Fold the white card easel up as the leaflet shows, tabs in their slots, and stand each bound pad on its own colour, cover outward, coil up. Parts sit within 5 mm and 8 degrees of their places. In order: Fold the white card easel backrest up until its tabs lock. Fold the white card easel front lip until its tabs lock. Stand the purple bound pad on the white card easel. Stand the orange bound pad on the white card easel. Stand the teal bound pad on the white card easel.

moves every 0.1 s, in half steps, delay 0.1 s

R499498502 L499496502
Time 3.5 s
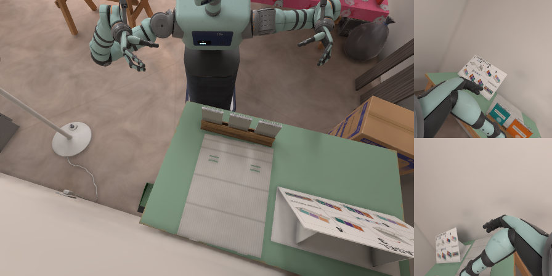C565 R455618377593521469469494405081t513490603i518589604m503590605e382669433 L594635398420525445443498582080t513510603i518411604m503411605e638670496

R500490504e494490510 L500490504
R499474509498500499500e487460529 L500476507498500499500e502488497
R500458512497500501500e485436544 L501460510e505474496
R499448509e487424548 L499448509497500501500e507458497
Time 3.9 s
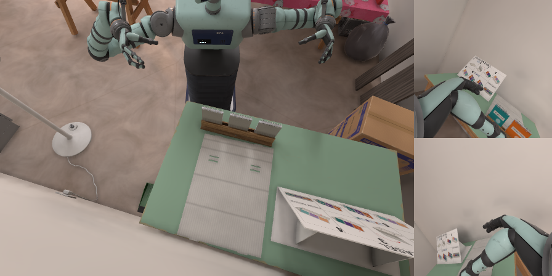C565 R455611378593521469469493405081t513490603i518589604m503590605e379661439 L594629399420525445443499582080t513510603i518411604m503411605e639667495

R499442506e489416545 L499442506e507446497
R499446502e493422538 L501446503e507444497
R498452499e496430530 L500452500e505446499
R498460499e498440527 L498458499e503450502
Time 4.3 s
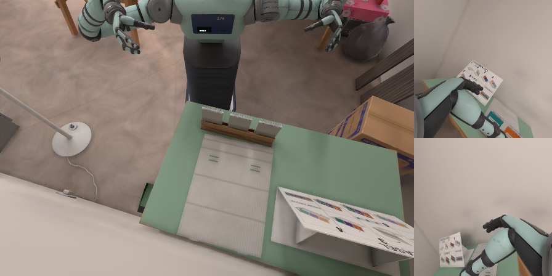C565 R455599379593521469470493405081t513490603i518589604m503590605e378643448 L594617399420524445443499582080t513510603i518411604m503411605e640656495

R498462499e499442525 L500460500e502450504
R500458500e499438525 L500458500e502448504
R500458500e500434523 L500458500e504448500
R498464499e499442521 L501464498503500499500e503454499
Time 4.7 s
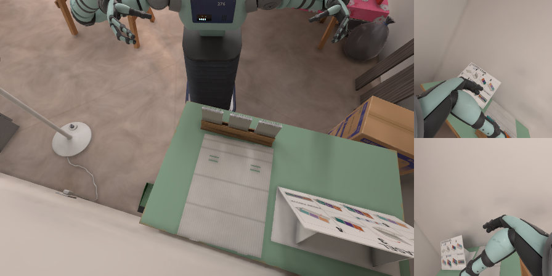C565 R456591378593521469470493405081t513490603i518589604m503590605e377629453 L594609399420524445443499582080t513510603i518411604m503411605e641645496

R498476496503500499500e499450521 L499474497e502460501
R499490495e498460518 L499486497
L500498500
R499500502 L500500500
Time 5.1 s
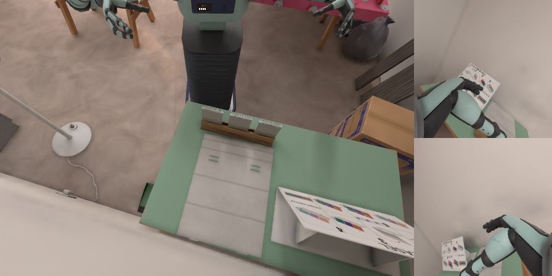C565 R455589377593521469470494405081t513490603i518589604m503590605e377621457 L594607398420525445443498582080t513510603i518411604m503411605e641639496

hold
hold
hold
R500494504 B502502498
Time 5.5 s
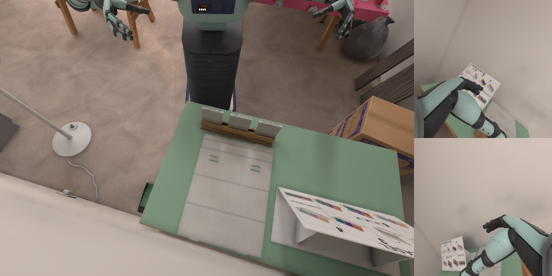C565 R455590377593521469470494405081t513490603i518589604m503590605e377621457 L594607398420525445443498582080t513510603i518411604m503411605e641639496

B508507494
B517514489
B525521483
B532527478
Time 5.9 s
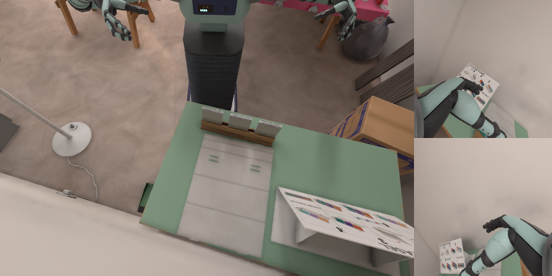C565 R456589371591521465466494406081t513490603i518589604m503590605e381621454 L596606386418525448446499584080t513510603i518411604m503411605e646639485

B539532474
B544536471
B547539468
B550541466
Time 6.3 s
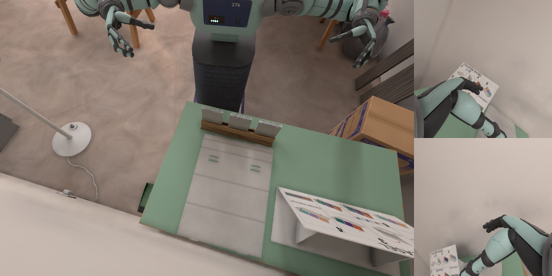C565 R460589357588521458458494409081t513490603i518589604m503590605e392621446 L600607361414525455453498588080t513510603i518411604m503411605e659639453

B551541466
B550541466
B547539468
B544536470
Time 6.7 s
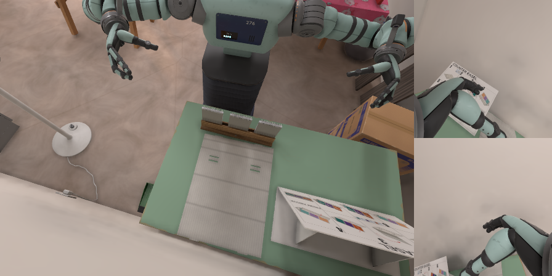C565 R463589340583521449449494414081t513490603i518589604m503590605e404621436 L603607329410525464463498593080t513510603i518411604m503411605e670639415

B539532474
B533527478
B525521482
B517515487
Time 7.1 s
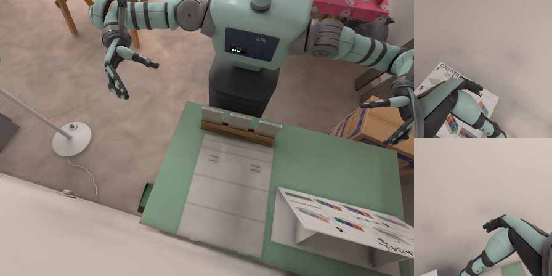C565 R463589327579521443443494418081t513490603i518589604m503590605e411621428 L602607306407525471470498595080t513510603i518411604m503411605e675639388

B509508494
hold
hold
hold
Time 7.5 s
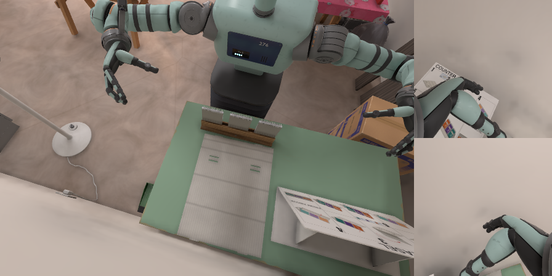C565 R463589327579521442442494419081t513490603i518589604m503590605e412621427 L601606306407525472470498596080t513510603i518411604m503411605e676639384

hold
hold
hold
hold
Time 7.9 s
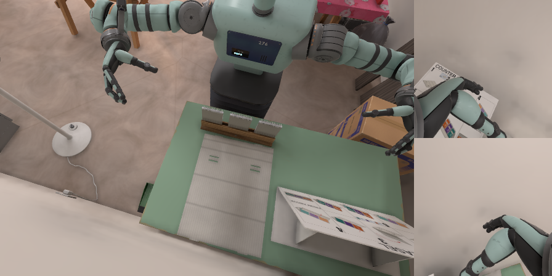C565 R463589326579521442442494419081t513490603i518589604m503590605e412621427 L601607305407525472470498595080t513510603i518411604m503411605e676639384

hold
hold
hold
Rt504502501i500502499
Rt528520501i501511495m500507499
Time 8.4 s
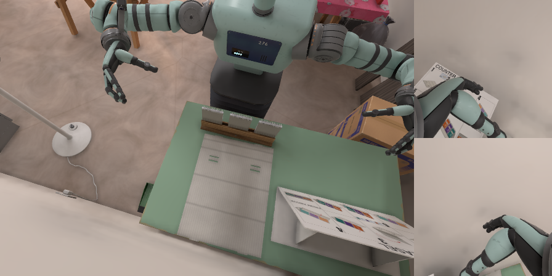C565 R463589327579521442442494419081t513490603i518589604m503590605e412621427 L601607305407525472470498595080t513510603i518411604m503411605e676639384

Rt548546491i502519490m500518495
Rt545568474i504528480m500527490
Rt514575461m500526487
Rt489556468m500520486
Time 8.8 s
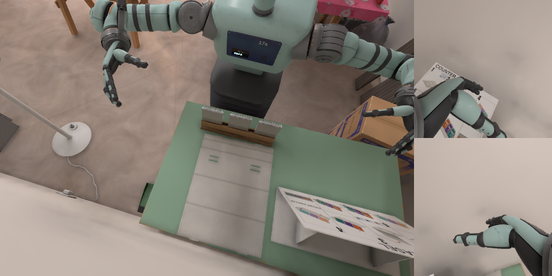C565 R463589327579521442442494419048t568555581i521614589m503616596e412621427 L601607305407525472470498595080t513510603i518411604m503411605e676639384

Rt482530483
Rt492509495i501501499m500504496
Rt497502499i500487508m501493505
Rt500499501i498467510m501472513
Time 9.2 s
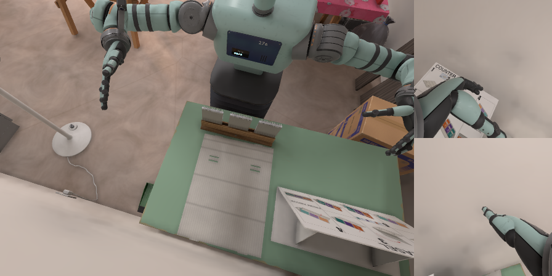C565 R463589327579521442442494419026t553583564i522617586m503626588e412621427 L601607305407525472470498595080t513510603i518411604m503411605e676639384

Rt501498502i498458503m501455509
Rt502497502i498468495m500457500
Ri499484494
Ri500493496
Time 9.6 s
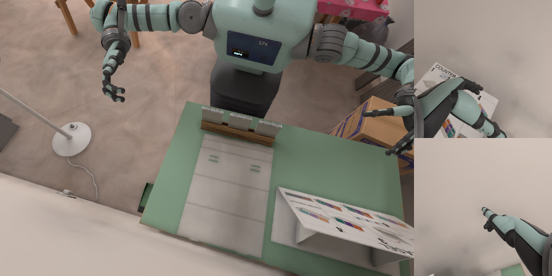C565 R463589327579521442442494419000t554581567i519571590m504575596e412621427 L601607305407525472470498595080t513510603i518411604m503411605e676639384

Rm500495497
hold
R501504503505498496500 L495490504495502501500t500495501i500505501m500506500
R503516507513496489500 L485476505485508502500t500489501i500511501m500511500
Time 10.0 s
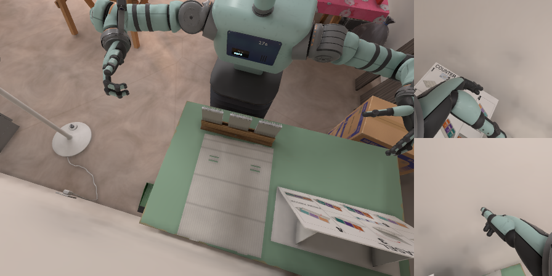C565 R463589327579521443442495418000t554580567i520568588m504571593e412621427 L601607305407525472471499596080t513510603i518411604m503411605e676640384

R508530510524492480500 L470474510489518510500t500489501i500512501m500512500
R515538514533486469500 L453484516506530525500t500488500i500511500m500512500
R522538518537482462500 L445494520520536536500t500489500i500511500m500512500
R527532521538478457500 L450504521531534538500t500489500i500511500m500512500
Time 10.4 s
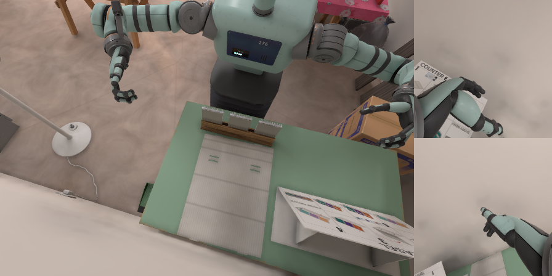C565 R466597329587516453451522416000t554580567i520568588m504571593e412625427 L593602308401512488487497599058t513496605i518426606m503425605e674643378

R528522524534476455500 L456506522540532538500t500488500i500511500m500512500
R523512524532476452500 L461502521543532538500t500489500i500511500m500511500
R515504521530476451500 L466496521544532536500t500491500i500506500m500505500
R510498518530476451500 L468488522544530536500t500497500i500504500m500504500
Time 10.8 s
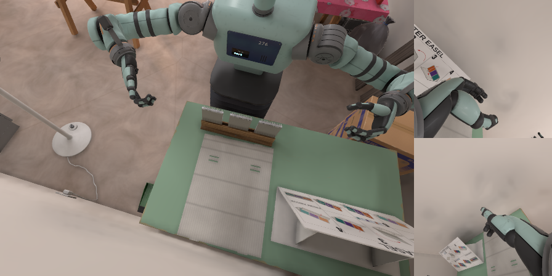C565 R471601334595492471480557420000t554580567i520568588m504571593e413634423 L583603313402482511517468593030t513483605i518440606m504440605e670649372

R504498512530480451500 L468476518542528539500t500501500i500502500m500501500
R503498507535484451500 L474466512540528541500t500494498i500506498m500504499
R501498503536486452500 L480456502538524545500t500498500i500501500m500501500
R497498501538486453500 L487446490536516548500i500499500
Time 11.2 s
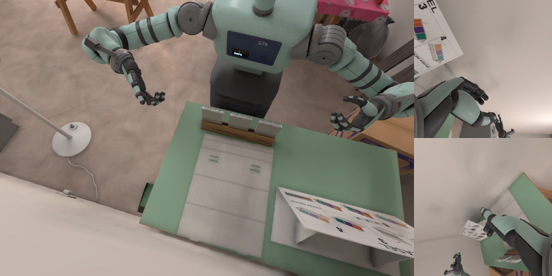C565 R472600336588459478521577440000t554580567i520568588m504571593e415643419 L577595315419444520551451570021t513478604i518445605m504443605e664656364

R495498497538486453500 L494442475535508550500
R493496493538488453500 L501444461536502552500
R489494487539490451500 L505452449539498552500
R485494479539494451500 L509462440544492548500
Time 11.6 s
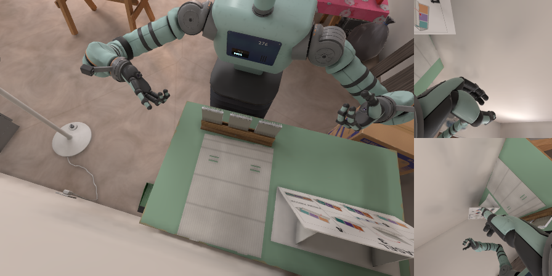C565 R470599334574439471551578464000t554580567i520568588m504571593e418649416 L577583308444417505570456556024t513479605i518443605m504443605e659656356

R481494474538496453500 L507474434547488543500e555360503
R478496470539496451500 L507488431547486538500e540340499
R476500467539498451500 L505506426551482531500
R472504462539500451500 L499522425555482524500
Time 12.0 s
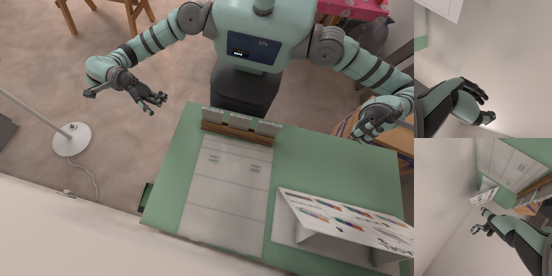C565 R465598327549427453579561488000t554580567i520568588m504571593e421655413 L579579291474408470579462547024t513479605i518442605m504443605e666627355

R469508458539500451500 L496536430558480517500
R471512456539500451500 L494548438559480510500
R472516454539502451500 L487560448561482504500
R472520454539502451500 L481572458562484498500
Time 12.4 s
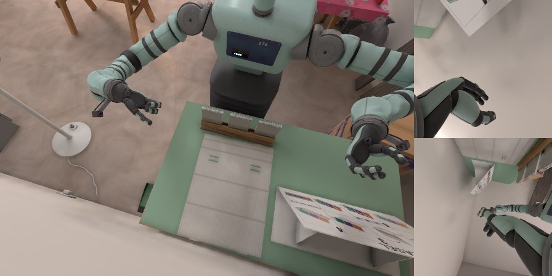C565 R457601316522431431596529502000t554580567i520568588m504571593e423658411 L578589274492427432578453541024t513479605i518442605m504443605e662614349

R470526453539502451500 L474582473564488492500
R470530453539502451500 L468586487565492490500
R472536454539502451500 L462586505563498489500
R472540454539504451500 L458586519564504492500
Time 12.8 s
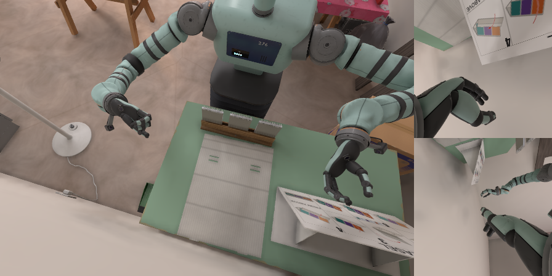C565 R449610303496455411599485503000t554580567i520568588m504571593e425660409 L571612268495472404572432516024t513479605i518442605m504443605e655613340

R473544456539504451500 L454582533563510496500
R475548457539504451500 L450576544562514505500
R476552459539506451500 L452572552562512510500
R479558461537508450500 L458572557564510511500
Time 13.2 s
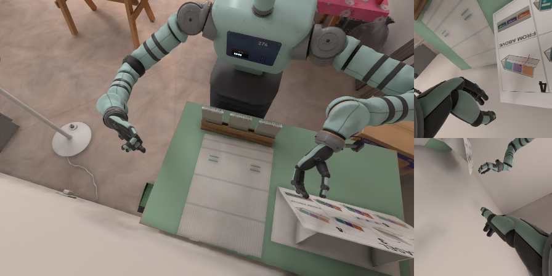C565 R443620293483483403588454493000t554580567i520568588m504571593e425659407 L561629275488513402572433483024t513479605i518442605m504443605e650614335

R481562462537508450500 L468572560565506509500
R483564466537510450500 L479574562566500507500
R484568469538512453500 L492580556562494505500
R486572473538512453500 L506586548556490504500
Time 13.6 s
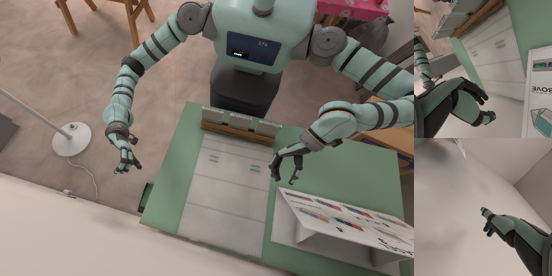C565 R438639284477524406560427467000t554580567i520568588m504570593e425657404 L554650290484560422576456451024t513479605i518442605m504443605e647617332

R489576477538514453500 L516592543551486501500
R491576480538518453500 L520592540549482500500
R491578485538520453500 L518584544549480504500
R493580489537522455500 L509574550549478511500
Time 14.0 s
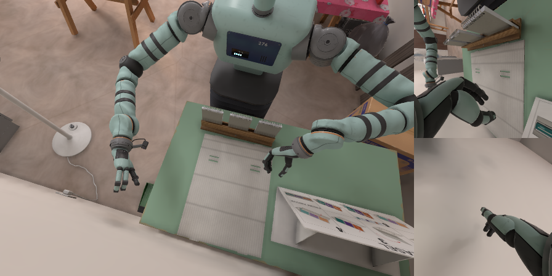C565 R435658279481557420526425440000t554580567i520568588m504570593e425655401 L558671300491585449583478449024t513479605i518442605m504443605e648623333

R496582495538524457500e508488475 L503558549547476512500
R497584501539526458500 L501544545540478511500
R495582504540528461500 L499532537533484508500
R494580510541530467500 L499522528524488507500
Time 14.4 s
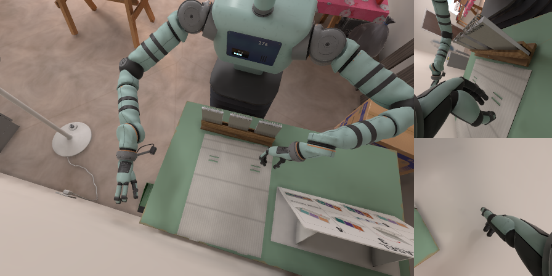C565 R434678279490582444490444418000t554580567i520568588m504570593e428653396 L558683311490597476591499459024t513479605i518442605m504443605e650628335

R487564511540526477500 L500512516514492504500
R480542509535520489500
R477514507527514498500
R478488501517510503500 L501496503500500500500
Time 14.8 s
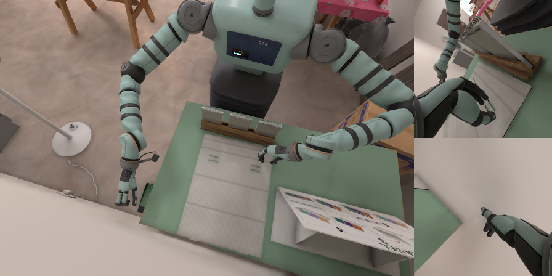C565 R430689281493595469471468410000t554580567i520568588m504570593e430651390 L558685313489598482593503463024t513479605i518442605m504443605e651630336

R484480500507506504500
hold
R499494502500502500500
hold
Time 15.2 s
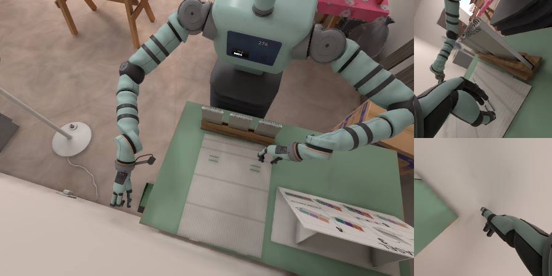C565 R428687281491596472469471410000t554580567i520568588m504570593e430649388 L558684313489598482593503463024t513479605i518442605m504443605e651629336

hold
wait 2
R502494504 L500494504
hold
L501496503
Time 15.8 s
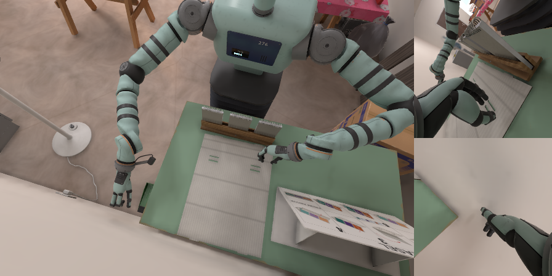C565 R428687281491596472468471410000t554580567i520568588m504570593e430649389 L558684313489598482593503463024t513479605i518442605m504443605e651629336

hold
hold
L501518503
L500536504
R501496503 L500532504
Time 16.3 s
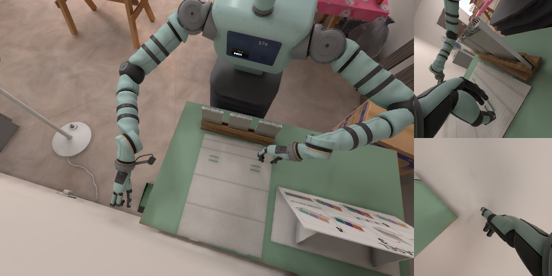C565 R428687281491596472468471410000t554580567i520568588m504570593e430649389 L558688313489598482593503463024t513479605i518442605m504443605e651632336

L501524503
L501518503
L501514503
hold
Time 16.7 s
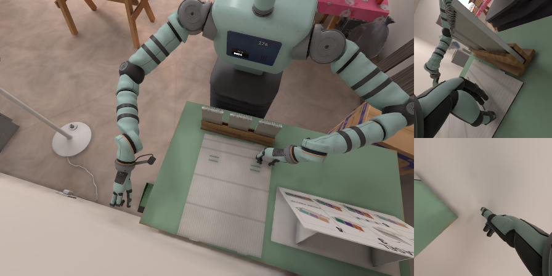C565 R428687281491596472468471410000t554580567i520568588m504570593e430649389 L558693313489598482593503463024t513479605i518442605m504443605e650635336

hold
hold
R499504497499498495500 L495502501498500496500
R500512493496496488500 L486504501497500493500
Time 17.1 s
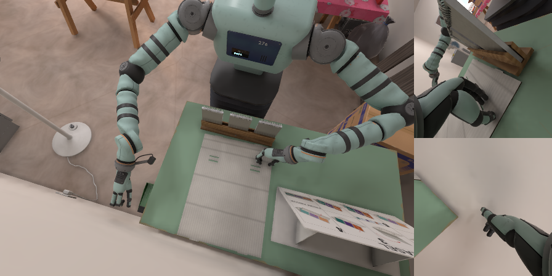C565 R428688281494596472468471410000t554580567i520568588m504570593e430649388 L558693314491598481593501463024t513480605i518444605m504443605e650635335

R501516491495494485500 L469504505499502495500
R501518491495494485500 L455504508499504497500t500498499
R500518493493496484500 L451504512500504500500i500495501
R500516493493496484500 L449504514500504500500t501497499i500494502
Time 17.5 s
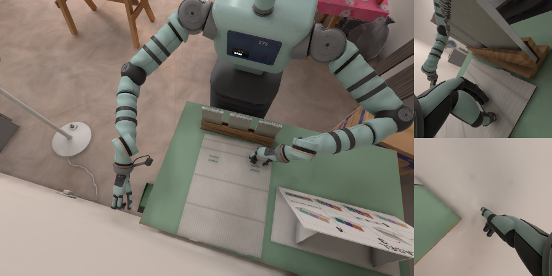C565 R429692279505595468468471410000t554580567i520568588m504570593e431651388 L550694315493598481592499461023t512481604i517448604m504443605e643637331

R500516493495494485500 L449502514500504500500i501492502
R500516493495494485500 L449502511500504500500t501496500i501491503
R500514493495496485500 L449502511t501498500i501489503
R500512493494498487500 L449502514500504500500t500500501i501488503
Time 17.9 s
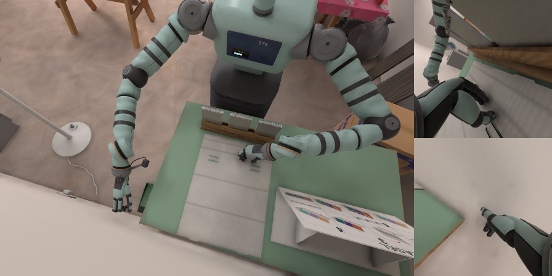C565 R429696276517592465469471409000t554580567i520568588m504570593e433651386 L539694317492598481591499458019t513478604i518448604m504443605e634641326

R499506497495498492500 L454504514i501486502
L459504513500504500500i501486502
L461504514i500485502
L463504515497502501500t500500499i500486502
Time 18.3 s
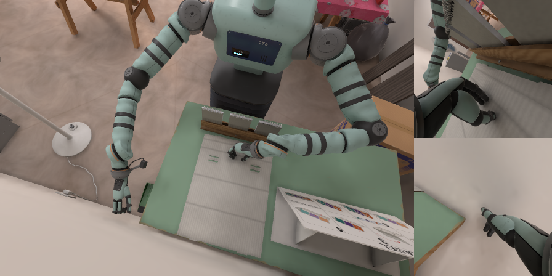C565 R429697276520591463469471410000t554580567i520568588m504570593e434652385 L530694320492598482590499456023t513479605i518445605m504443605e625643323

L464504513497504501500
L467504512i501487502
L480504509
hold
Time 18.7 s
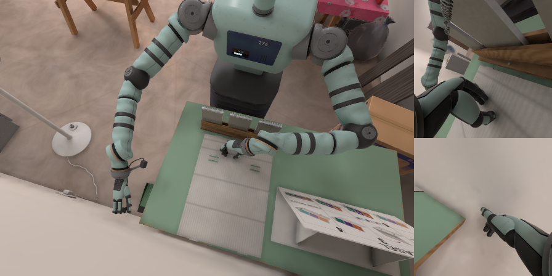C565 R429697276520591463468471410000t554580567i520568588m504570593e434652385 L524693322491598481589500454024t513479604i517441605m504443605e620644321

L499506502
hold
L499502502t500503501i501486501m500496500
L501488498499498497500t500509501i501479500m500491500
L504472493499494497500t500514500i501474497m500486500
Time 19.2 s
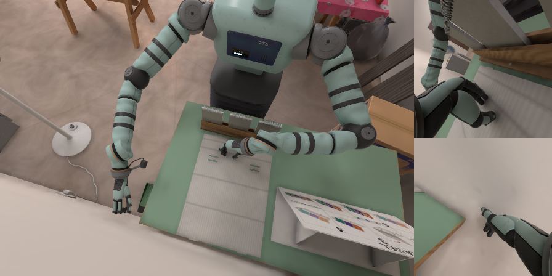C565 R429697276520591463468471410000t554580567i520568588m504570593e434652385 L524693321491598481589499455035t513482605i518429607m503439605e619644321

L511472478496476500500t500515500i500488498m500486500
L517482464492458498500i499501500m500490500
L522490453490448496500i499507501
L525492447489444498500i500506501
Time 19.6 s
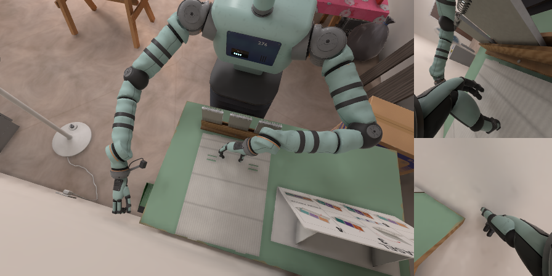C565 R429697276520591463468471410000t554580567i520568588m504570593e434652386 L526689315498597476597496475061t513496605i518420605m503425605e622640321

R503498502 L525494447489444498500i500503500
L525494447489444498500
L526494450490442496500
L529494452490442496500
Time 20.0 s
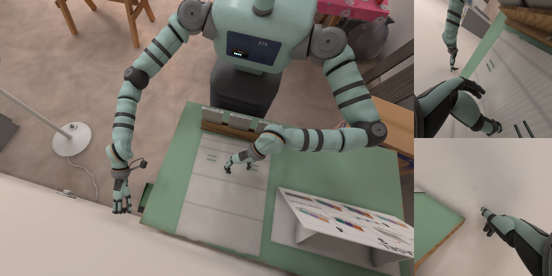C565 R429697276520591463468471410000t554580567i520568588m504570593e434652385 L533688301513595471597494524060t513497605i518424605m503424605e623640321

L534494455488444497500
L538496457488444497500
L543500461489442495500
L545500464490442496500
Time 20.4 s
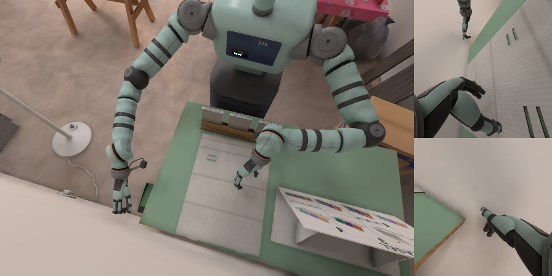C565 R429697276520591463468471410000t554580567i520568588m504570593e434652385 L540688292525592472581496559060t513497605i518424605m503424605e622641321

L549500466490444496500
L550502467489444495500
L552502469489444495500e484504495
L549502469490446496500e483502494
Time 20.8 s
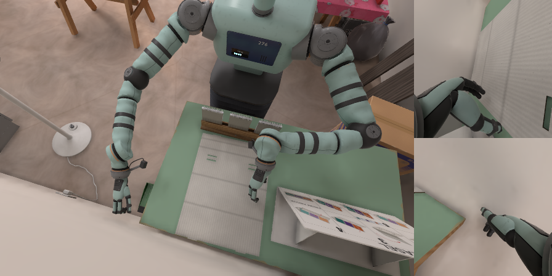C565 R429697276520591463468471410000t554580567i520568588m504570593e434652385 L551688285538590479548500588060t513497605i518424605m503424605e620642321

Re501494494 L542500474493454496500
L531500484495466497500
L518498494497482498500
L507498500
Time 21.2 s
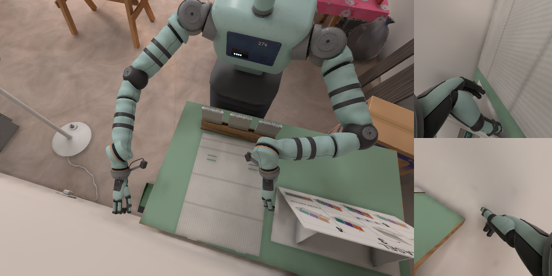C565 R429697275520591463468471410000t554580567i520568588m504570593e433651385 L560689279545588487519505598060t513497605i518424605m503424605e618642320

hold
hold
L497510505
L495522509
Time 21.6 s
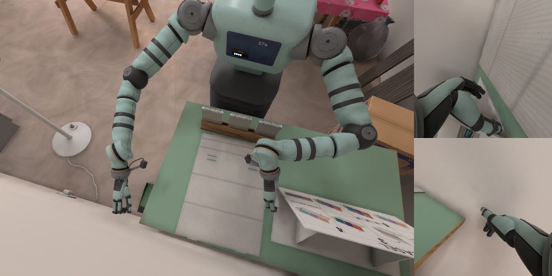C565 R429697276520591463468471410000t554580567i520568588m504570593e433651385 L559690279546588487519505598060t513497605i518424605m503424605e618643320

L495524509500498500500
L493518507
L489508507
L481500507
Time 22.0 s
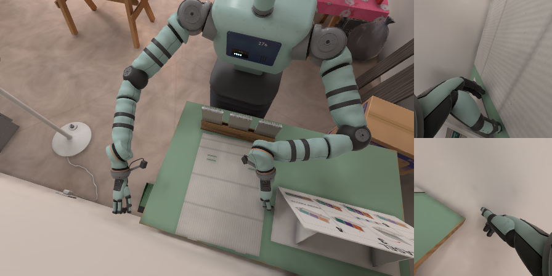C565 R429697276520591463468471410000t554580567i520568588m504570593e433651385 L557694281546588488518504598060t512497605i518424605m503424605e615646321

L469498509500502500500
L455498508500504500500
L451498507499506502500t502500500
L450498509499506502500
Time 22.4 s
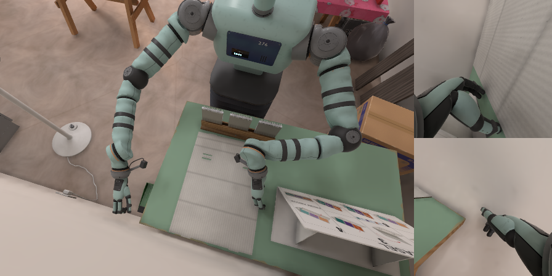C565 R429697276520591463468471410000t554580567i520568588m504570593e433651385 L547694282545588486521504598060t511497605i518424605m503424605e608647320

L449498511500504500500
L447498510500504500500t503499500
L450498509499504502500t503499500
L453498511499504502500i500501500
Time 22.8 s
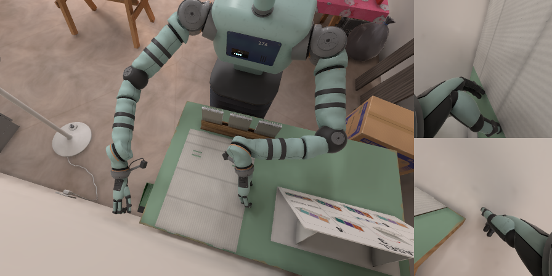C565 R429697276520591463468471410000t554580567i520568588m504570593e433651385 L537694284545588485524504597060t511497604i517424605m503424605e597649320

L458498512500504500500t504499500e460496501
L462498512500504500500
L464498513499504502500i501500500
L463498515t504500500
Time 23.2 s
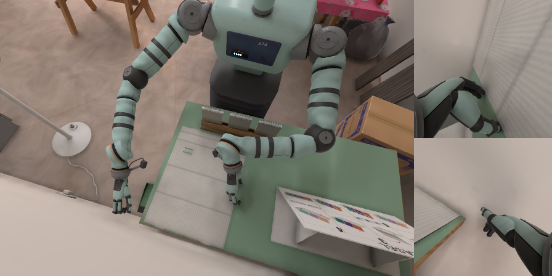C565 R429697276520591463468471410000t554580567i520568588m504570593e433651385 L528694286545588484526504596059t512497604i517425605m503424605e589648321

L466498514499502502500
L469498512499504502500
L483498508
L495498504
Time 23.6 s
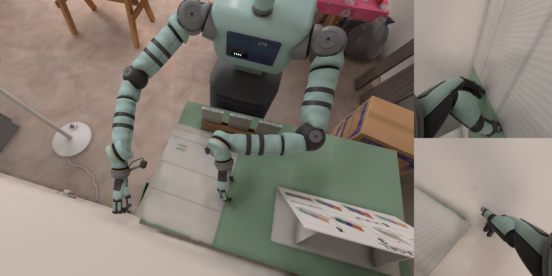C565 R429697276520591463468471410000t554580567i520568588m504570593e433651385 L521694288544588483528504596060t512497604i518425605m503424605e583649322

hold
hold
R503500502502500501500 L509480501t502496500i500503500m500503499
R503504502 L512464503500502500500t501490500i500509500m500508500
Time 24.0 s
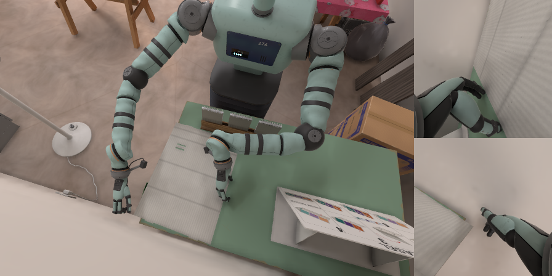C565 R429698276520591464469471410000t554580567i520568588m504570593e433651385 L521692288544588483529504596056t514495604i518426605m503426605e584648322

R506502501502500501500 L513468510504518500500t499487500i500513500m500512500
R508502502 L509482520506536501500t499488500i500512500m500512500
R508504502502500501500 L508490526508548502500t499496500i500505500m500505500
R506504501 L507492527510552504500t500491499i499506499m500503499e556484489
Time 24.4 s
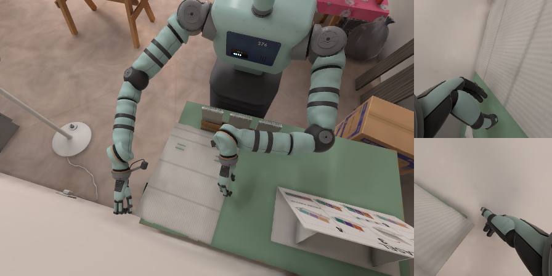C565 R429700275520592465469472409000t554580567i520568588m504570593e434652384 L522689292538589477551501586033t513484604i518438605m503438605e593646319

R506504501502500501500 L506494529511552502500t499501500i500502500m500502500
R505504503 L506494529511554502500t500498500i500503500m500505500
R503504502502502501500 L506494529510554504500t500493499i500505499m500503500
R504504500 L506496529511552502500t502476493i499515496m500507498
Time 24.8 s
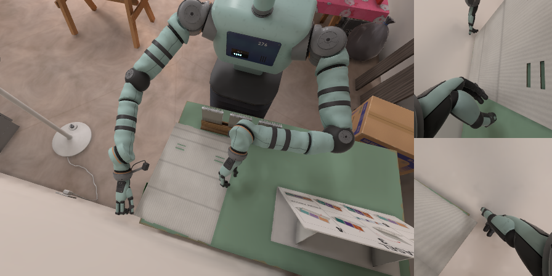C565 R430702275519592466468473409000t554580567i520568588m504570593e435652384 L523688298524592469584496554022t513477604i518444604m504442605e605643318

R506504501502500501500 L506496529511552502500t500501500i500499500m500500501
R505504503503500502500 L505496531510554504500t501492498i500505499m500505499
R505504503 L503500537511554502500t499511503i501493502m500498501
R506504501502500501500 L503502544511552502500
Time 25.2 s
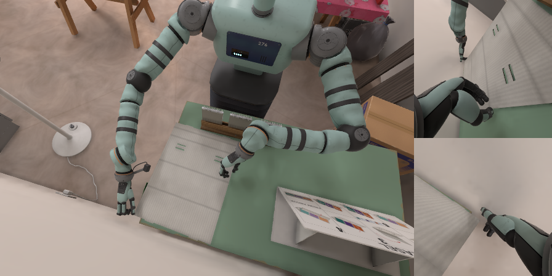C565 R430703275518593468468474409000t554580567i520568588m504570593e437653383 L523688305512594469598495521012t514471602i518448604m504445604e614642319

R503504502 L502502546512552503500
R503504502502500501500 L502502546512554503500
R505504503 L502504546511554502500
R505502503502500501500 L501504545511552502500
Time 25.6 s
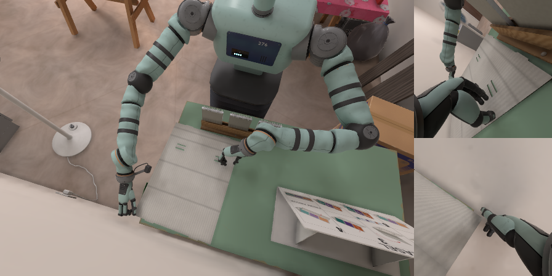C565 R431705275518593469469476408000t554580567i520568588m504570593e438653381 L523689316497597475597497475023t513479604i518443605m503442605e619640320

R503500502 L500504538511544502500
L501506529508534502500
L500510519504520500500
L501514510
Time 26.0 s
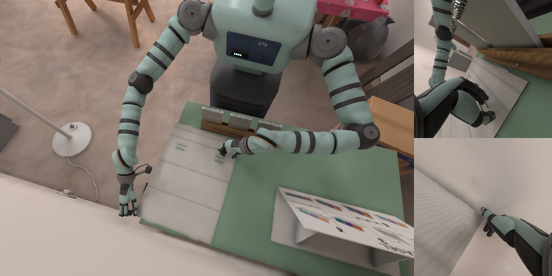C565 R431706275517594470469476408000t554580567i520568588m504570593e438653381 L522692322491598481589499455024t513479604i518443605m503442605e618641320

L502514504
L502510501500500500500
L502508501
L502512501
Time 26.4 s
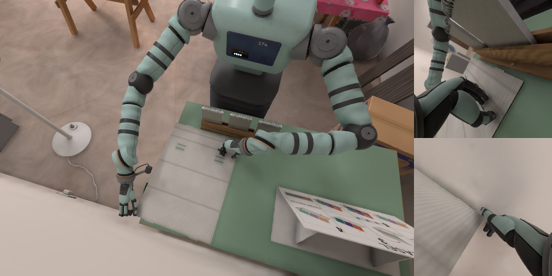C565 R431706275517594470469476408000t554580567i520568588m504570593e438653381 L522694322491598481589500455023t513479604i518444604m503442605e618643320

Li500498501
R503498502
hold
Li500496502
hold
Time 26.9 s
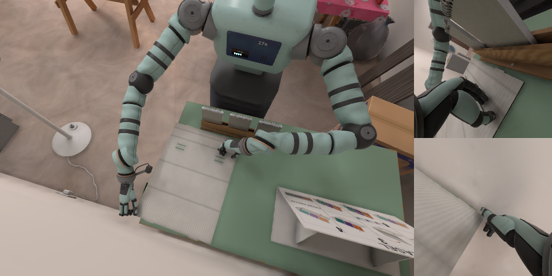C565 R431706275517594470469476408000t554580567i520568588m504570593e438653381 L522694322490598482589500455023t513479604i517445605m503442605e618643321

R511496497 L504512498i501495502
R522496495 L504514498
R525496494 L504516498i501494502
R525496494 L504518498
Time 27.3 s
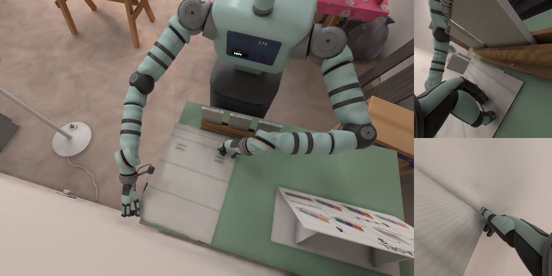C565 R435706274517594469469476408000t554580567i519568588m504570593e439654380 L522694322490598482589501455023t513479604i517445605m503442605e619643321

R521490496 Li501493502
R515482498
R513476498499500502500i500499499 Li502491502
R515472498501500503500
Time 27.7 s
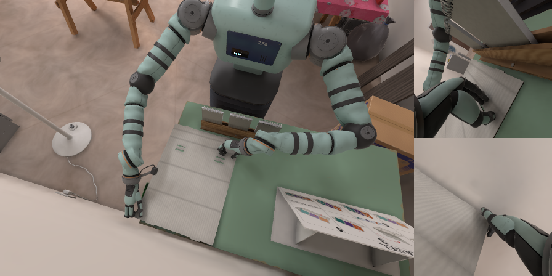C565 R437702273517594470468476408000t554580567i519569588m504570593e439653380 L522694322490598482589501455022t513479604i517445605m504442605e619643321

R525470497503500507500i501498499 Li502490502
R537472492503502511500i501498500
R547474489502502513500 Li503489502
R553478486503502514500 Li503489502
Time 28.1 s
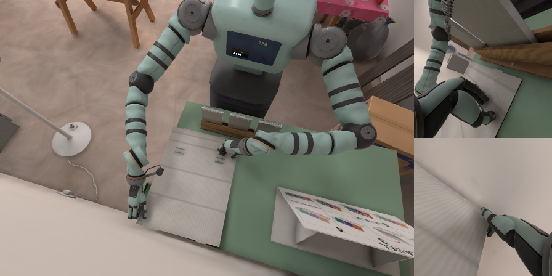C565 R445698271509595472468476408000t554580567i519568588m504570593e440653379 L522693322490598482589501455023t513479604i518444605m503442605e619643321

R556482485503502514500i501499500 L503518499i503489502
R565486481502502513500
R571488480503500514500 Li501487502
R574486479503498514500i504497500e539492467
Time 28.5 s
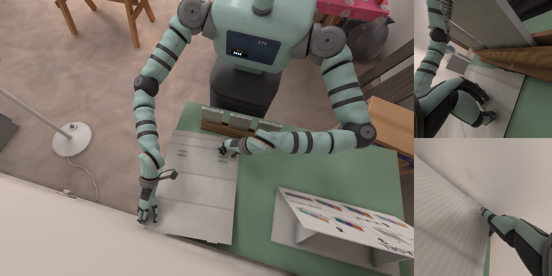C565 R452696269499597474464476410000t554580567i513570588m503571593e446653374 L521694323491598482589500454022t513479604i519447604m503442605e618643320

R580478481499494513500i507496500 Li500484503
R579472485498492515500i509495500 Li500482503
R560478497501494514500i508492500 Li500481503
R547482503500492512500i507488498 Lt499498500i500480503
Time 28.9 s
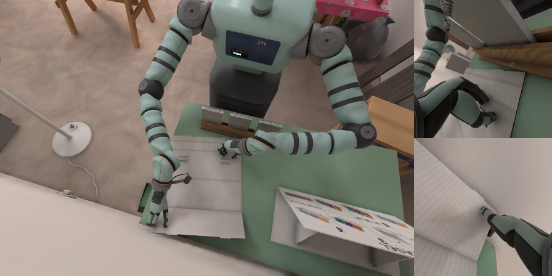C565 R462691266494596473465472411000t556581564i517579590m504571593e451652370 L523694321491598481589499455024t514481604i518447604m503442605e619642321

R531490507i505483497 Lt499497500i501479503
R517494506500494507500t498499503i503482496 Lt498496500i501478502
R513496506t499500501i502483495 Lt499495500i502477502
Ri501482494 Li502476502
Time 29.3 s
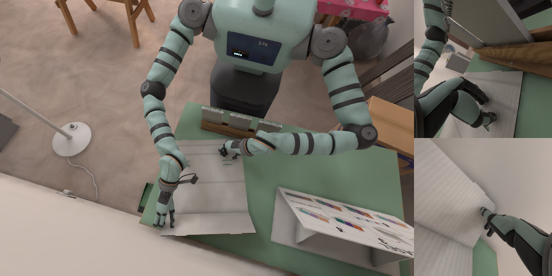C565 R465690266491596472467471410000t555580567i521575590m504571593e451652370 L523694321491598481589499455024t512481605i517446604m503442605e619642320

R513498506i501481493 Li502476502
R512498507i500480493 Lt500496500i502476502
R503496514i500479492 Li503475502
R495492520i500482492 Li503475501
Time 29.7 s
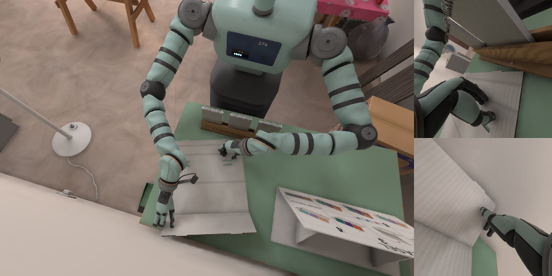C565 R465690267491596472468471410000t554580567i521559584m504571593e450653371 L523694321491598481589500455022t511478605i517444605m503442605e619643321

R483486520i500502501 Lt501498499i503476501
R485480521i500510505
R492468525i499511505 Lt502500499i504477501
R499458528498496499500i499508503 Lt501502500
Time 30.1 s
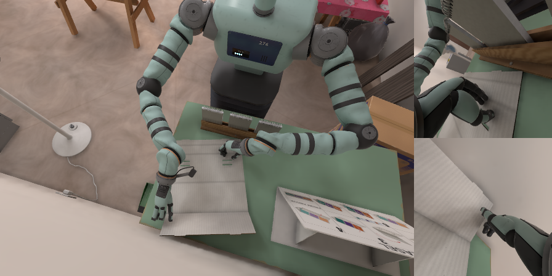C565 R463685272490596472469471410000t554580567i521564587m504571593e445652374 L523694321490598481589500455021t512476604i517443605m504442605e619643321

R510450522492486502500i499504501 Lt500503500
R520444513485478502500e472484516
R533452499483476501500e485484505
R546466486485478502500
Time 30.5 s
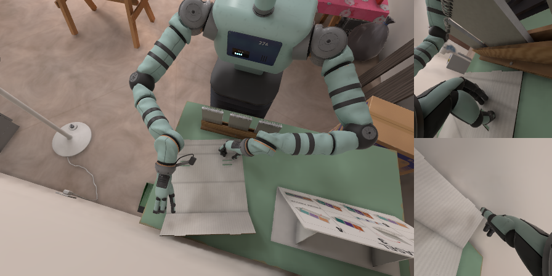C565 R468674274493592462482461410000t554580567i520567588m504571593e440650378 L523694321490598481589501455023t512478604i518443605m503442605e619643321

R558484474487482502500 Lt500501501i504477501
R565500467490486501500
R565504462492486502500
R565504462492486502500 Li504478501
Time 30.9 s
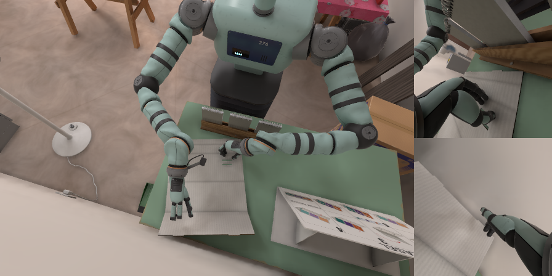C565 R482673267497589454494454411000t554580567i520567588m504571593e447650372 L523694321490598481589500455023t513478604i518442605m503442605e619643321

R566504465490488501500
R563504466490488501500e549496469
R554504470493490500500 Lt500502500
R542502477493492500500
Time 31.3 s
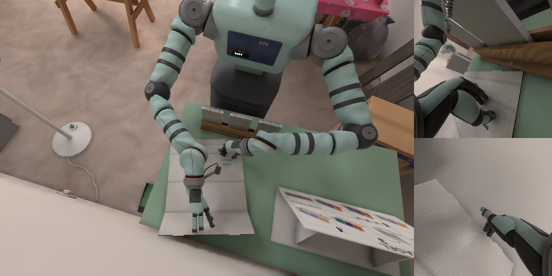C565 R498674258500585448503448415000t554580567i520567588m504571593e458650365 L523693321490598481589500455023t513478604i518442605m503442605e619643321

R523500489
R505498499498498499500
Lt500502500
hold
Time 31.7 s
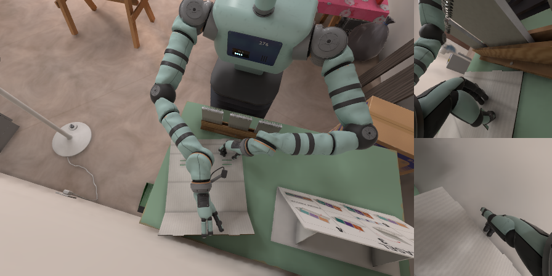C565 R500674257501585447505447415000t554580567i520567588m504571593e461650364 L523694321490598481589500455024t513479604i518442605m503442605e619643321

hold
hold
Lt500501501i503479501
R495500501
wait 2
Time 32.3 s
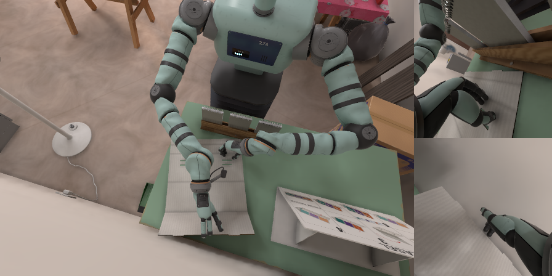C565 R500675257501585447504447415000t554580567i520567588m504571593e460650364 L523693321490598481589500455024t512479605i518442605m503442605e619643321

R497498501
hold
R495502497
R492512486500502500500 Lt501501500
R491520480
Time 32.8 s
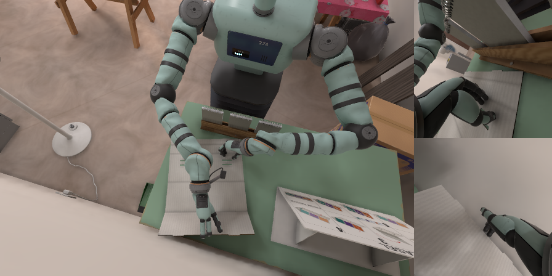C565 R499676254501585447504447415000t554580567i520567588m504568591e462650363 L523693321490598481589500455025t513480605i518442605m503442605e619643321

R493526484500502500500
R495528490m500504503
R497528501m500507504
R496522510m500508505 Lt500500499
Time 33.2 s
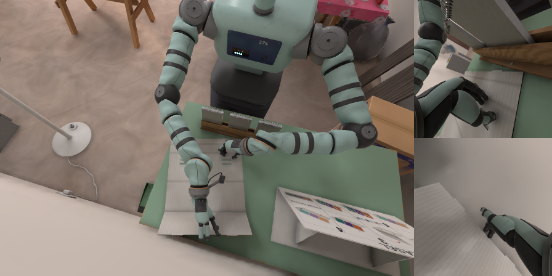C565 R498680254500584446503446416000t554580567i520567588m504567590e465652363 L523694322490598481589500455025t513480605i518442605m503442605e619643321

R497512517m500508506 Lt500499499
R488506523 Li503480502
R477500530500502500500m501502504
R467492534498504499500
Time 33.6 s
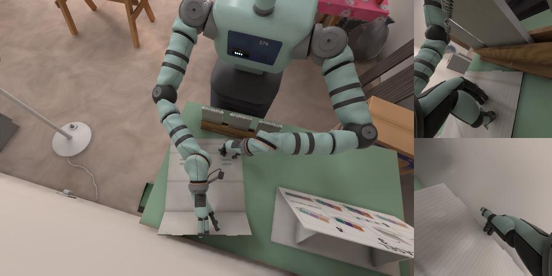C565 R496681259500584446503446416000t554580567i520567588m504575595e459655367 L523693321490598482589501455024t513479604i518442606m504442605e619643321

R465484537498504499500m500497499e456506527 Lt500500501
R466482540496502500500m500496498e457504528 Li503481500
R471480541496502500500
R472478542496502500500m500498499
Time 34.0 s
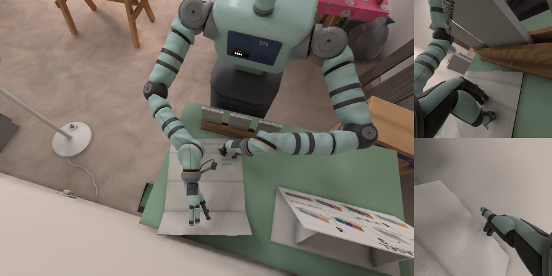C565 R489677267499582443501443418000t554580567i520567588m504572594e450657374 L523693321490598482589501455024t513479605i518442606m503442605e619643321

R476478544496504500500
R478476547493504500500
R481474550493502500500 Li503481500
R486472550493502500500
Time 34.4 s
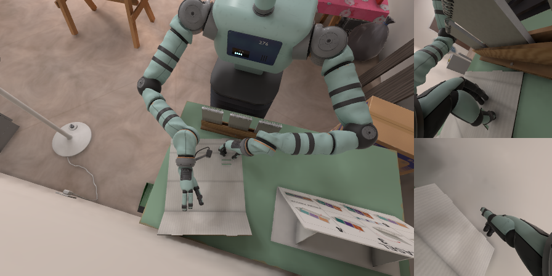C565 R484671279497579439499439421000t554580567i520567588m504571594e442660382 L523694321490598482589501455024t513479605i518442605m503442605e619643321

R490474548493502500500
R493480538493502500500e481504524 Li503482501
Re489500510 Lt500501500
R498498503
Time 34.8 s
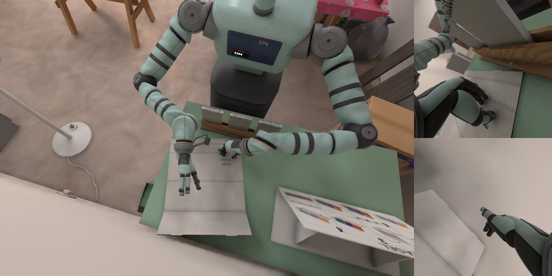C565 R483668285496576436498435424000t554580567i520567588m504571594e438662388 L523694321490598481589500455024t513479605i518441605m503442605e619643321

Li503483502
hold
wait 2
R500500500
hold
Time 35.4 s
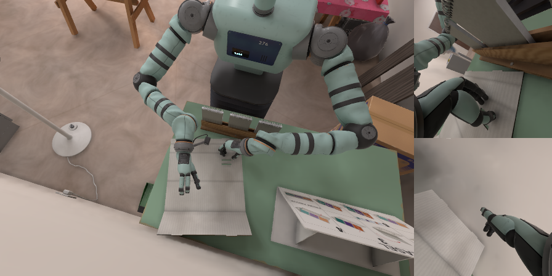C565 R484668285496576436498436424000t554580567i520567588m504571594e438662387 L523694321490598481589501455024t513479605i518442605m503442605e619643321

hold
Li502483502
hold
R499500497
R511502481501502498500
R527506460503504499500 Li503482501
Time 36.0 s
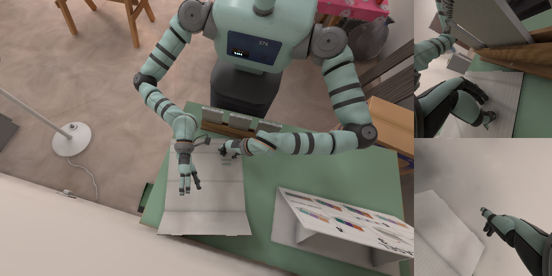C565 R484668284496577436498436423000t554580567i520567588m504571594e440662386 L523693322490598482589501455024t513479605i518443606m504442605e619643321

R538508441504508500500
R544510431505510499500
R547510430505510499500
R547510430504510500500e579476440
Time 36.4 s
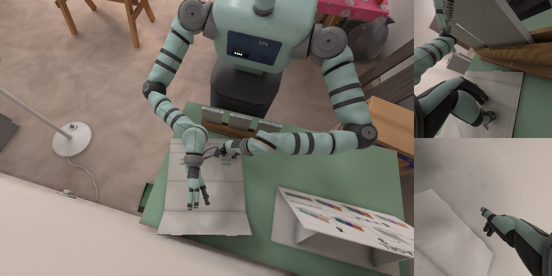C565 R493670271493579439493439421000t554580567i520567588m504571594e455661373 L523693322490598482589501455024t513479605i518442606m503442605e619643321

R542510434503510499500
R535510439503508499500 Li503482500
R521514447
R506518456
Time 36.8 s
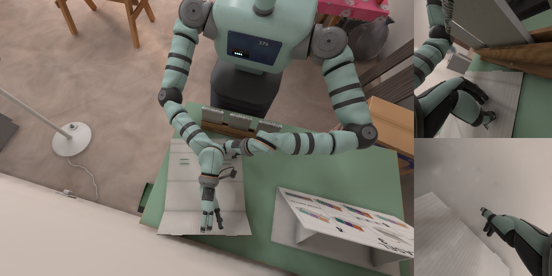C565 R502674256489581442488441420000t554580567i520567588m504571594e471655363 L523694321490598482589501455024t513479605i518442605m504442605e619643321

R498522473
R497526489 Li502484501
R497526498 Li502484502
R496526502
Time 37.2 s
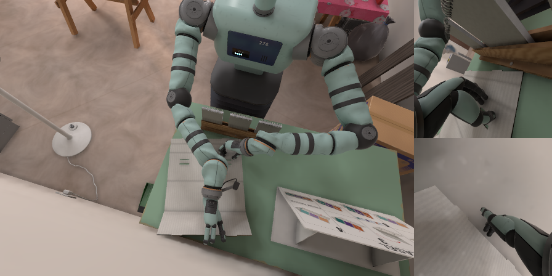C565 R503679251489581442488441420000t554580567i520567588m504571594e476654362 L523694321490598481589500455024t513479604i518441605m504442605e619643321

R496524510 Li502485502
R498522515
R497514520501500498500
R496500521504500498500
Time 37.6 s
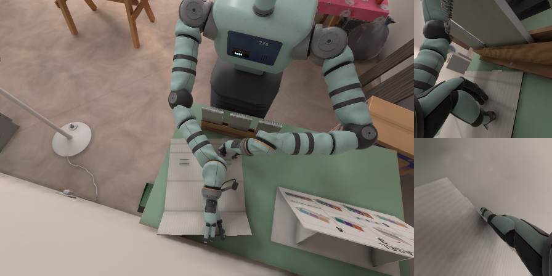C565 R503685253489581442488441420000t554580567i520568588m504571594e475658364 L523694321490598481589500455024t513479605i518442605m503442605e619643321

R495494523505498499500e477502507 Li503485502
R495490523504498500500i499498500
R496492518503498499500i499497500
Ri499496500
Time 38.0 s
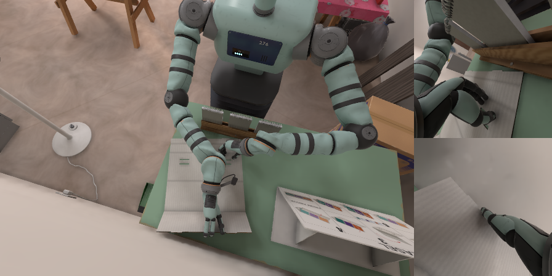C565 R502683257491583445489444418000t554581567i520570588m504571594e470658365 L523694321490598482589501455024t513479605i518442605m503442605e619643321

hold
R496500502i499495499
R495498504
R484492514i499495499 Li502485502
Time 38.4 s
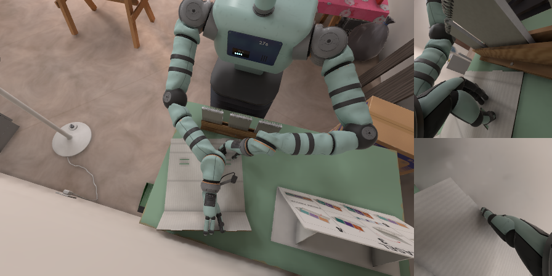C565 R502683257491583445489444418000t554581567i519569588m504571594e470658365 L523693321490598482589501455024t513479605i518442605m503442605e619643321

R474488524500498500500
R468484530i500495499
R465482530498498499500 Li502487501
R464482532497496501500 Li502489501
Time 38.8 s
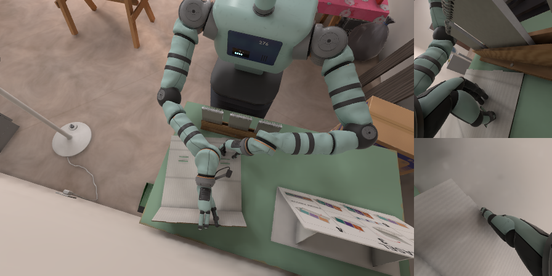C565 R496679264492583445490444418000t554581567i520567588m504571594e462660369 L523693322489598482589501454026t513479605i519439606m504442605e619643321

R466482533497496501500
R467482534497494501500e451500526 Li501492501
R470482538496492500500e447498529 Li500495500
R471480541494492499500 Li500499500
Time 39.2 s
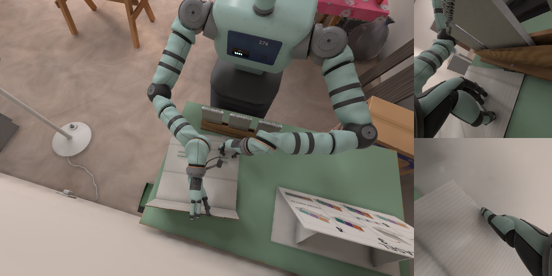C565 R490676270494582442494442419000t554581567i520567588m504571594e451661375 L523693322489598483589502454029t513479605i519432607m503442605e619643321

R472478542494492499500 Li499502500
R477478542493492500500 Lt500496500i499499500m500501500
R480476544493490500500i499497499 Lt502481494i498506499m500506498
R486476543493490500500 Lt504467485i498518496m500512495
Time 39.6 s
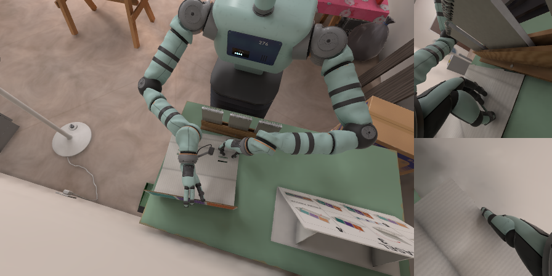C565 R486671279498578438499438422000t554581567i519567588m504571594e442661383 L523693322489598482589501454026t512476604i519431606m504444605e619643321

R489480538493492500500i499498499 Lt506463480i498525494m500513495
R493488524 Lt503482490i498523495m500507498
Lt497529511i499510500m500490504
R503498499 Lt496534516i499509501
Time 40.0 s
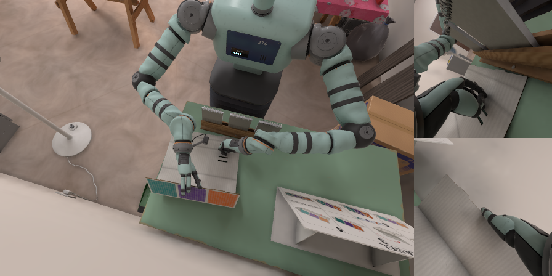C565 R484668285500576436502436424000t554580567i519567588m504571594e438661388 L522694323489598483589502454004t514459598i519436605m503449603e618644321

Ri500498500 Lt497529511i499510500m500490503
Ri501498500 Lt499513503i499512500m500496501
L501512494t500516501i498507499m500492500
Ri501498499 L498506496496496495500t500517501i498507499m500493500
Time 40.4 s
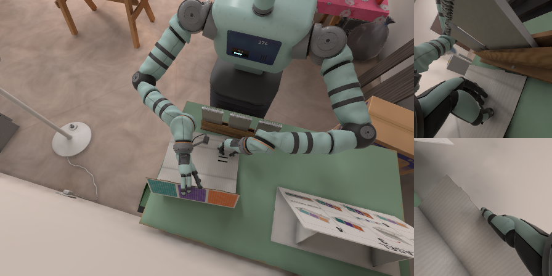C565 R485668285500577436502436423000t554580567i519567589m504571594e438661388 L522693323490598482589501454024t513476604i519436607m503441605e618643321

L498500492t500516501
L499498490497494498500t500513501i499504499
L498498487498494499500t499511500i500500499
L499498486498496499500i501496500
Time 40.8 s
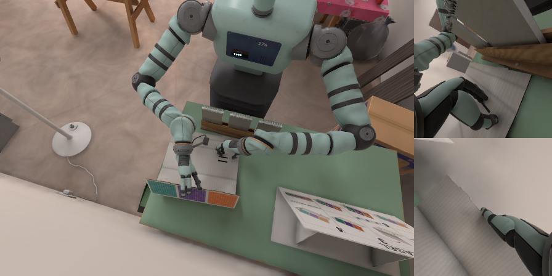C565 R485668284500577436502436423000t554580567i519567588m504571594e438661388 L521693320492598481591499458039t514491604i517442605m503436605e617642320

L501504487500496500500t498504500i501494500
L501510494
Ri500499499 L502514497t500489500i500502500m500503500
L501518498t500480498i500508499m500505499
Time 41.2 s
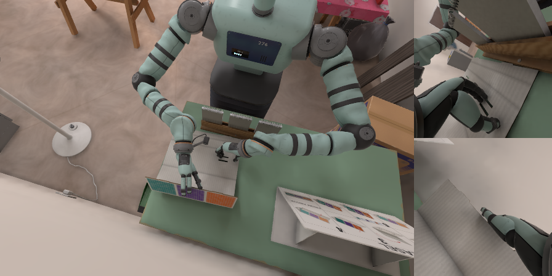C565 R485668284500577436502436423000t554580567i520567588m504571594e438661388 L521693319492598481591500459041t513492604i518439604m503437605e617642320

L501518498t501470494i500514497m500508498
Lt502476494i500512497
Lt500509502i500495501m500496501
Li500491502m500493502
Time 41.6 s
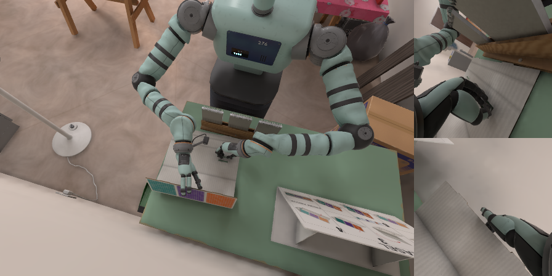C565 R485668284500577436502436423000t554580567i520568588m504571594e438661388 L520694319491598482591501459018t514473602i517444603m503441604e617643320

Li501489503
Lt499513502i501489503
Lt499512501i501489502
Ri500499500 Lt500510501i501488502
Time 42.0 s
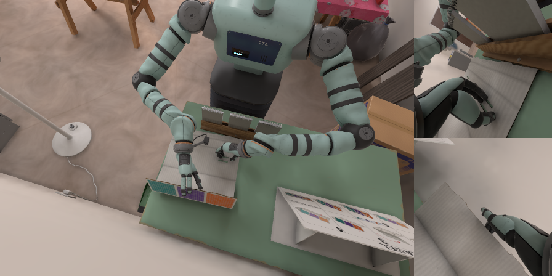C565 R485668284500577436502436423000t554580567i519567588m504571594e438661388 L521694319491598481591501459031t512483604i517441604m503437605e617643320

R502494513502498501500 L501516498t500508501i501487502
R505488534504494500500 L501518498i501486502
R511484556510492499500e470480522 L501520498t501505500i501485502
R514484577516492500500e464472525 Li501485502
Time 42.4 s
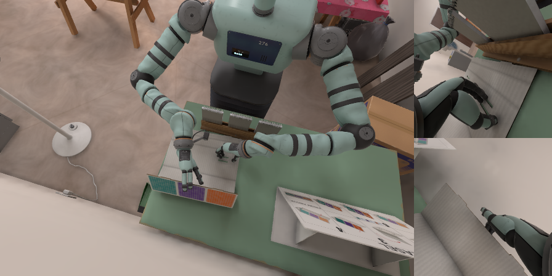C565 R486667291502579439505439421000t554580567i519568589m504571594e434659391 L521694319491598481591501459035t512486605i518441605m503437605e617643320

R513486586522494502500i500498499e465470523 Lt501504500i501484502
R511494586529496502500e472470516 Lt501501500i501483502
R508500575534498502500i500499500e480468506 Li501482501
R504504551534500502500i500501500 Lt501499500i501481501
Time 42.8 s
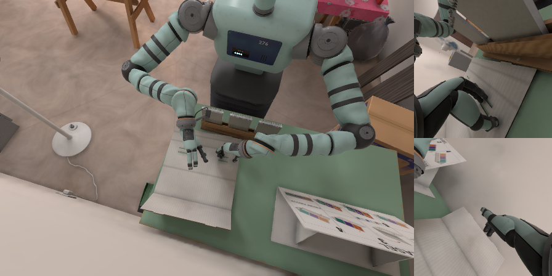C565 R489666312502591459508459409000t554580567i519566588m504571594e428653395 L521694319490598482591501459038t512489605i517440605m503437605e617643320

R498510529534500502500 Lt501498500
R495516511534500502500 Lt501497500i502480501
R494520499532500501500 L498522499t501496500i502480500
R494524491529500502500 Lt501496500i502479500
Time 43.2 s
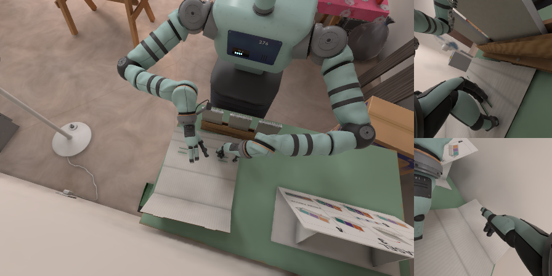C565 R489670315501598480509480403000t554580567i519567588m504571594e428647391 L521694319490598482591502459037t513488605i517440605m503437605e617643320

R494520491522500502500 Lt501496500i502478500
R496508495 Lt501496500
Li502478500
Lt501496500
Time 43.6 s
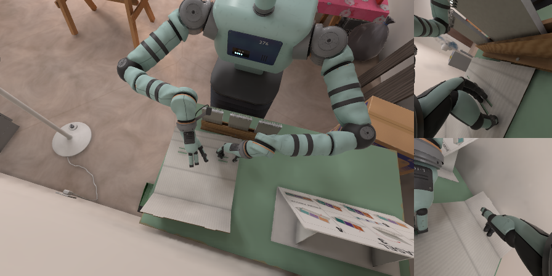C565 R489672314500599489509489401000t554580567i519567588m504571594e429646388 L522694319491598482591501459036t513486605i518438605m503437605e617643320

Li502478500
Lt500495500
R496500500 Li502477500
R494500499
Lt501496499i502477499
Li502476499
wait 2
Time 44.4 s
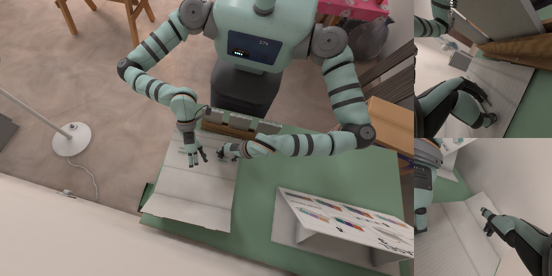C565 R488672314500599489509489401000t554580567i519567588m504571594e429646388 L521694319490598482591502459032t513482604i518438605m503437605e617643320

Rt502499501i500501502 Lt500502500
Rt509485510i498504509m500492497 Lt499503501i503475499
Rt506459526i496512515m500479490
Rt485435535i494518513m500471479 Lt500503501
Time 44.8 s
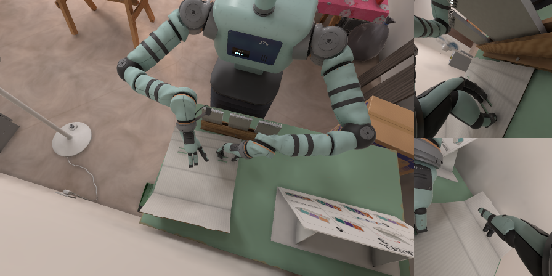C565 R488672314500599489509489401000t562566578i518574598m504561590e429646388 L521694319490598482591502459037t513483604i518431606m503437605e617643320

Rt457426526i495515506m501475474 Lt500503500
Rt457449513i498507501 Li503486498
Rt471469500i499502500m501495490 Li503487499
Rt488486497m500499495 Lt501504500i503489499
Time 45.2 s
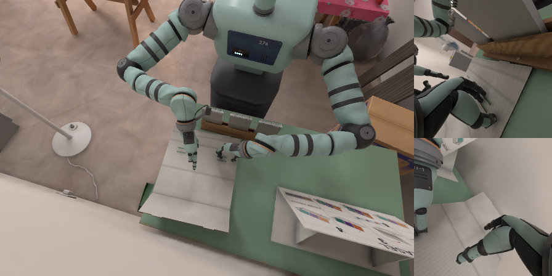C565 R488672314500599489509489401057t519494605i513589604m505537564e429646388 L521694319490598482591502459038t512483604i518429606m503437605e617643321

Rt494493498 Li502491500
R490498496500504496500t495507500i500495501 L499516502497500493500i502492500
R476494490497514489500t496514501i500490501 L501506503497502493500t501504501i502493500
R462490482494526480500t498515501i500488501 L502496508499506495500t500502501i503495500
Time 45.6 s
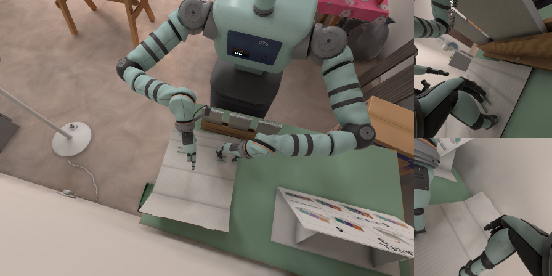C565 R485672312505599488501488401046t513500604i513580606m505537562e428646389 L521693319490598482590501457043t513487605i518426606m503437605e617643320

R451486477491534473500t499513500i500490500 L502490513498506496500t500499500i502498500
R445484476490538470500t500512500i500490500 L502488515i501504500
R445484476490538470500t500506500i500490500 L505496515t500498500i498510500
R446486474490538470500t500505500i500491500 L504504512i498510500
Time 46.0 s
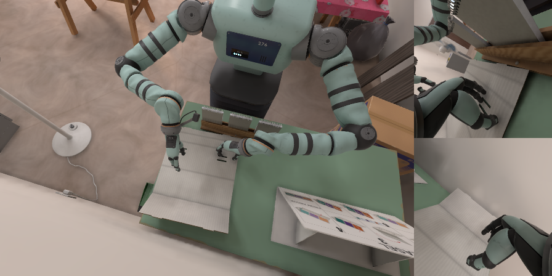C565 R474669306521595479473484405029t513512605i513569606m505537562e425648395 L522692321491598481590499456040t513486605i519429606m503437605e618642320

R446486474490540470500i500496500 L503510507
R444486473490540470500i500497500 L502512501
R447488472488540469500t500504500i500492499 L502516501i500502500
R447492472490540470500t500501500i500499500 L503518499
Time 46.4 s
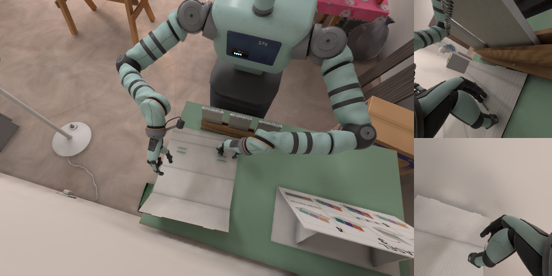C565 R463666300534587463443488419023t513515605i513563606m505537562e425651398 L522693322490598481590500456037t513485605i517435605m503437605e618643321

R449496471490540470500 Li501502500
R450502467489534472500
R450512460488524474500
R448526454486512477500
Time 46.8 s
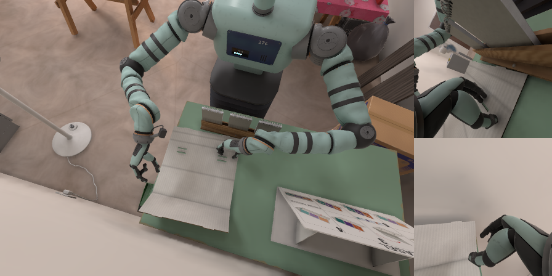C565 R451666292541575447423497436023t513515605i513564606m505537562e427655398 L522694322490598481590501456037t513485605i517435605m503437605e618643321

R449546445484496481500 Lt500499499
R449560441482486484500 Li502503500
R452566440481482486500
R460562443483484490500 L504516498t499500500
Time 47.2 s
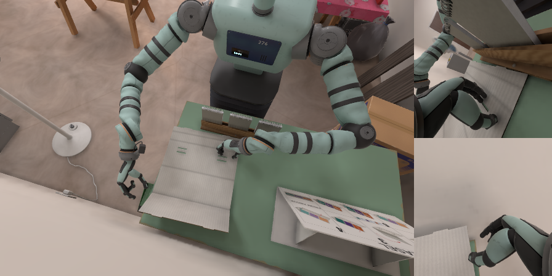C565 R439681278557559443429500429023t513515605i513564606m505537562e431658395 L521694322490598482590501456036t513485604i518436605m503437605e618643321

R474554451486490492500
R492548460490494496500 Li501503501
R506540466
R512528477
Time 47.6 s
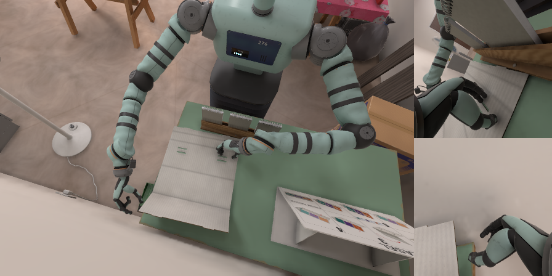C565 R438691269561554442432498426023t513515605i513564606m505537562e439659385 L521694322490598482590501456036t512485604i518436605m503437605e618643321

R507512488
R504502498500500500500
Li502503501
hold
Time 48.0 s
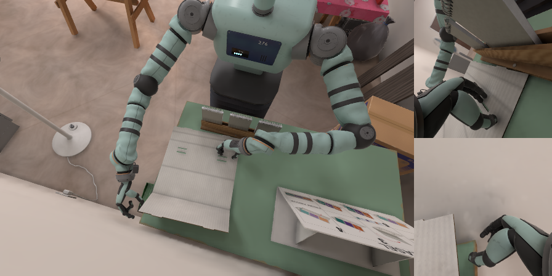C565 R438692268561554442432498426023t513515605i513564606m505537562e441659383 L521694322489598482590501456036t512485604i518437605m503437605e618643321

R510496499t500498500i500502500
R525494494500498500500
R535492493503498499500t500496500i500504500
R536488499504498498500t500491500i500509500
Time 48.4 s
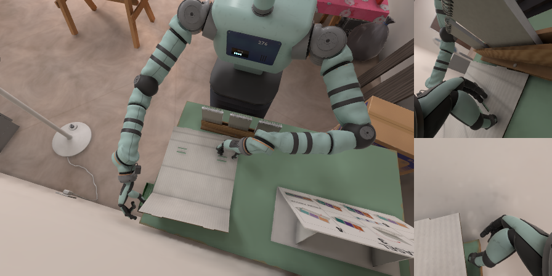C565 R442691267562555443433499426026t513513605i513566606m505537562e441659382 L521693322489598482590502456036t512485604i518437605m503437605e618643321

R528482508506498494500e486488503
R517476518511498490500t500493500
R509472524516498489500t501495500
R509472527521500489500t501489499i500506499
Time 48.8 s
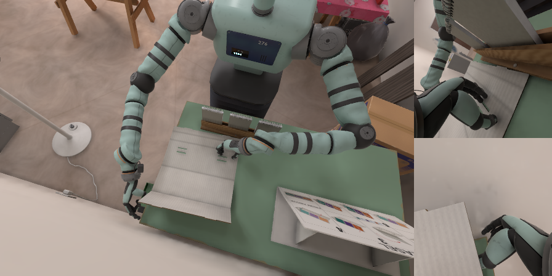C565 R446687271567555450434511426037t513506605i513574606m505537562e437656385 L521693322489598482590502456035t512485604i518437605m503437605e618643321

R509472527525500490500t501488499 Li501501501
R511474528528498489500t501488499
R514476527531496488500t500490498i500502500
R516478528531496488500 Lt501500500i501501500
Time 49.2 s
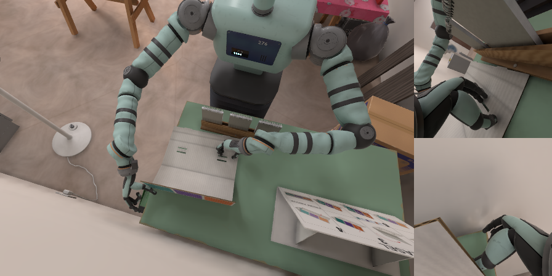C565 R449682278572558463437533429048t515497604i513580605m505537562e433650385 L521693322489598482590502456035t512485604i518437606m503437605e618643321

R514482527532498489500
R515486526532498489500t497495499
R513488524530498490500 Lt501501501
R513490522526498492500t497496499
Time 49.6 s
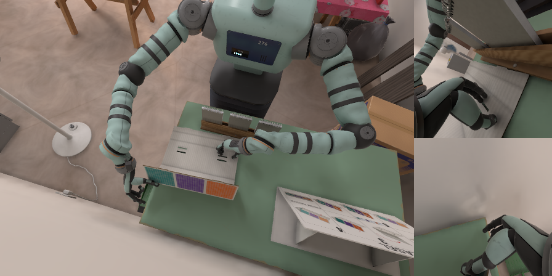C565 R451679283578559477442554439048t515498604i513580605m505537562e432644383 L521693322490598482590501456035t512484604i518436605m503437605e618643321

R511494516519498495500t496496499
R506496509511498497500t495496499
hold
Rt495496498 Lt502501500
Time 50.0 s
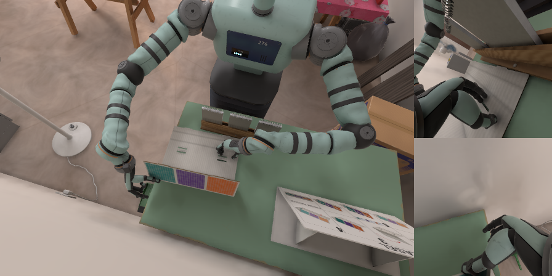C565 R452679285579559482443559443047t514498604i513580605m505537562e432642382 L521693322490598481590501456035t512484605i518436605m503437605e618643321

Rt495496498
R502492504502502501500t495494498i500502500 Lt502502500
R502474508504506500500 Li500501500
R505466515511506497500t496494499
R515474526519502495500
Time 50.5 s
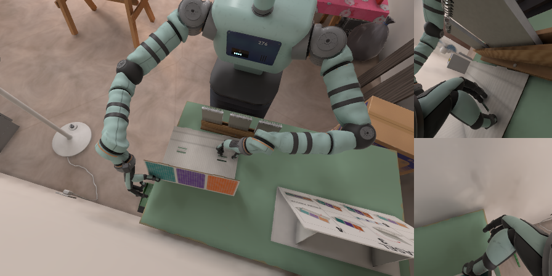C565 R452675286578559482441561447050t513497604i513582605m505537562e431639382 L521693322490598482590501456035t512484604i518436605m503437605e618643321

R521486534520494494500t498497499i500498500
R527498540512486491500t498498499
R528506543502480492500t499506500i500494500 Lt503502501i501502501
R524508541489476495500t498507501i500494500
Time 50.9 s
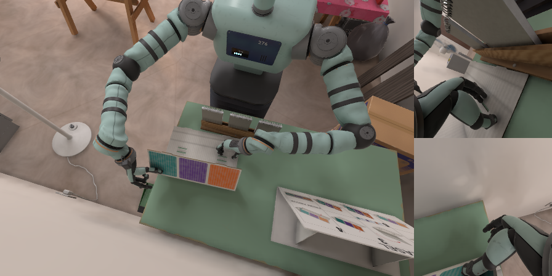C565 R457673294582556493448570451050t515496603i513580605m505537562e429638385 L521694322490598482590501456036t513485604i517436605m503437605e618643321

R519508538478476498500
R515508537472480499500t495512501i500493500m500500498
R511506535470482503500t494515501i500491501m500500497
R510508534469484505500t492517500i500490500
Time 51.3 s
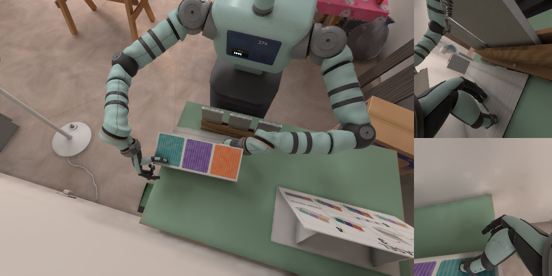C565 R460673303584554497458561433041t524501604i513572605m505537561e424644395 L521693322490598481590501456036t513485605i517437605m503437605e618643321

R508516537466486505500t488515500i500491499m500500497
R504530543467488508500t486504501i500505500m500500502
R503542542469492509500t481505502 Lt503502500i502501501
R504552535470496510500t474508503i500507500
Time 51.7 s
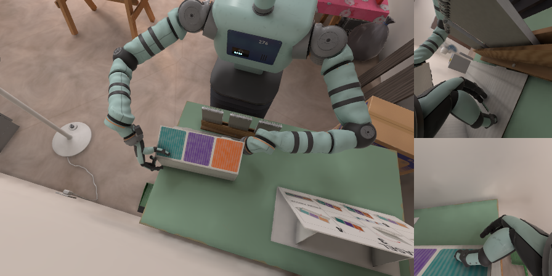C565 R461675312584554491464541416042t542499600i513569606m505537561e421650408 L522693322488597480590502456035t512484605i517436606m503437605e619644321

R507554530474498512500t469512505m500499502
R508556529477498511500t461516506 Lt503503500i502502500
R507552519479498511500t458517504
R502520508t473508498 Li502502500
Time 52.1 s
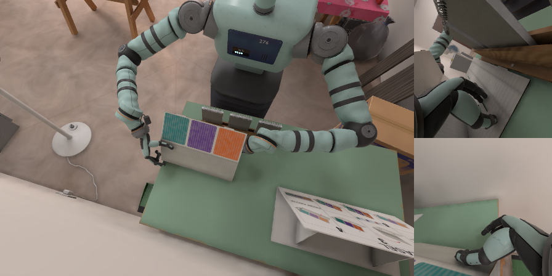C565 R462683316582555484463528411029t523512605i513571605m505536563e421658418 L522693322487597480590503456036t513486605i518436606m503437605e619644321

Rt477503496
Rt481499496 Li501502500
R500506504t483494496 Lt502501500
Rt484490497
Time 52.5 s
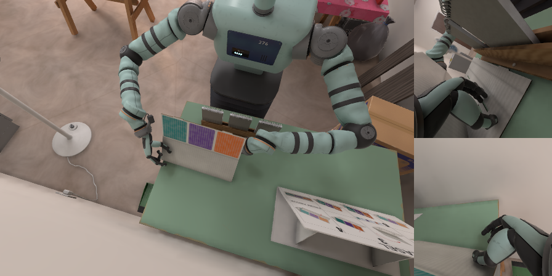C565 R462684317581557483463525410019t507522602i513571605m505536563e421658418 L522693322488597481590502456037t513486604i518436605m503437605e619644321

Rt485487498
Rt487485499 Li500502501
Rt488483499 Lt503500500
Rt489480499
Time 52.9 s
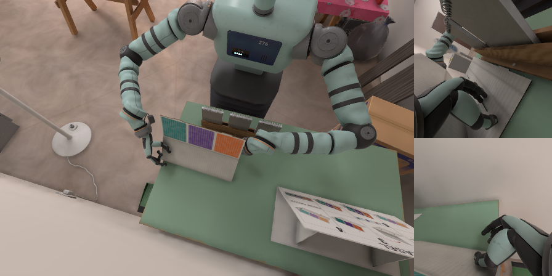C565 R462684317580557482463524410021t506520602i513571605m505536563e421658419 L522694322488598481590502456037t513486604i518436605m503437605e619644321

Rt490478499
Rt491476498
Rt493475498 Lt502499500i501501500
Rt494474498
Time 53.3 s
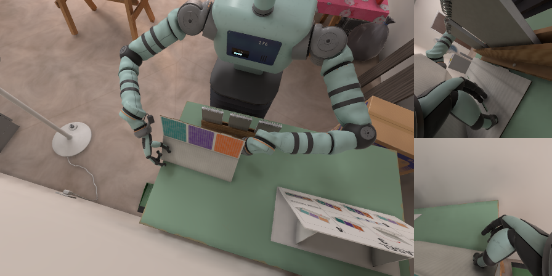C565 R462684316580557482463524410023t506518603i513571605m505536563e422658419 L522694322489598481590502456037t513486604i517437605m503437605e619644321

Rt495473497
Rt495473497
Rt496473496 Lt501498501
Rt496472495
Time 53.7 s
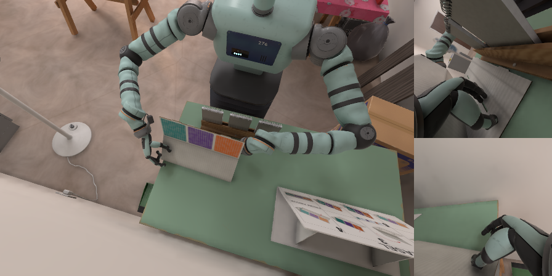C565 R462684317580557482463524410027t508514604i513571605m505536563e421658419 L521694322489598481590502456037t513486604i517437605m503437605e619643321

Rt497474496
Rt497477496 Li502501501
Rt496479496
R501502498500502500500t499478496
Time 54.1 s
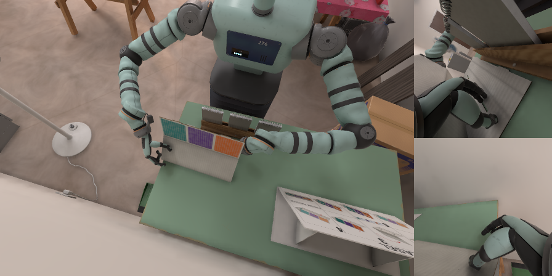C565 R462684317580557482463524410031t511511603i513571605m505536563e421658419 L522693322490598481590501456036t513485605i518437605m503437605e618643321

R489502484500508500500t495483497
R480500471499512502500t495488497
R474500463499514502500
R472502457497512501500t499495498 Lt500498499
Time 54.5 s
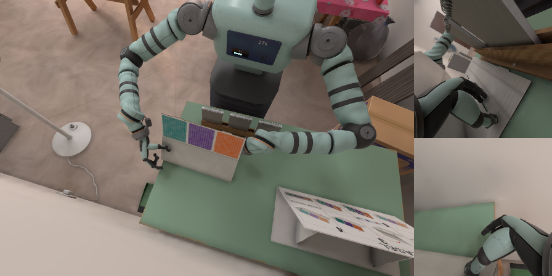C565 R458684311579557476456524413043t510498601i513571605m505536563e422658415 L522693322490598481590501456036t513485605i517436605m503437605e618643321

R476506455495506501500t500497499
R472506457493502503500
R461500464493502503500t497501500 Lt499501500
R448488478493500503500t501506503i500494500
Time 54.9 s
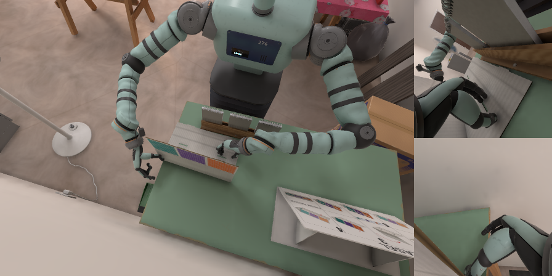C565 R449685302578556472454520413044t509497601i513571605m505536563e425660409 L521693322489598482590501456034t513484604i517437605m503437605e618643321

R438472495495496504500t503513504
R444448508496490510500t504515503
R473420514496478518500i500495500
R494400517495468523500t501508500i500495500
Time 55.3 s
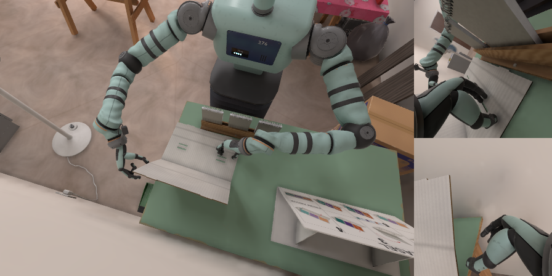C565 R440672304575563480464513408026t513512604i513564605m505536563e422653408 L521693322490598482590501456035t513484604i517437605m503437605e618643321

R503394518495466523500t500507500
R505404515497470520500t500501500i500496500m500500499 Li502499500
R504428512498476515500i500499500m500501500
R502454508498484511500t500500501
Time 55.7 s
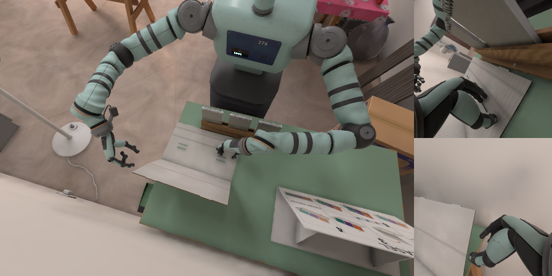C565 R440654307568573493482507402022t513514604i513560605m505537562e419642404 L521694322490598482590501456035t513484604i518436605m503437605e618643321

R502478504t500507499i500494499m500500499 Lt500501500
Rt500502500i499500500m501500500 Li503500501
Rt500504500i500498500
R501498498t500500501i500503500m500500501
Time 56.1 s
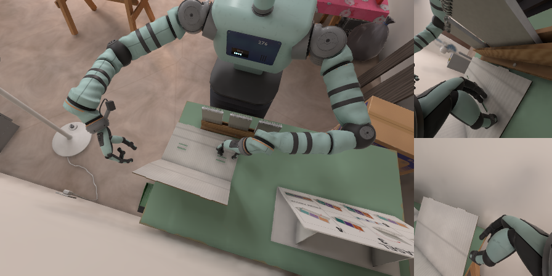C565 R440653308568573494484507402017t513518605i513559605m506537562e419640404 L521694322490598481590501456035t513485604i518437605m503437605e618643321

Ri500502500 Lt500501500
hold
Rt500500499
Li502500502
R506496501
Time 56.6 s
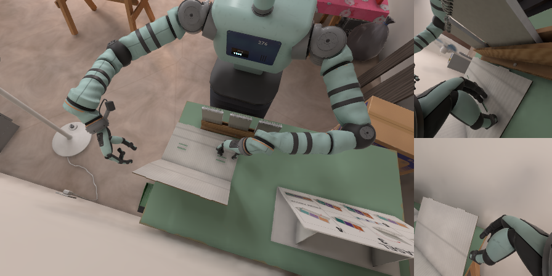C565 R440653308568573494484507402018t513518604i513561605m505536562e419640404 L521694322490598482590501456036t513485604i518437605m503437605e618643321

R509496501
Li502499501
hold
Li502498500
hold
R502494489504502500500i500499500
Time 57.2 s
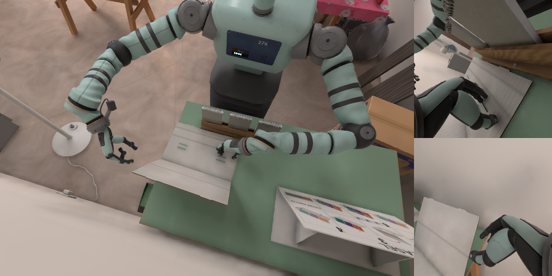C565 R441653308568573494484507402018t513518604i513561605m505536562e419640404 L521693322489598482590501456036t513485604i518437605m503437605e618643321

R500486469511506502500t500504500i500496500m500500499
R500480453517510503500t500501500i500499500m500501500
R504476444522514506500t500502500i500498500m500501500
R513482447520512505500t500506499i500493499m500500499
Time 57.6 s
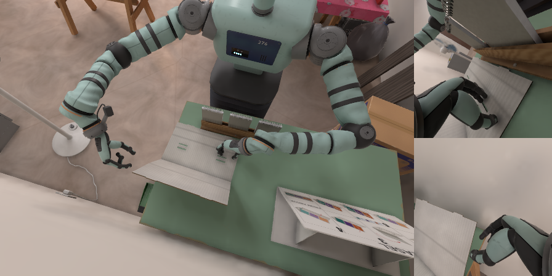C565 R441649299566575499477519404015t513520604i513559605m505537562e423634392 L521694322490598482590501456036t513485604i518437605m503437605e618643321

R528494466515508502500t500503500i500496500m500499500
R538504481510504499500t500499500i500500501
R538508491505500499500t500505499i501495499m500500499
R531508495503500499500t500499501i499500500m500500501 Li501499501
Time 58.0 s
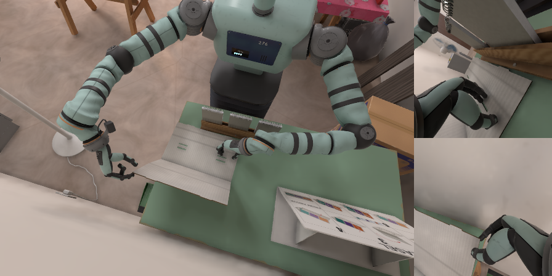C565 R448650293566575503474527407010t513523604i513555605m505536562e427631385 L521694322489598482590501456036t513485604i518436605m503437605e618643321

R515502498503500499500t500505499i500494498m500501500
Rt500498501i500502501m500500501
R503500499500500500500t500502500i500498500 Li502498501
Rt500506499i501494499m500500498
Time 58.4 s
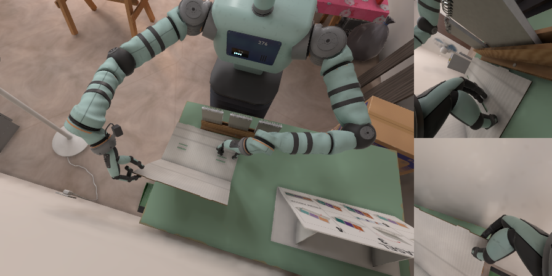C565 R449650293566575504474528408008t513525604i513553605m505536562e427631384 L522694322490598482590501456036t513485604i517437605m503437605e618643321

Rt501513497i502487496m500500497
Rt501514496i502486495
Rt501511496m500500497
Rt500507498i501494498
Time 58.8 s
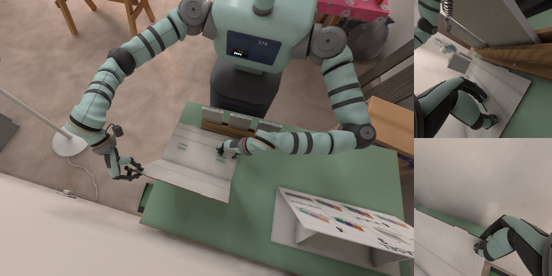C565 R450650293566575504474528408000t514533602i514544603m505537558e427631384 L522694322489598482590501456036t513485604i517436605m503437605e618643321

Rt500507498i501493498m500500497
R502494508495500501500t500508497i501492497
R509486527485500505500t501509497i502491497m500500497
R515480544476500509500i502490496 Li503498501
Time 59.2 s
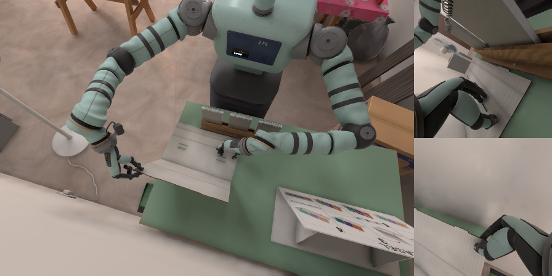C565 R451649296564577498473520406000t513534603i514545604m506537555e425632389 L522694322489598482590502456036t513485604i518436605m503437605e618643321

R518476555470500510500t501510496i502489495m500500498
R521480557468498511500m500501498
R520486555468496511500t500511496
R519492554468494511500
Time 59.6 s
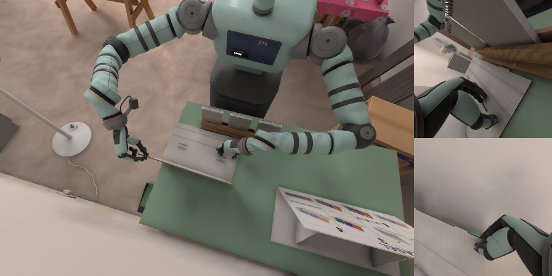C565 R454645307558579481473497404000t514534603i514544603m506538553e417635406 L522694322489598482590501456036t513485604i518436605m503437605e618643321

R520498552466492510500
R518506546468490511500
R515512537469488512500
R512520531471486513500
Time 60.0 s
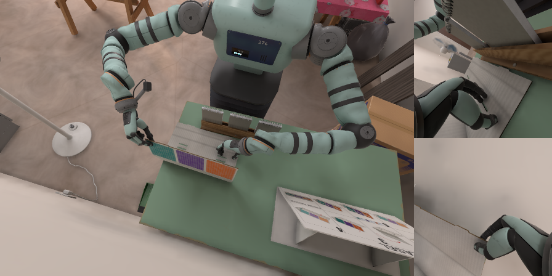C565 R458646317553577463483468407000t514534603i514544603m506538553e415641420 L521693322489598482590501456036t513485604i518436605m503437605e618643321

R511526528471486513500
R510530522470486515500e514556539
R508534517470484515500
R505538510472484516500
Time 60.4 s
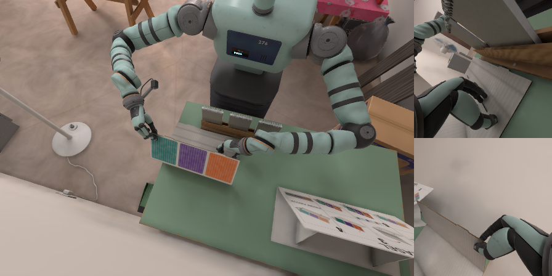C565 R459651322550573453495448414000t514534603i514544603m506538553e417651429 L521693322489598482590501456036t513485604i518436605m503437605e618643321

R505540508472486518500
R503546502472486518500
R502550497474486519500
R500554493476486520500
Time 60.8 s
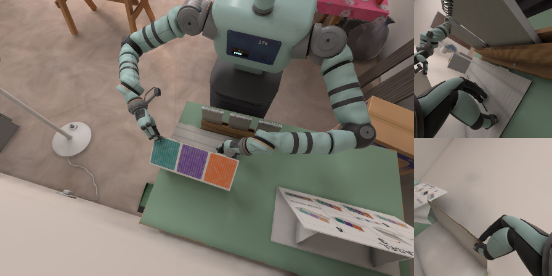C565 R460659322545569443512432428000t514533603i514544603m506538553e422661433 L521693322490598482590501456036t513485604i518437605m503437605e618643321

R498558487478486521500
R498558485481488519500 Li502498501
R498554485486490515500
R498542487493492512500
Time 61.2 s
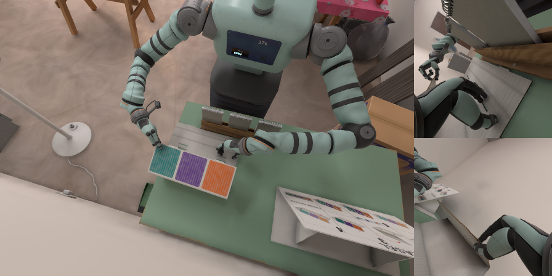C565 R458671320542565437527424441000t515533603i514546604m506538553e432675431 L521693322490598482590501456036t513485604i518437605m503437605e618643321

R501522494
R504508498502498504500
R503504499
Rt497511495
R504498498507500500500t498506498i501493498
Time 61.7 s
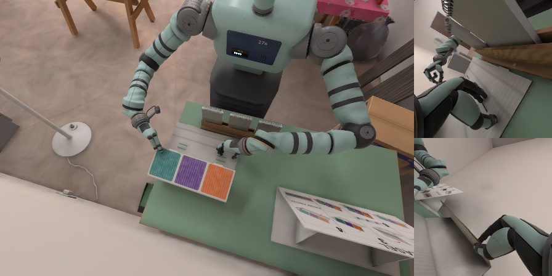C565 R458673319541565436530424443000t515533603i514546604m506538553e434677430 L521693322490598482590501456036t513485604i518437605m503437605e618643321

R502484497515506491500t500501500i500499500
R502468497522510483500t501499500i500501500
R501460494530512478500t501499500i500502500 Li502497501
R501458491532514478500t501498500i500503500
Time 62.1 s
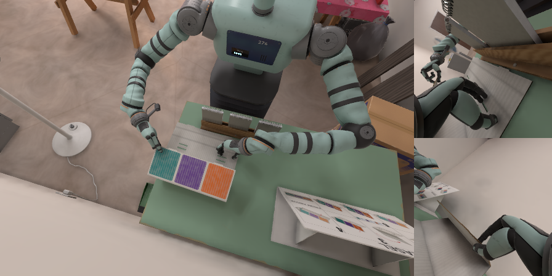C565 R458667318545569443517431430000t515531604i514547604m506538553e426667430 L521693322490598482590501456036t513485604i518437605m503437605e618643321

R497460489531514479500t500497500i500503500
R494464487533514480500t499490501i499510501m500500502
R489466487534516479500t498485501i499519501m500499506
R478468489534516479500t498481501i499526500m500500505
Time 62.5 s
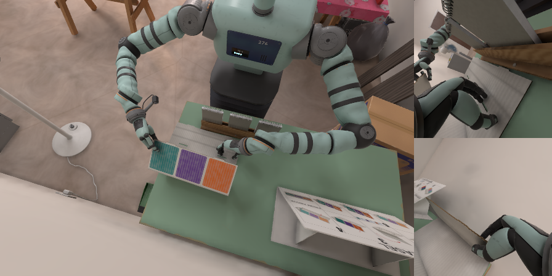C565 R457660316550573454501446416009t515525604i513555605m506538554e417650426 L522693322490598482590501456036t513485604i518436605m503437605e618643321

R465470493532514478500i500517499m500500505
R456472494529512476500t499491500i500505500m500500505
R451476491530512474500i500497501
R454480479528514473500
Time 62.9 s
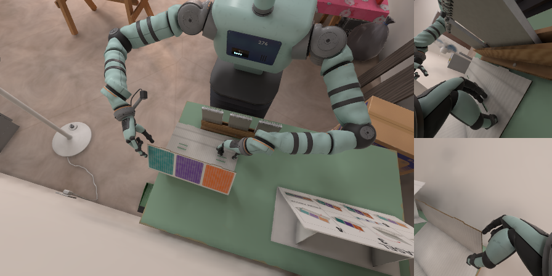C565 R449655315559573466484470406034t513509605i513574605m506537561e415641423 L522693322490598482590501456036t513485604i518436605m503437605e618643321

R465486462521518473500i500498500
R474492447518522474500 Li502497502
R478494440518524474500
R480496436518524474500
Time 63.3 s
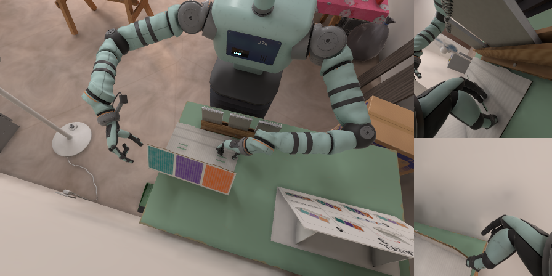C565 R442652306570565469467491406034t513508605i513571605m506537562e416639412 L521693322490598482590501456036t513485604i518437606m503437605e618643321

R483498436517524475500
R493502439514520481500 Li502496500
R507508446511510490500
R512510461507502497500
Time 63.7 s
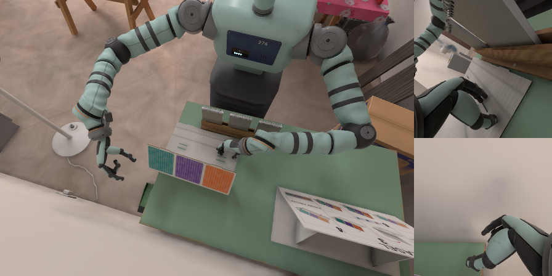C565 R439652293576556466453510412034t513507605i513571605m506537562e420638400 L522693322489598482590501456036t513485604i518437606m503437605e618643321

R509506482
hold
hold
hold
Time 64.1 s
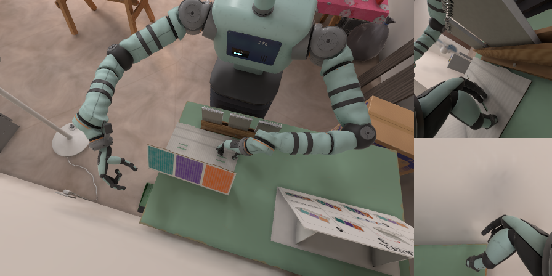C565 R440653289576556467453512412034t513507605i513571605m506537562e421638397 L522693322489598482590501456036t513485604i518436605m503437605e618643321

hold
hold
R498498499
hold
hold
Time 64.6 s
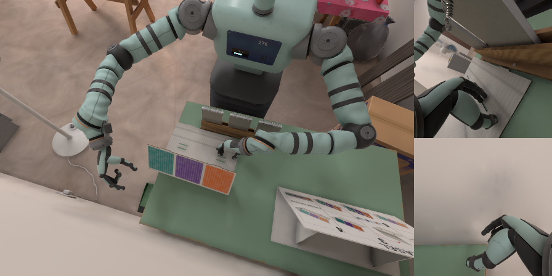C565 R440653289576556467453512412034t513507605i513571605m506537562e421638397 L522694322489598482590501456036t513485604i518436605m503437605e618643321

Li502497500
hold
R503500502t500497500i500503500
R521510508503502499500t500492500i500508500 Li502498501
R540520515504502498500t500492500i500508500
R549522527507500497500 Lt500499501
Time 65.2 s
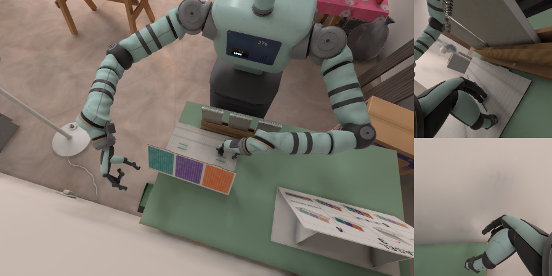C565 R446656291576556467452514413045t512501605i513578605m506537562e421639399 L522694322490598482590501456036t513485604i518436605m503437605e618643321

R546520540508498498500
R538520549511498497500 Lt500499500i502498502
R529518555512500496500
R523522554515500495500
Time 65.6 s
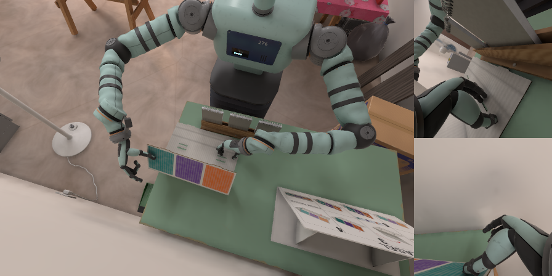C565 R453661303577557472453522415046t513499605i513579605m506537562e417638407 L522693322490598481590501456035t513484605i518437606m503437605e618643321

R519528549518498494500
R518532539516498493500 Lt500501500
R516532531513500494500
R510520518508500498500t498500499
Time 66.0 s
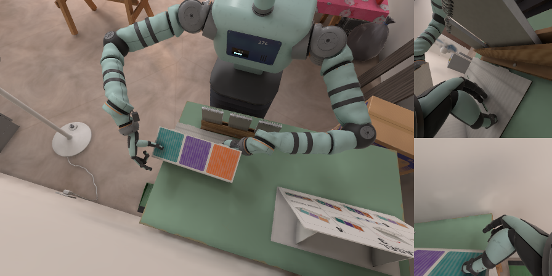C565 R456667310580556478454533417047t514498605i513579605m506537562e416637412 L522693322489598482590501456035t513485605i518437606m503437605e618643321

R503506507
Rt495500499 Li502497500
Rt494500500
Rt493499500i500501500
R503494507490500505500t493494500i500506500
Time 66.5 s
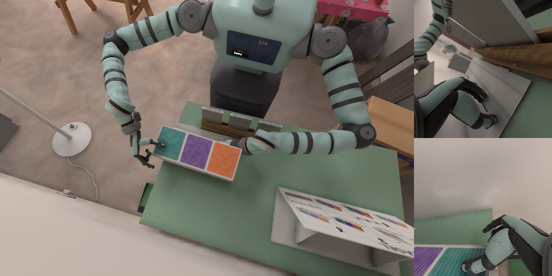C565 R457668311580556479454534418047t517499604i513580605m506537562e415637413 L522694322489598481590501456036t513485604i518436605m503437605e618643321

R507488516478500510500t492493499
R508484521470498510500t491491498
R508486521469498512500t490492497
R506500513481498507500
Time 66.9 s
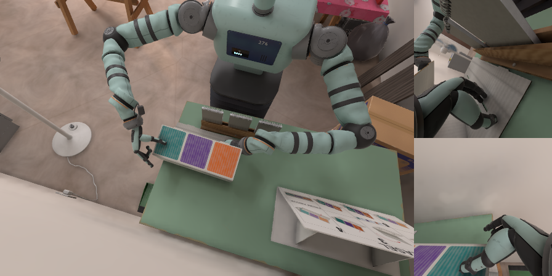C565 R458665315576556468453515413051t518497605i513585605m506537562e414637420 L522694322489597480590501456036t512485604i517436605m503437605e619644321

R502516504496498502500t488492497
R500526496505500499500
R502532492508500498500t486499500i500498500 Li503498502
R506536494509498501500t488509501i500492500 Lt501500500
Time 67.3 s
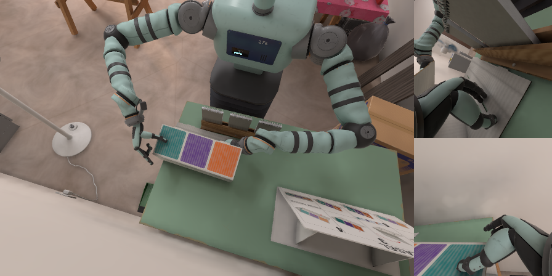C565 R457667315578555469453518414055t524494603i513585605m506537562e414638419 L522694322488597480590502457036t512485604i517436605m503437605e619644321

R507536500509500501500t486514501i500488500
R507534504509500501500t484509501i500494500
R509532505508500502500t484506501i500496500m500499500
R508520502503500502500t488510500i500491500m500499498 Lt501500500
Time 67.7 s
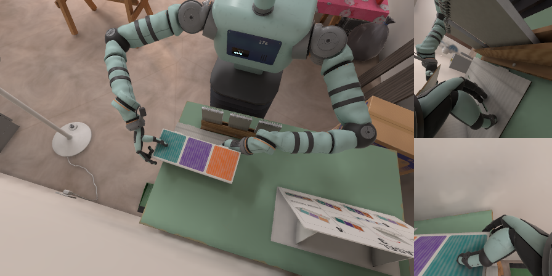C565 R458674316579556475454527416041t520503605i513575605m506537561e415640418 L521693322488597481590502456035t513485604i518437606m503437605e619644321

Rt494513500i501488500m500500497
R503500499m500500497 Li503497500
Rt496503500i500504500m500500502 Li503497500
Rt494502500
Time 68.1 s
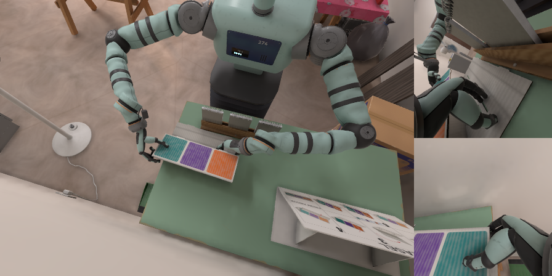C565 R458675316579556475454528416033t518506605i513565606m506537559e415640418 L521694322489598482590501456036t513485604i518437605m503437605e618643321

Li502497501
R503510502503500502500t493503500m499500503 Lt499500500
R505522508507500500500t492504499m499500504 Li502497501
R504528512505500499500t491505499
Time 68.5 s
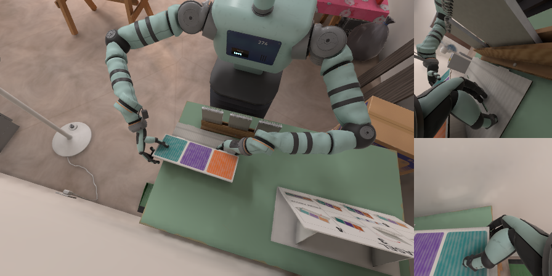C565 R459677317579556476454530416036t517506605i513571605m505537562e415640418 L522694322490598481590501456036t513485604i518436605m503437605e618643321

R508528514503500499500t491504499m500500503
R508526517t491504499
R510524518496498502500t493504499
R510522518490498505500m500499500
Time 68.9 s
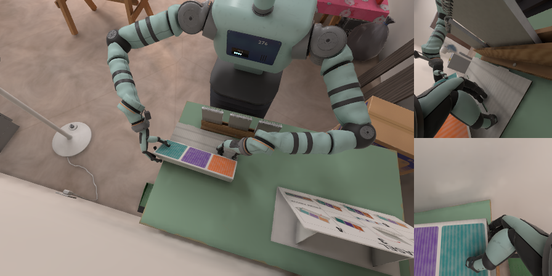C565 R460682320579556477454531417035t511507604i513571605m505537565e415642421 L522694322490598482590501456036t512485604i518436605m503437605e618643321

R510520518488500504500t496504500
R507512511491500504500t498503500m500499499
hold
Rm501500499
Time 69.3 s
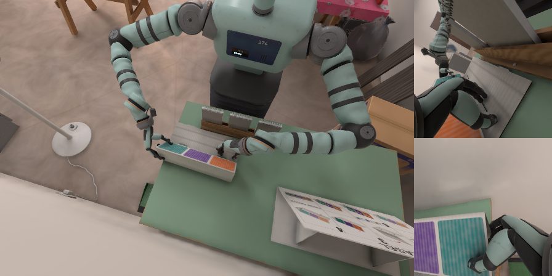C565 R461685323578557473453524415034t509508604i513572605m505536564e415644425 L522694322490598482590501456036t512485604i518436605m503437605e618643321

Rt500503501
R503502499t502505501i500499500m500501498
R503504502492500502500t503509500i500493500m500500498 Li502497502
R505506508482500506500t503513499i501488499m500500497
R505510510479500508500t502514499i501485499m500500497
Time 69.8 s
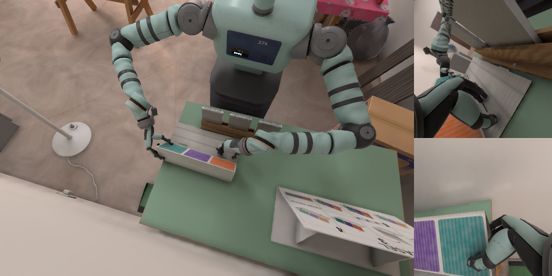C565 R461686324577556470453517413030t512511604i513571605m505536562e416646427 L522693322489598482590501456036t512485604i518437606m503437605e618643321

R505512510477500507500t500511499i500486499m500500497
R504510512477500507500t499504500i499491500m500500497
R504510512481500507500t499500500i499494500m500500497 Li502496500
R505508508491500504500t498498500i499495500
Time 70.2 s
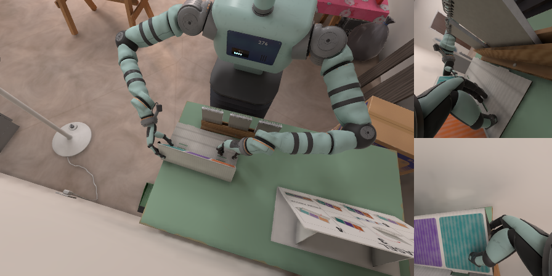C565 R462687326573555460453499412028t512515605i514573606m505536557e418653433 L522693322489598482590502456036t512485604i518436606m503437605e618643321

R502506504497500501500t498497500i499495500m500500498
Rt499498500m500501499
R502502501m500501500 Li502497501
Rt502504500i499491500
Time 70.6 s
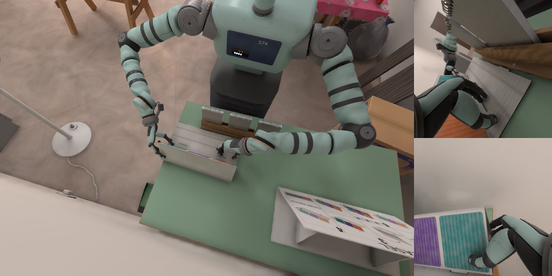C565 R462688326573555460453498412031t511512605i514574606m505537556e419654433 L522694322489598482590501456036t512485604i518436605m503437605e618643321

Rt502508499i499487499m500500499e511526505
Rt502509499i500486499m500500498e528554512
Rt501507499i500487499e541572513
Rt500503500i499491500m500500498e551580512
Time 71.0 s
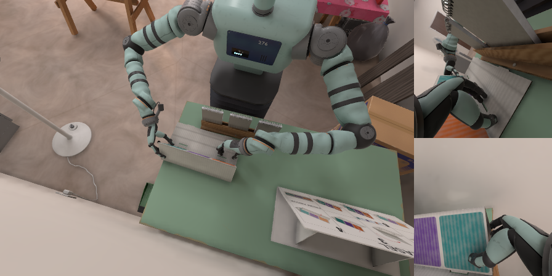C565 R462688326573555460453498412029t512514604i514573605m505537555e424664436 L522694322489598482590501456036t512485604i518436605m503437605e618643321

Rt501501500i499493500e561584507
Rt501499500i499494500m500500501e573586500
Rt500498500i499495500e577578493
Rm500500503e552548492
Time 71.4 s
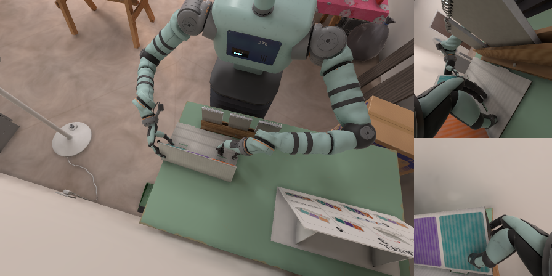C565 R462688326573555460453498412030t512513605i514574605m505537555e438681436 L522694322489598482590501456036t512485604i518436605m503437605e618643321

Rt500501500i499494500
Rt501497500i499496500m500500505 Li503498501
Rt500497500i498495500m500500505
Rt500497500i498494500m500500505
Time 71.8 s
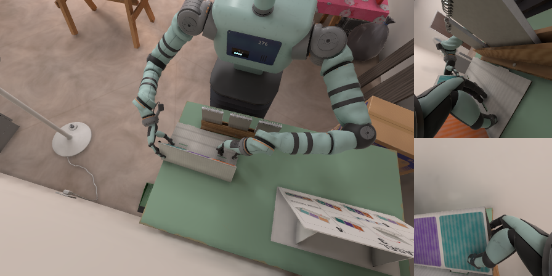C565 R462688326573555459453498412033t513510605i513574605m505537560e440683436 L522693322489598482590501456036t512485604i518436605m503437605e618643321

R500498500500500500500i498493500
Ri499492500
Ri499492500 Li502498501
Ri499491500
Rt500494500i499497500
Rt500491500i499501500
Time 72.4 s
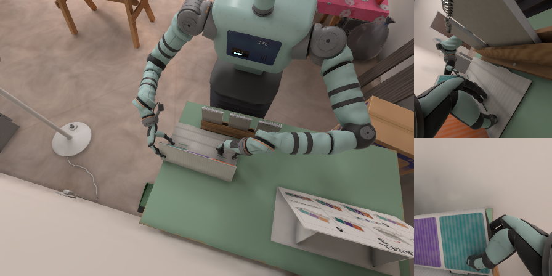C565 R462688325573554459453498412034t512508605i513573605m505537562e440683436 L522693322489598482590501456036t512485604i518436605m503437605e618643321

Ri499503500
Ri499503500
hold
Ri500502500
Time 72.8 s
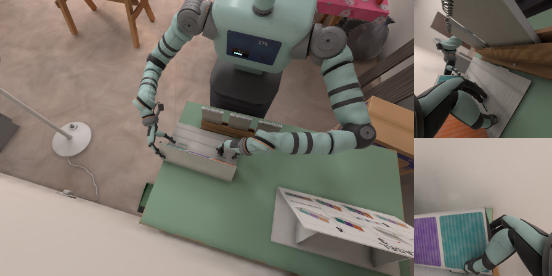C565 R462688326573555459453498412045t513500605i512578605m505537562e440683436 L522693322489598482590501456036t512485604i518436605m503437605e618643321

Ri501502500
hold
R497496501t500503500i501498500 L504514500
R484488507t500506501i500494501m500500499 L504504500
R469480512t500499500i500500499m500499500 L503492502
R456480518t500503500i500497500 L502480501
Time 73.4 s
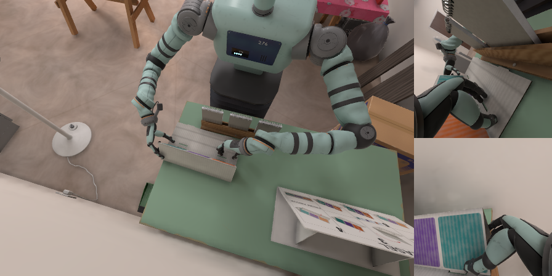C565 R458686327573555460453498412040t513503605i513575606m505537562e438681437 L522693322491598482590500456037t512485604i519435606m503437605e618643320

R450486521t500501499i500497499 L502476501i500501500
R454494518t500502500i500495500 L502484504i498502499
R466498514t500503500i500497500
R481500507t501508500i501491500 L502498501
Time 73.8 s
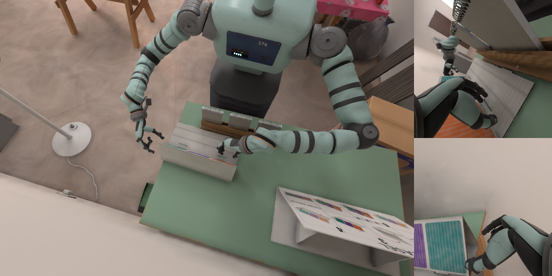C565 R448685331573555460453498412036t512505605i513571605m505536562e434676441 L522690322491598481590499456036t512485604i518436605m503437605e618640320

Rt500499500i500499500
R502498501t500501500i500502500
hold
hold
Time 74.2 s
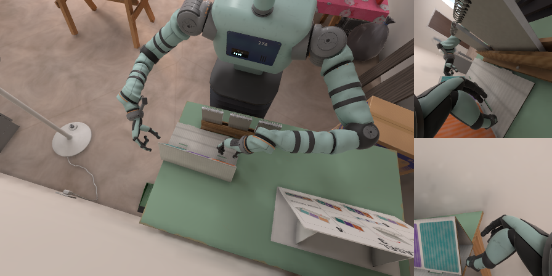C565 R447685331573555460453498412033t513507605i513570605m505536562e434676441 L522690322491598481590499456036t512485604i518436605m503437605e618640320

hold
R503498502
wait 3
R502490501 L502492501
R501476503e486464503 L502478501e499482506
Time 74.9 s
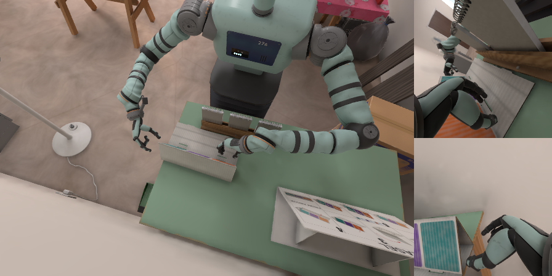C565 R447685331573555460453499412033t513508605i513571605m505536562e433676441 L522690322492598481590499456036t512485604i518436605m503437605e618640320

R502460504e480434506 L503462502e499464513
R502450504e482424503 L502450504497500501500e498452515
R502444504e481426500 L502446504e497452512
R502450501e487436499 L502452501e497456512
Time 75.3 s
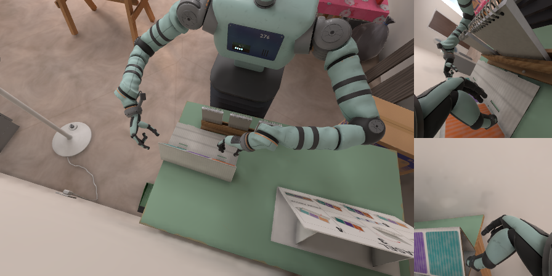C565 R447675331573554459453498412033t513508605i513571605m505536562e429660443 L522681322491598480590499456036t512485604i518436605m503437605e618630322

R501460498500500500500e494446499 L500460500e497462512
R500464500e498450499 L501462498e497464512
R502462501e498450499 L502462501e497464512
R503458502e498450499 L503460502e497462512
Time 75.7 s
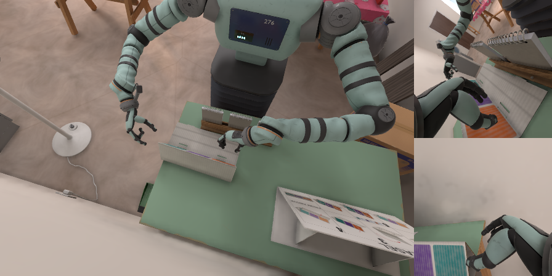C565 R447665331573554459453498412033t513508605i513571605m505536562e428648443 L522670322491598480590499456036t512485604i518436605m503437605e618621325

R503458502e498450499 L502460504e497462512
R502460501e499450497 L502462501e495464511
R502464501e498450496 L503462499e495466511
R502470501e499452497 L502468501503500499500e495472511
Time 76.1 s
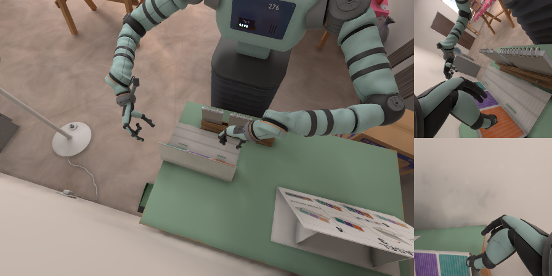C565 R447657331573554459453498412033t513508605i513571605m505536562e427637443 L522663322491598480590499456036t512485604i518436605m503437605e618612328

R502480501e502462497 L502482501e494482513
R502494501e500482496 Le498496508
Re498496496
hold
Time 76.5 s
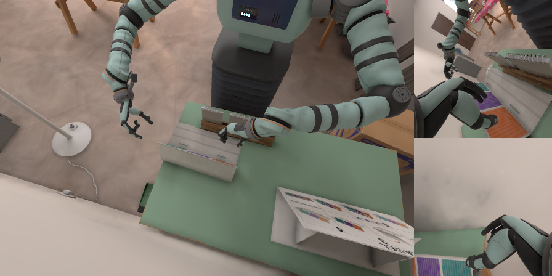C565 R447655331573554459453498412033t513508605i513571605m505536562e427632443 L522660322492598481590499456036t512485604i518436605m503437605e617611329

L502494501
hold
Re507510497
R503494502e522532495
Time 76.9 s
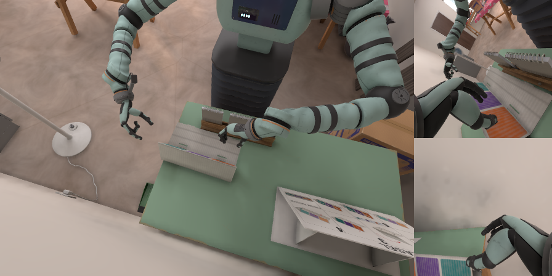C565 R447655331573554460453498412033t513508605i513571605m505536562e427632443 L522660322492598481590499456036t512485604i518436605m503437605e617610329

Re536550491
Re544556489
Re541550487
hold
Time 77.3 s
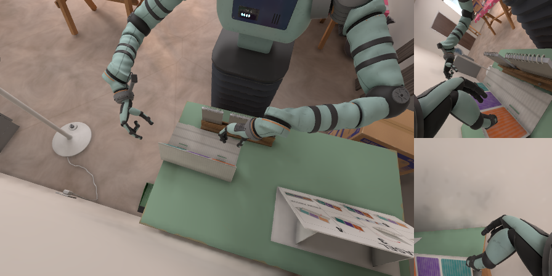C565 R447655331574554460453498412033t513508605i513571605m505536562e436643442 L522660322492598481590499456036t512485604i518436605m503437605e617610329

hold
hold
hold
R505504519498498508500t500504500i500495500e511510516 L488498500505486503500t500504500i500496500m500495500
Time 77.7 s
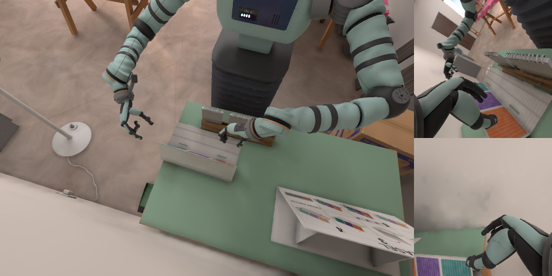C565 R447655331573554459453498412033t513508605i513571605m505536562e436644441 L522660322492598481590499456036t512485604i518436605m503437605e617610329

R510514541491496518500t500509500i500490500e518516539 L476498497513472506500t500506500i500494500m500494500
R515524560484494526500t500511500i500488500 L469498497516464508500
R518532574480494532500t500511500i500488500 L464498497518460509500
R520536582478492536500t500511500i500495500 L464498497519458507500
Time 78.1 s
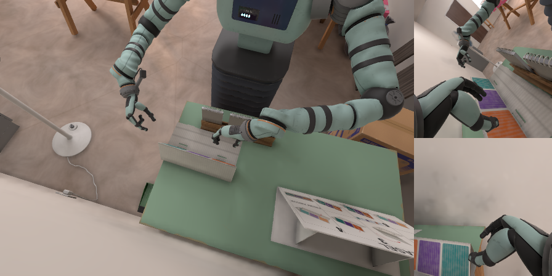C565 R449661343564563456458481412017t513518605i513559605m505536562e442648455 L515661321490599491598508481047t512490604i518431605m503431605e613613329

R522538584478490536500t500504500i500495500 L464498497519456507500
R525538578478492536500t500505500i500496500e562518578 L463498496518456509500
R530540570479492539500t501507498i501491498m500500499e570518569 L464498494518456509500
R539540555479490539500t500502500i500498500m500501500e571518553 L465498495518456509500
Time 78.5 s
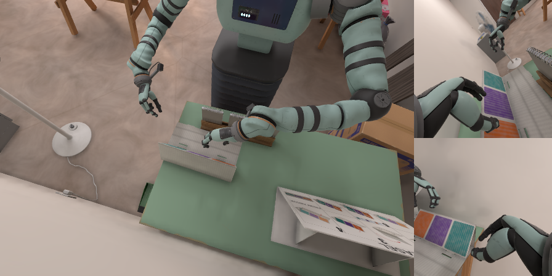C565 R455672361545572447475453415004t513527604i513550605m505536562e456652473 L505661320486599503597513520048t512491604i518430605m503431605e608616330

R547540538478490536500 L464498497520458510500
R554540523480492537500m500500501 L464498497520458510500
R561540511479492539500 L465500495518456509500
R565540505479490539500 L465500495519456507500
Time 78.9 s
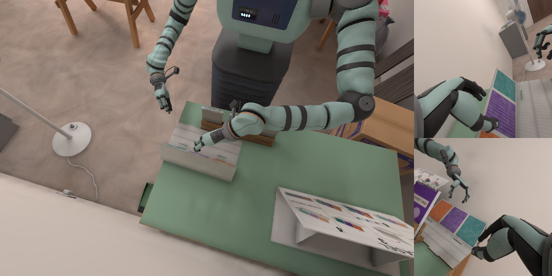C565 R465680365530573438492437423006t513526605i513552605m506536563e474657479 L498661319478597511586514548048t512491604i518430605m503431605e601621332

R564540502480490537500 L464498497519456507500
R551530501484492530500 L463498499518456509500
R537520501487496520500 L464500497518456509500
R520510503494498510500e518502497 L463500499518458509500
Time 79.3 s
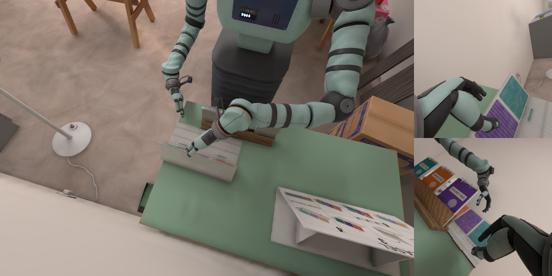C565 R476687365517570430511428431006t513526605i513552606m506536563e490660477 L489661318468593517565509576048t512491604i518430605m503431605e593627336

L465500500518458509500
L469498500516462508500
L477498500513470506500
L488498500507484504500
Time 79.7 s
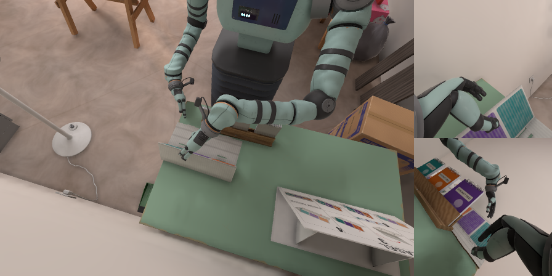C565 R476688365517569430512428432006t513526605i513552606m506536563e489660477 L482662318458589518541500591048t512491604i518430605m503431605e584631340

hold
hold
hold
hold
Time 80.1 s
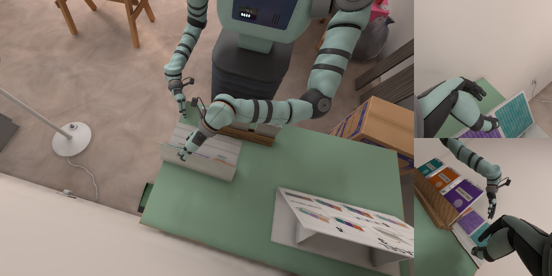C565 R476688365517569430512428432006t513526605i513552606m506536563e489660477 L481662318457588518539500592048t512491604i518430605m503431605e583631341

hold
L502494501
hold
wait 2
R500504496 L497518505
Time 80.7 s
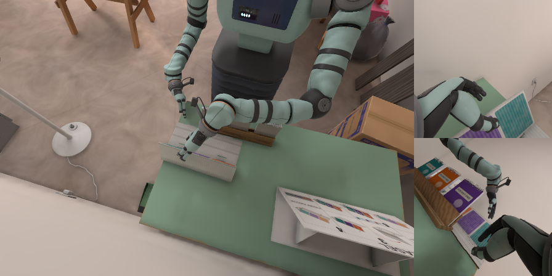C565 R476688365517569430512428432006t513526605i513552606m506536563e489660477 L481662318457588518539500592048t512491604i518430605m503431605e583631341

R498512492e489504491 L490538508
Re487502494 L486550508
R500500500 L486552508t500496500i500503500m500503500
L490540505t500494500i500508500m500509500
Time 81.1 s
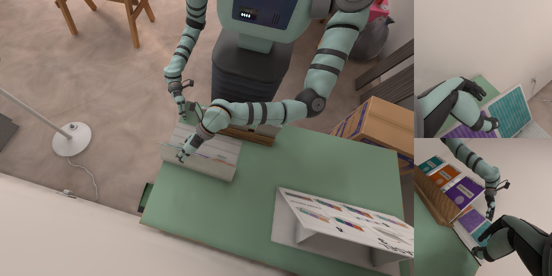C565 R476690364517569430512428432006t513526605i513552606m506536563e488660476 L478672319457588518539500592047t512490604i518431605m503431605e580635344

L494528506i500510500m500508500
L495522504t500495500i500505500
L496520502t500496500i500504500m500504500
L498518503t500496500i499500500m500501500
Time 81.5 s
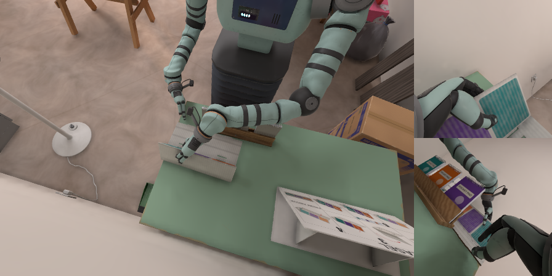C565 R476690364517569430512428432006t513526605i513552606m506536563e488660476 L476679320457588518539500592032t512483604i518439605m503438606e578636347

L497516505t500496500i500501500
L499510506t501494499i500506499m500504499
L500504504501500498500t502483496i500514497m500509498
R501500498 L499498497510500495500t503474491i499520494m500512496
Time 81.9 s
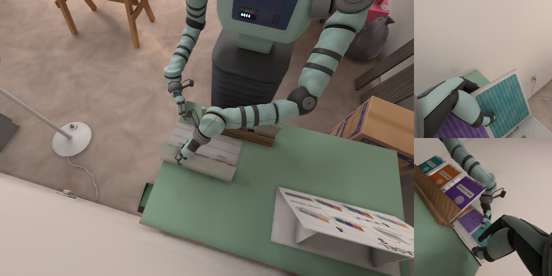C565 R476690364517569430512428432006t513526605i513552606m506536563e488660476 L476681319457588519539499592028t513480604i518439605m503438605e577637348

R499502495 L498496492519500493500t502475491
R498502492 L496494488521500492500m500512497
R497500489 L496494488520500494500t502477492i500515496m500510498
R495500481 L499496495514500497500t502479494i500512497m501509498e485480493
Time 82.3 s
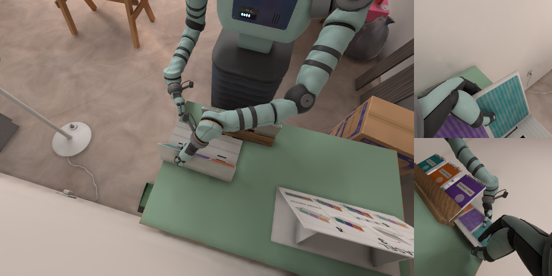C565 R475691362517569430512428432006t513526605i513552606m506536563e487661474 L475680318462587530539485591027t512481604i517442605m503440605e572632346

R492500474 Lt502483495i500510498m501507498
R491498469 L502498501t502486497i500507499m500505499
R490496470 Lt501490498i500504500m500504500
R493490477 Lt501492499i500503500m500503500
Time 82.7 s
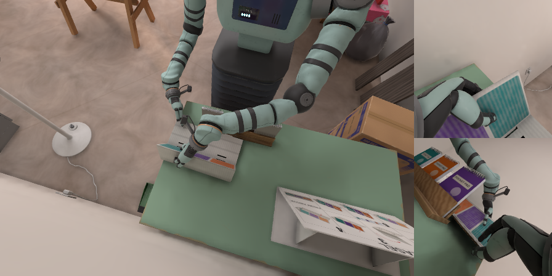C565 R473691355517569430512428432007t513525605i513552606m506536563e484663468 L474680317462587532538483591029t513482604i518441605m504440605e572630345

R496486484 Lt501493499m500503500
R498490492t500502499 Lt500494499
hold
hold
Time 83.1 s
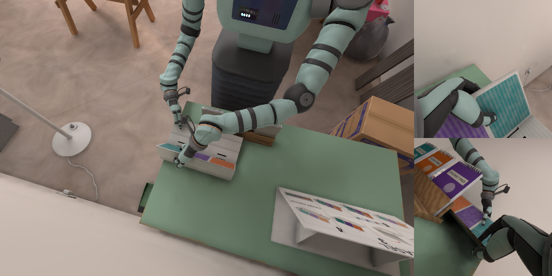C565 R472690353517569430512428432006t513526604i513552606m506536563e482663467 L474680317462587533538483591030t514482605i518440606m503439606e572630345

Ri500497500 L503498502
Rt499500500i500495500 Lt499491498i499505499m500504499
Ri501494500
Ri501496500 Li499506499
Rt501513496i502488495m500500498 Lt499490498m500505499
Rt503526490i505477488m500500497 Lt499489497i500507498
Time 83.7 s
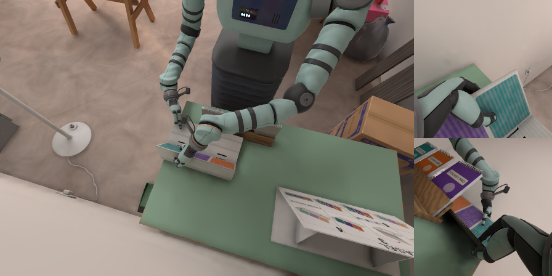C565 R472690353517569430512428432005t513525604i513549606m506536563e482663467 L474680317462586533538483591029t513482604i517440606m503439606e572630345

Rt504533484i507470481
Rt503525487m500500497 Lt500489498
Rt502521490i506473484m500500497 Lt500486497i500507498m500505498
Rt502522489i506472483 Lt500483496i500509498m500506498
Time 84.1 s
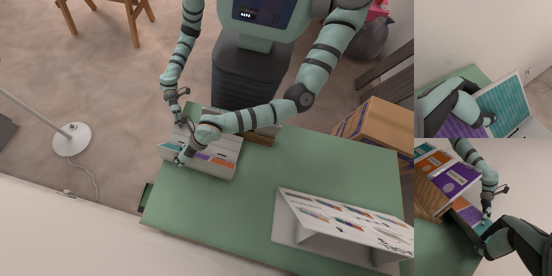C565 R472690353517569429512427432000t514534602i514546605m506537559e482663467 L474680317462587533538483591029t513482604i518441605m503440606e572630345

Rt502524487i506471481m500500497 Lt500482496
Li499509498
Rm500500497 L503498502497500501500
R502498501513498498500 L505500508489500503500t500484496
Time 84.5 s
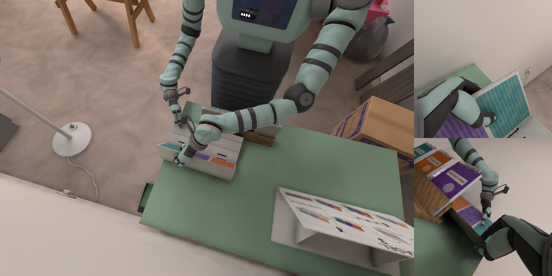C565 R472690353517569429512427432000t514534602i514546605m506537556e482663467 L474680317462587532538483591028t513482604i518442605m503440605e572630345

R499496502525498494500 L507502511482500506500t499486496i500508498
R496494502529500492500i506471481m500501498 L508504514479500508500t499487497m501505499
R495496501530500493500 L507508516481500507500i500508498
R495496501530500493500 L504512512488500504500t498484496i499511497m500507498
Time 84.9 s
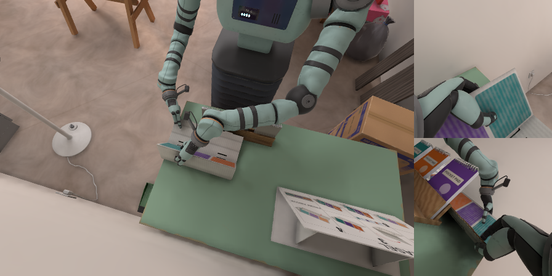C565 R471690353521578441509438422000t514534602i514546605m506537553e470660467 L475680319458588521539496592029t515481604i518440605m504439606e576635347

R495496501526500492500 L500516507t497481495i499514496m500508497
R496498502516500496500 L499520506t497479494i499515496m500509497
R498496503510500499500 L498524503t500478494i499516496m500510497
R497496501516498496500 Lt500476493i499517495
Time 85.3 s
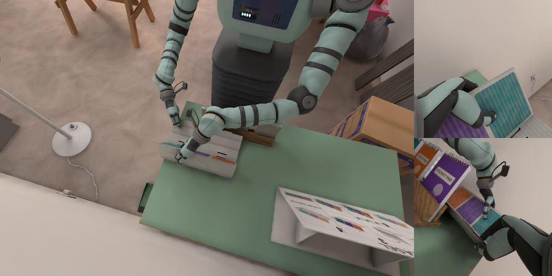C565 R471690353524584452506449414000t514534602i514546605m506538553e468660465 L475681320457588518539500592028t516481604i518440605m504440605e576636347

R496498500529498492500 Lm500510497
R497498498535500489500 L496522502
R497498498538500488500
R497498498540498489500t503523488
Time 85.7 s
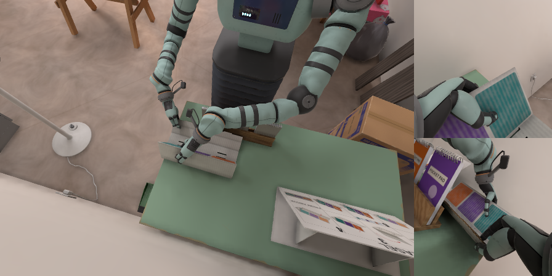C565 R471690353530590468503466406000t514534602i514547605m506538553e464660459 L475681320457588518539500592028t516483604i517442604m504442605e576636347

R497498498540498489500e465492458
R497498501540498489500 Lt499475493i500513496m500507498
R499498502540498489500
R499502502542496488500 Lt499476494i500511498m500505499
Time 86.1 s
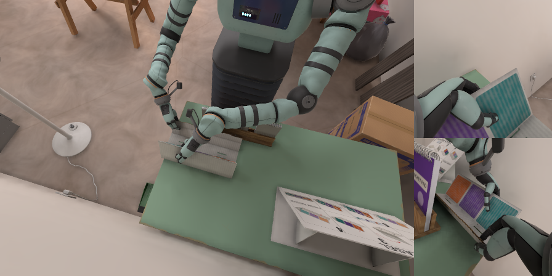C565 R470689352539592494501493400000t514534602i513549605m506538553e456658450 L475682320457588518540500592028t516485604i518444604m504443604e576636348

R498508503542496488500
R500512504542496488500
R501516505543496487500t503526486 Lt499477495i499510497
R500520507543496487500e477484449 Lt499478495i499509497
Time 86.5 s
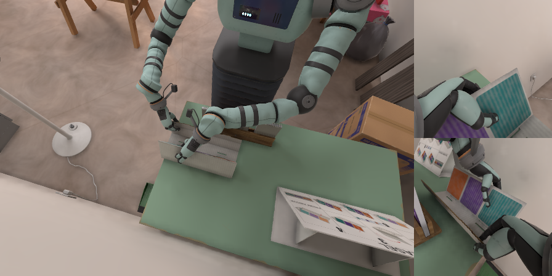C565 R470689351547587517501518402000t514532603i514549605m506538553e448654439 L475682321456588518539500592029t516485604i519444605m504443604e576636348

R502526508543496487500 Lt499480496i499508498m500504499
R503530511546496486500t502527486i506470483
R503532511546496486500t502526487i505474486 Lt498478495i499509498
R501528510542494488500 Lt499477495i499510498m500505499
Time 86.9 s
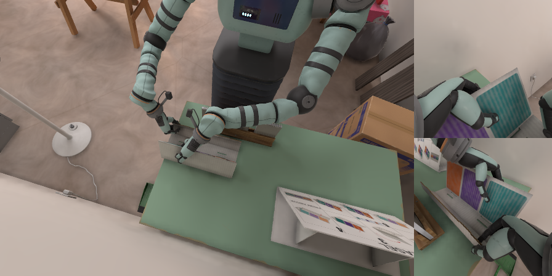C565 R470690351554576535503540408004t514525605i515545604m506538553e445650429 L475682321456588518539500592029t516485604i519444605m504443604e576636348

R499518506534496490500t503531485m500500501 Lt499475494i499511497
R498490496516496493500 Lt499474493i499512496m500506498
R495470492498496499500t503532485
R495464485492498502500t503532484i504484490 Lt499475494
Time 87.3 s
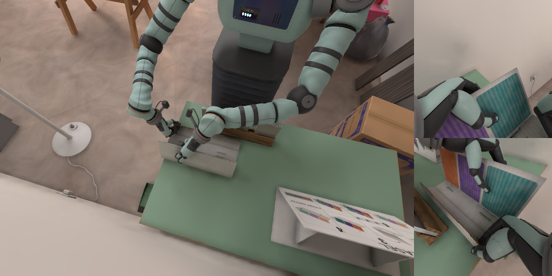C565 R470691351557567548506554416000t514527604i516536600m506538554e443647424 L475682321457588518539500592029t516485604i519444604m504443604e576636348

R494468482493498500500t502525489i503487492 Lt499473493i499513497
R497478486t500508497i501495497
Rt500498500i500499499
R500494496500498500500t500498500i500500499
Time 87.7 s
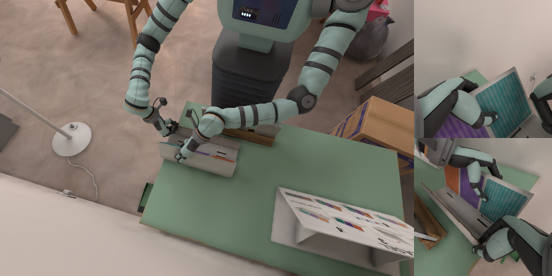C565 R469686349555570545506550414000t514527604i515538601m506538554e442646423 L475681320457588518539500592028t517482604i519442605m504441605e576636347

Rt500498500i500501499 Lt498477494i498514496
Rt501500499i500503500 Lt498478494i498513496
Rt500499499i499504501 Lt498479495i499511497m500506499
Rt500500499 Lt498480495
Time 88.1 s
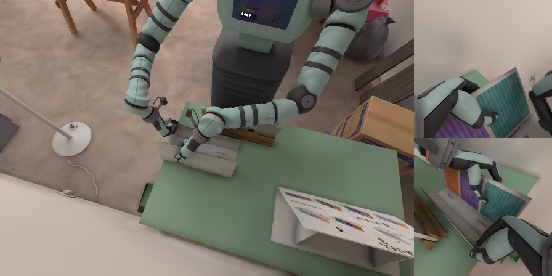C565 R469686349555571545506550414007t514519605i515540600m506538554e441646423 L475682320456588518539501592029t517483604i518442605m504442604e576636348

R499496497499500497500t500502499
R496484507495506497500t500502500i499507503m500499503
R491470515491514495500t499502500i498510503m500500504e495506539
R489468522488520493500i499511503m500500504 Lt498478495i499511497
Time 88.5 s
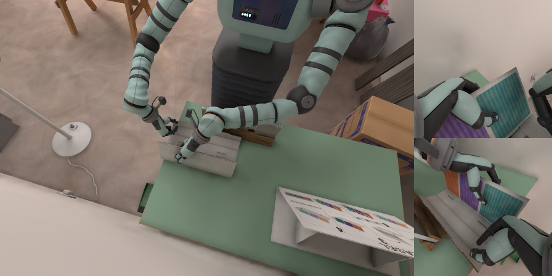C565 R468683350557571541503548412007t514522604i514544602m506537555e441646427 L475682320456588518539501592029t517484604i519443605m504442604e576636348

R492472528484524492500i499508502m500500503
R499484532479530492500i499505501
R506494536477532491500i499503501m500500502
R509500538478534489500t499500501
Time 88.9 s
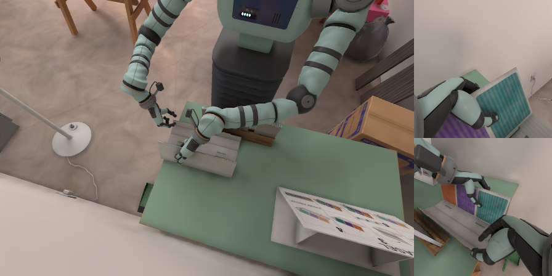C565 R467679355567572518487535407010t513523604i513554605m506537559e444651445 L475682320457588518539501592029t517484604i519443605m504442604e576636348

R509504538478534489500m499500502
R510512534478534489500e580536584 Lt498477495i499512497
R510520530478534489500
R509532524477534491500m500500501
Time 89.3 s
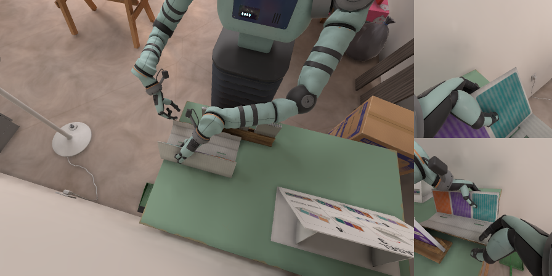C565 R470681363574566483462520410011t513523605i513555605m505537561e460658463 L475682320457588518539501592029t517484604i519443605m504442605e576636348

R508540517477534491500
R509540512479530492500m500500501
R505534510485524493500
R504518505493514496500 Lt498479495i499511497
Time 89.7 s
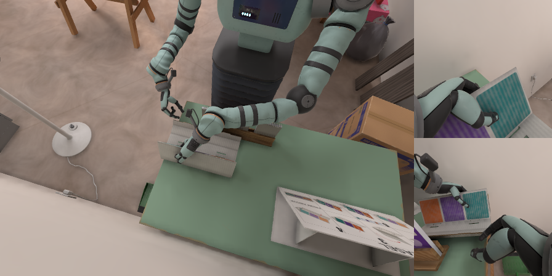C565 R471688366571558459445510417011t513523605i513555605m505537562e480661472 L475682320456588518539501592029t517484604i519443605m504442605e576636348

R500506500
hold
R499500497500500500500
hold
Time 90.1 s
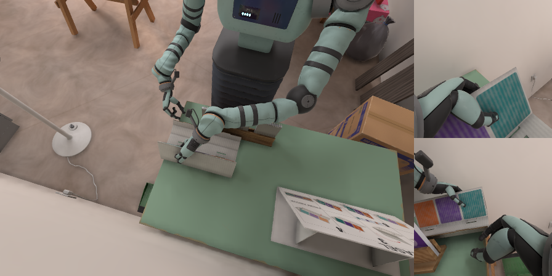C565 R472690366570556455442509419011t513523605i513555605m505537562e482661472 L475682320457588518539501592029t517484604i519442605m504442605e576636348

R498500496
R488508493500496500500
R478516486500492500500
R478516479498492503500
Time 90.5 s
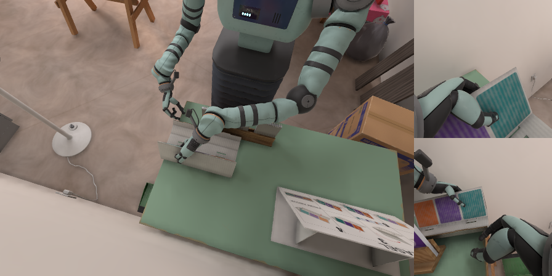C565 R470691365571556457443508418011t513523605i513555605m505537562e478661471 L475682320456588518539501592029t517483604i519442605m504442605e576636348

R484510476496492507500
R489498477492490514500e489504477
R493488477489486519500i500501500e491504480
R495484478483484520500
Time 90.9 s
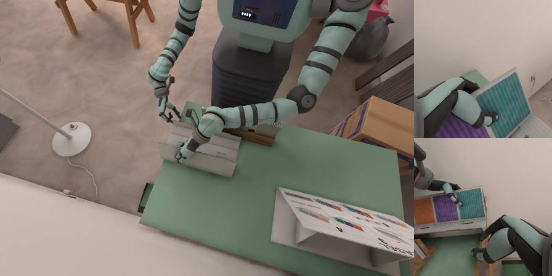C565 R467692361569559459449500414010t513523605i513552605m505537562e474662466 L475682320457588518539501592029t517483604i519442605m504442605e576636348

R495484478480480518500i500505501
R496486479476478516500i499506501 Lt498478494i499512497m500507498
R496486479474478515500i499508501
R496486476476478513500i499509502
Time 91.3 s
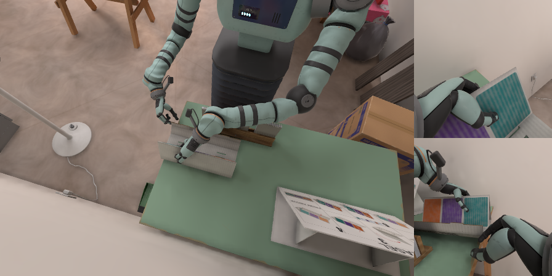C565 R465690358567562459463480409008t513522605i513550604m505537562e470662463 L475682320457588518539501592029t516483604i519442605m504441605e576636348

R495486474477476514500i499511502 Lt499477493i499513496
R494488471476476516500i499513503
R493488470474478515500i499515503
R494492468474478515500i498516503 Lt499476493i498514496m500508498
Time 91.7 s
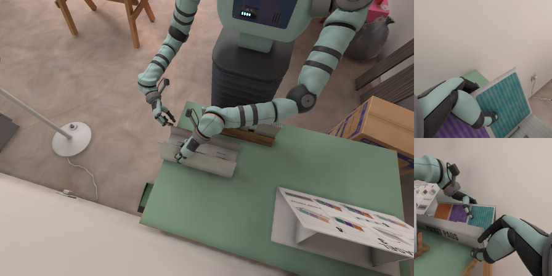C565 R463687353567562459485458411008t513523605i514549604m505537562e467662455 L475682320457588517539501592028t517482604i519442605m504441605e576636348

R492492467477478514500i498517502 Lt499475493i498515496
R494496468481482512500i498517502 Lm500509498
R496500467485486509500i498516501
R501502468491490506500i498515501 Lt499477494
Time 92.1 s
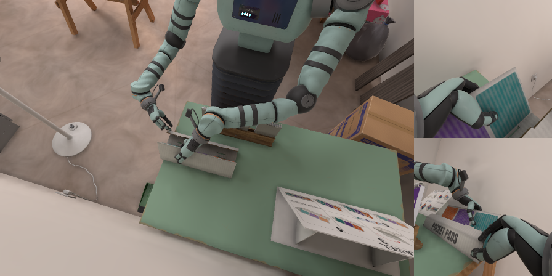C565 R462686348568561459500445417011t513523605i513556605m505537562e464662445 L475682320457588517539501592028t517482604i518441605m504441605e576636348

R504504470495496504500 Lt498478494i500514496m500508498
R501506475504504498500i498505500 Li500514497
R497506482513510494500i498500500 Lt498479495i499513497
R497504489510508495500t499507498i500500499
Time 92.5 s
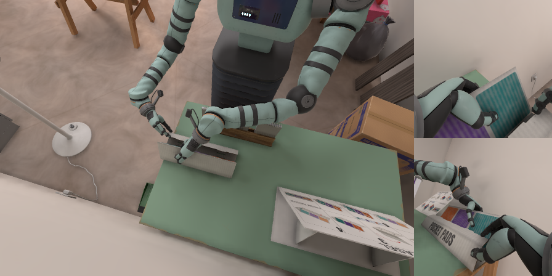C565 R462687343568561459501444417019t515521605i512568606m505537562e464662441 L475682320456588517539501592029t517482604i519441605m504441605e576636348

R500502493504504498500t499522494i503483497m500500498 Lt498480495m500507498
R501502494t500533487i505470491m500500497 Li499513497
Rt501537483i505469488
Ri503480492m500500497 Lt498479494m500508498
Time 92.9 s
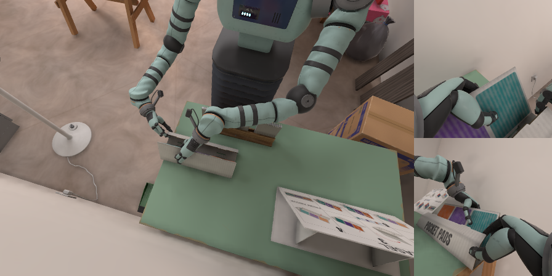C565 R461688343568562460498447415004t517525604i514546601m505537559e464662442 L475682320457588517539501592029t517481604i518440605m504440605e576636348

Rt499531486i501493498 Lt498477494i499516496m500509498
R504496490504506498500t498524490i500500501m500500497 Lt499477493i499517495m500510498
R504496490509510494500t497517494i499504502
R504496490512512491500t497512496i499508503m500500498
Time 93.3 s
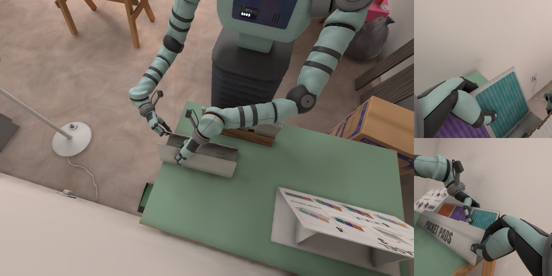C565 R461689343567562460495450414000t517529604i515544600m505537557e464662443 L475682320456588517539502592028t517480604i518440605m504439605e576636348

R502496489512514491500t497508498i499510503m500500498 Lt498478494i499517496
R501498491511514493500t497506499i499510503m500500498
R501500491511512493500t497505499i499508502
R501502494512512491500t498505499i500506501 Lt498480494i500516496m500510498
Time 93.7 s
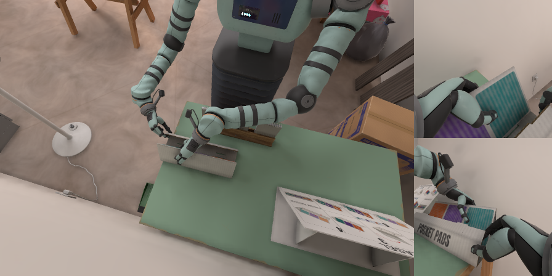C565 R461688342567562460484459410007t515526605i514555604m505537554e464662445 L475682320456588517539502592028t517480604i518439605m504439605e576636348

R501502494514514492500t497497500i499500501m500500508
R501502494514514492500i499498501 Lt498481495m500509498
R501502494511510493500t497497499m500499506 Lt498482495i499515497
Rt497500499i500498500m500500502
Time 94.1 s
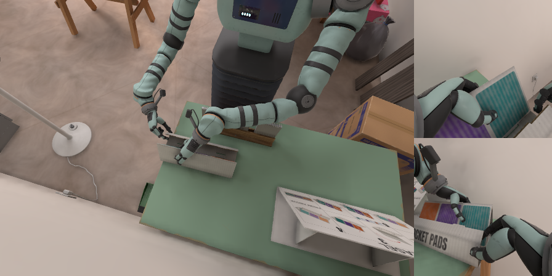C565 R460689342568562460473470409014t514520605i513557606m505537561e463662447 L475682320456588517539502592028t517480604i519439605m504439605e576636348

Rt496503499m500500501
R498498499500500500500t496506499 L498500499500500500500
Rt496508499
R501500498t496509499
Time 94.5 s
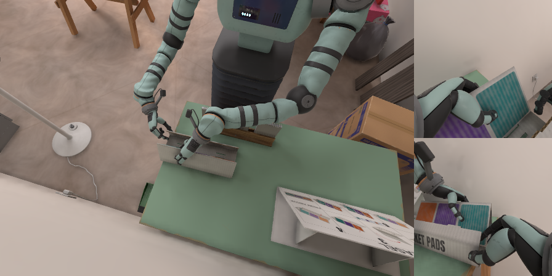C565 R460689342568562460472471408016t513517605i513556606m505536562e462662447 L475681319456588516538502592028t517481604i518440605m504439605e576636348

Rt497509499
R503498499t497510499 L501502505
Rt497510498 Lt498482495
R502500497500502500500t498511498 L499510506503502499500t497484496i499513497m500507498
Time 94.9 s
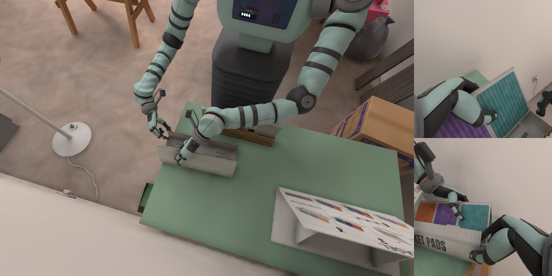C565 R460689342568562460472472408015t512519605i513556606m505536562e462662447 L475681319456588516538502592028t517481604i518440606m503440605e576636348

R504502493 L498522511505502499500t497485496i499512497
R504502493504506498500t498512498 L499526513t497486497m500506499
R504504493510512495500 Lm500508498
R503504495512514491500t499512497 Lt498480494i499518496m500511498
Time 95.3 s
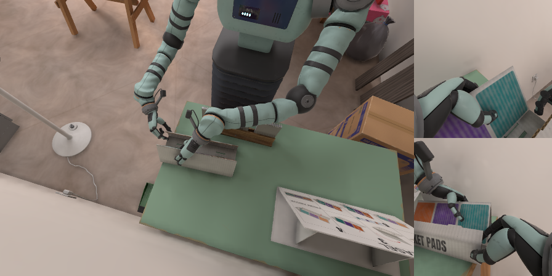C565 R460689341567562459467476409012t511522605i513556606m505536562e463662448 L475682320456588517538501592029t517479604i518437605m503437605e576636348

R503504495515514491500t500511497 Lt498476491i499521494m500513497
R503504495515514491500 Lt499475491i499522494
R503504495515514491500t501509498 Lt499475491m501514497
R504502493515514491500
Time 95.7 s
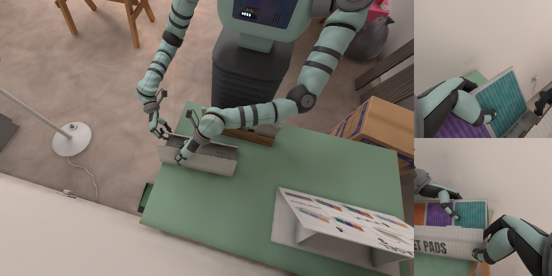C565 R461690342567562460458487410009t511524604i513556606m505536562e462661449 L475682320456588517538502592028t517479604i517438605m503437605e576636348

R506502494515514491500
R507502497512514491500t503507499
R506502501512514491500 Lt498477492i500521495m500513497
R507502504515514491500t504506499 Lt498478493i500520495
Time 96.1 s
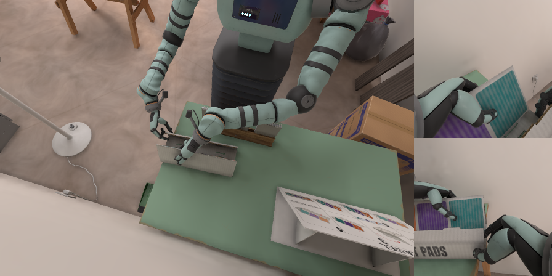C565 R461690342568562460448501415008t510526604i513556606m505536562e463662450 L475682320456588517538502592028t518479604i518438605m504437605e576636348

R507502507515514491500t505505499 Lt498479493m500512497
R506500506515514491500 Li499519495
R505498503515516491500t505503500 Lt497480494
R503500502518518490500t505502500
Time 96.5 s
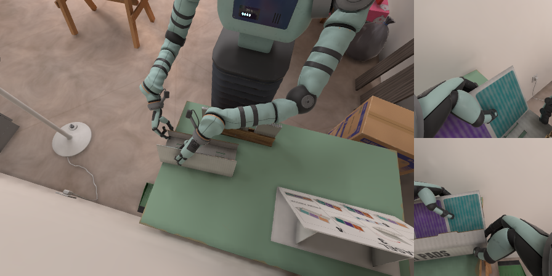C565 R462691344568562460441513421007t511527603i513556606m505536562e466663451 L475682319456588517538502592028t518479604i518438605m504438605e576636348

R503500499518518490500i500499500
R502500497515514491500t502501500i500497499 Lt497479493
R503500495514512492500t502506499i501491498m500500499
R501500494515512495500t502512497i502486496m500500497 Lt498477492i499520495m500512497
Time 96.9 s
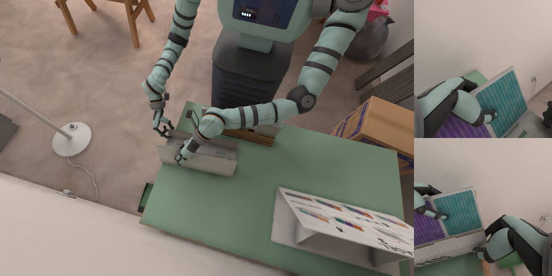C565 R463691344567562460434527430006t511526604i513554605m505536562e468664449 L475682319456588517538501592029t518479604i518438605m504438605e576636348

R500500493514512497500t503516495i502485495 Lt498475491i499521494m500513497
R499500490512512496500t502498501i499505502m500500501e515506479 Li499522494
R497502489511512497500t503496501i498511503 Lt498475491
R496504488508508498500t504496501i498511503
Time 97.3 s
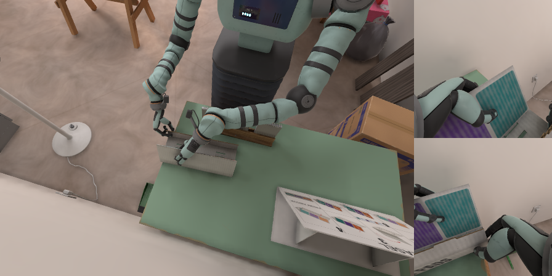C565 R463692343565564460428536440005t509525604i513549604m505536561e471665446 L475682320456588517538502592028t518479604i519438605m504438605e576636348

R499506490505506499500m500500501
R498506492504504498500t506502500i500501500 Lt498476492i499521495
R499506490504504498500t507505500
Rt507507500 Lt498478492i498520495m500512497
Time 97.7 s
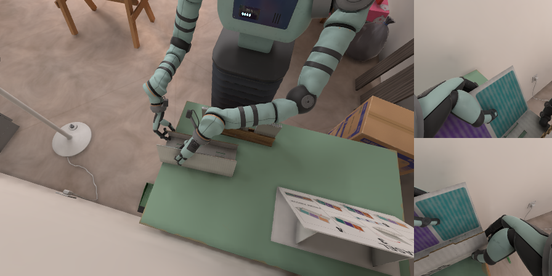C565 R462693342565564461428539443013t509519605i513553605m505536562e471665443 L475682320456588517538502592028t518479604i519438605m504438605e576636348

R500502493t506508499 Lt497478493i498520495
Rt505514498i501495499m500500499 Lt497479493
Rt505519496i502490497m500500497
Rt505521495i502488496m500500498 Lt498478493
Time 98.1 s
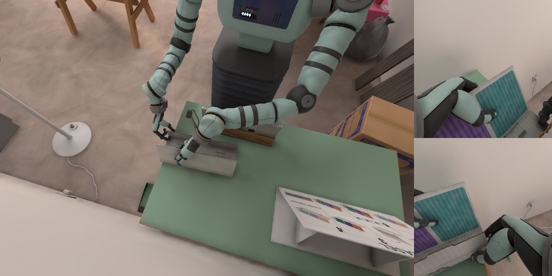C565 R462693342565565461427539443012t509519605i514550604m505536562e471665443 L475682320456588517538502592028t518479604i518437605m503437605e576636348

R497500501t505517496i500495498
R492500509t505506498i499509502m500500501
R487498513t504494500i498521504m500500502
R485496517t503490500i498522503 Lt498479493
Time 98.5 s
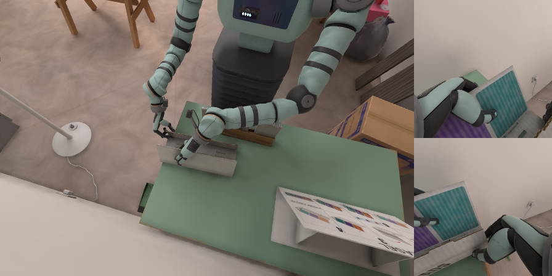C565 R462693343565565461427539444010t510521604i514551604m505536561e471665445 L475682320456588517539502592029t518479604i518438605m503438605e576636348

R479492522t503490500 L496516510t499489497i500510498m500506499
R472490527t503493500i499510501 L496504510t500499500i500499500m500500501
R473486526495496501500t503495500i500504500 L496492510t500501500i500499500m500499500
R479486522488490504500i500501500 L496482507t500501500i500498500m500498500
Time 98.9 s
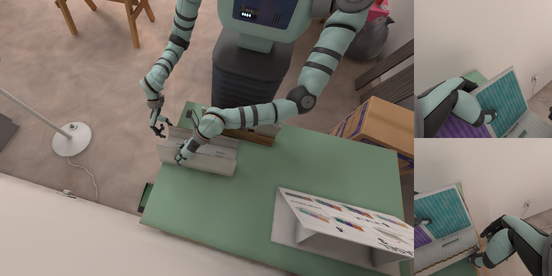C565 R457692348565565460427539443027t513511605i513566606m505536562e468663450 L475682320457588518539501592031t518480604i518437605m503437605e576636348

R492488516480482509500t500501500 L491478506503494499500t500501500m500498500
R501490510473474514500t499502500 L486482508500484500500t496501500i499500500m500500501
R504492505468470513500t499503500 L486494508500484500500t495499500i500504500m500504500
R507494504468470513500t499502500i500499500 L490506505500490500500m500505500
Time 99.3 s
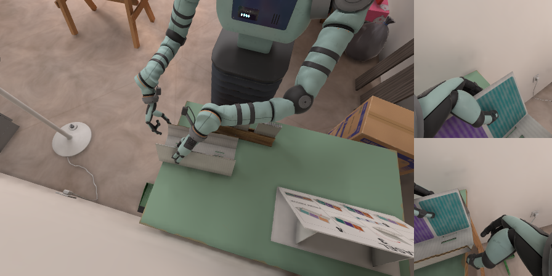C565 R455689351567562460437519425027t513512605i513566605m505536562e464661456 L472679321456588515531499595032t515481604i518436605m503436606e572636350

R505494503467470515500e492494509 L492514502i500504500m500505499
R506494501467468515500 L495518501t499498500i500501500m500501500
R508494502467468515500 L496520502t501484496i499508498m500505498
R508496502467470515500 L498520503t502471490i499516495m500508497
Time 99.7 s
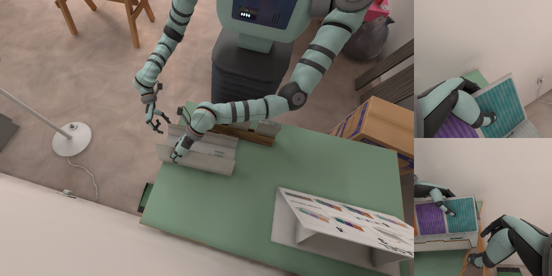C565 R456689351569561461454496411026t513513605i513565605m505536562e462660457 L470682321455588514529500596031t514482604i518439605m503438605e569636352

R507496500468470513500 L498522503t502466487i499519494m500511497
R507496500468470513500 L495530501t502467487i500520494m500512497
R510496499467470515500 L495532501
R514498497468470518500
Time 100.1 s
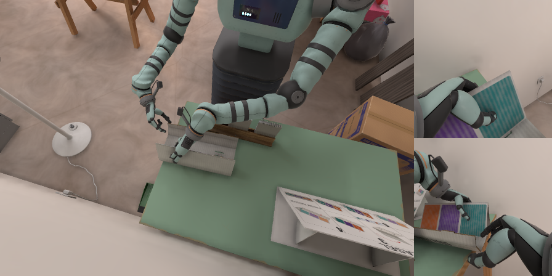C565 R459687352571559462480466408026t513513605i513565605m505536562e463661452 L470682322454588513529501596029t515480604i518439605m504437604e569636352

R516500493470470519500
R519500493470472519500 Lt501469488i498519494m500512497
R519502493472474518500
R516502493476478516500 Lt501470489i499518495m500511497
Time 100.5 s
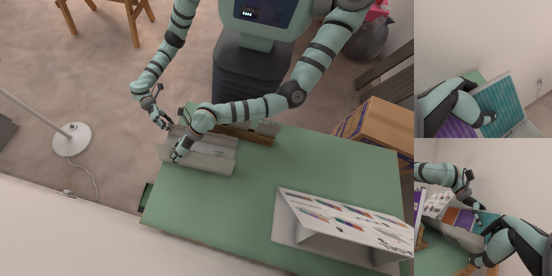C565 R464687351570561463505444417026t513513605i513565605m505536562e464662446 L470682322454588513530501596030t515481604i518439604m504437604e569636352

R509500496484486511500
hold
R503500495500498500500 Lt501468488i499519495
Rm500501502
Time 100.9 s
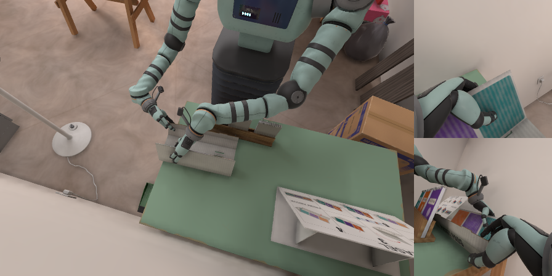C565 R466687351570562463514438423026t513513605i513565605m505536562e464662445 L470682322454588514530501596030t515481604i518439604m504437604e569636352

Ri500501500
R493502489497498501500t500498500i500502500
R491502476492494505500m500500499
R489496468492494505500 L497530501
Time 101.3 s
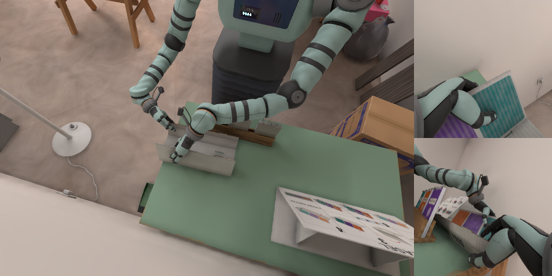C565 R465687349570561463515437424027t513512605i513567605m505537563e463662441 L470682322454588514529501596030t515481604i518439605m504437604e569636352

R489490468493496503500
R491488469495496501500
R489488468496498502500i500499500
R490494470t498506500i501496500
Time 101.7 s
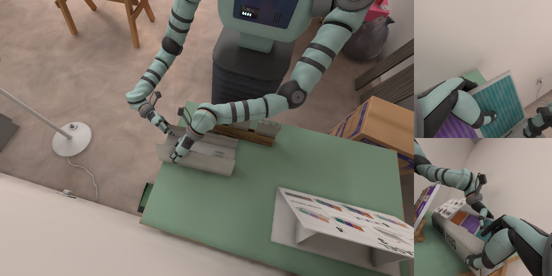C565 R464685343570561462520433428032t516507605i513567605m505537562e461661435 L470682322454588513530501596030t516480604i519439605m504437604e569636352

R491502473t497518498i501486498m500500498 Lt501468487i498521494m500513497
R490506475504502498500t497527495i502478495m500500497
R489512479507504497500t498537490i503472490
R492510483505506496500i503481492m500500497
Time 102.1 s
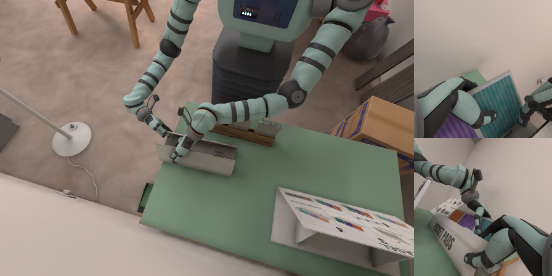C565 R462685339569562463519435427020t520511604i514550602m505538561e460660431 L470682322454588513530501596029t516480604i518438605m504437604e569636352

Rt493504501i498518505m500499501
Rt489503501i497528508
R501502487t488503500i497527505
Rt486506500i499508501m500500503
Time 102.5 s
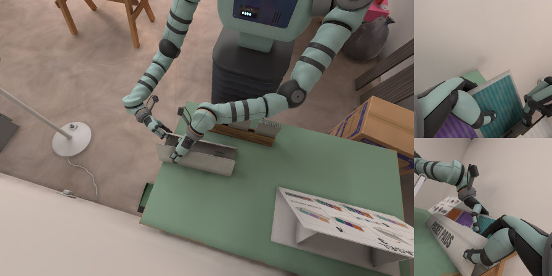C565 R462686339570561463517436425026t522511605i513561605m505537560e460660431 L470682322454588513530501596029t516480603i517438605m504437604e569636352

Rt485508499i500499500m500500504
Rt485502499i500502500
Rt483503499m500500504
Rt482503498m500500505
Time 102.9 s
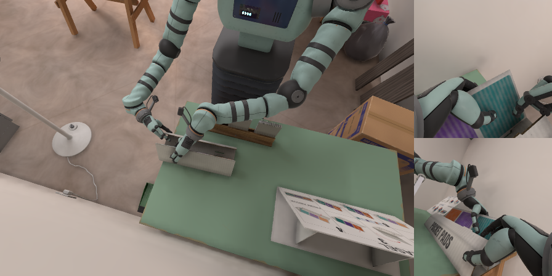C565 R462686339570561463516436425030t521509605i513568605m505536561e460660431 L470682322454588513530501596029t516480603i517438605m504437604e569636352

R501506491t480503498
R500506493497506498500t479504498
R494506494491518492500t478505497
R490506494487526487500t477506497 Lt501469488i500521494
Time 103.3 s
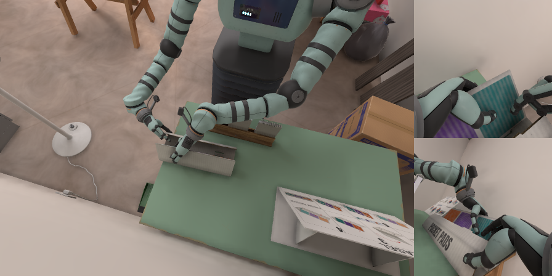C565 R462685339569558457510434426033t519507604i513569605m505537566e463661433 L470682322454588513530501596029t516480603i517438605m504437604e569636352

R487506494485528486500t477508497
R485506493485528486500t476509497m499500499
R485506493485526486500t476511497m499500498
R487506494489520491500t478511496m500500497
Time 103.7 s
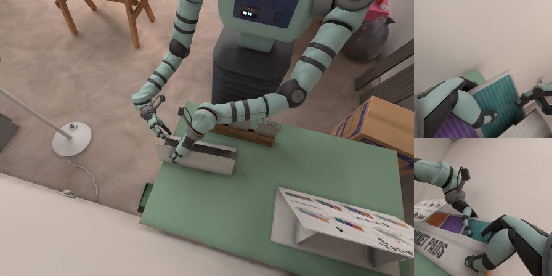C565 R459685339564545437486427433033t513507604i513569605m504537565e472664436 L470682322454588513529501596029t517479603i519438605m505437604e569636352

hold
Rt482511496 L497528501
Rm500500499
Rt484511497 Lt499471488i498521494m499512497
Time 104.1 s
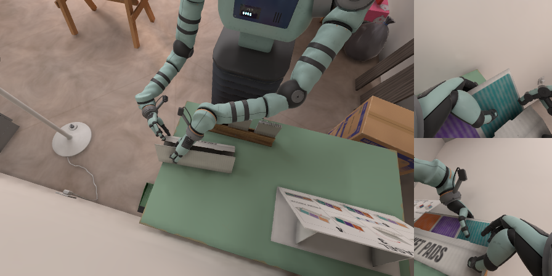C565 R459685339563544436484427434031t508510604i513569605m505537563e474665437 L470682322454588513529501596029t518479603i519438605m505437604e569636353

Rt486510497
hold
R495504490497500501500t489508498
Rt490508498
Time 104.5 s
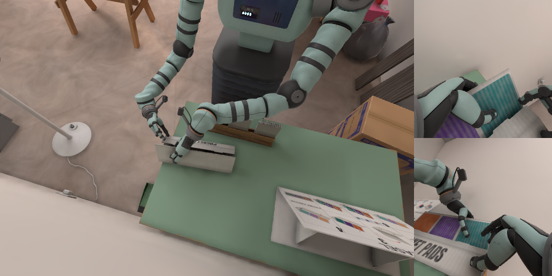C565 R459685339563544436484426434029t507512604i513569605m505537563e473665437 L470682322454588513529502596029t518479603i519437605m504437604e569636352

Rt492507498
Rt493506498
Rt494505499
R495506492499502497500t501503500i500498500
R495508492504504493500t502502501
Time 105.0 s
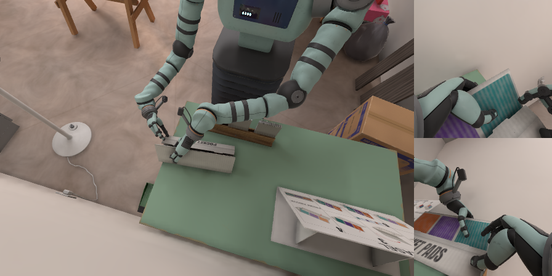C565 R459685339563544435484426434027t507513604i513569605m505537563e473665436 L470682322454588513529502596029t518479603i519438605m504437604e569636352

R497508493509506489500t504502501i500496500
R499508495510508487500t503506500i501494500m500500499
R499510495510508487500t502515497i502485497m500500497 Lt499469488m500513498
R499510495510508487500t501527492i503475493e499502513
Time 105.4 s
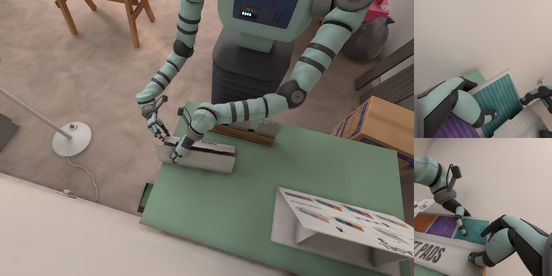C565 R458686339563543435475432431022t514516605i513563605m505537562e475665438 L470683322454588513529501596029t518479603i519438605m504437604e569637352

R496508495510508487500m500500497e494500517
R495508497510508487500t496495501i498509502m500500502e495500516
R496506495510508487500t495486504i497515505m500500502e498500515 Lt499471489m499512498
R497508498510508487500t494481505
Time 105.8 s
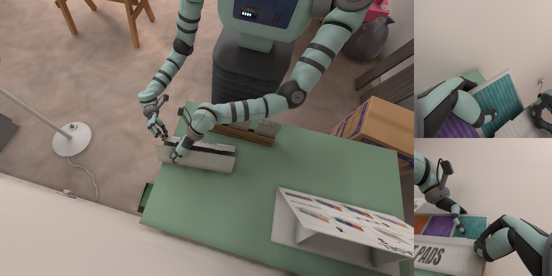C565 R458687339563542435465440428000t517534600i514551603m505537560e473665442 L470682321454588513529501596029t518480603i519438605m505437604e569637352

R498512499512506488500t495489504i499501501m500500501 Lt498472490i498520495
R501512498517504492500t494487503i500499500
R501512498519500495500t493485503i500499500
R501510498521498496500t491482504
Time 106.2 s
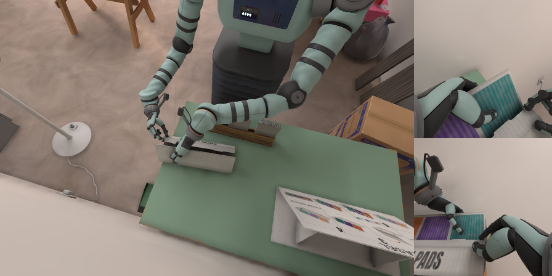C565 R458687339564544437458451424002t518533601i513557605m505537562e471665445 L470682322454588513529501596029t518480604i518438605m504437605e569637352

R501510498521498496500t490479504
R501512498518500497500t489477504
R499508497518500497500t491484501
R499506497519498495500t499500500
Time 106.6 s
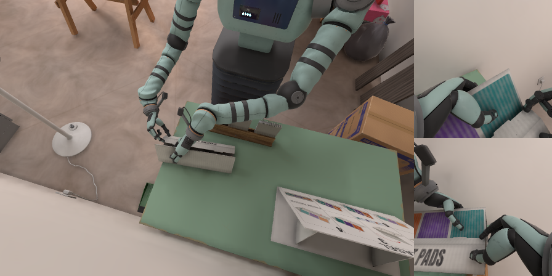C565 R458689339566550444458462417022t509513605i513559605m505537562e465663447 L470682321454588513529501596030t518480604i518438605m504437604e569637352

R499506497516498496500t504508499i500496500
Rt505510499i499496500
Rt504507499
R501506498503500499500i499495499
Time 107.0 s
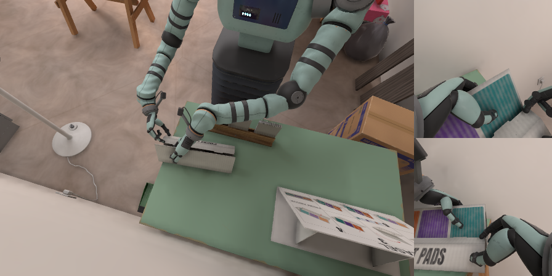C565 R458689339567553448458470414017t511519605i513560606m505537562e461661448 L470682321454588513529501596030t518480604i518438605m504437604e569637352

Rt501502500i500494499
hold
Ri500493499
R500506500505500499500i500495499
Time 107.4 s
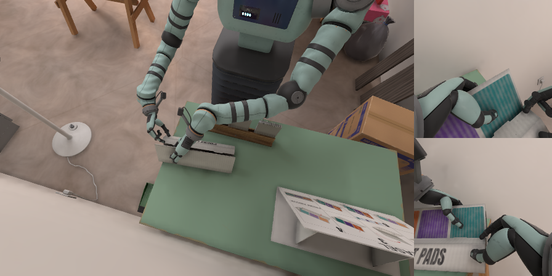C565 R458689339567554449458470414014t513521604i512559606m505537562e461661448 L470682321454588513529501596030t518480604i518438605m504437604e569637352

R498506499515498498500t500506499i501490498
R498508499522498495500t501513497i502484496m500500497
R498508499525498494500t502517495i503479494
R498508499524498496500t501514496i502480494
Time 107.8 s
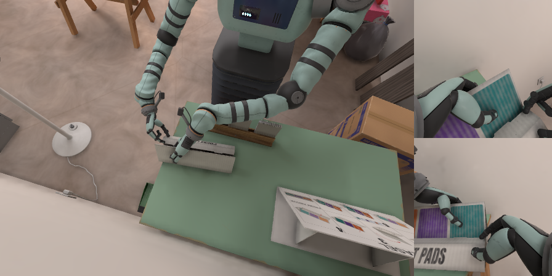C565 R458689339569558456458483411009t514526604i513559606m505537560e454658448 L470682321454588513529501596030t518480604i518438605m504437605e569637352

R498508499524498496500t500510497i502482495m500500497
R500508500524500496500t499507498i501484496
R500508504522504495500t499504498i501487496m500500497
R502508508519508493500t499502499i501489497
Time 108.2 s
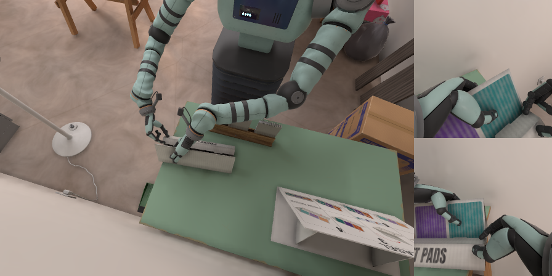C565 R458689339571561465456500410007t514529603i513559606m505537556e447653446 L470682321454588513530501596030t518480604i518438605m504437604e569637352

R503508514519512493500t499499500i501491498m500500498
R504510516519512493500t500501500i501489498m500500498
R503512514520514491500t500505499i501483496
R504512512522514490500t500510497i501478494m500501498
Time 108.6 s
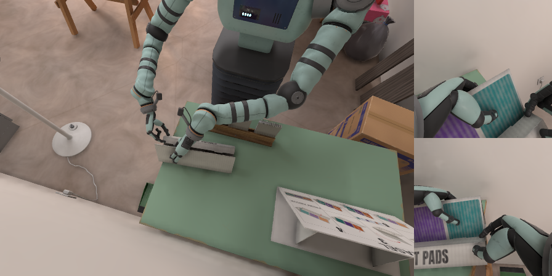C565 R458689340571561465449511415007t514530603i514561606m505537554e446652448 L470682321454588513530501596030t518480604i518438605m504437604e569637352

R504514512521514492500t501508497
R504514509515510495500t500504498i500481494
Rt499502500i500484496
R501512505t499500500i500486496
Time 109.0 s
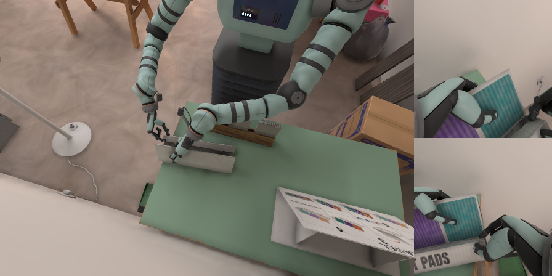C565 R459689341571562465443520420004t514532602i514558606m505538553e446653448 L470682321454588513530501596030t518480604i518438605m504437605e569637352

R497500498500500500500t499502500i501487497 L497500498500500500500
hold
Ri500489497
Rt501507498i500491498
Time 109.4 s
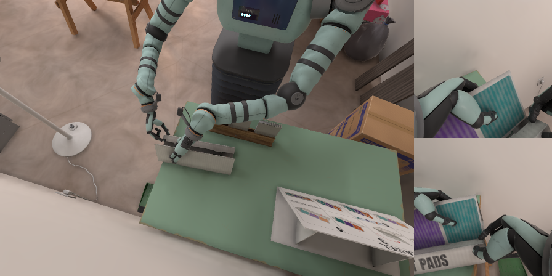C565 R458689340571562465444519420007t513527603i514555605m505538553e446652448 L469682321454588513530502595029t516481604i517440605m503439605e569637352

hold
Rt501505499i500492498 L502506501t501472490i500516496m500509497
R504512509505502499500t501501500i500495499 L502516501501498498500t500476493i500513497m500508498
R507522516509504496500t501502500m500500501 L504530500502498497500t500478493i500512497m500507498
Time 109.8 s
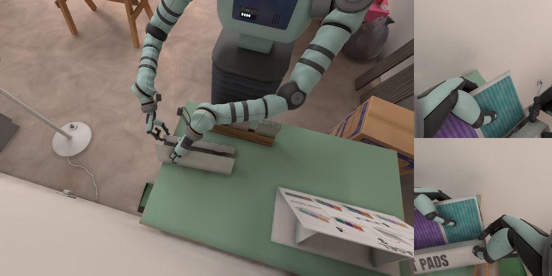C565 R458689341571562465443520420007t513528603i514556606m505538553e446652448 L469682321454588513529502596029t516481604i518439605m503438605e569637352

R507524516515506495500t501509497i500490497m500499502 L504534500503498495500t499479494
R504520509518510494500t501513495i501479492 L503532499t498478494
R502516501518512494500t501515494i502475490m501500500 Lt498473491i498517495m500511497
R502514497516512496500t501516493i502475490m500501499 Lt499468488i498522494m500513497
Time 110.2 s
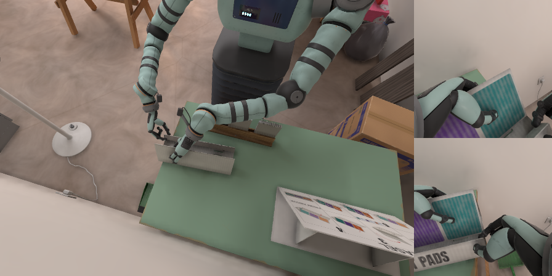C565 R459691342571562466438530427001t514531602i514551604m506537554e447653447 L470683321454588513529501596030t518480604i519438604m504437605e569637353

R500512496516510496500t501520491i503477490 Lt499466486i498523493m500514496
R501512494516510496500t501517493i503480492m500500499 Lt499465485i498524493
R502512492513508498500t500516493i501482492
Rt500513495i502484494 Lt499466486i499523493
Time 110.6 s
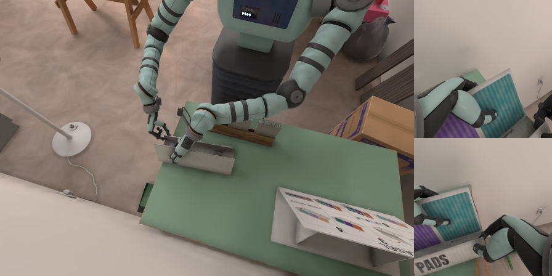C565 R459691341570564467435537434000t514531602i513550604m506538553e447653445 L469683321454588513529501596030t518480604i518438605m504436605e569637353

Rt500508497i502489496 Lt499467486
Rt499505499i501493498
R501510498502502501500t498502500i501495499 Lt499469488i498521494m500513497
Rt498501500i500496499
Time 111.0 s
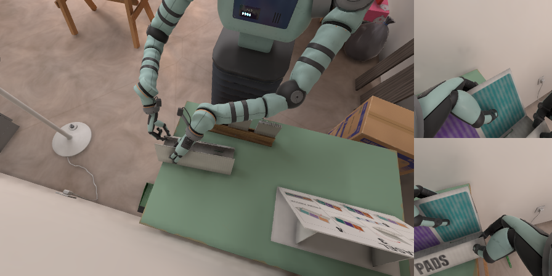C565 R459691341569564467434537434003t514529603i514552605m506538553e447653445 L470683321454588513529501596030t519480604i520438605m504437605e569637353

Rt498501500i500496499 Lt498470488
Rt499500500i500497499
Rt499502500 Lt498470489i497520495
Rt500505498i500495498
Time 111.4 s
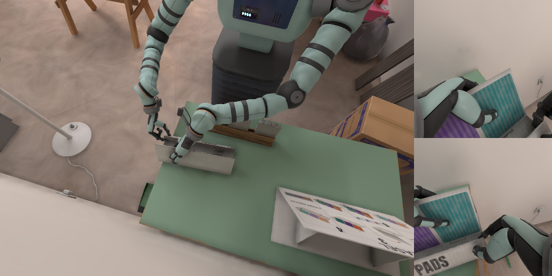C565 R459691341569564467434537435005t513528603i514552605m506538553e447653445 L470683321454588513529501596030t519480604i520438605m505437605e569637353

Rt500508498i500493498
Rt501513496i501488496
R502512497504502498500t502517494i502484494
R500516496505504499500i502483493
R501518494505506499500t502514495i502485495
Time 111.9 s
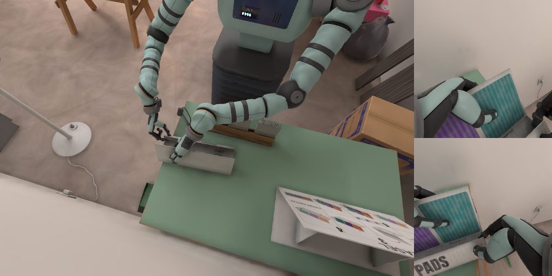C565 R459692341569564467433538436003t513529603i514551604m506538553e447653444 L470683321454588513529501596030t518480604i519438605m504436605e569637353

R501518494505506499500t501513495i502487495
Rt500512496i502488496
R500512496503502499500t499510497i501490496
Rt498509497
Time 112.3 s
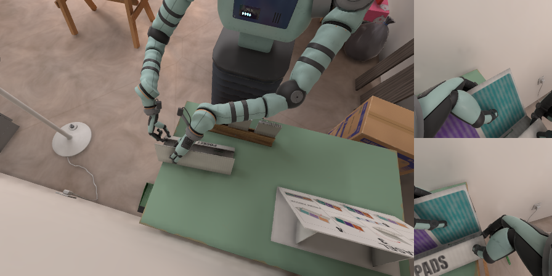C565 R458693340569564466432540438003t514529603i514551605m506538553e448654443 L470683321454588513529501596030t518480604i519438605m504436605e569637353

Rt498509498i500491497
Rt498508498
Rt499507498i501492498
R502512497499500502500t500503499i501497499
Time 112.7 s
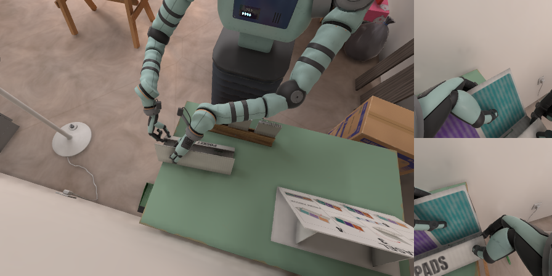C565 R458693340569564466432540438004t514528603i514552605m506538553e448654443 L470683321454588513529501596030t518480604i519438605m504436605e569637353

R503512495496498502500t500501500i500499500
Rt500501500
hold
R504510498502500501500i500498499
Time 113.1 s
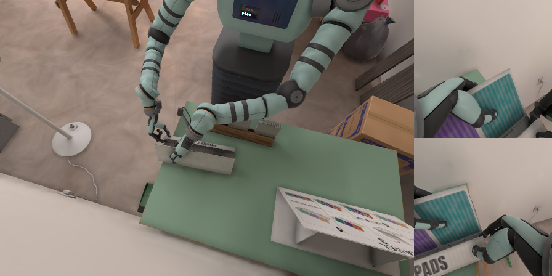C565 R458693340569564465433538436006t514527603i514554606m506538553e448654444 L470683321454588513529501596030t518480604i519438605m504436605e569637353

hold
Ri500497499
Rt499497501i499498499m500499509
Rt499503500i499492498m500499508
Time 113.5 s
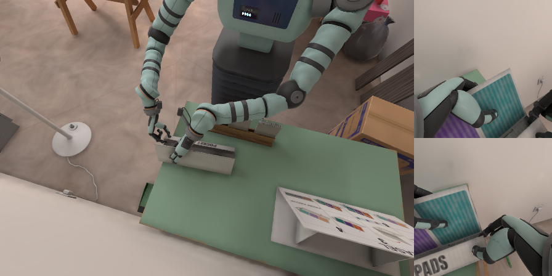C565 R459693340568564465433537436007t514526603i514555605m506536558e448654444 L470683321454588513529501596030t518480604i519438605m504436605e569637353

R502510497t500504499i500493498m500500503
R502510497500500500500t500502500i500498500m500501495
R502510497500498500500t501501499i501502500m500501494
R503512495499498502500t500500499i500502500
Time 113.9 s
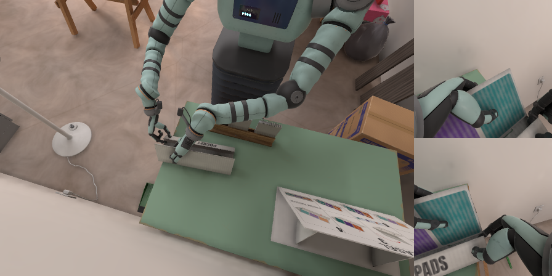C565 R459693340569564465433537435008t514525603i515555605m506537555e448654443 L470683321454588513529501596030t518480604i519438605m504436605e569637353

R504512493499498502500t500499500i500503500m500500498
R502510492499498502500
R504510490499496502500i500504501
hold
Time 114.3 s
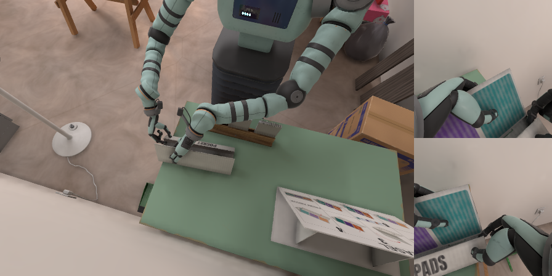C565 R459693339568564466434534433011t514523603i515555605m506537553e448654443 L470683321454588513529501596030t518480604i519437605m504436605e569637353

Ri499505501
R502510492500500500500t500502500i499506501
hold
R504512493500500500500i499507502
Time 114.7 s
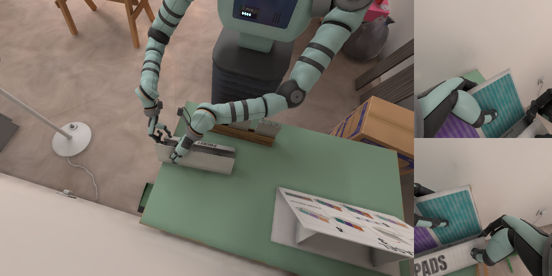C565 R459693339569564466434534433011t514523603i515554605m506537553e448654443 L470683321454588513529501596030t518479604i519437605m504436605e569637353

Rt501503500i500508502
R502512492500500500500t501504500i500509502
R504512490i499510502
R504514490502498501500
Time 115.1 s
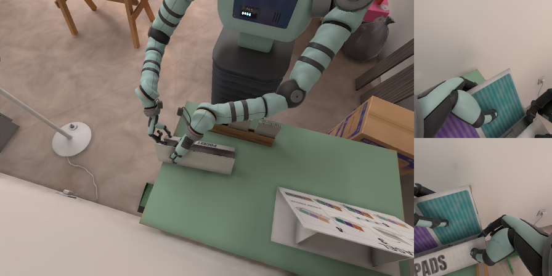C565 R458693339569564465435533432011t514522603i515555605m506537553e448654443 L470683322454588513529501596030t518479604i519437605m504436605e569637353

R503516488t501505499i499511501
R504518486i499512501
R504520486t501507499i499513501
Ri499514502
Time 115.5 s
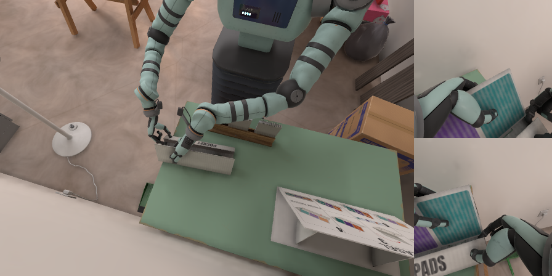C565 R458694338569564466435533431013t514520603i515554604m506537553e448654442 L470683322454588512529502596030t518479604i519437605m504436605e569637353

R505518489502502501500t501509499i499515502
Rt501510499i499516502
Rt501511498i498517501 Lt498472490m499513497
Rt500502500i497509501m499499509
R502516492504504500500t500506500i498498500m500499508
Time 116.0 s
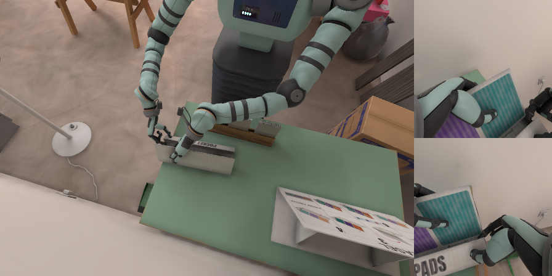C565 R458693338569564466435533431013t513521604i515555604m506537554e448654442 L470683322454588512529502596030t518479604i519437605m504436605e568637353

R503516495505506499500t500505500i499496500m500500505
R504514498507506497500
R504512500507506497500m500500499
R505512499505504499500
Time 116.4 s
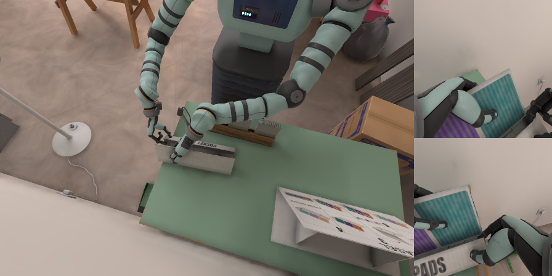C565 R458694339569564465434536434011t513520604i514551604m505536560e448654442 L470683322454588513529501596030t518479604i518437605m504436605e569637353

R505512499504504500500
R504510500504502500500i499499499
Lt498471489
Ri499497499m500500499
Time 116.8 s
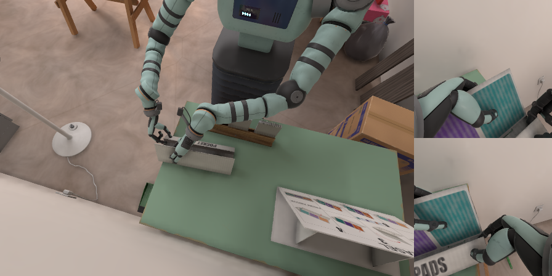C565 R458693339569564465433537436009t513522604i514552604m506536559e448654443 L470683321454588513529501596030t518479604i518437605m504436605e569637353

Rt500504499i500496499
Rt500505499i500495499
Rt500506499i500493498m500500499 Lt499470488i499521494
Rt500507499
Rt501509498i501492497
Rt501510498i501491497m500501499
Rt501511497i501490496
Rt500508498i500492497m500500499
R503508499499498502500t500502500i500498500m500499500
R503506499496496502500t500499500i500501500m500499501
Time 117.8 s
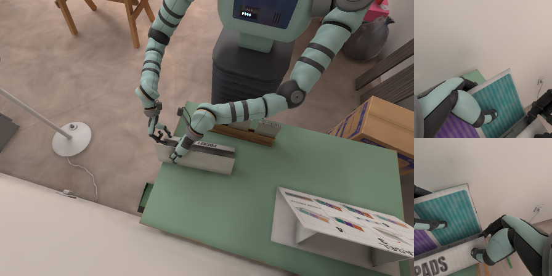C565 R459693339569564466433537435009t513523603i514552604m506537557e448654443 L470683321454588513529501596030t518480604i519438605m504436605e569637353

R504506498495494504500t500498500i500501500
R504504498495494504500 L501528498
R503502499 L501524498
R501496503497498501500 L501518498
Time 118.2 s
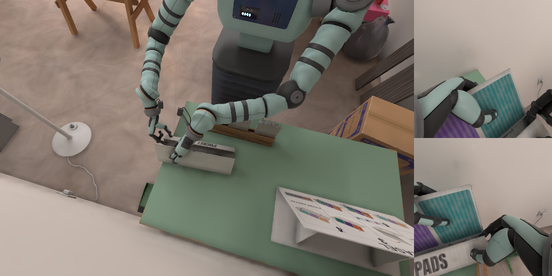C565 R459693339568564466435533431012t513521603i514555604m506536558e448654444 L470683321455588513529501596030t518480604i519438605m504436605e569637353

R494490506 L502512501
R486482508 L502508501
R480478509i500497499 Lt499471489
R477474511 L507510500i498519495
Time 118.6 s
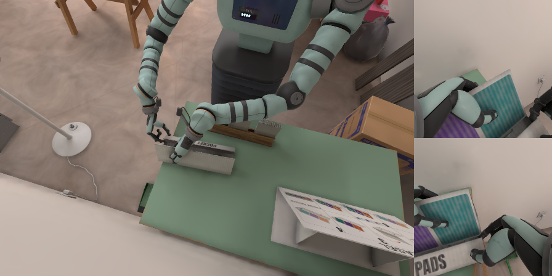C565 R456690340568564466435532431012t513521603i514555605m506536558e446652446 L469682321455588513529500596030t517480604i519438605m503437605e569637353

R477472519 L525510490501500498500t499473490i498518495m500511497
R475472525i500502501m500500501 L543510479t499474491i498517496
R473468528t499499501i499504501m500500503 L556510473501500498500t498475491m500510497e549508478
R470462531i499505501 L561510469501502498500t498476492i499516496e551504477
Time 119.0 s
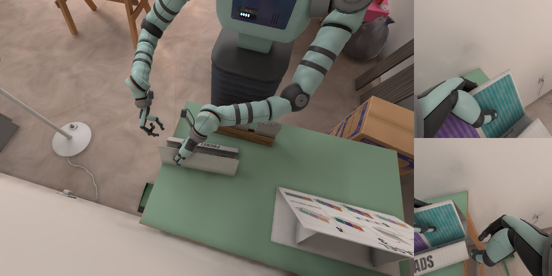C565 R450684346568564465435532431012t513521604i514555605m506536559e441648451 L476682318455588514529500596030t517480604i518438605m503437605e576638349

R469462532 L561510469e551504482
R469464532m500501501 L558510470
R472470527i499501500m500501501 L558510470501502498500
R479476520 L560510471
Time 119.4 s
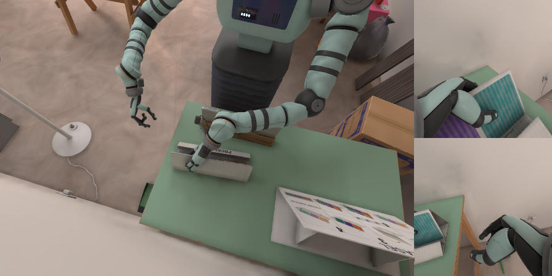C565 R442677353568564465435532431015t513520604i513558605m506537562e436641458 L488682312455588514531500595030t518480604i518438605m503437605e587639346

R491486511 L560510471
L558510470501502498500
L555510471
L548510475t497474491
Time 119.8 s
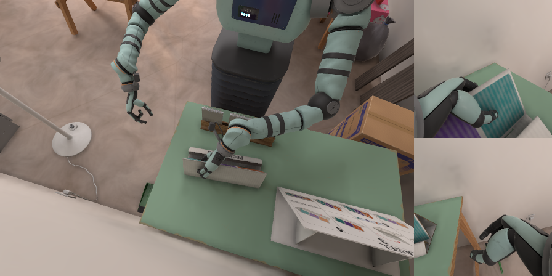C565 R441675354568564466435532431015t513520604i513559605m506537562e435640459 L499682306455588515532500595030t518480604i518438605m503438605e597639343

R501498498 L529510487e521494492
L514510497e508494495
Le502500501
hold
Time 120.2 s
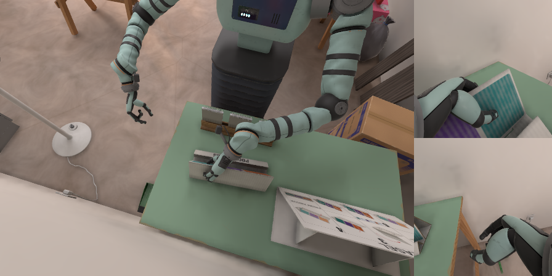C565 R441675354569564466435532431015t513520604i513559605m506537562e435640459 L502682304455588515532500595030t518480604i518438605m503437605e600637342

hold
hold
R504496498
hold
hold
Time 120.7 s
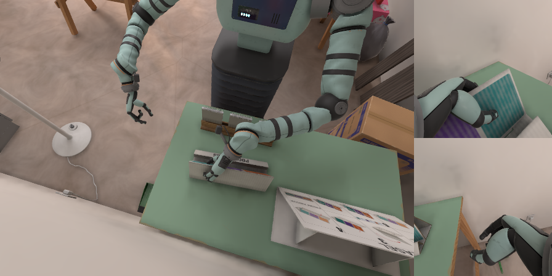C565 R441675354569564466435532431015t513520604i513559605m506537562e435640459 L502682304456588515532500595030t518480604i518438605m503437605e600638342

L503498499500500500500
hold
hold
hold
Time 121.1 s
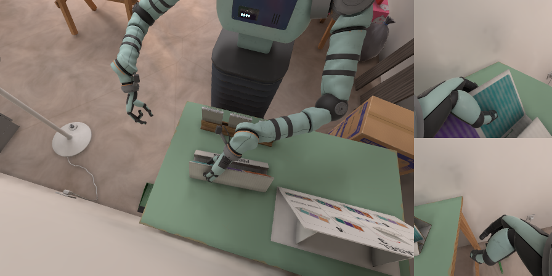C565 R441675354568564466435532431015t513520604i513559605m506537562e435640459 L502682304455588515532500595029t517480604i517438605m503437605e600638342

hold
L502496501500500500500
hold
hold
hold
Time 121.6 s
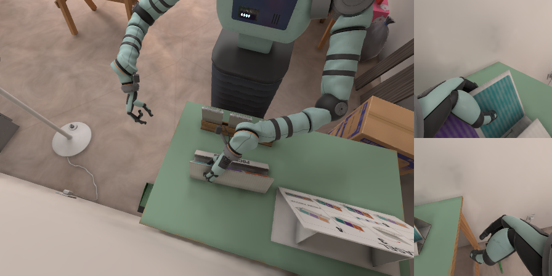C565 R441675353569564466435532431015t513520604i513559605m506537562e435640459 L502682304455588515532500595029t516480604i517438605m503437605e600638342

Lt498483495i500511498m501506499
Lt500496500i500503500m500502500
Lt500501500i500499500m500499500
Lt500501500i500499500
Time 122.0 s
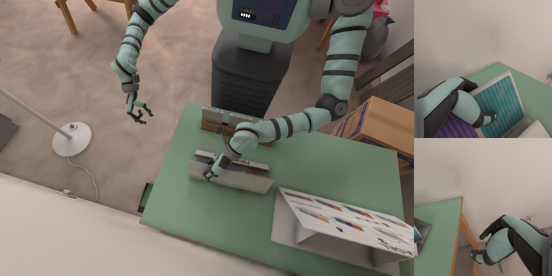C565 R441675354568564466435532431015t513520604i513559605m506537562e435640459 L502682304455588515532500595032t516482604i517437605m503436605e600638342

Lt500501500i500498500m500498500
Lt500502500i500498500m500498500
Lt499508500i500493500m500494500
Lt498508500m500495500
Lt498505500i500497500m501498500
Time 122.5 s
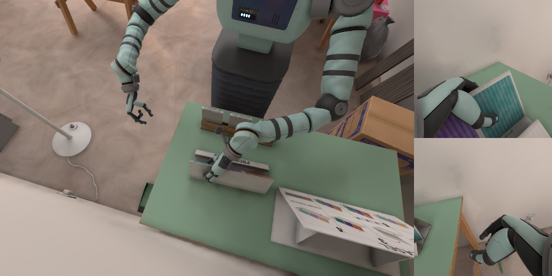C565 R441675354568564466435532431015t513520604i513559605m506537562e435640459 L502682304455588515532500595046t515489604i517430605m503430605e600638342

Lt498502500i500501500
Lt498501500i500501500m501500500
L503494502t499501500
L506484501501500498500i500499500
L512462500
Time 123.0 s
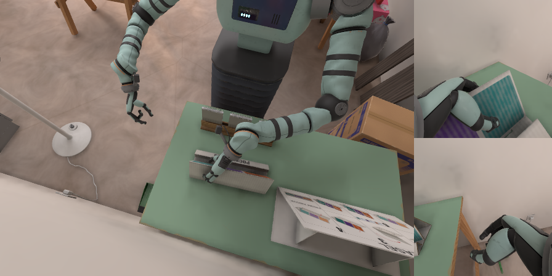C565 R441675354569564466435532431015t513520604i513559605m506537562e435640459 L502681304456588515532500595047t513491604i517431605m504431605e600637342

L519442500
L523430500
L525428501498500499500t500496500i500504500m500504500
L522440511489498498500t500490500i500510500m500510500
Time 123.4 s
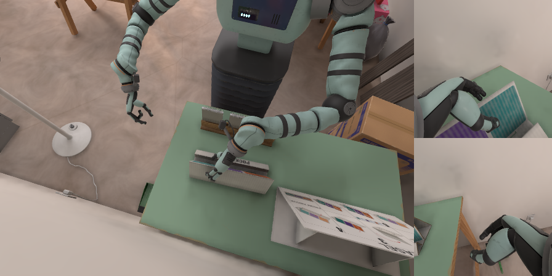C565 R441675354569564466435532431015t513520604i513559605m506537562e435640459 L505669304456589515532500595047t513491604i517430605m504431605e606633338

L517456518482496496500t500494500i500503500m500502500e515494498
L514470523474494496500t499500500m500501500e508504502
L510476525468492495500t500498500i500504500m500504500
L509480527466490494500t500496500i500505500
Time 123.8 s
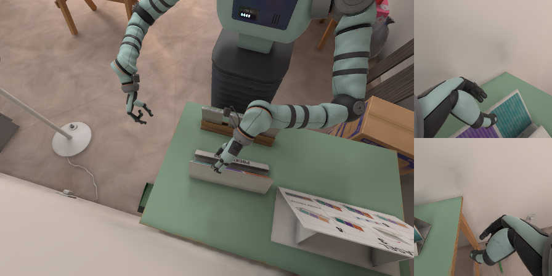C565 R441675354569564466435532431015t513520604i513559605m506537562e435640459 L509660307459591498528515595037t513485605i517435605m504435605e608634339

L511482528466490494500m500505500
L511482528466490494500t500492499i500504499m500503499
L510482530466490494500t499500500i501500500m500501500
L512482531466490494500t500496499i500503499m500502499e488520516
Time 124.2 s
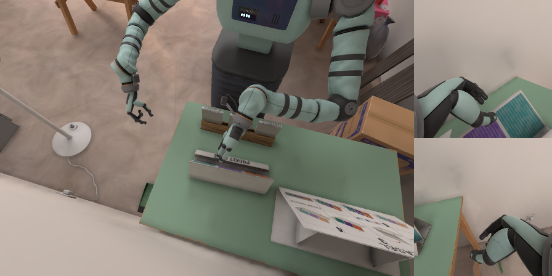C565 R441675354569564466435532431015t513520604i513559605m506537562e435640459 L511656312464589472523537590025t513479604i517441605m504441605e606640344

L510484530466492494500t500502500i500500501m500499500
L511484528466492494500t500501500m500499500
L511482528468490495500
L511482528466490494500
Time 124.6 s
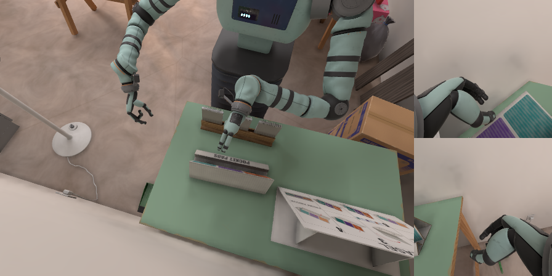C565 R441675354569564466435532431015t513520604i513559605m506537562e435640459 L514652318472579445519560577026t513480604i518441606m504441605e604644348

L511484528469492493500
L510486525471492494500e488508509
L506488520476492497500e487504506
L504492512488496497500
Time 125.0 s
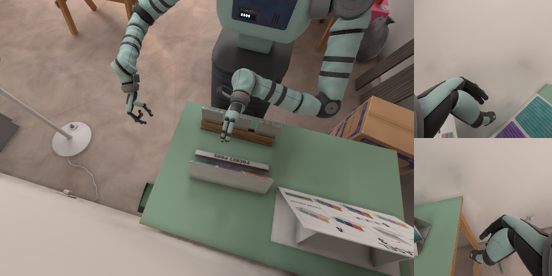C565 R441675354568564466435532431015t513520604i513559605m506537562e435640459 L515649323478567429517574565026t513480604i518441606m504441605e601646350

hold
L503498499
hold
B498499500
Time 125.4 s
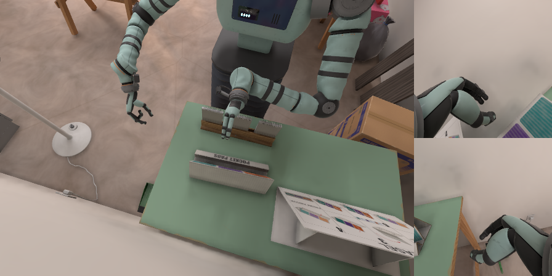C565 R441675354569564466435532431015t513520604i513559605m506537562e435640459 L516649323480565427517576563026t513480604i518441606m504441605e601646350

B491494500
B479487500
B467479500
L498492518497500501500 B458474500
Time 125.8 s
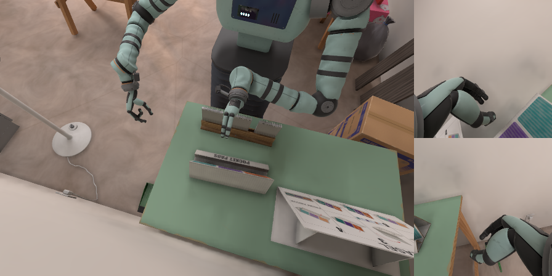C565 R440675359568565466435533431015t513520604i513559605m506537562e433640470 L515649329480566427517575563026t513480604i518441606m504441605e599647360

B454472500
L498496503 B455472500
B460475499
B470481499
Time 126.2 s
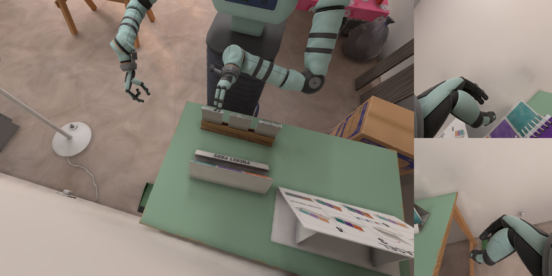C565 R433675387569564465435532431015t513520604i513559605m506537562e428640491 L508648357480564426517577562026t513480604i518441606m504441605e593646382

B482489500
hold
hold
hold
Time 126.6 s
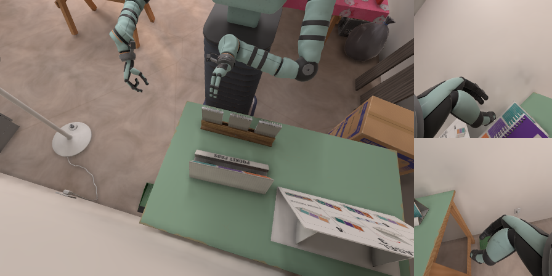C565 R432675392568564465435532431015t513520604i513559605m506537562e426640496 L507648361480565426517576562026t513480604i518441606m504441605e593646387

hold
hold
hold
hold
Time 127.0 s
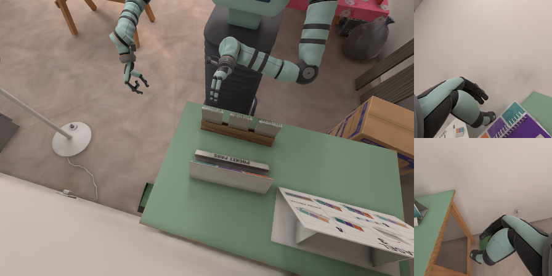C565 R432675391568564466435532431015t513520604i513559605m506537562e426640497 L507648361480565426517576562026t513480604i518441606m504441605e592646388

hold
hold
hold
L502520501500502500500i500502499
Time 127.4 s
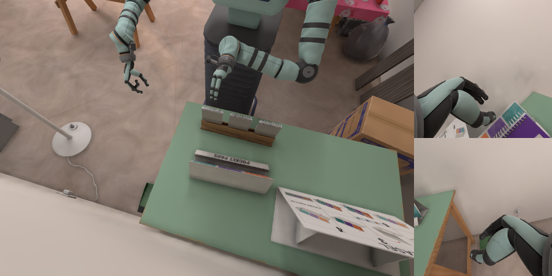C565 R432675391568564466435532431015t513520604i513559605m506537562e426640496 L507649360480565427517576563026t513480604i518441606m504441605e592646387

L502544501502504501500t500495499i500505499m500501500
L502550497t500499500i500501500
L502546492503502499500t500496500i500502500e505498499
L501534487t500501500i500498500e502494492
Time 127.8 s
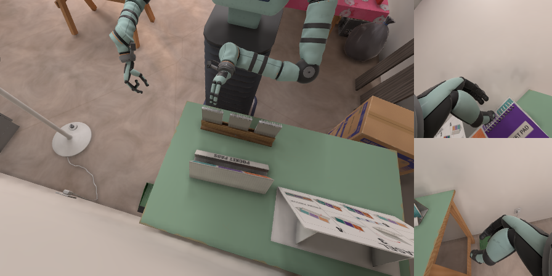C565 R432675391568564466435532431015t513520604i513559605m506537562e426640496 L507659359478566428518575563022t513478604i518444605m504442605e594647388

L498522485t500501500e498494492
L499510490e498496496
hold
hold
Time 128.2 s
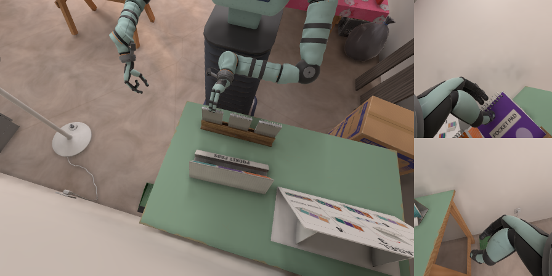C565 R432675391568564466435532431015t513520604i513559605m506537562e426640496 L506663357478566428519575563023t513478604i518443605m504442605e594646387

Lt500499500i500502500m500502500
Lt500497500i500504500m500504500
Lm500504500
Lt500497500i500504500m500504500
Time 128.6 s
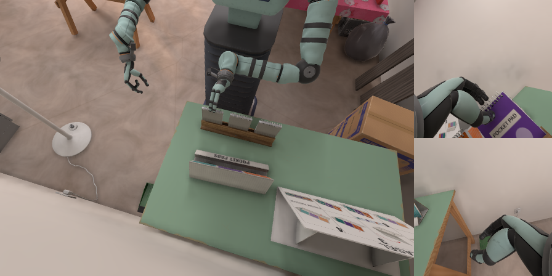C565 R432675391568564466435532431015t513520604i513559605m506537562e426640496 L506663357478566428519575563019t513477604i518445605m504444605e594646387

Lt500497500i500504500m500504500
Li500504500m500504500
Lt500497500i500504500m500504500
Lt500501500i501500500m499500500
L502498501t501494498i500504498m500501499
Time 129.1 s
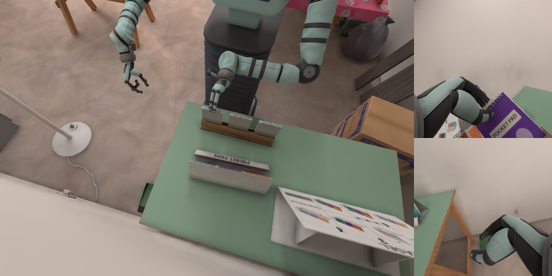C565 R432675391568564466435532431015t513520604i513559605m506537562e426640496 L506663357478566428519575563013t513475604i518449605m503449605e594646387

Lt501487496i499508497m500504498
Lt502483494i499511496m500506497
Li499511496
Li499512496m500506498
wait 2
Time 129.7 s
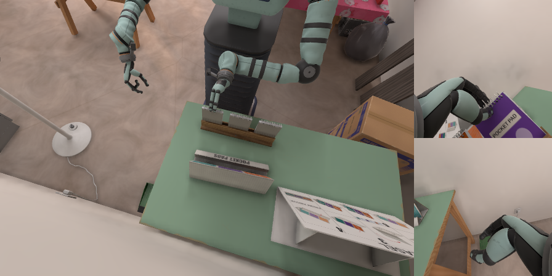C565 R432675391568564466435532431015t513520604i513559605m506537562e426640496 L506663357478566428519575563009t513472603i517450605m503450605e594646387

L502474501
L502448501
L502434501
L502432497e494484482
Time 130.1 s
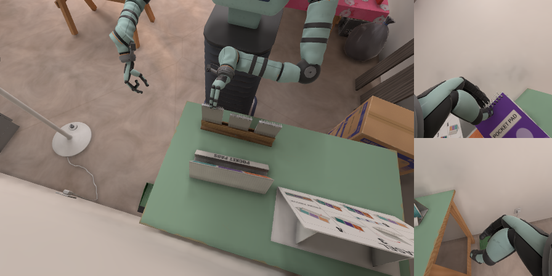C565 R432675391568564466435532431015t513520604i513559605m506537562e426640496 L506654357478566428519575564009t513472603i517451605m503450605e593645386

L495444474e492472471
L488462446e490464466
L493480423503500499500e500458465
L506492410508498498500e512456465
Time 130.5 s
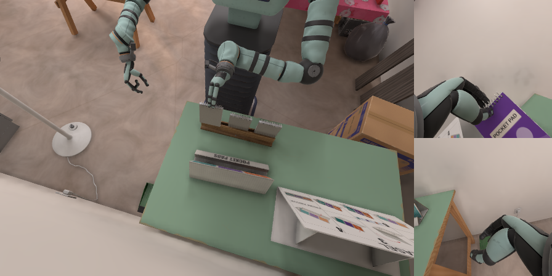C565 R432675391568564466435532431015t513520604i513559605m506537562e426640496 L504646346478567429519574564009t513472604i517451605m503451605e592638379

L526496408516496496500t501484495e524454468
L543500411522496495500e535456470
L549500413522496495500e536454473
L549500413522496495500e532454475
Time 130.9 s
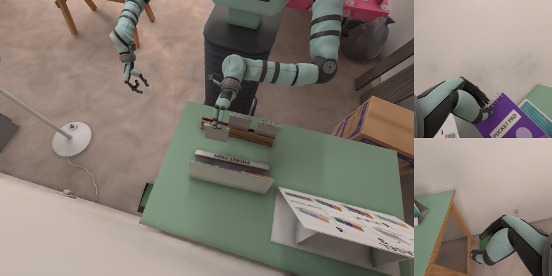C565 R432675391568564466435532431015t513520604i513559605m506537562e427640496 L513647323484579441520562576008t513472604i517451605m503451605e599628373

L548500414522496495500e525452478
L546500418522496495500e517456480
L536498433518496494500e509464485
L526498453512498496500e504474490
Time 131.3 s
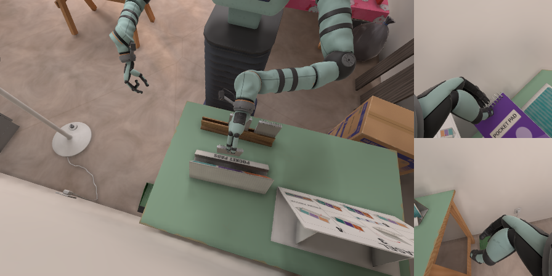C565 R432675391568564466435532431015t513520604i513559605m506537562e426640496 L520648308489587452520550584008t513472604i517451605m503451605e603619369

L516496477505498499500e501486494
hold
hold
Lt500484494
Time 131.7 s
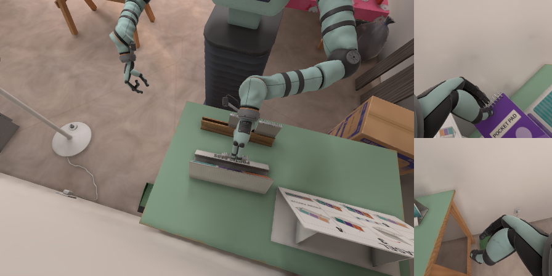C565 R432675391568564466435532431015t513520604i513559605m506537562e426640497 L522648305490588454519547586008t513472604i517451605m503451605e603617368

hold
hold
L502498501
L501500503
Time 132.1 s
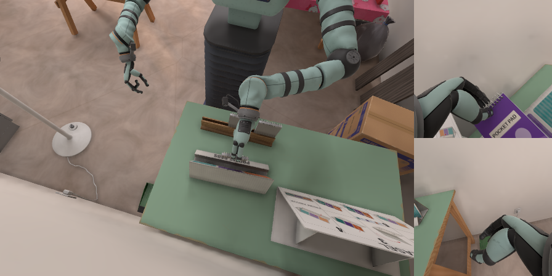C565 R432675391568564466435532431015t513520604i513559605m506537562e426640497 L522648305490588454519547586008t512472604i516451605m503450605e603617368

hold
hold
hold
L499510486504500500500
L496524472509498501500
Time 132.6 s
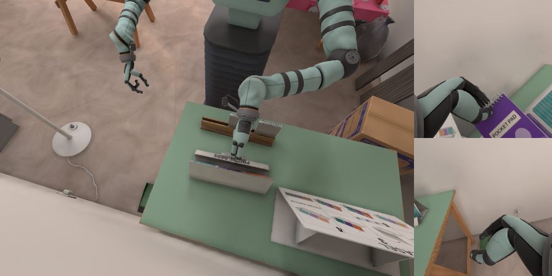C565 R432675391568564466435532431015t513520604i513559605m506537562e426640497 L522649305490588454520547586008t512472604i516451605m503450605e602617368

L496534472510498499500
L495540481507500500500
L500544493504500500500
L502542504
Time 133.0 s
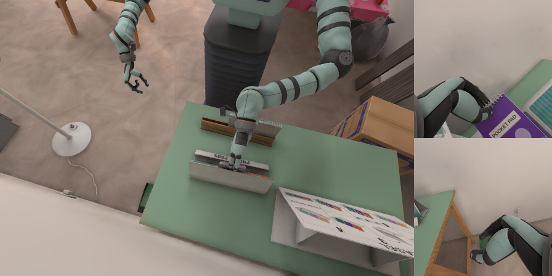C565 R432675391568564466435532431015t513520604i513559605m506537562e426640497 L520658299490591460519541589008t512472604i516451605m503450605e598619368

L503532507499500502500
L504524505
L503512502497500501500
hold
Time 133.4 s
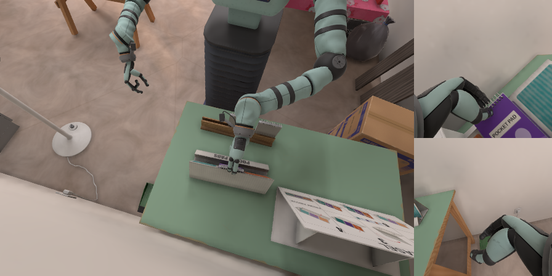C565 R432675391568564466435532431015t513520604i513559605m506537562e426640497 L521665300490591460519542589008t512472604i516451605m503450605e597623370

hold
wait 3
L504496500
hold
hold
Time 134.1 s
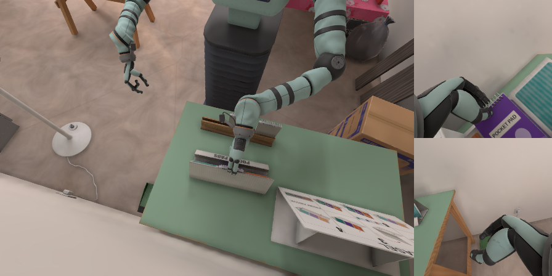C565 R432675391568564466435532431015t513520604i513559605m506537562e426640497 L521665300490591459519542589008t512472604i516451605m503450605e597623370

hold
L501500503e497494498
L500502504
L501500505
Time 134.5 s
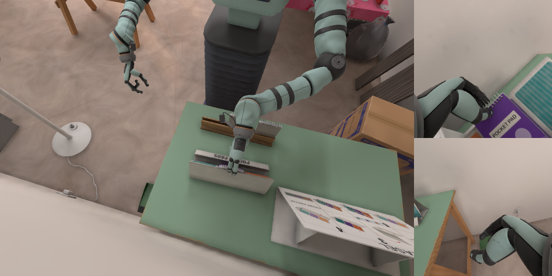C565 R432675391568564466435532431015t513520604i513559605m506537562e426640497 L521665300490591459518542589008t511472604i516451605m503450605e597622370

Lt501488496i500508497m501504498
Lt501496499i500503499m500502499
Lt500501500i500499500m499500500
Lt500502500m500499500
Lt500502500i500499500m500499500
Lt500503500i500498500m500498500
L502498501t500506500i500495500m500494500
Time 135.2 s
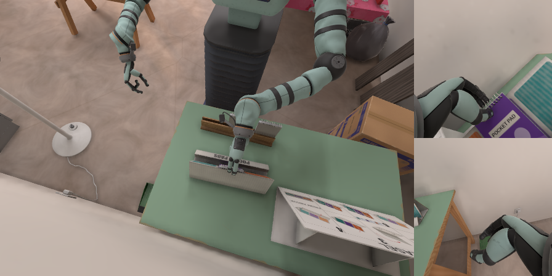C565 R432675391568564466435532431015t513520604i513559605m506537562e426640496 L521666300490591459519542589014t511474604i516448605m503447605e597622370

L502498501t501506501i501494500
Lt501503500i501496500m501496500
Lt501501500
hold
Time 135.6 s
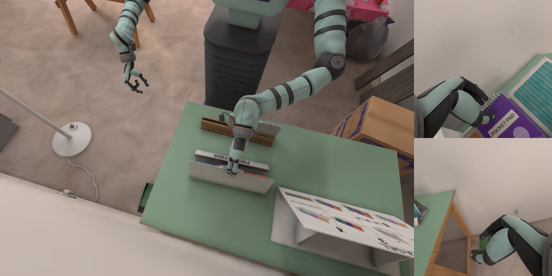C565 R432675391568564466435532431015t513520604i513559605m506537562e426640497 L521666300490591459519542589024t512479604i517443605m504442605e597622370

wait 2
L504478509t500501500i500499500m500499500
L507460519
L510452530
L511450540
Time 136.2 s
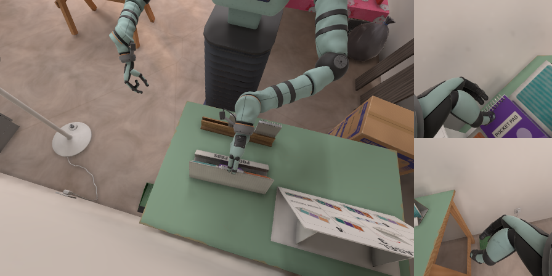C565 R432675391568564466435532431015t513520604i513559605m506537562e426640497 L521661303490591459519542589025t512479604i517442605m504441605e601621369

L514450553497500501500e532494501
L518454567492502502500e538502507
L520466575481504505500e542520516
L519482580471504506500e541532525
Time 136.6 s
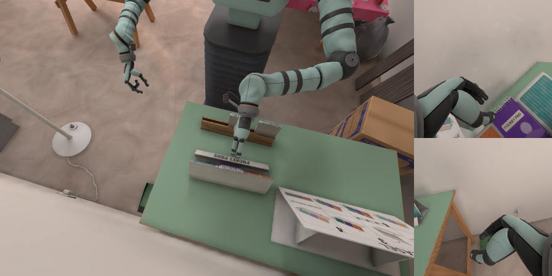C565 R432675391569564466435532431015t513520604i513559605m506537562e426640496 L525650317487587452519549585025t512480604i517442605m504441605e609622371

L520490582467506508500e536538529
L519492580467506508500e534538533
L519496580467506508500e529538534
L520498582469504509500e526536535
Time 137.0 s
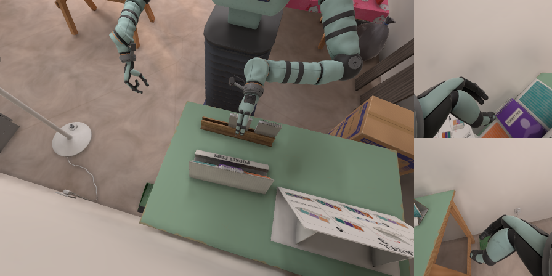C565 R432675391568564466435532431015t513520604i513559605m506537562e426640496 L529648334480572433519570569026t512480604i517442605m504441605e617630378

L524504587480502506500e523538535
L524510587492502502500
L521512574
L517510553
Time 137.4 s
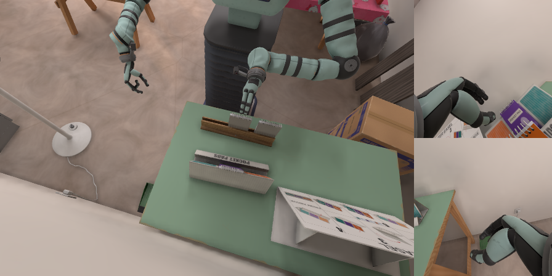C565 R432675391568564466435532431015t513520604i513559605m506537562e426640496 L533649352478565427518576562026t512480604i517442605m504441605e622638386

L510506530
hold
hold
hold
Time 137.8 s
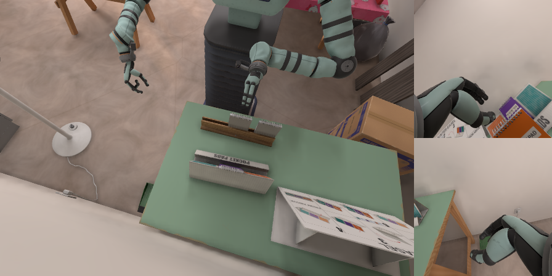C565 R432675391568564466435532431015t513520604i513559605m506537562e426640496 L534650355478565427518576562026t512480604i517442605m504441605e622640388

hold
hold
L499520495t501498500i500502500m500501500e495498497
L497540486501498498500t501494499i500505499m500503499e492502498
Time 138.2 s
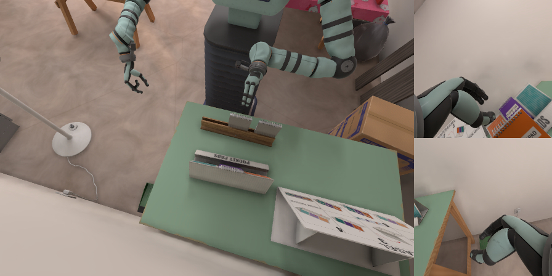C565 R432675391568564466435532431015t513520604i513559605m506537562e426640496 L534654354478565427518576562024t513479604i517443605m504441605e622640388

L496544484t501500500i500501500m500501500e491504499
L497540482i500499500
L497528482
L498518485
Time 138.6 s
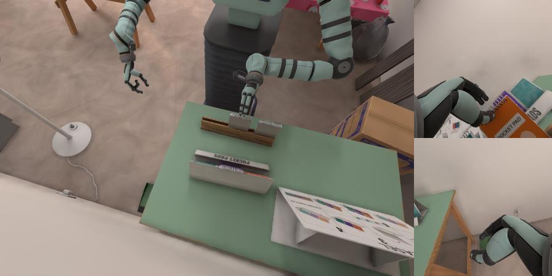C565 R432675391568564466435532431015t513520604i513559605m506537562e426640496 L533662350479565427518576563023t513479604i517443605m504442605e620641388

L498508492
L501500498
hold
Lt500498500i500502500m500503500
Lt500496500i500505500m500505500
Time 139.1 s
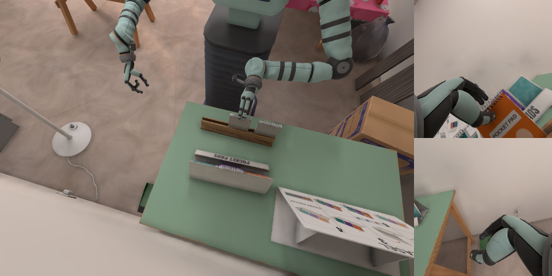C565 R432675391568564466435532431015t513520604i513559605m506537562e426640496 L532663349479565427518576563023t513479604i517443605m504443605e620641388

Lm500505500
Lt499497500i500505500m500505500
Lt499497500i500505500m500505500
Lt500497500i500505500m500505500
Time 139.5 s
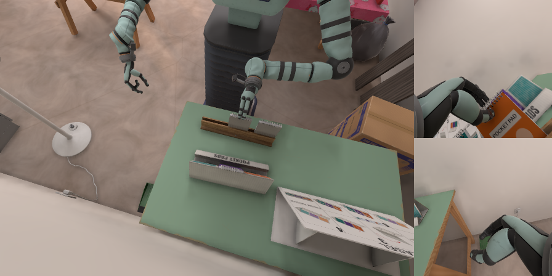C565 R432675391568564466435532431015t513520604i513559605m506537562e426640496 L532663349479565427518576563013t513475604i518449606m504449606e620641388

L502498501t500501500i500501500m500501500
Lt501493498i500504498m500502498
Lt501486495i500509496m500504497
Lt502482494i499511495m500506497
Li499511496
Lm500507498
Li500512496
Lm501507497
hold
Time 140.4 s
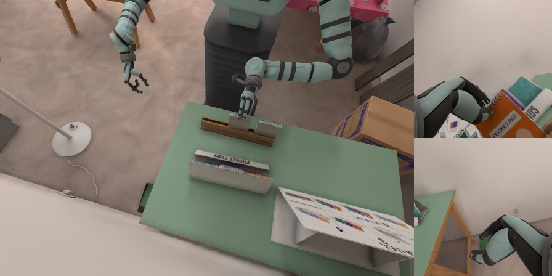C565 R432675391568564466435532431015t513520604i513559605m506537562e426640496 L532663349479565427518576563009t513472604i518451605m503450605e620641388

L502494501
L502476501
L502454501e502488489
L502440501e499484486
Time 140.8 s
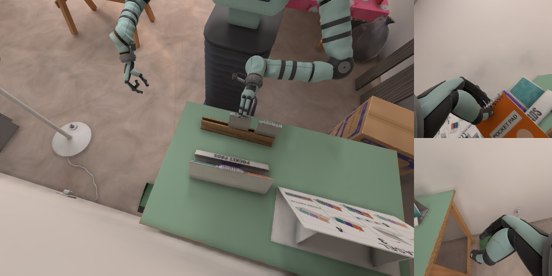C565 R432675391568564466435532431015t513520604i513559605m506537562e426640496 L532658349479566428518575563009t513473604i518451605m504451605e620640387

L499432497e498482485
L495442478e494478480
L490460454500500500500e489472472
L492478429503498499500e491464469
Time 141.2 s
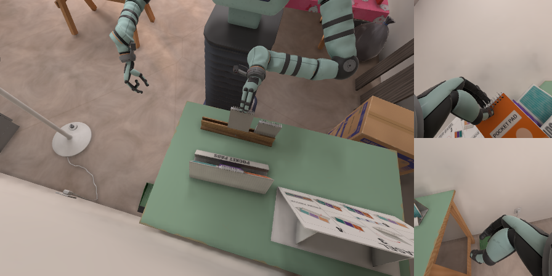C565 R432675391568564466435532431015t513520604i513559605m506537562e426640496 L531646342479566428519575563009t513473604i518452605m504451605e619635382

L498490415507498500500e496456467
L518496413514498497500e511448471
L536500414522498495500
L543498414525496494500
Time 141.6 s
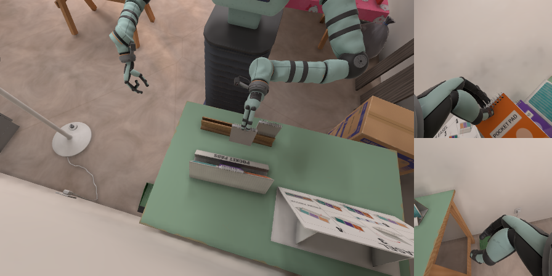C565 R432675391568564466435532431015t513520604i513559605m506537562e426640496 L534646324482574435519568571009t513473604i518452605m504451605e621624376

L545500415525496494500
L544500417525496494500e511444481
L541500422522496495500e504446482
L531498437516498496500
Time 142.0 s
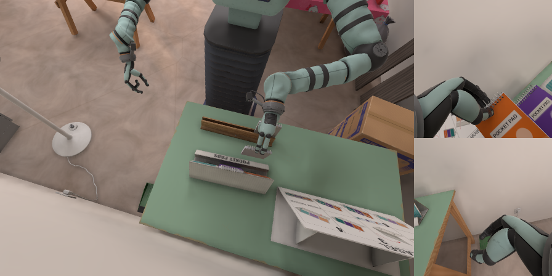C565 R432675391568564466435532431015t513520604i513559605m506537562e426640496 L543648306488585449520553583009t513473604i518452605m504451605e624612372

L523496458514498497500
L514496481
L505496496
hold
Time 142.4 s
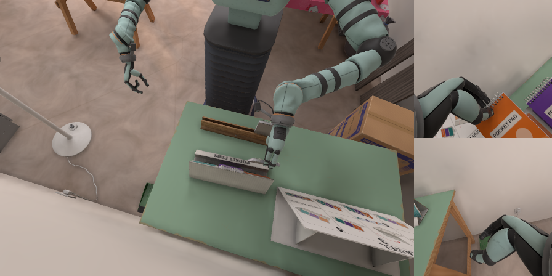C565 R432675391568564466435532431015t513520604i513559605m506537562e426640497 L546648300489588454520547586009t513473604i518452605m504451605e623609371

hold
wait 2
L501498503
L499500502
hold
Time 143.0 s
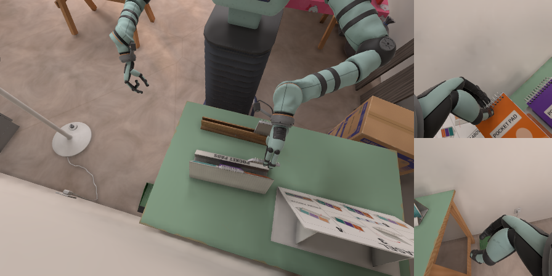C565 R432675391568564466435532431015t513520604i513559605m506537562e426640496 L546648300489588454520547586009t513473604i518452605m504451605e623609371

hold
hold
L499508486503498499500
L496524472508496498500
L496534472508496498500
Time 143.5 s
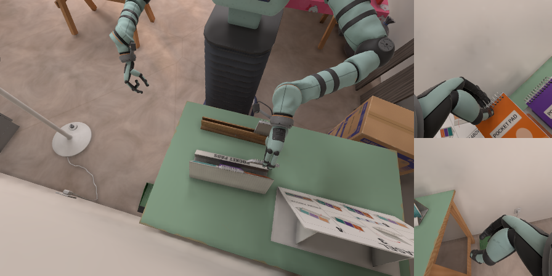C565 R432675391568564466435532431015t513520604i513559605m506537562e426640496 L545651297491590457519544588009t513473604i518452605m504451605e620610370

L497540477505496499500
L499542490
L502542504
L505536508m500505498
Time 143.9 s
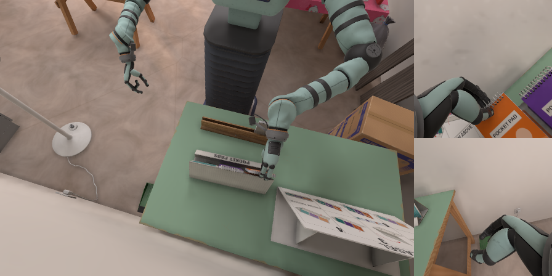C565 R432675391568564466435532431015t513520604i513559605m506537562e426640497 L545661294492591459517542589009t513473604i518452605m504451605e616615370

L501524505e493510503
L501512503
hold
hold
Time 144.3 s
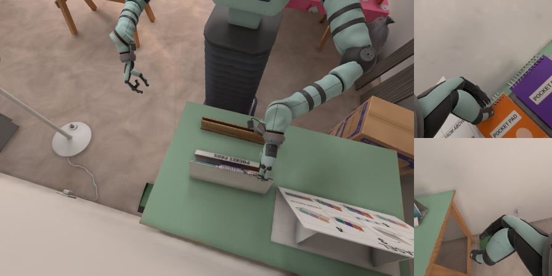C565 R432675391568564466435532431015t513520604i513559605m506537562e427640496 L545665294492591459517542589009t513473604i518452605m504451605e615617370

hold
hold
hold
L502494501
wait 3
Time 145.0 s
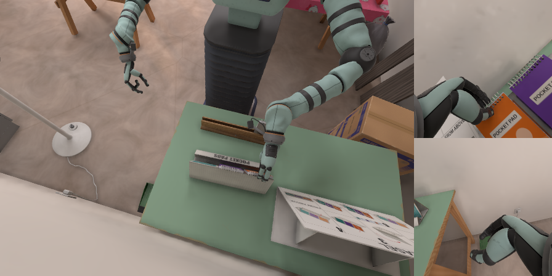C565 R432675391568564466435532431015t513520604i513559605m506537562e427640496 L545665294492591459517542589009t513473604i518452605m504451605e615616370

L503500502
L504504505
hold
Lt502487496i499508497m500504499
Lt501496499i500503499m500501500
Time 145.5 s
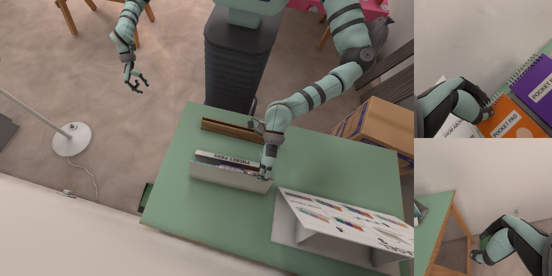C565 R432675391568564466435532431015t513520604i513559605m506537562e427640496 L545666294492591459517542589010t513473604i518451605m504450606e615617370

Lt500501500i500499500m500499500
Lt500501500i500499500
Lt500502500i500499500m500498500
Lt500503500i500498500m500498500
L502498501t500506500i500493500m500494500
hold
Lt500502501
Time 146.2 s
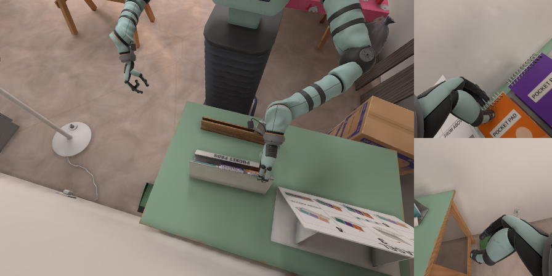C565 R432675391568564466435532431015t513520604i513559605m506537562e427640496 L545666294492591459517542589022t513479604i518444605m504444605e615617370

hold
Lm499499500
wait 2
L503478511t500501500i499499500m500499500
L505460519
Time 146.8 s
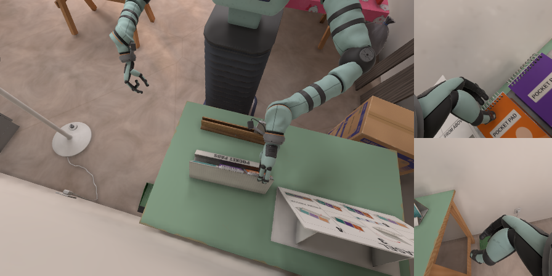C565 R432675391568564466435532431015t513520604i513559605m506537562e427640496 L545665295492591459517542589024t513479605i518442605m503442606e616616371

L507452530
L511450540499500502500
L514450553495502501500e541480509
L518454567489502503500e547486515
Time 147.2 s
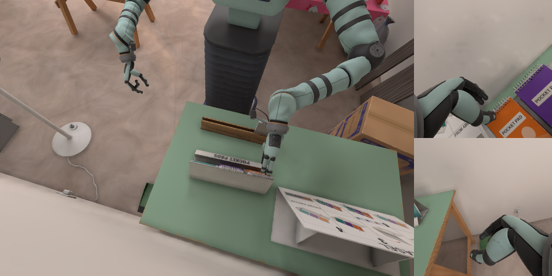C565 R432675391568564466435532431015t513520604i513559605m506537562e426640497 L547655302491590458517543588025t513480605i517441605m503442606e624612372

L522468575481504505500
L527484575473506507500
L527490575467506508500
L525492574467506508500e542528542
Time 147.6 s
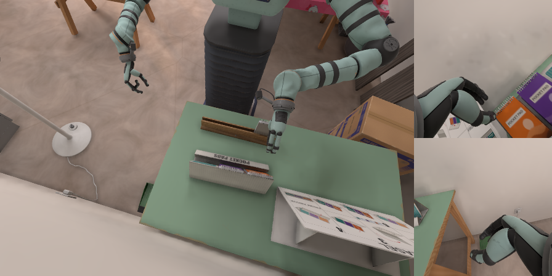C565 R432675391568564466435532431015t513520604i513559605m506537562e426640496 L551649317486581443518558579026t513480605i517441605m503442606e635616380

L525494574467506508500e538524542
L526498577468506506500e535526542
L524506583479504504500e532526540
L525512586492500502500e528522538
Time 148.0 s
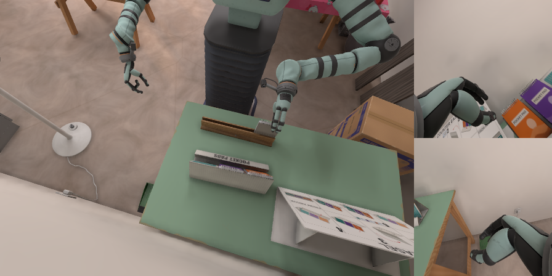C565 R432675391568564466435532431015t513520604i513559605m506537562e426640496 L557648333480565427518576563026t513480605i517441605m503442606e643621389

L521512574
L516510554
L510506530
hold
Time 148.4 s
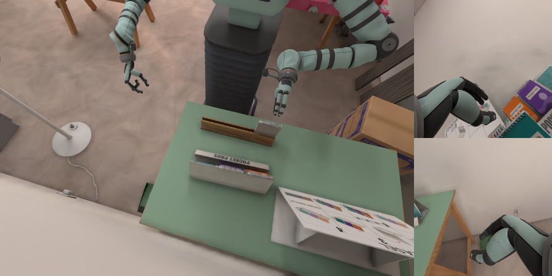C565 R432675391568564466435532431015t513520604i513559605m506537562e426640496 L561650347480564426517577562026t513480605i517441605m503442606e647624394

hold
L499498502
L499500502t500499500i500501500m500501500
L499520497
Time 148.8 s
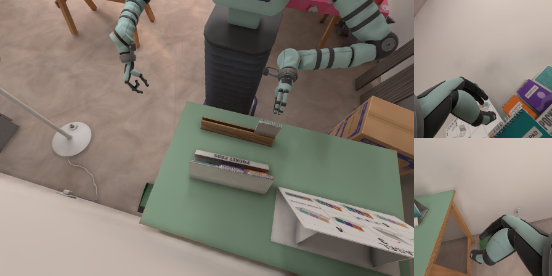C565 R432675391568564466435532431015t513520604i513559605m506537562e426640496 L561650347480564426517577562026t513480605i517441605m503442606e647624395

L497538489503502499500
L496542484e488508493
L494538482503500499500
L495530481
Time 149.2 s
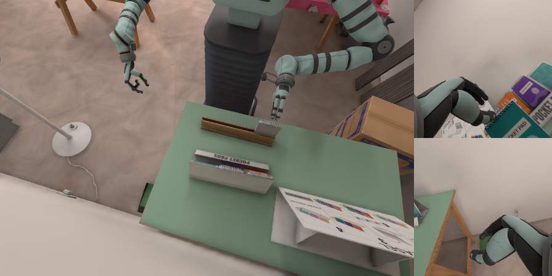C565 R432675391568564466435532431015t513520604i513559605m506537562e426640496 L559660344480565427518576563024t513479605i517442605m503442606e644627394

L496518484
L498506492
hold
L503498502
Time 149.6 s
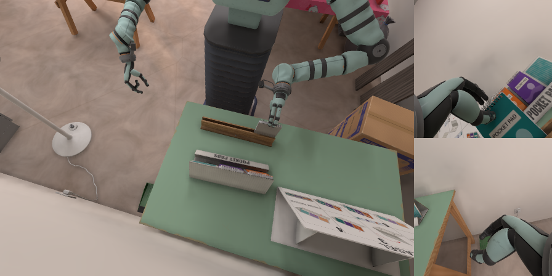C565 R432675391568564466435532431015t513520604i513559605m506537562e426640496 L559663341480565427518576563024t513479605i517442605m503442606e643628393

Lt500496500i500503500m500503500
Lt500494500i500506500m500506500
Lt500493500
Lt500494500i500506500m500506500
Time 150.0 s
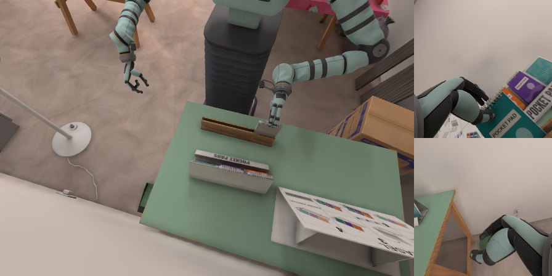C565 R432675391568564466435532431015t513520604i513559605m506537562e426640496 L559663341480566427518576563016t513475605i517446606m503446606e643628393

Lt500499500i500506500m500501500
Lt500492497i500505498m500503498
Lt501485494i500508496m500505497
Lt502479492i500511495m500507497
Lt502482493i500512495
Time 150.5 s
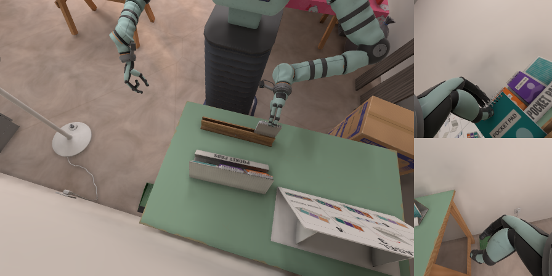C565 R432675391568564466435532431015t513520604i513559605m506537562e426640496 L559663342480566427518575563009t513471604i518449605m503448605e643628393

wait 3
L500498500
L498500499
hold
hold
L500474500
L500448500e508476491
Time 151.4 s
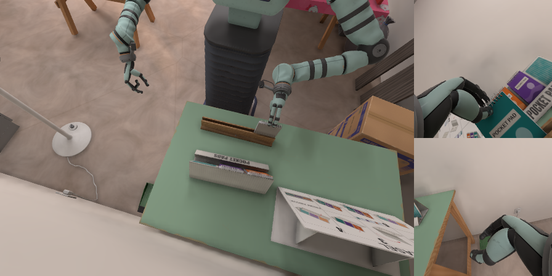C565 R432675391568564466435532431015t513520604i513559605m506537562e426640496 L559661341480566428518575563009t513470604i519449605m503449605e643628393

L500432500e510468487
L498428496e508468486
L491444469e495472478
L479466438e478480468
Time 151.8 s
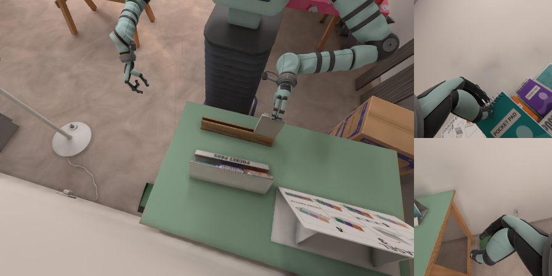C565 R432675391568564466435532431015t513520604i513559605m506537562e427640496 L557647336480566427518575563008t513470604i519450605m503449605e644621389

L455482432504500500500e453498457
L432492439510498499500e433512452
L413496454514498497500e415518451
L403498467516498496500e403518455
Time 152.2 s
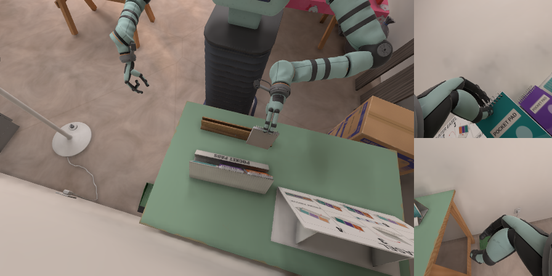C565 R432675391568564466435532431015t513520604i513559605m506537562e426640496 L544646324481571432518571568008t513470604i519450605m503449605e630622379

L400498472518498494500e397514461
L399498473519498495500e394506466
L399500473518498497500e392498469
L400500472518498497500m501507497
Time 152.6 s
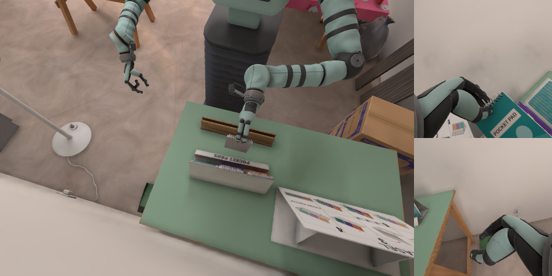C565 R432675391568564466435532431015t513520604i513559605m506537562e427640496 L522647318485580442519560578008t513470604i519450605m503449605e607624372

L400500472519498495500
L406500473516498496500
L424500479514500497500e412476495
L445498487510500499500e433476499
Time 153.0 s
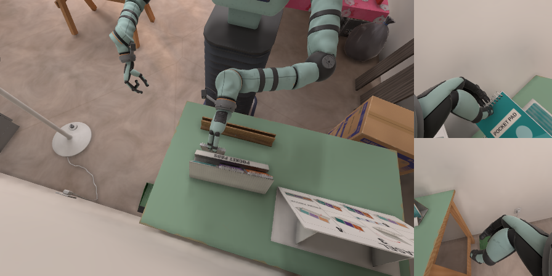C565 R432675391568564466435532431015t513520604i513559605m506537562e426640496 L500648311489588453520548585008t513470604i519450605m504449605e585620369

L473496495
hold
hold
hold
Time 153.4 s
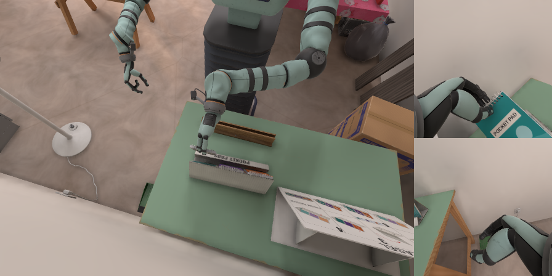C565 R432675391568564466435532431015t513520604i513559605m506537562e427640497 L498648311489588454520547586008t513470604i519450605m504449605e580618369

Lt503483494
hold
L500504493502498497500
L499518478506496494500
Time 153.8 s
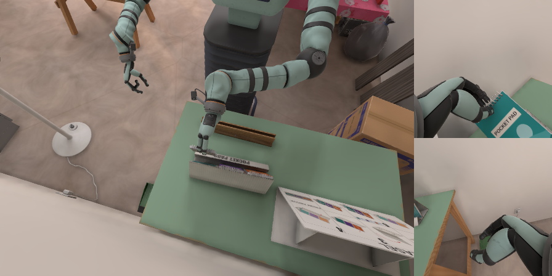C565 R432675391568564466435532431015t513520604i513559605m506537562e426640497 L497649310491589455520546586008t514471604i519450605m504450605e579618370

L499530471508494495500
L500538474508494495500
L502542485505496496500
L504542498
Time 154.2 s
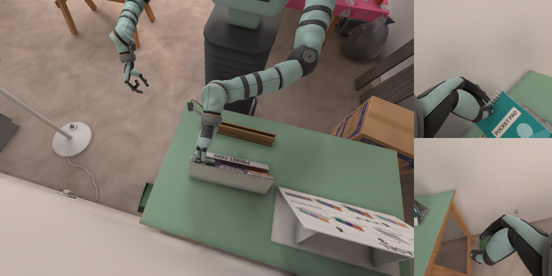C565 R432675391568564466435532431015t513520604i513559605m506537562e426640496 L497658305496591459518541589008t514471604i519450605m504450605e573618371

L504538505
L503530507
L502518504
hold
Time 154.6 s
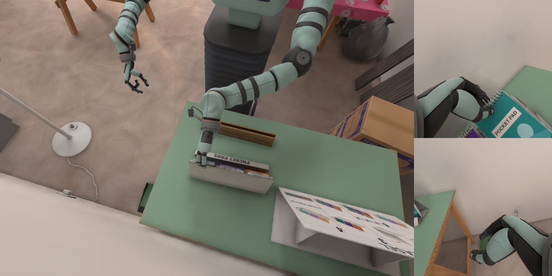C565 R432675391568564466435532431015t513520604i513559605m506537562e426640497 L497665305496591459518541589008t514471604i519450605m504450605e571622373

hold
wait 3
L506496501
hold
hold
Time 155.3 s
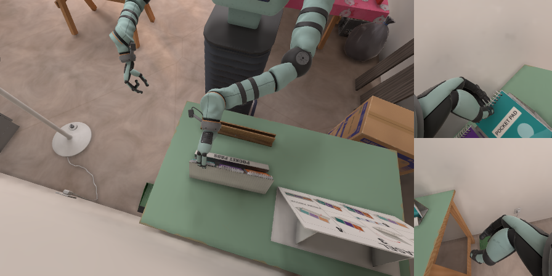C565 R432675391568564466435532431015t513520604i513559605m506537562e426640496 L497665305496591459518541589008t514471604i519450605m504450605e572622373

hold
L504498500
L507498500
L508500502
L507504504e498498499
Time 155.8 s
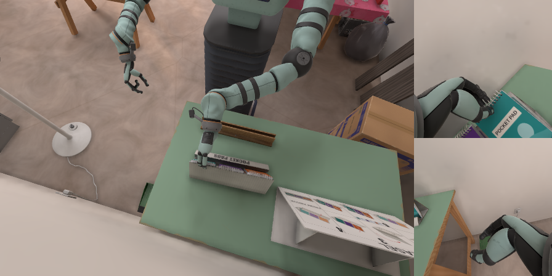C565 R432675391568564466435532431015t513520604i513559605m506537562e426640497 L498665305496591459518541589008t515471604i519450605m504450605e573622373

Le497496498
L503504502t500488496i498509497m500505498
Lt500496499i499504499m500502499
L503504502500498500500t500501500i501500500m500500499
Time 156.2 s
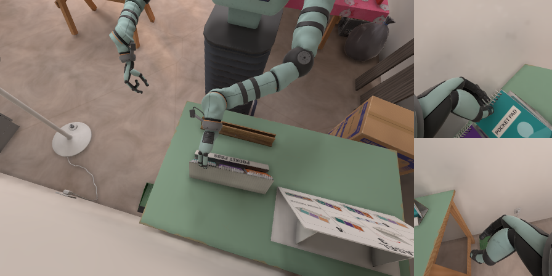C565 R432675391568564466435532431015t513520604i513559605m506537562e427640496 L498665305496591459518541589009t514470604i518448605m504448605e573621373

Lt500502500i501500500m500499500
Lt500503500i500499500m500499500
Lt500503500i500499499m500499500
Lt500507500i500496499m500496499
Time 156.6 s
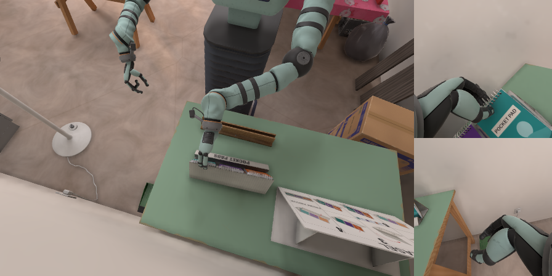C565 R432675391568564466435532431015t513520604i513559605m506537562e426640496 L498666305496591458517542589014t515472604i519446605m504446605e572622373

Lt499508500i499495499m500496499
Li499496500m500497500
Lt499502500i499499501
Lt499500500i500501501
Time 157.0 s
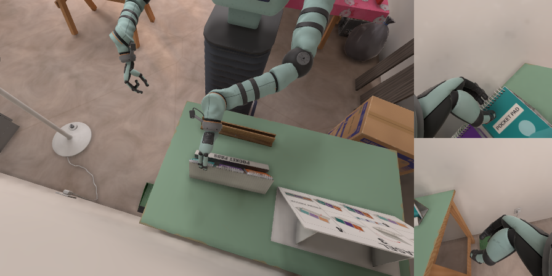C565 R432675391568564466435532431015t513520604i513559605m506537562e426640497 L498666305496591459517541589025t514480604i518441605m504442605e572622373

hold
Li500501500
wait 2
L505476510t500501500i500499500
L506456520
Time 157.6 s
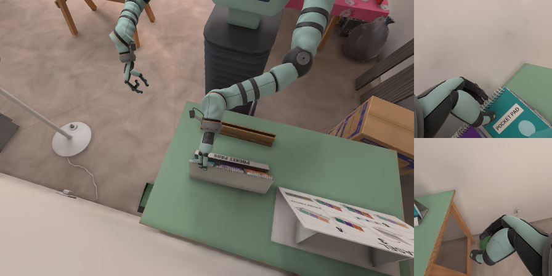C565 R432675391568564466435532431015t513520604i513559605m506537562e426640497 L498664306496591459517541589025t513479604i518442605m504442605e573621373

L508446533
L514444546t500503500i500497500m500497500
L537448555495502501500t500507500i500493500m500492500e554510493
L560458560488502504500e578518496
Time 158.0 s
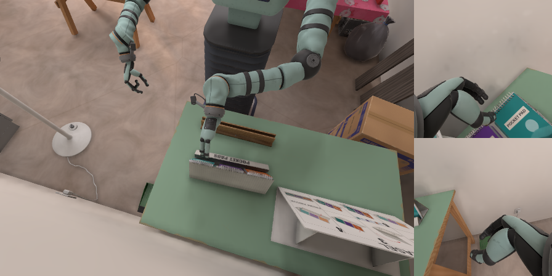C565 R432675391569564466435532431015t513520604i513559605m506537562e426640497 L504652317495590456518544588034t513484604i518437605m504437605e582623371

L582472555485502505500
L597484548482502506500
L601490545480502506500
L602492544478504505500e608508524
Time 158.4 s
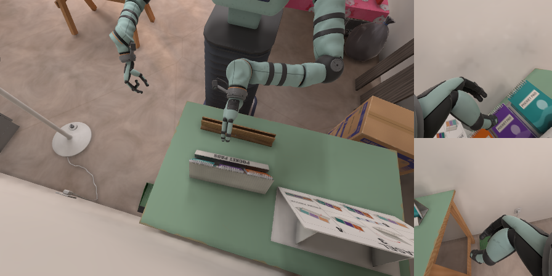C565 R432675391568564466435532431015t513520604i513559605m506537562e426640496 L524648327489582444517557580040t513487604i518435605m504434605e605628374

L602492544478504505500e608496526
L598492543480502506500e601494534
L580494535485502505500e579492532
L557496526489502503500e558490524
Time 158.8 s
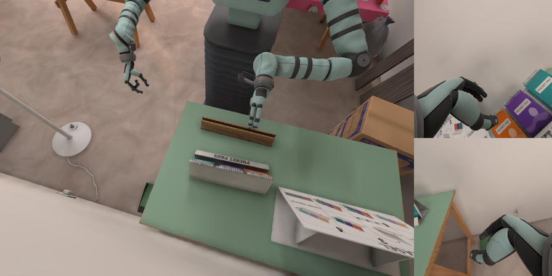C565 R432675391568564466435532431015t513520604i513559605m506537562e426640496 L543647335485573434517568571040t513487604i518434605m504434605e627627380

L531498514495500501500e529494513
hold
hold
hold
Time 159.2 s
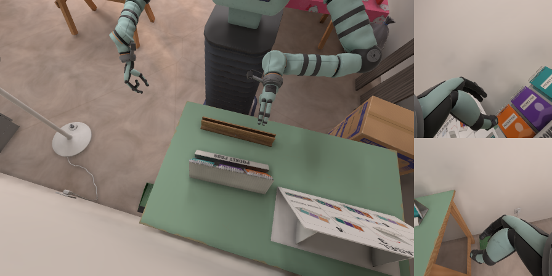C565 R432675391568564466435532431015t513520604i513559605m506537562e426640496 L545647336484572433516569570040t513487604i518434605m504434605e631626382

hold
hold
L480502490503500499500t500495500i500505500m500505500
L455506477505500499500
L440508468508500498500t500495500i500505500m500505500
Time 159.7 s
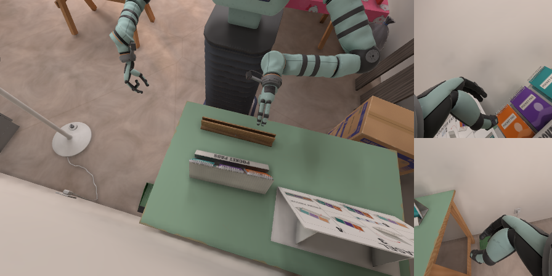C565 R433675391568564466435532431015t513520604i513559605m506537562e426640496 L542647334485573434516568571035t513485604i518437605m504436605e626628380

L430508464511500497500t500496500i500504500m500505500e432500470
L428508465511502497500t500499500i500501500m500501500e427494470
L428508465513502498500t500496499i500504499m500501499e426494476
L428508465513502498500t500499500i500501500m500501500e424492479
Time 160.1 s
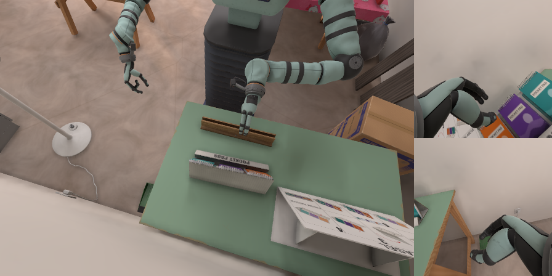C565 R432675391568564466435532431015t513520604i513559605m506537562e426640496 L526650326486579440518562577027t513481604i518441605m504441605e609628374

L429508463511502497500t500497500i500503500e423486481
L429508463511502497500t500491498i499506498m500504499e421484484
L429508463511500497500t499500500i500499500m500501500e420480489
L430508464510500499500i500498501
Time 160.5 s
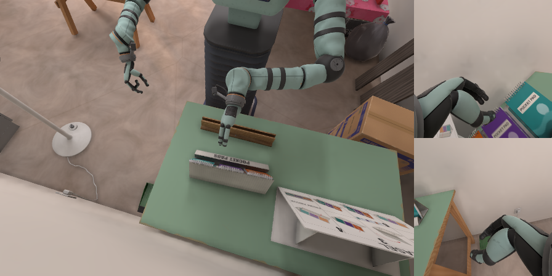C565 R432675391568564466435532431015t513520604i513559605m506537562e427640496 L510653318488584447520554582018t513475603i517446604m504443604e592624371

L436508466510502499500t500504501
L456512473507502500500
L476514481504500500500
L492518486
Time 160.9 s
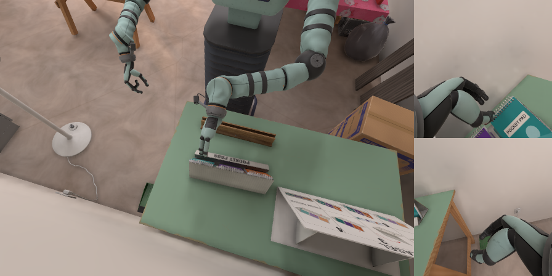C565 R432675391568564466435532431015t513520604i513559605m506537562e427640496 L497657311489588453521548585023t513479604i518443606m504443605e579621371

L498520487
L498522487
L497522489
L500522488
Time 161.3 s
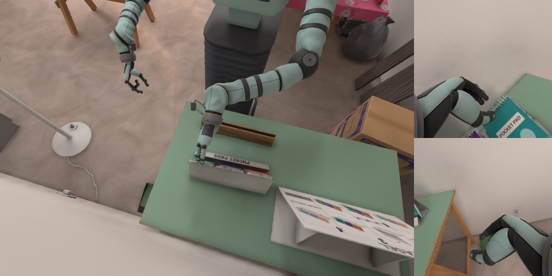C565 R432675391568564466435532431015t513520604i513559605m506537562e427640497 L496663308489588453520548585023t513479604i518443606m504443605e576622372

L499520490
L501510494
hold
hold
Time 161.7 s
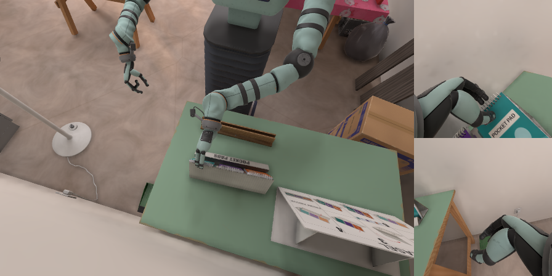C565 R432675391568564466435532431015t513520604i513559605m506537562e427640497 L495666306489588453521548585023t513479604i518443606m504443605e574623373

Lt500498500i500504499m500502500
Lt500495500i500506499m500504500
Li500506500m500504500
Lt500496500m500504500
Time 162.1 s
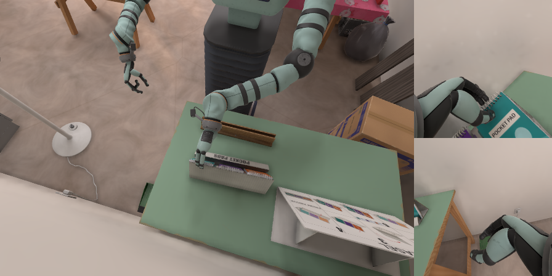C565 R432675391568564466435532431015t513520604i513559605m506537562e427640497 L495666306489588453520548585016t513475604i518447605m504446605e574623373

Lt500497500i500501500m500504500
Lt500496500i500499499m500504500
Lt500499500i500502499m499500500
Lt500493498i500507498m500502499
Lt501487495i499512497m500504498
Lt502483493i499514495m500506497
hold
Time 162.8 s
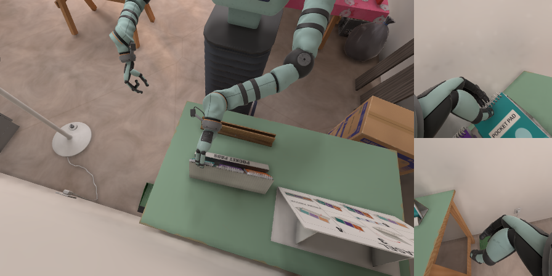C565 R432675391568564466435532431015t513520604i513559605m506537562e427640496 L495666306489588453520548585009t513471603i517450605m503449605e574623373

Lm500506497
Lt502485495
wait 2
L502494501
L502490501
L504488500e501490494
L505488499
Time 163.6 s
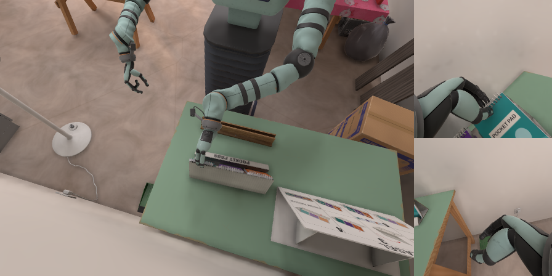C565 R432675391568564466435532431015t513520604i513559605m506537562e426640496 L495665306489588454521548585009t513471604i517450605m503450604e574622373

L508490498
L510494499
L509500501
L505504503
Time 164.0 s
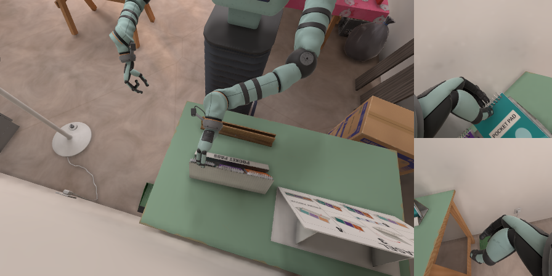C565 R432675391568564466435532431015t513520604i513559605m506537562e426640497 L496664305489588453520548585009t513471604i517450605m503450604e575621372

L503506502
L502506504
L502502504
hold
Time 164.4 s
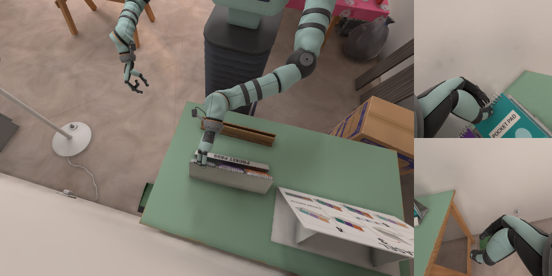C565 R432675391568564466435532431015t513520604i513559605m506537562e426640496 L497665306489588453520548585009t513471604i517450605m503449604e575622372

hold
L502502501
Lt501488496i500509497m500504499
Lt500496499i500503499m500501500
Lt500501500i499500500m500500499
Lt500502500i500499499m500499499
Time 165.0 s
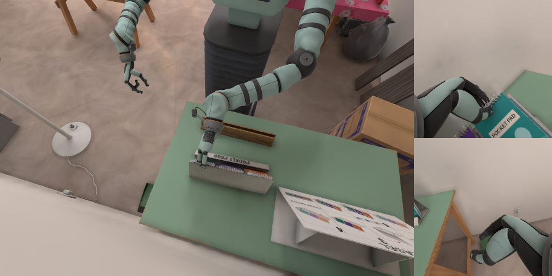C565 R432675391568564466435532431015t513520604i513559605m506537562e426640496 L497666306489588453520548585010t512471604i517448605m503448605e575622372

Lt500503500i500499499m500499499
Lt500503500i500499500m500498500
Lt500505500i500497500m500496500
Li500497500
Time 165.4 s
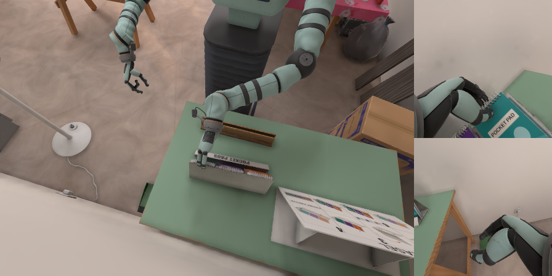C565 R432675391568564466435532431015t513520604i513559605m506537562e426640496 L497666306489588453521548585018t512476604i517445605m503444604e575622372

Lm500499500
hold
L502494504t500502500i500499500m500499500
L506478513t500502501m500498501
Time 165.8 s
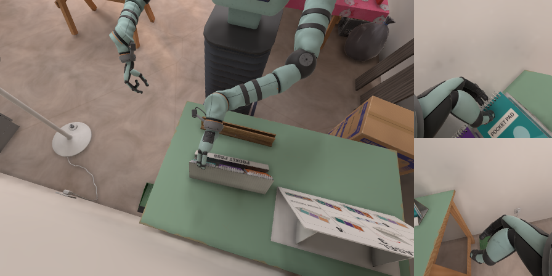C565 R432675391568564466435532431015t513520604i513559605m506537562e426640497 L497666306489588453520548585021t512478604i517443605m503444604e575622372

L509460524i500498501
L511448535
L517446545t501503500i500497500m501497500e533498492
L539450555495500501500t501508500i500493500m501492500e553506495
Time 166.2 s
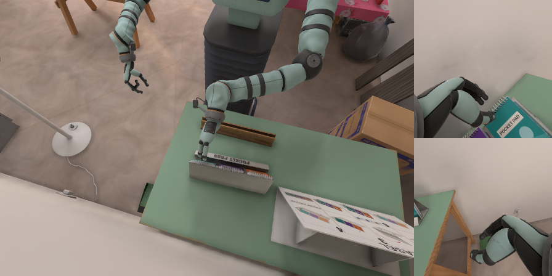C565 R432675391569564466435532431015t513520604i513559605m506537562e426640497 L500655315488587453521549585027t513481604i517440605m503440605e582622371

L562458559492500502500m500493500e573516500
L583470553489500503500t500505500e587522507
L596484547485498502500e595522513
L603490542484498504500e598516520
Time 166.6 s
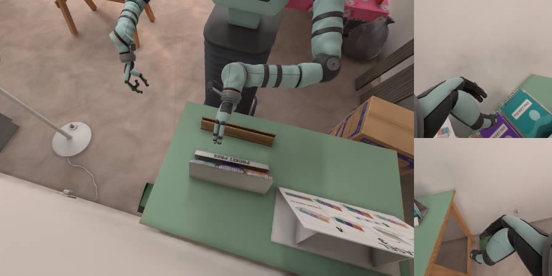C565 R432675391569564466435532431015t513520604i513559605m506537562e427640496 L515649325487583446520556580039t513487604i517435606m503434605e601626372

L602490541484498504500e599510526
L602490541484498504500e597504529
L598492539485498502500e593498531
L581494533487498502500e576494530
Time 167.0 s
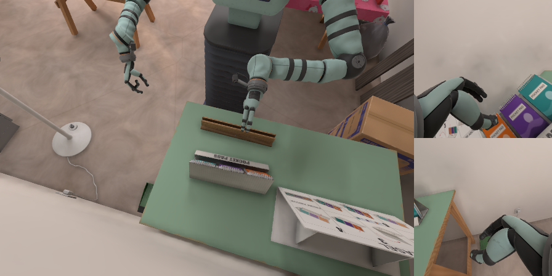C565 R432675391568564466435532431015t513520604i513559605m506537562e426640496 L539647334485574435517567572039t513487604i517435606m503434605e623627378

L558494524490498501500e554492523
L532496513495498501500
L511498505
L502500501500500500500
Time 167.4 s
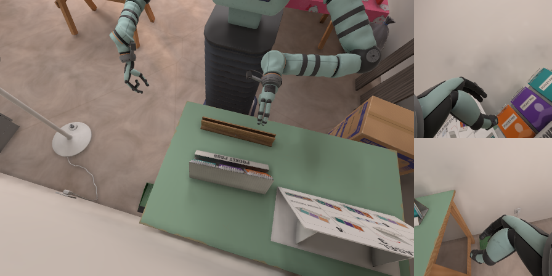C565 R432675391568564466435532431015t513520604i513559605m506537562e426640496 L545646336484572432516570570039t513487604i517435606m503434605e630626382

hold
hold
hold
hold
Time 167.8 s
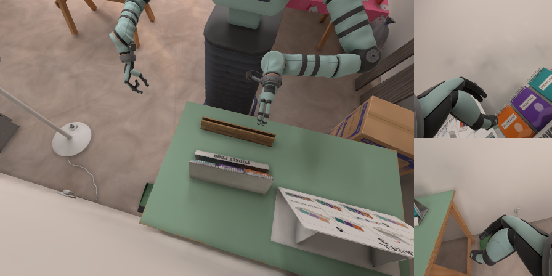C565 R432675391568564466435532431015t513520604i513559605m506537562e426640496 L545647336484572432516569570039t513487604i517435606m503434605e630626382

hold
L501498503
hold
hold
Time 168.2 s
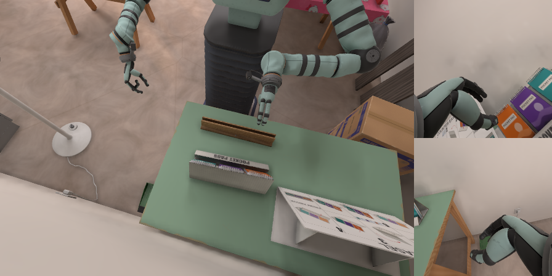C565 R432675391568564466435532431015t513520604i513559605m506537562e426640496 L544647336484572432516569570039t513487604i517435606m503434605e630626382

hold
hold
hold
hold
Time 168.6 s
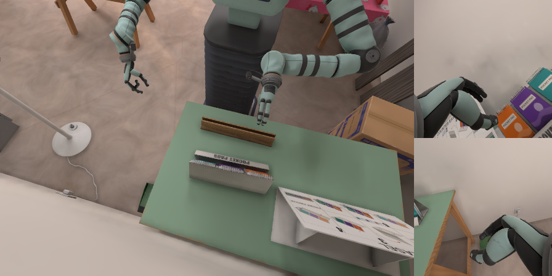C565 R432675391568564466435532431015t513520604i513559605m506537562e426640496 L544647336484572432516569570039t513487604i517435606m503434605e630626382

done
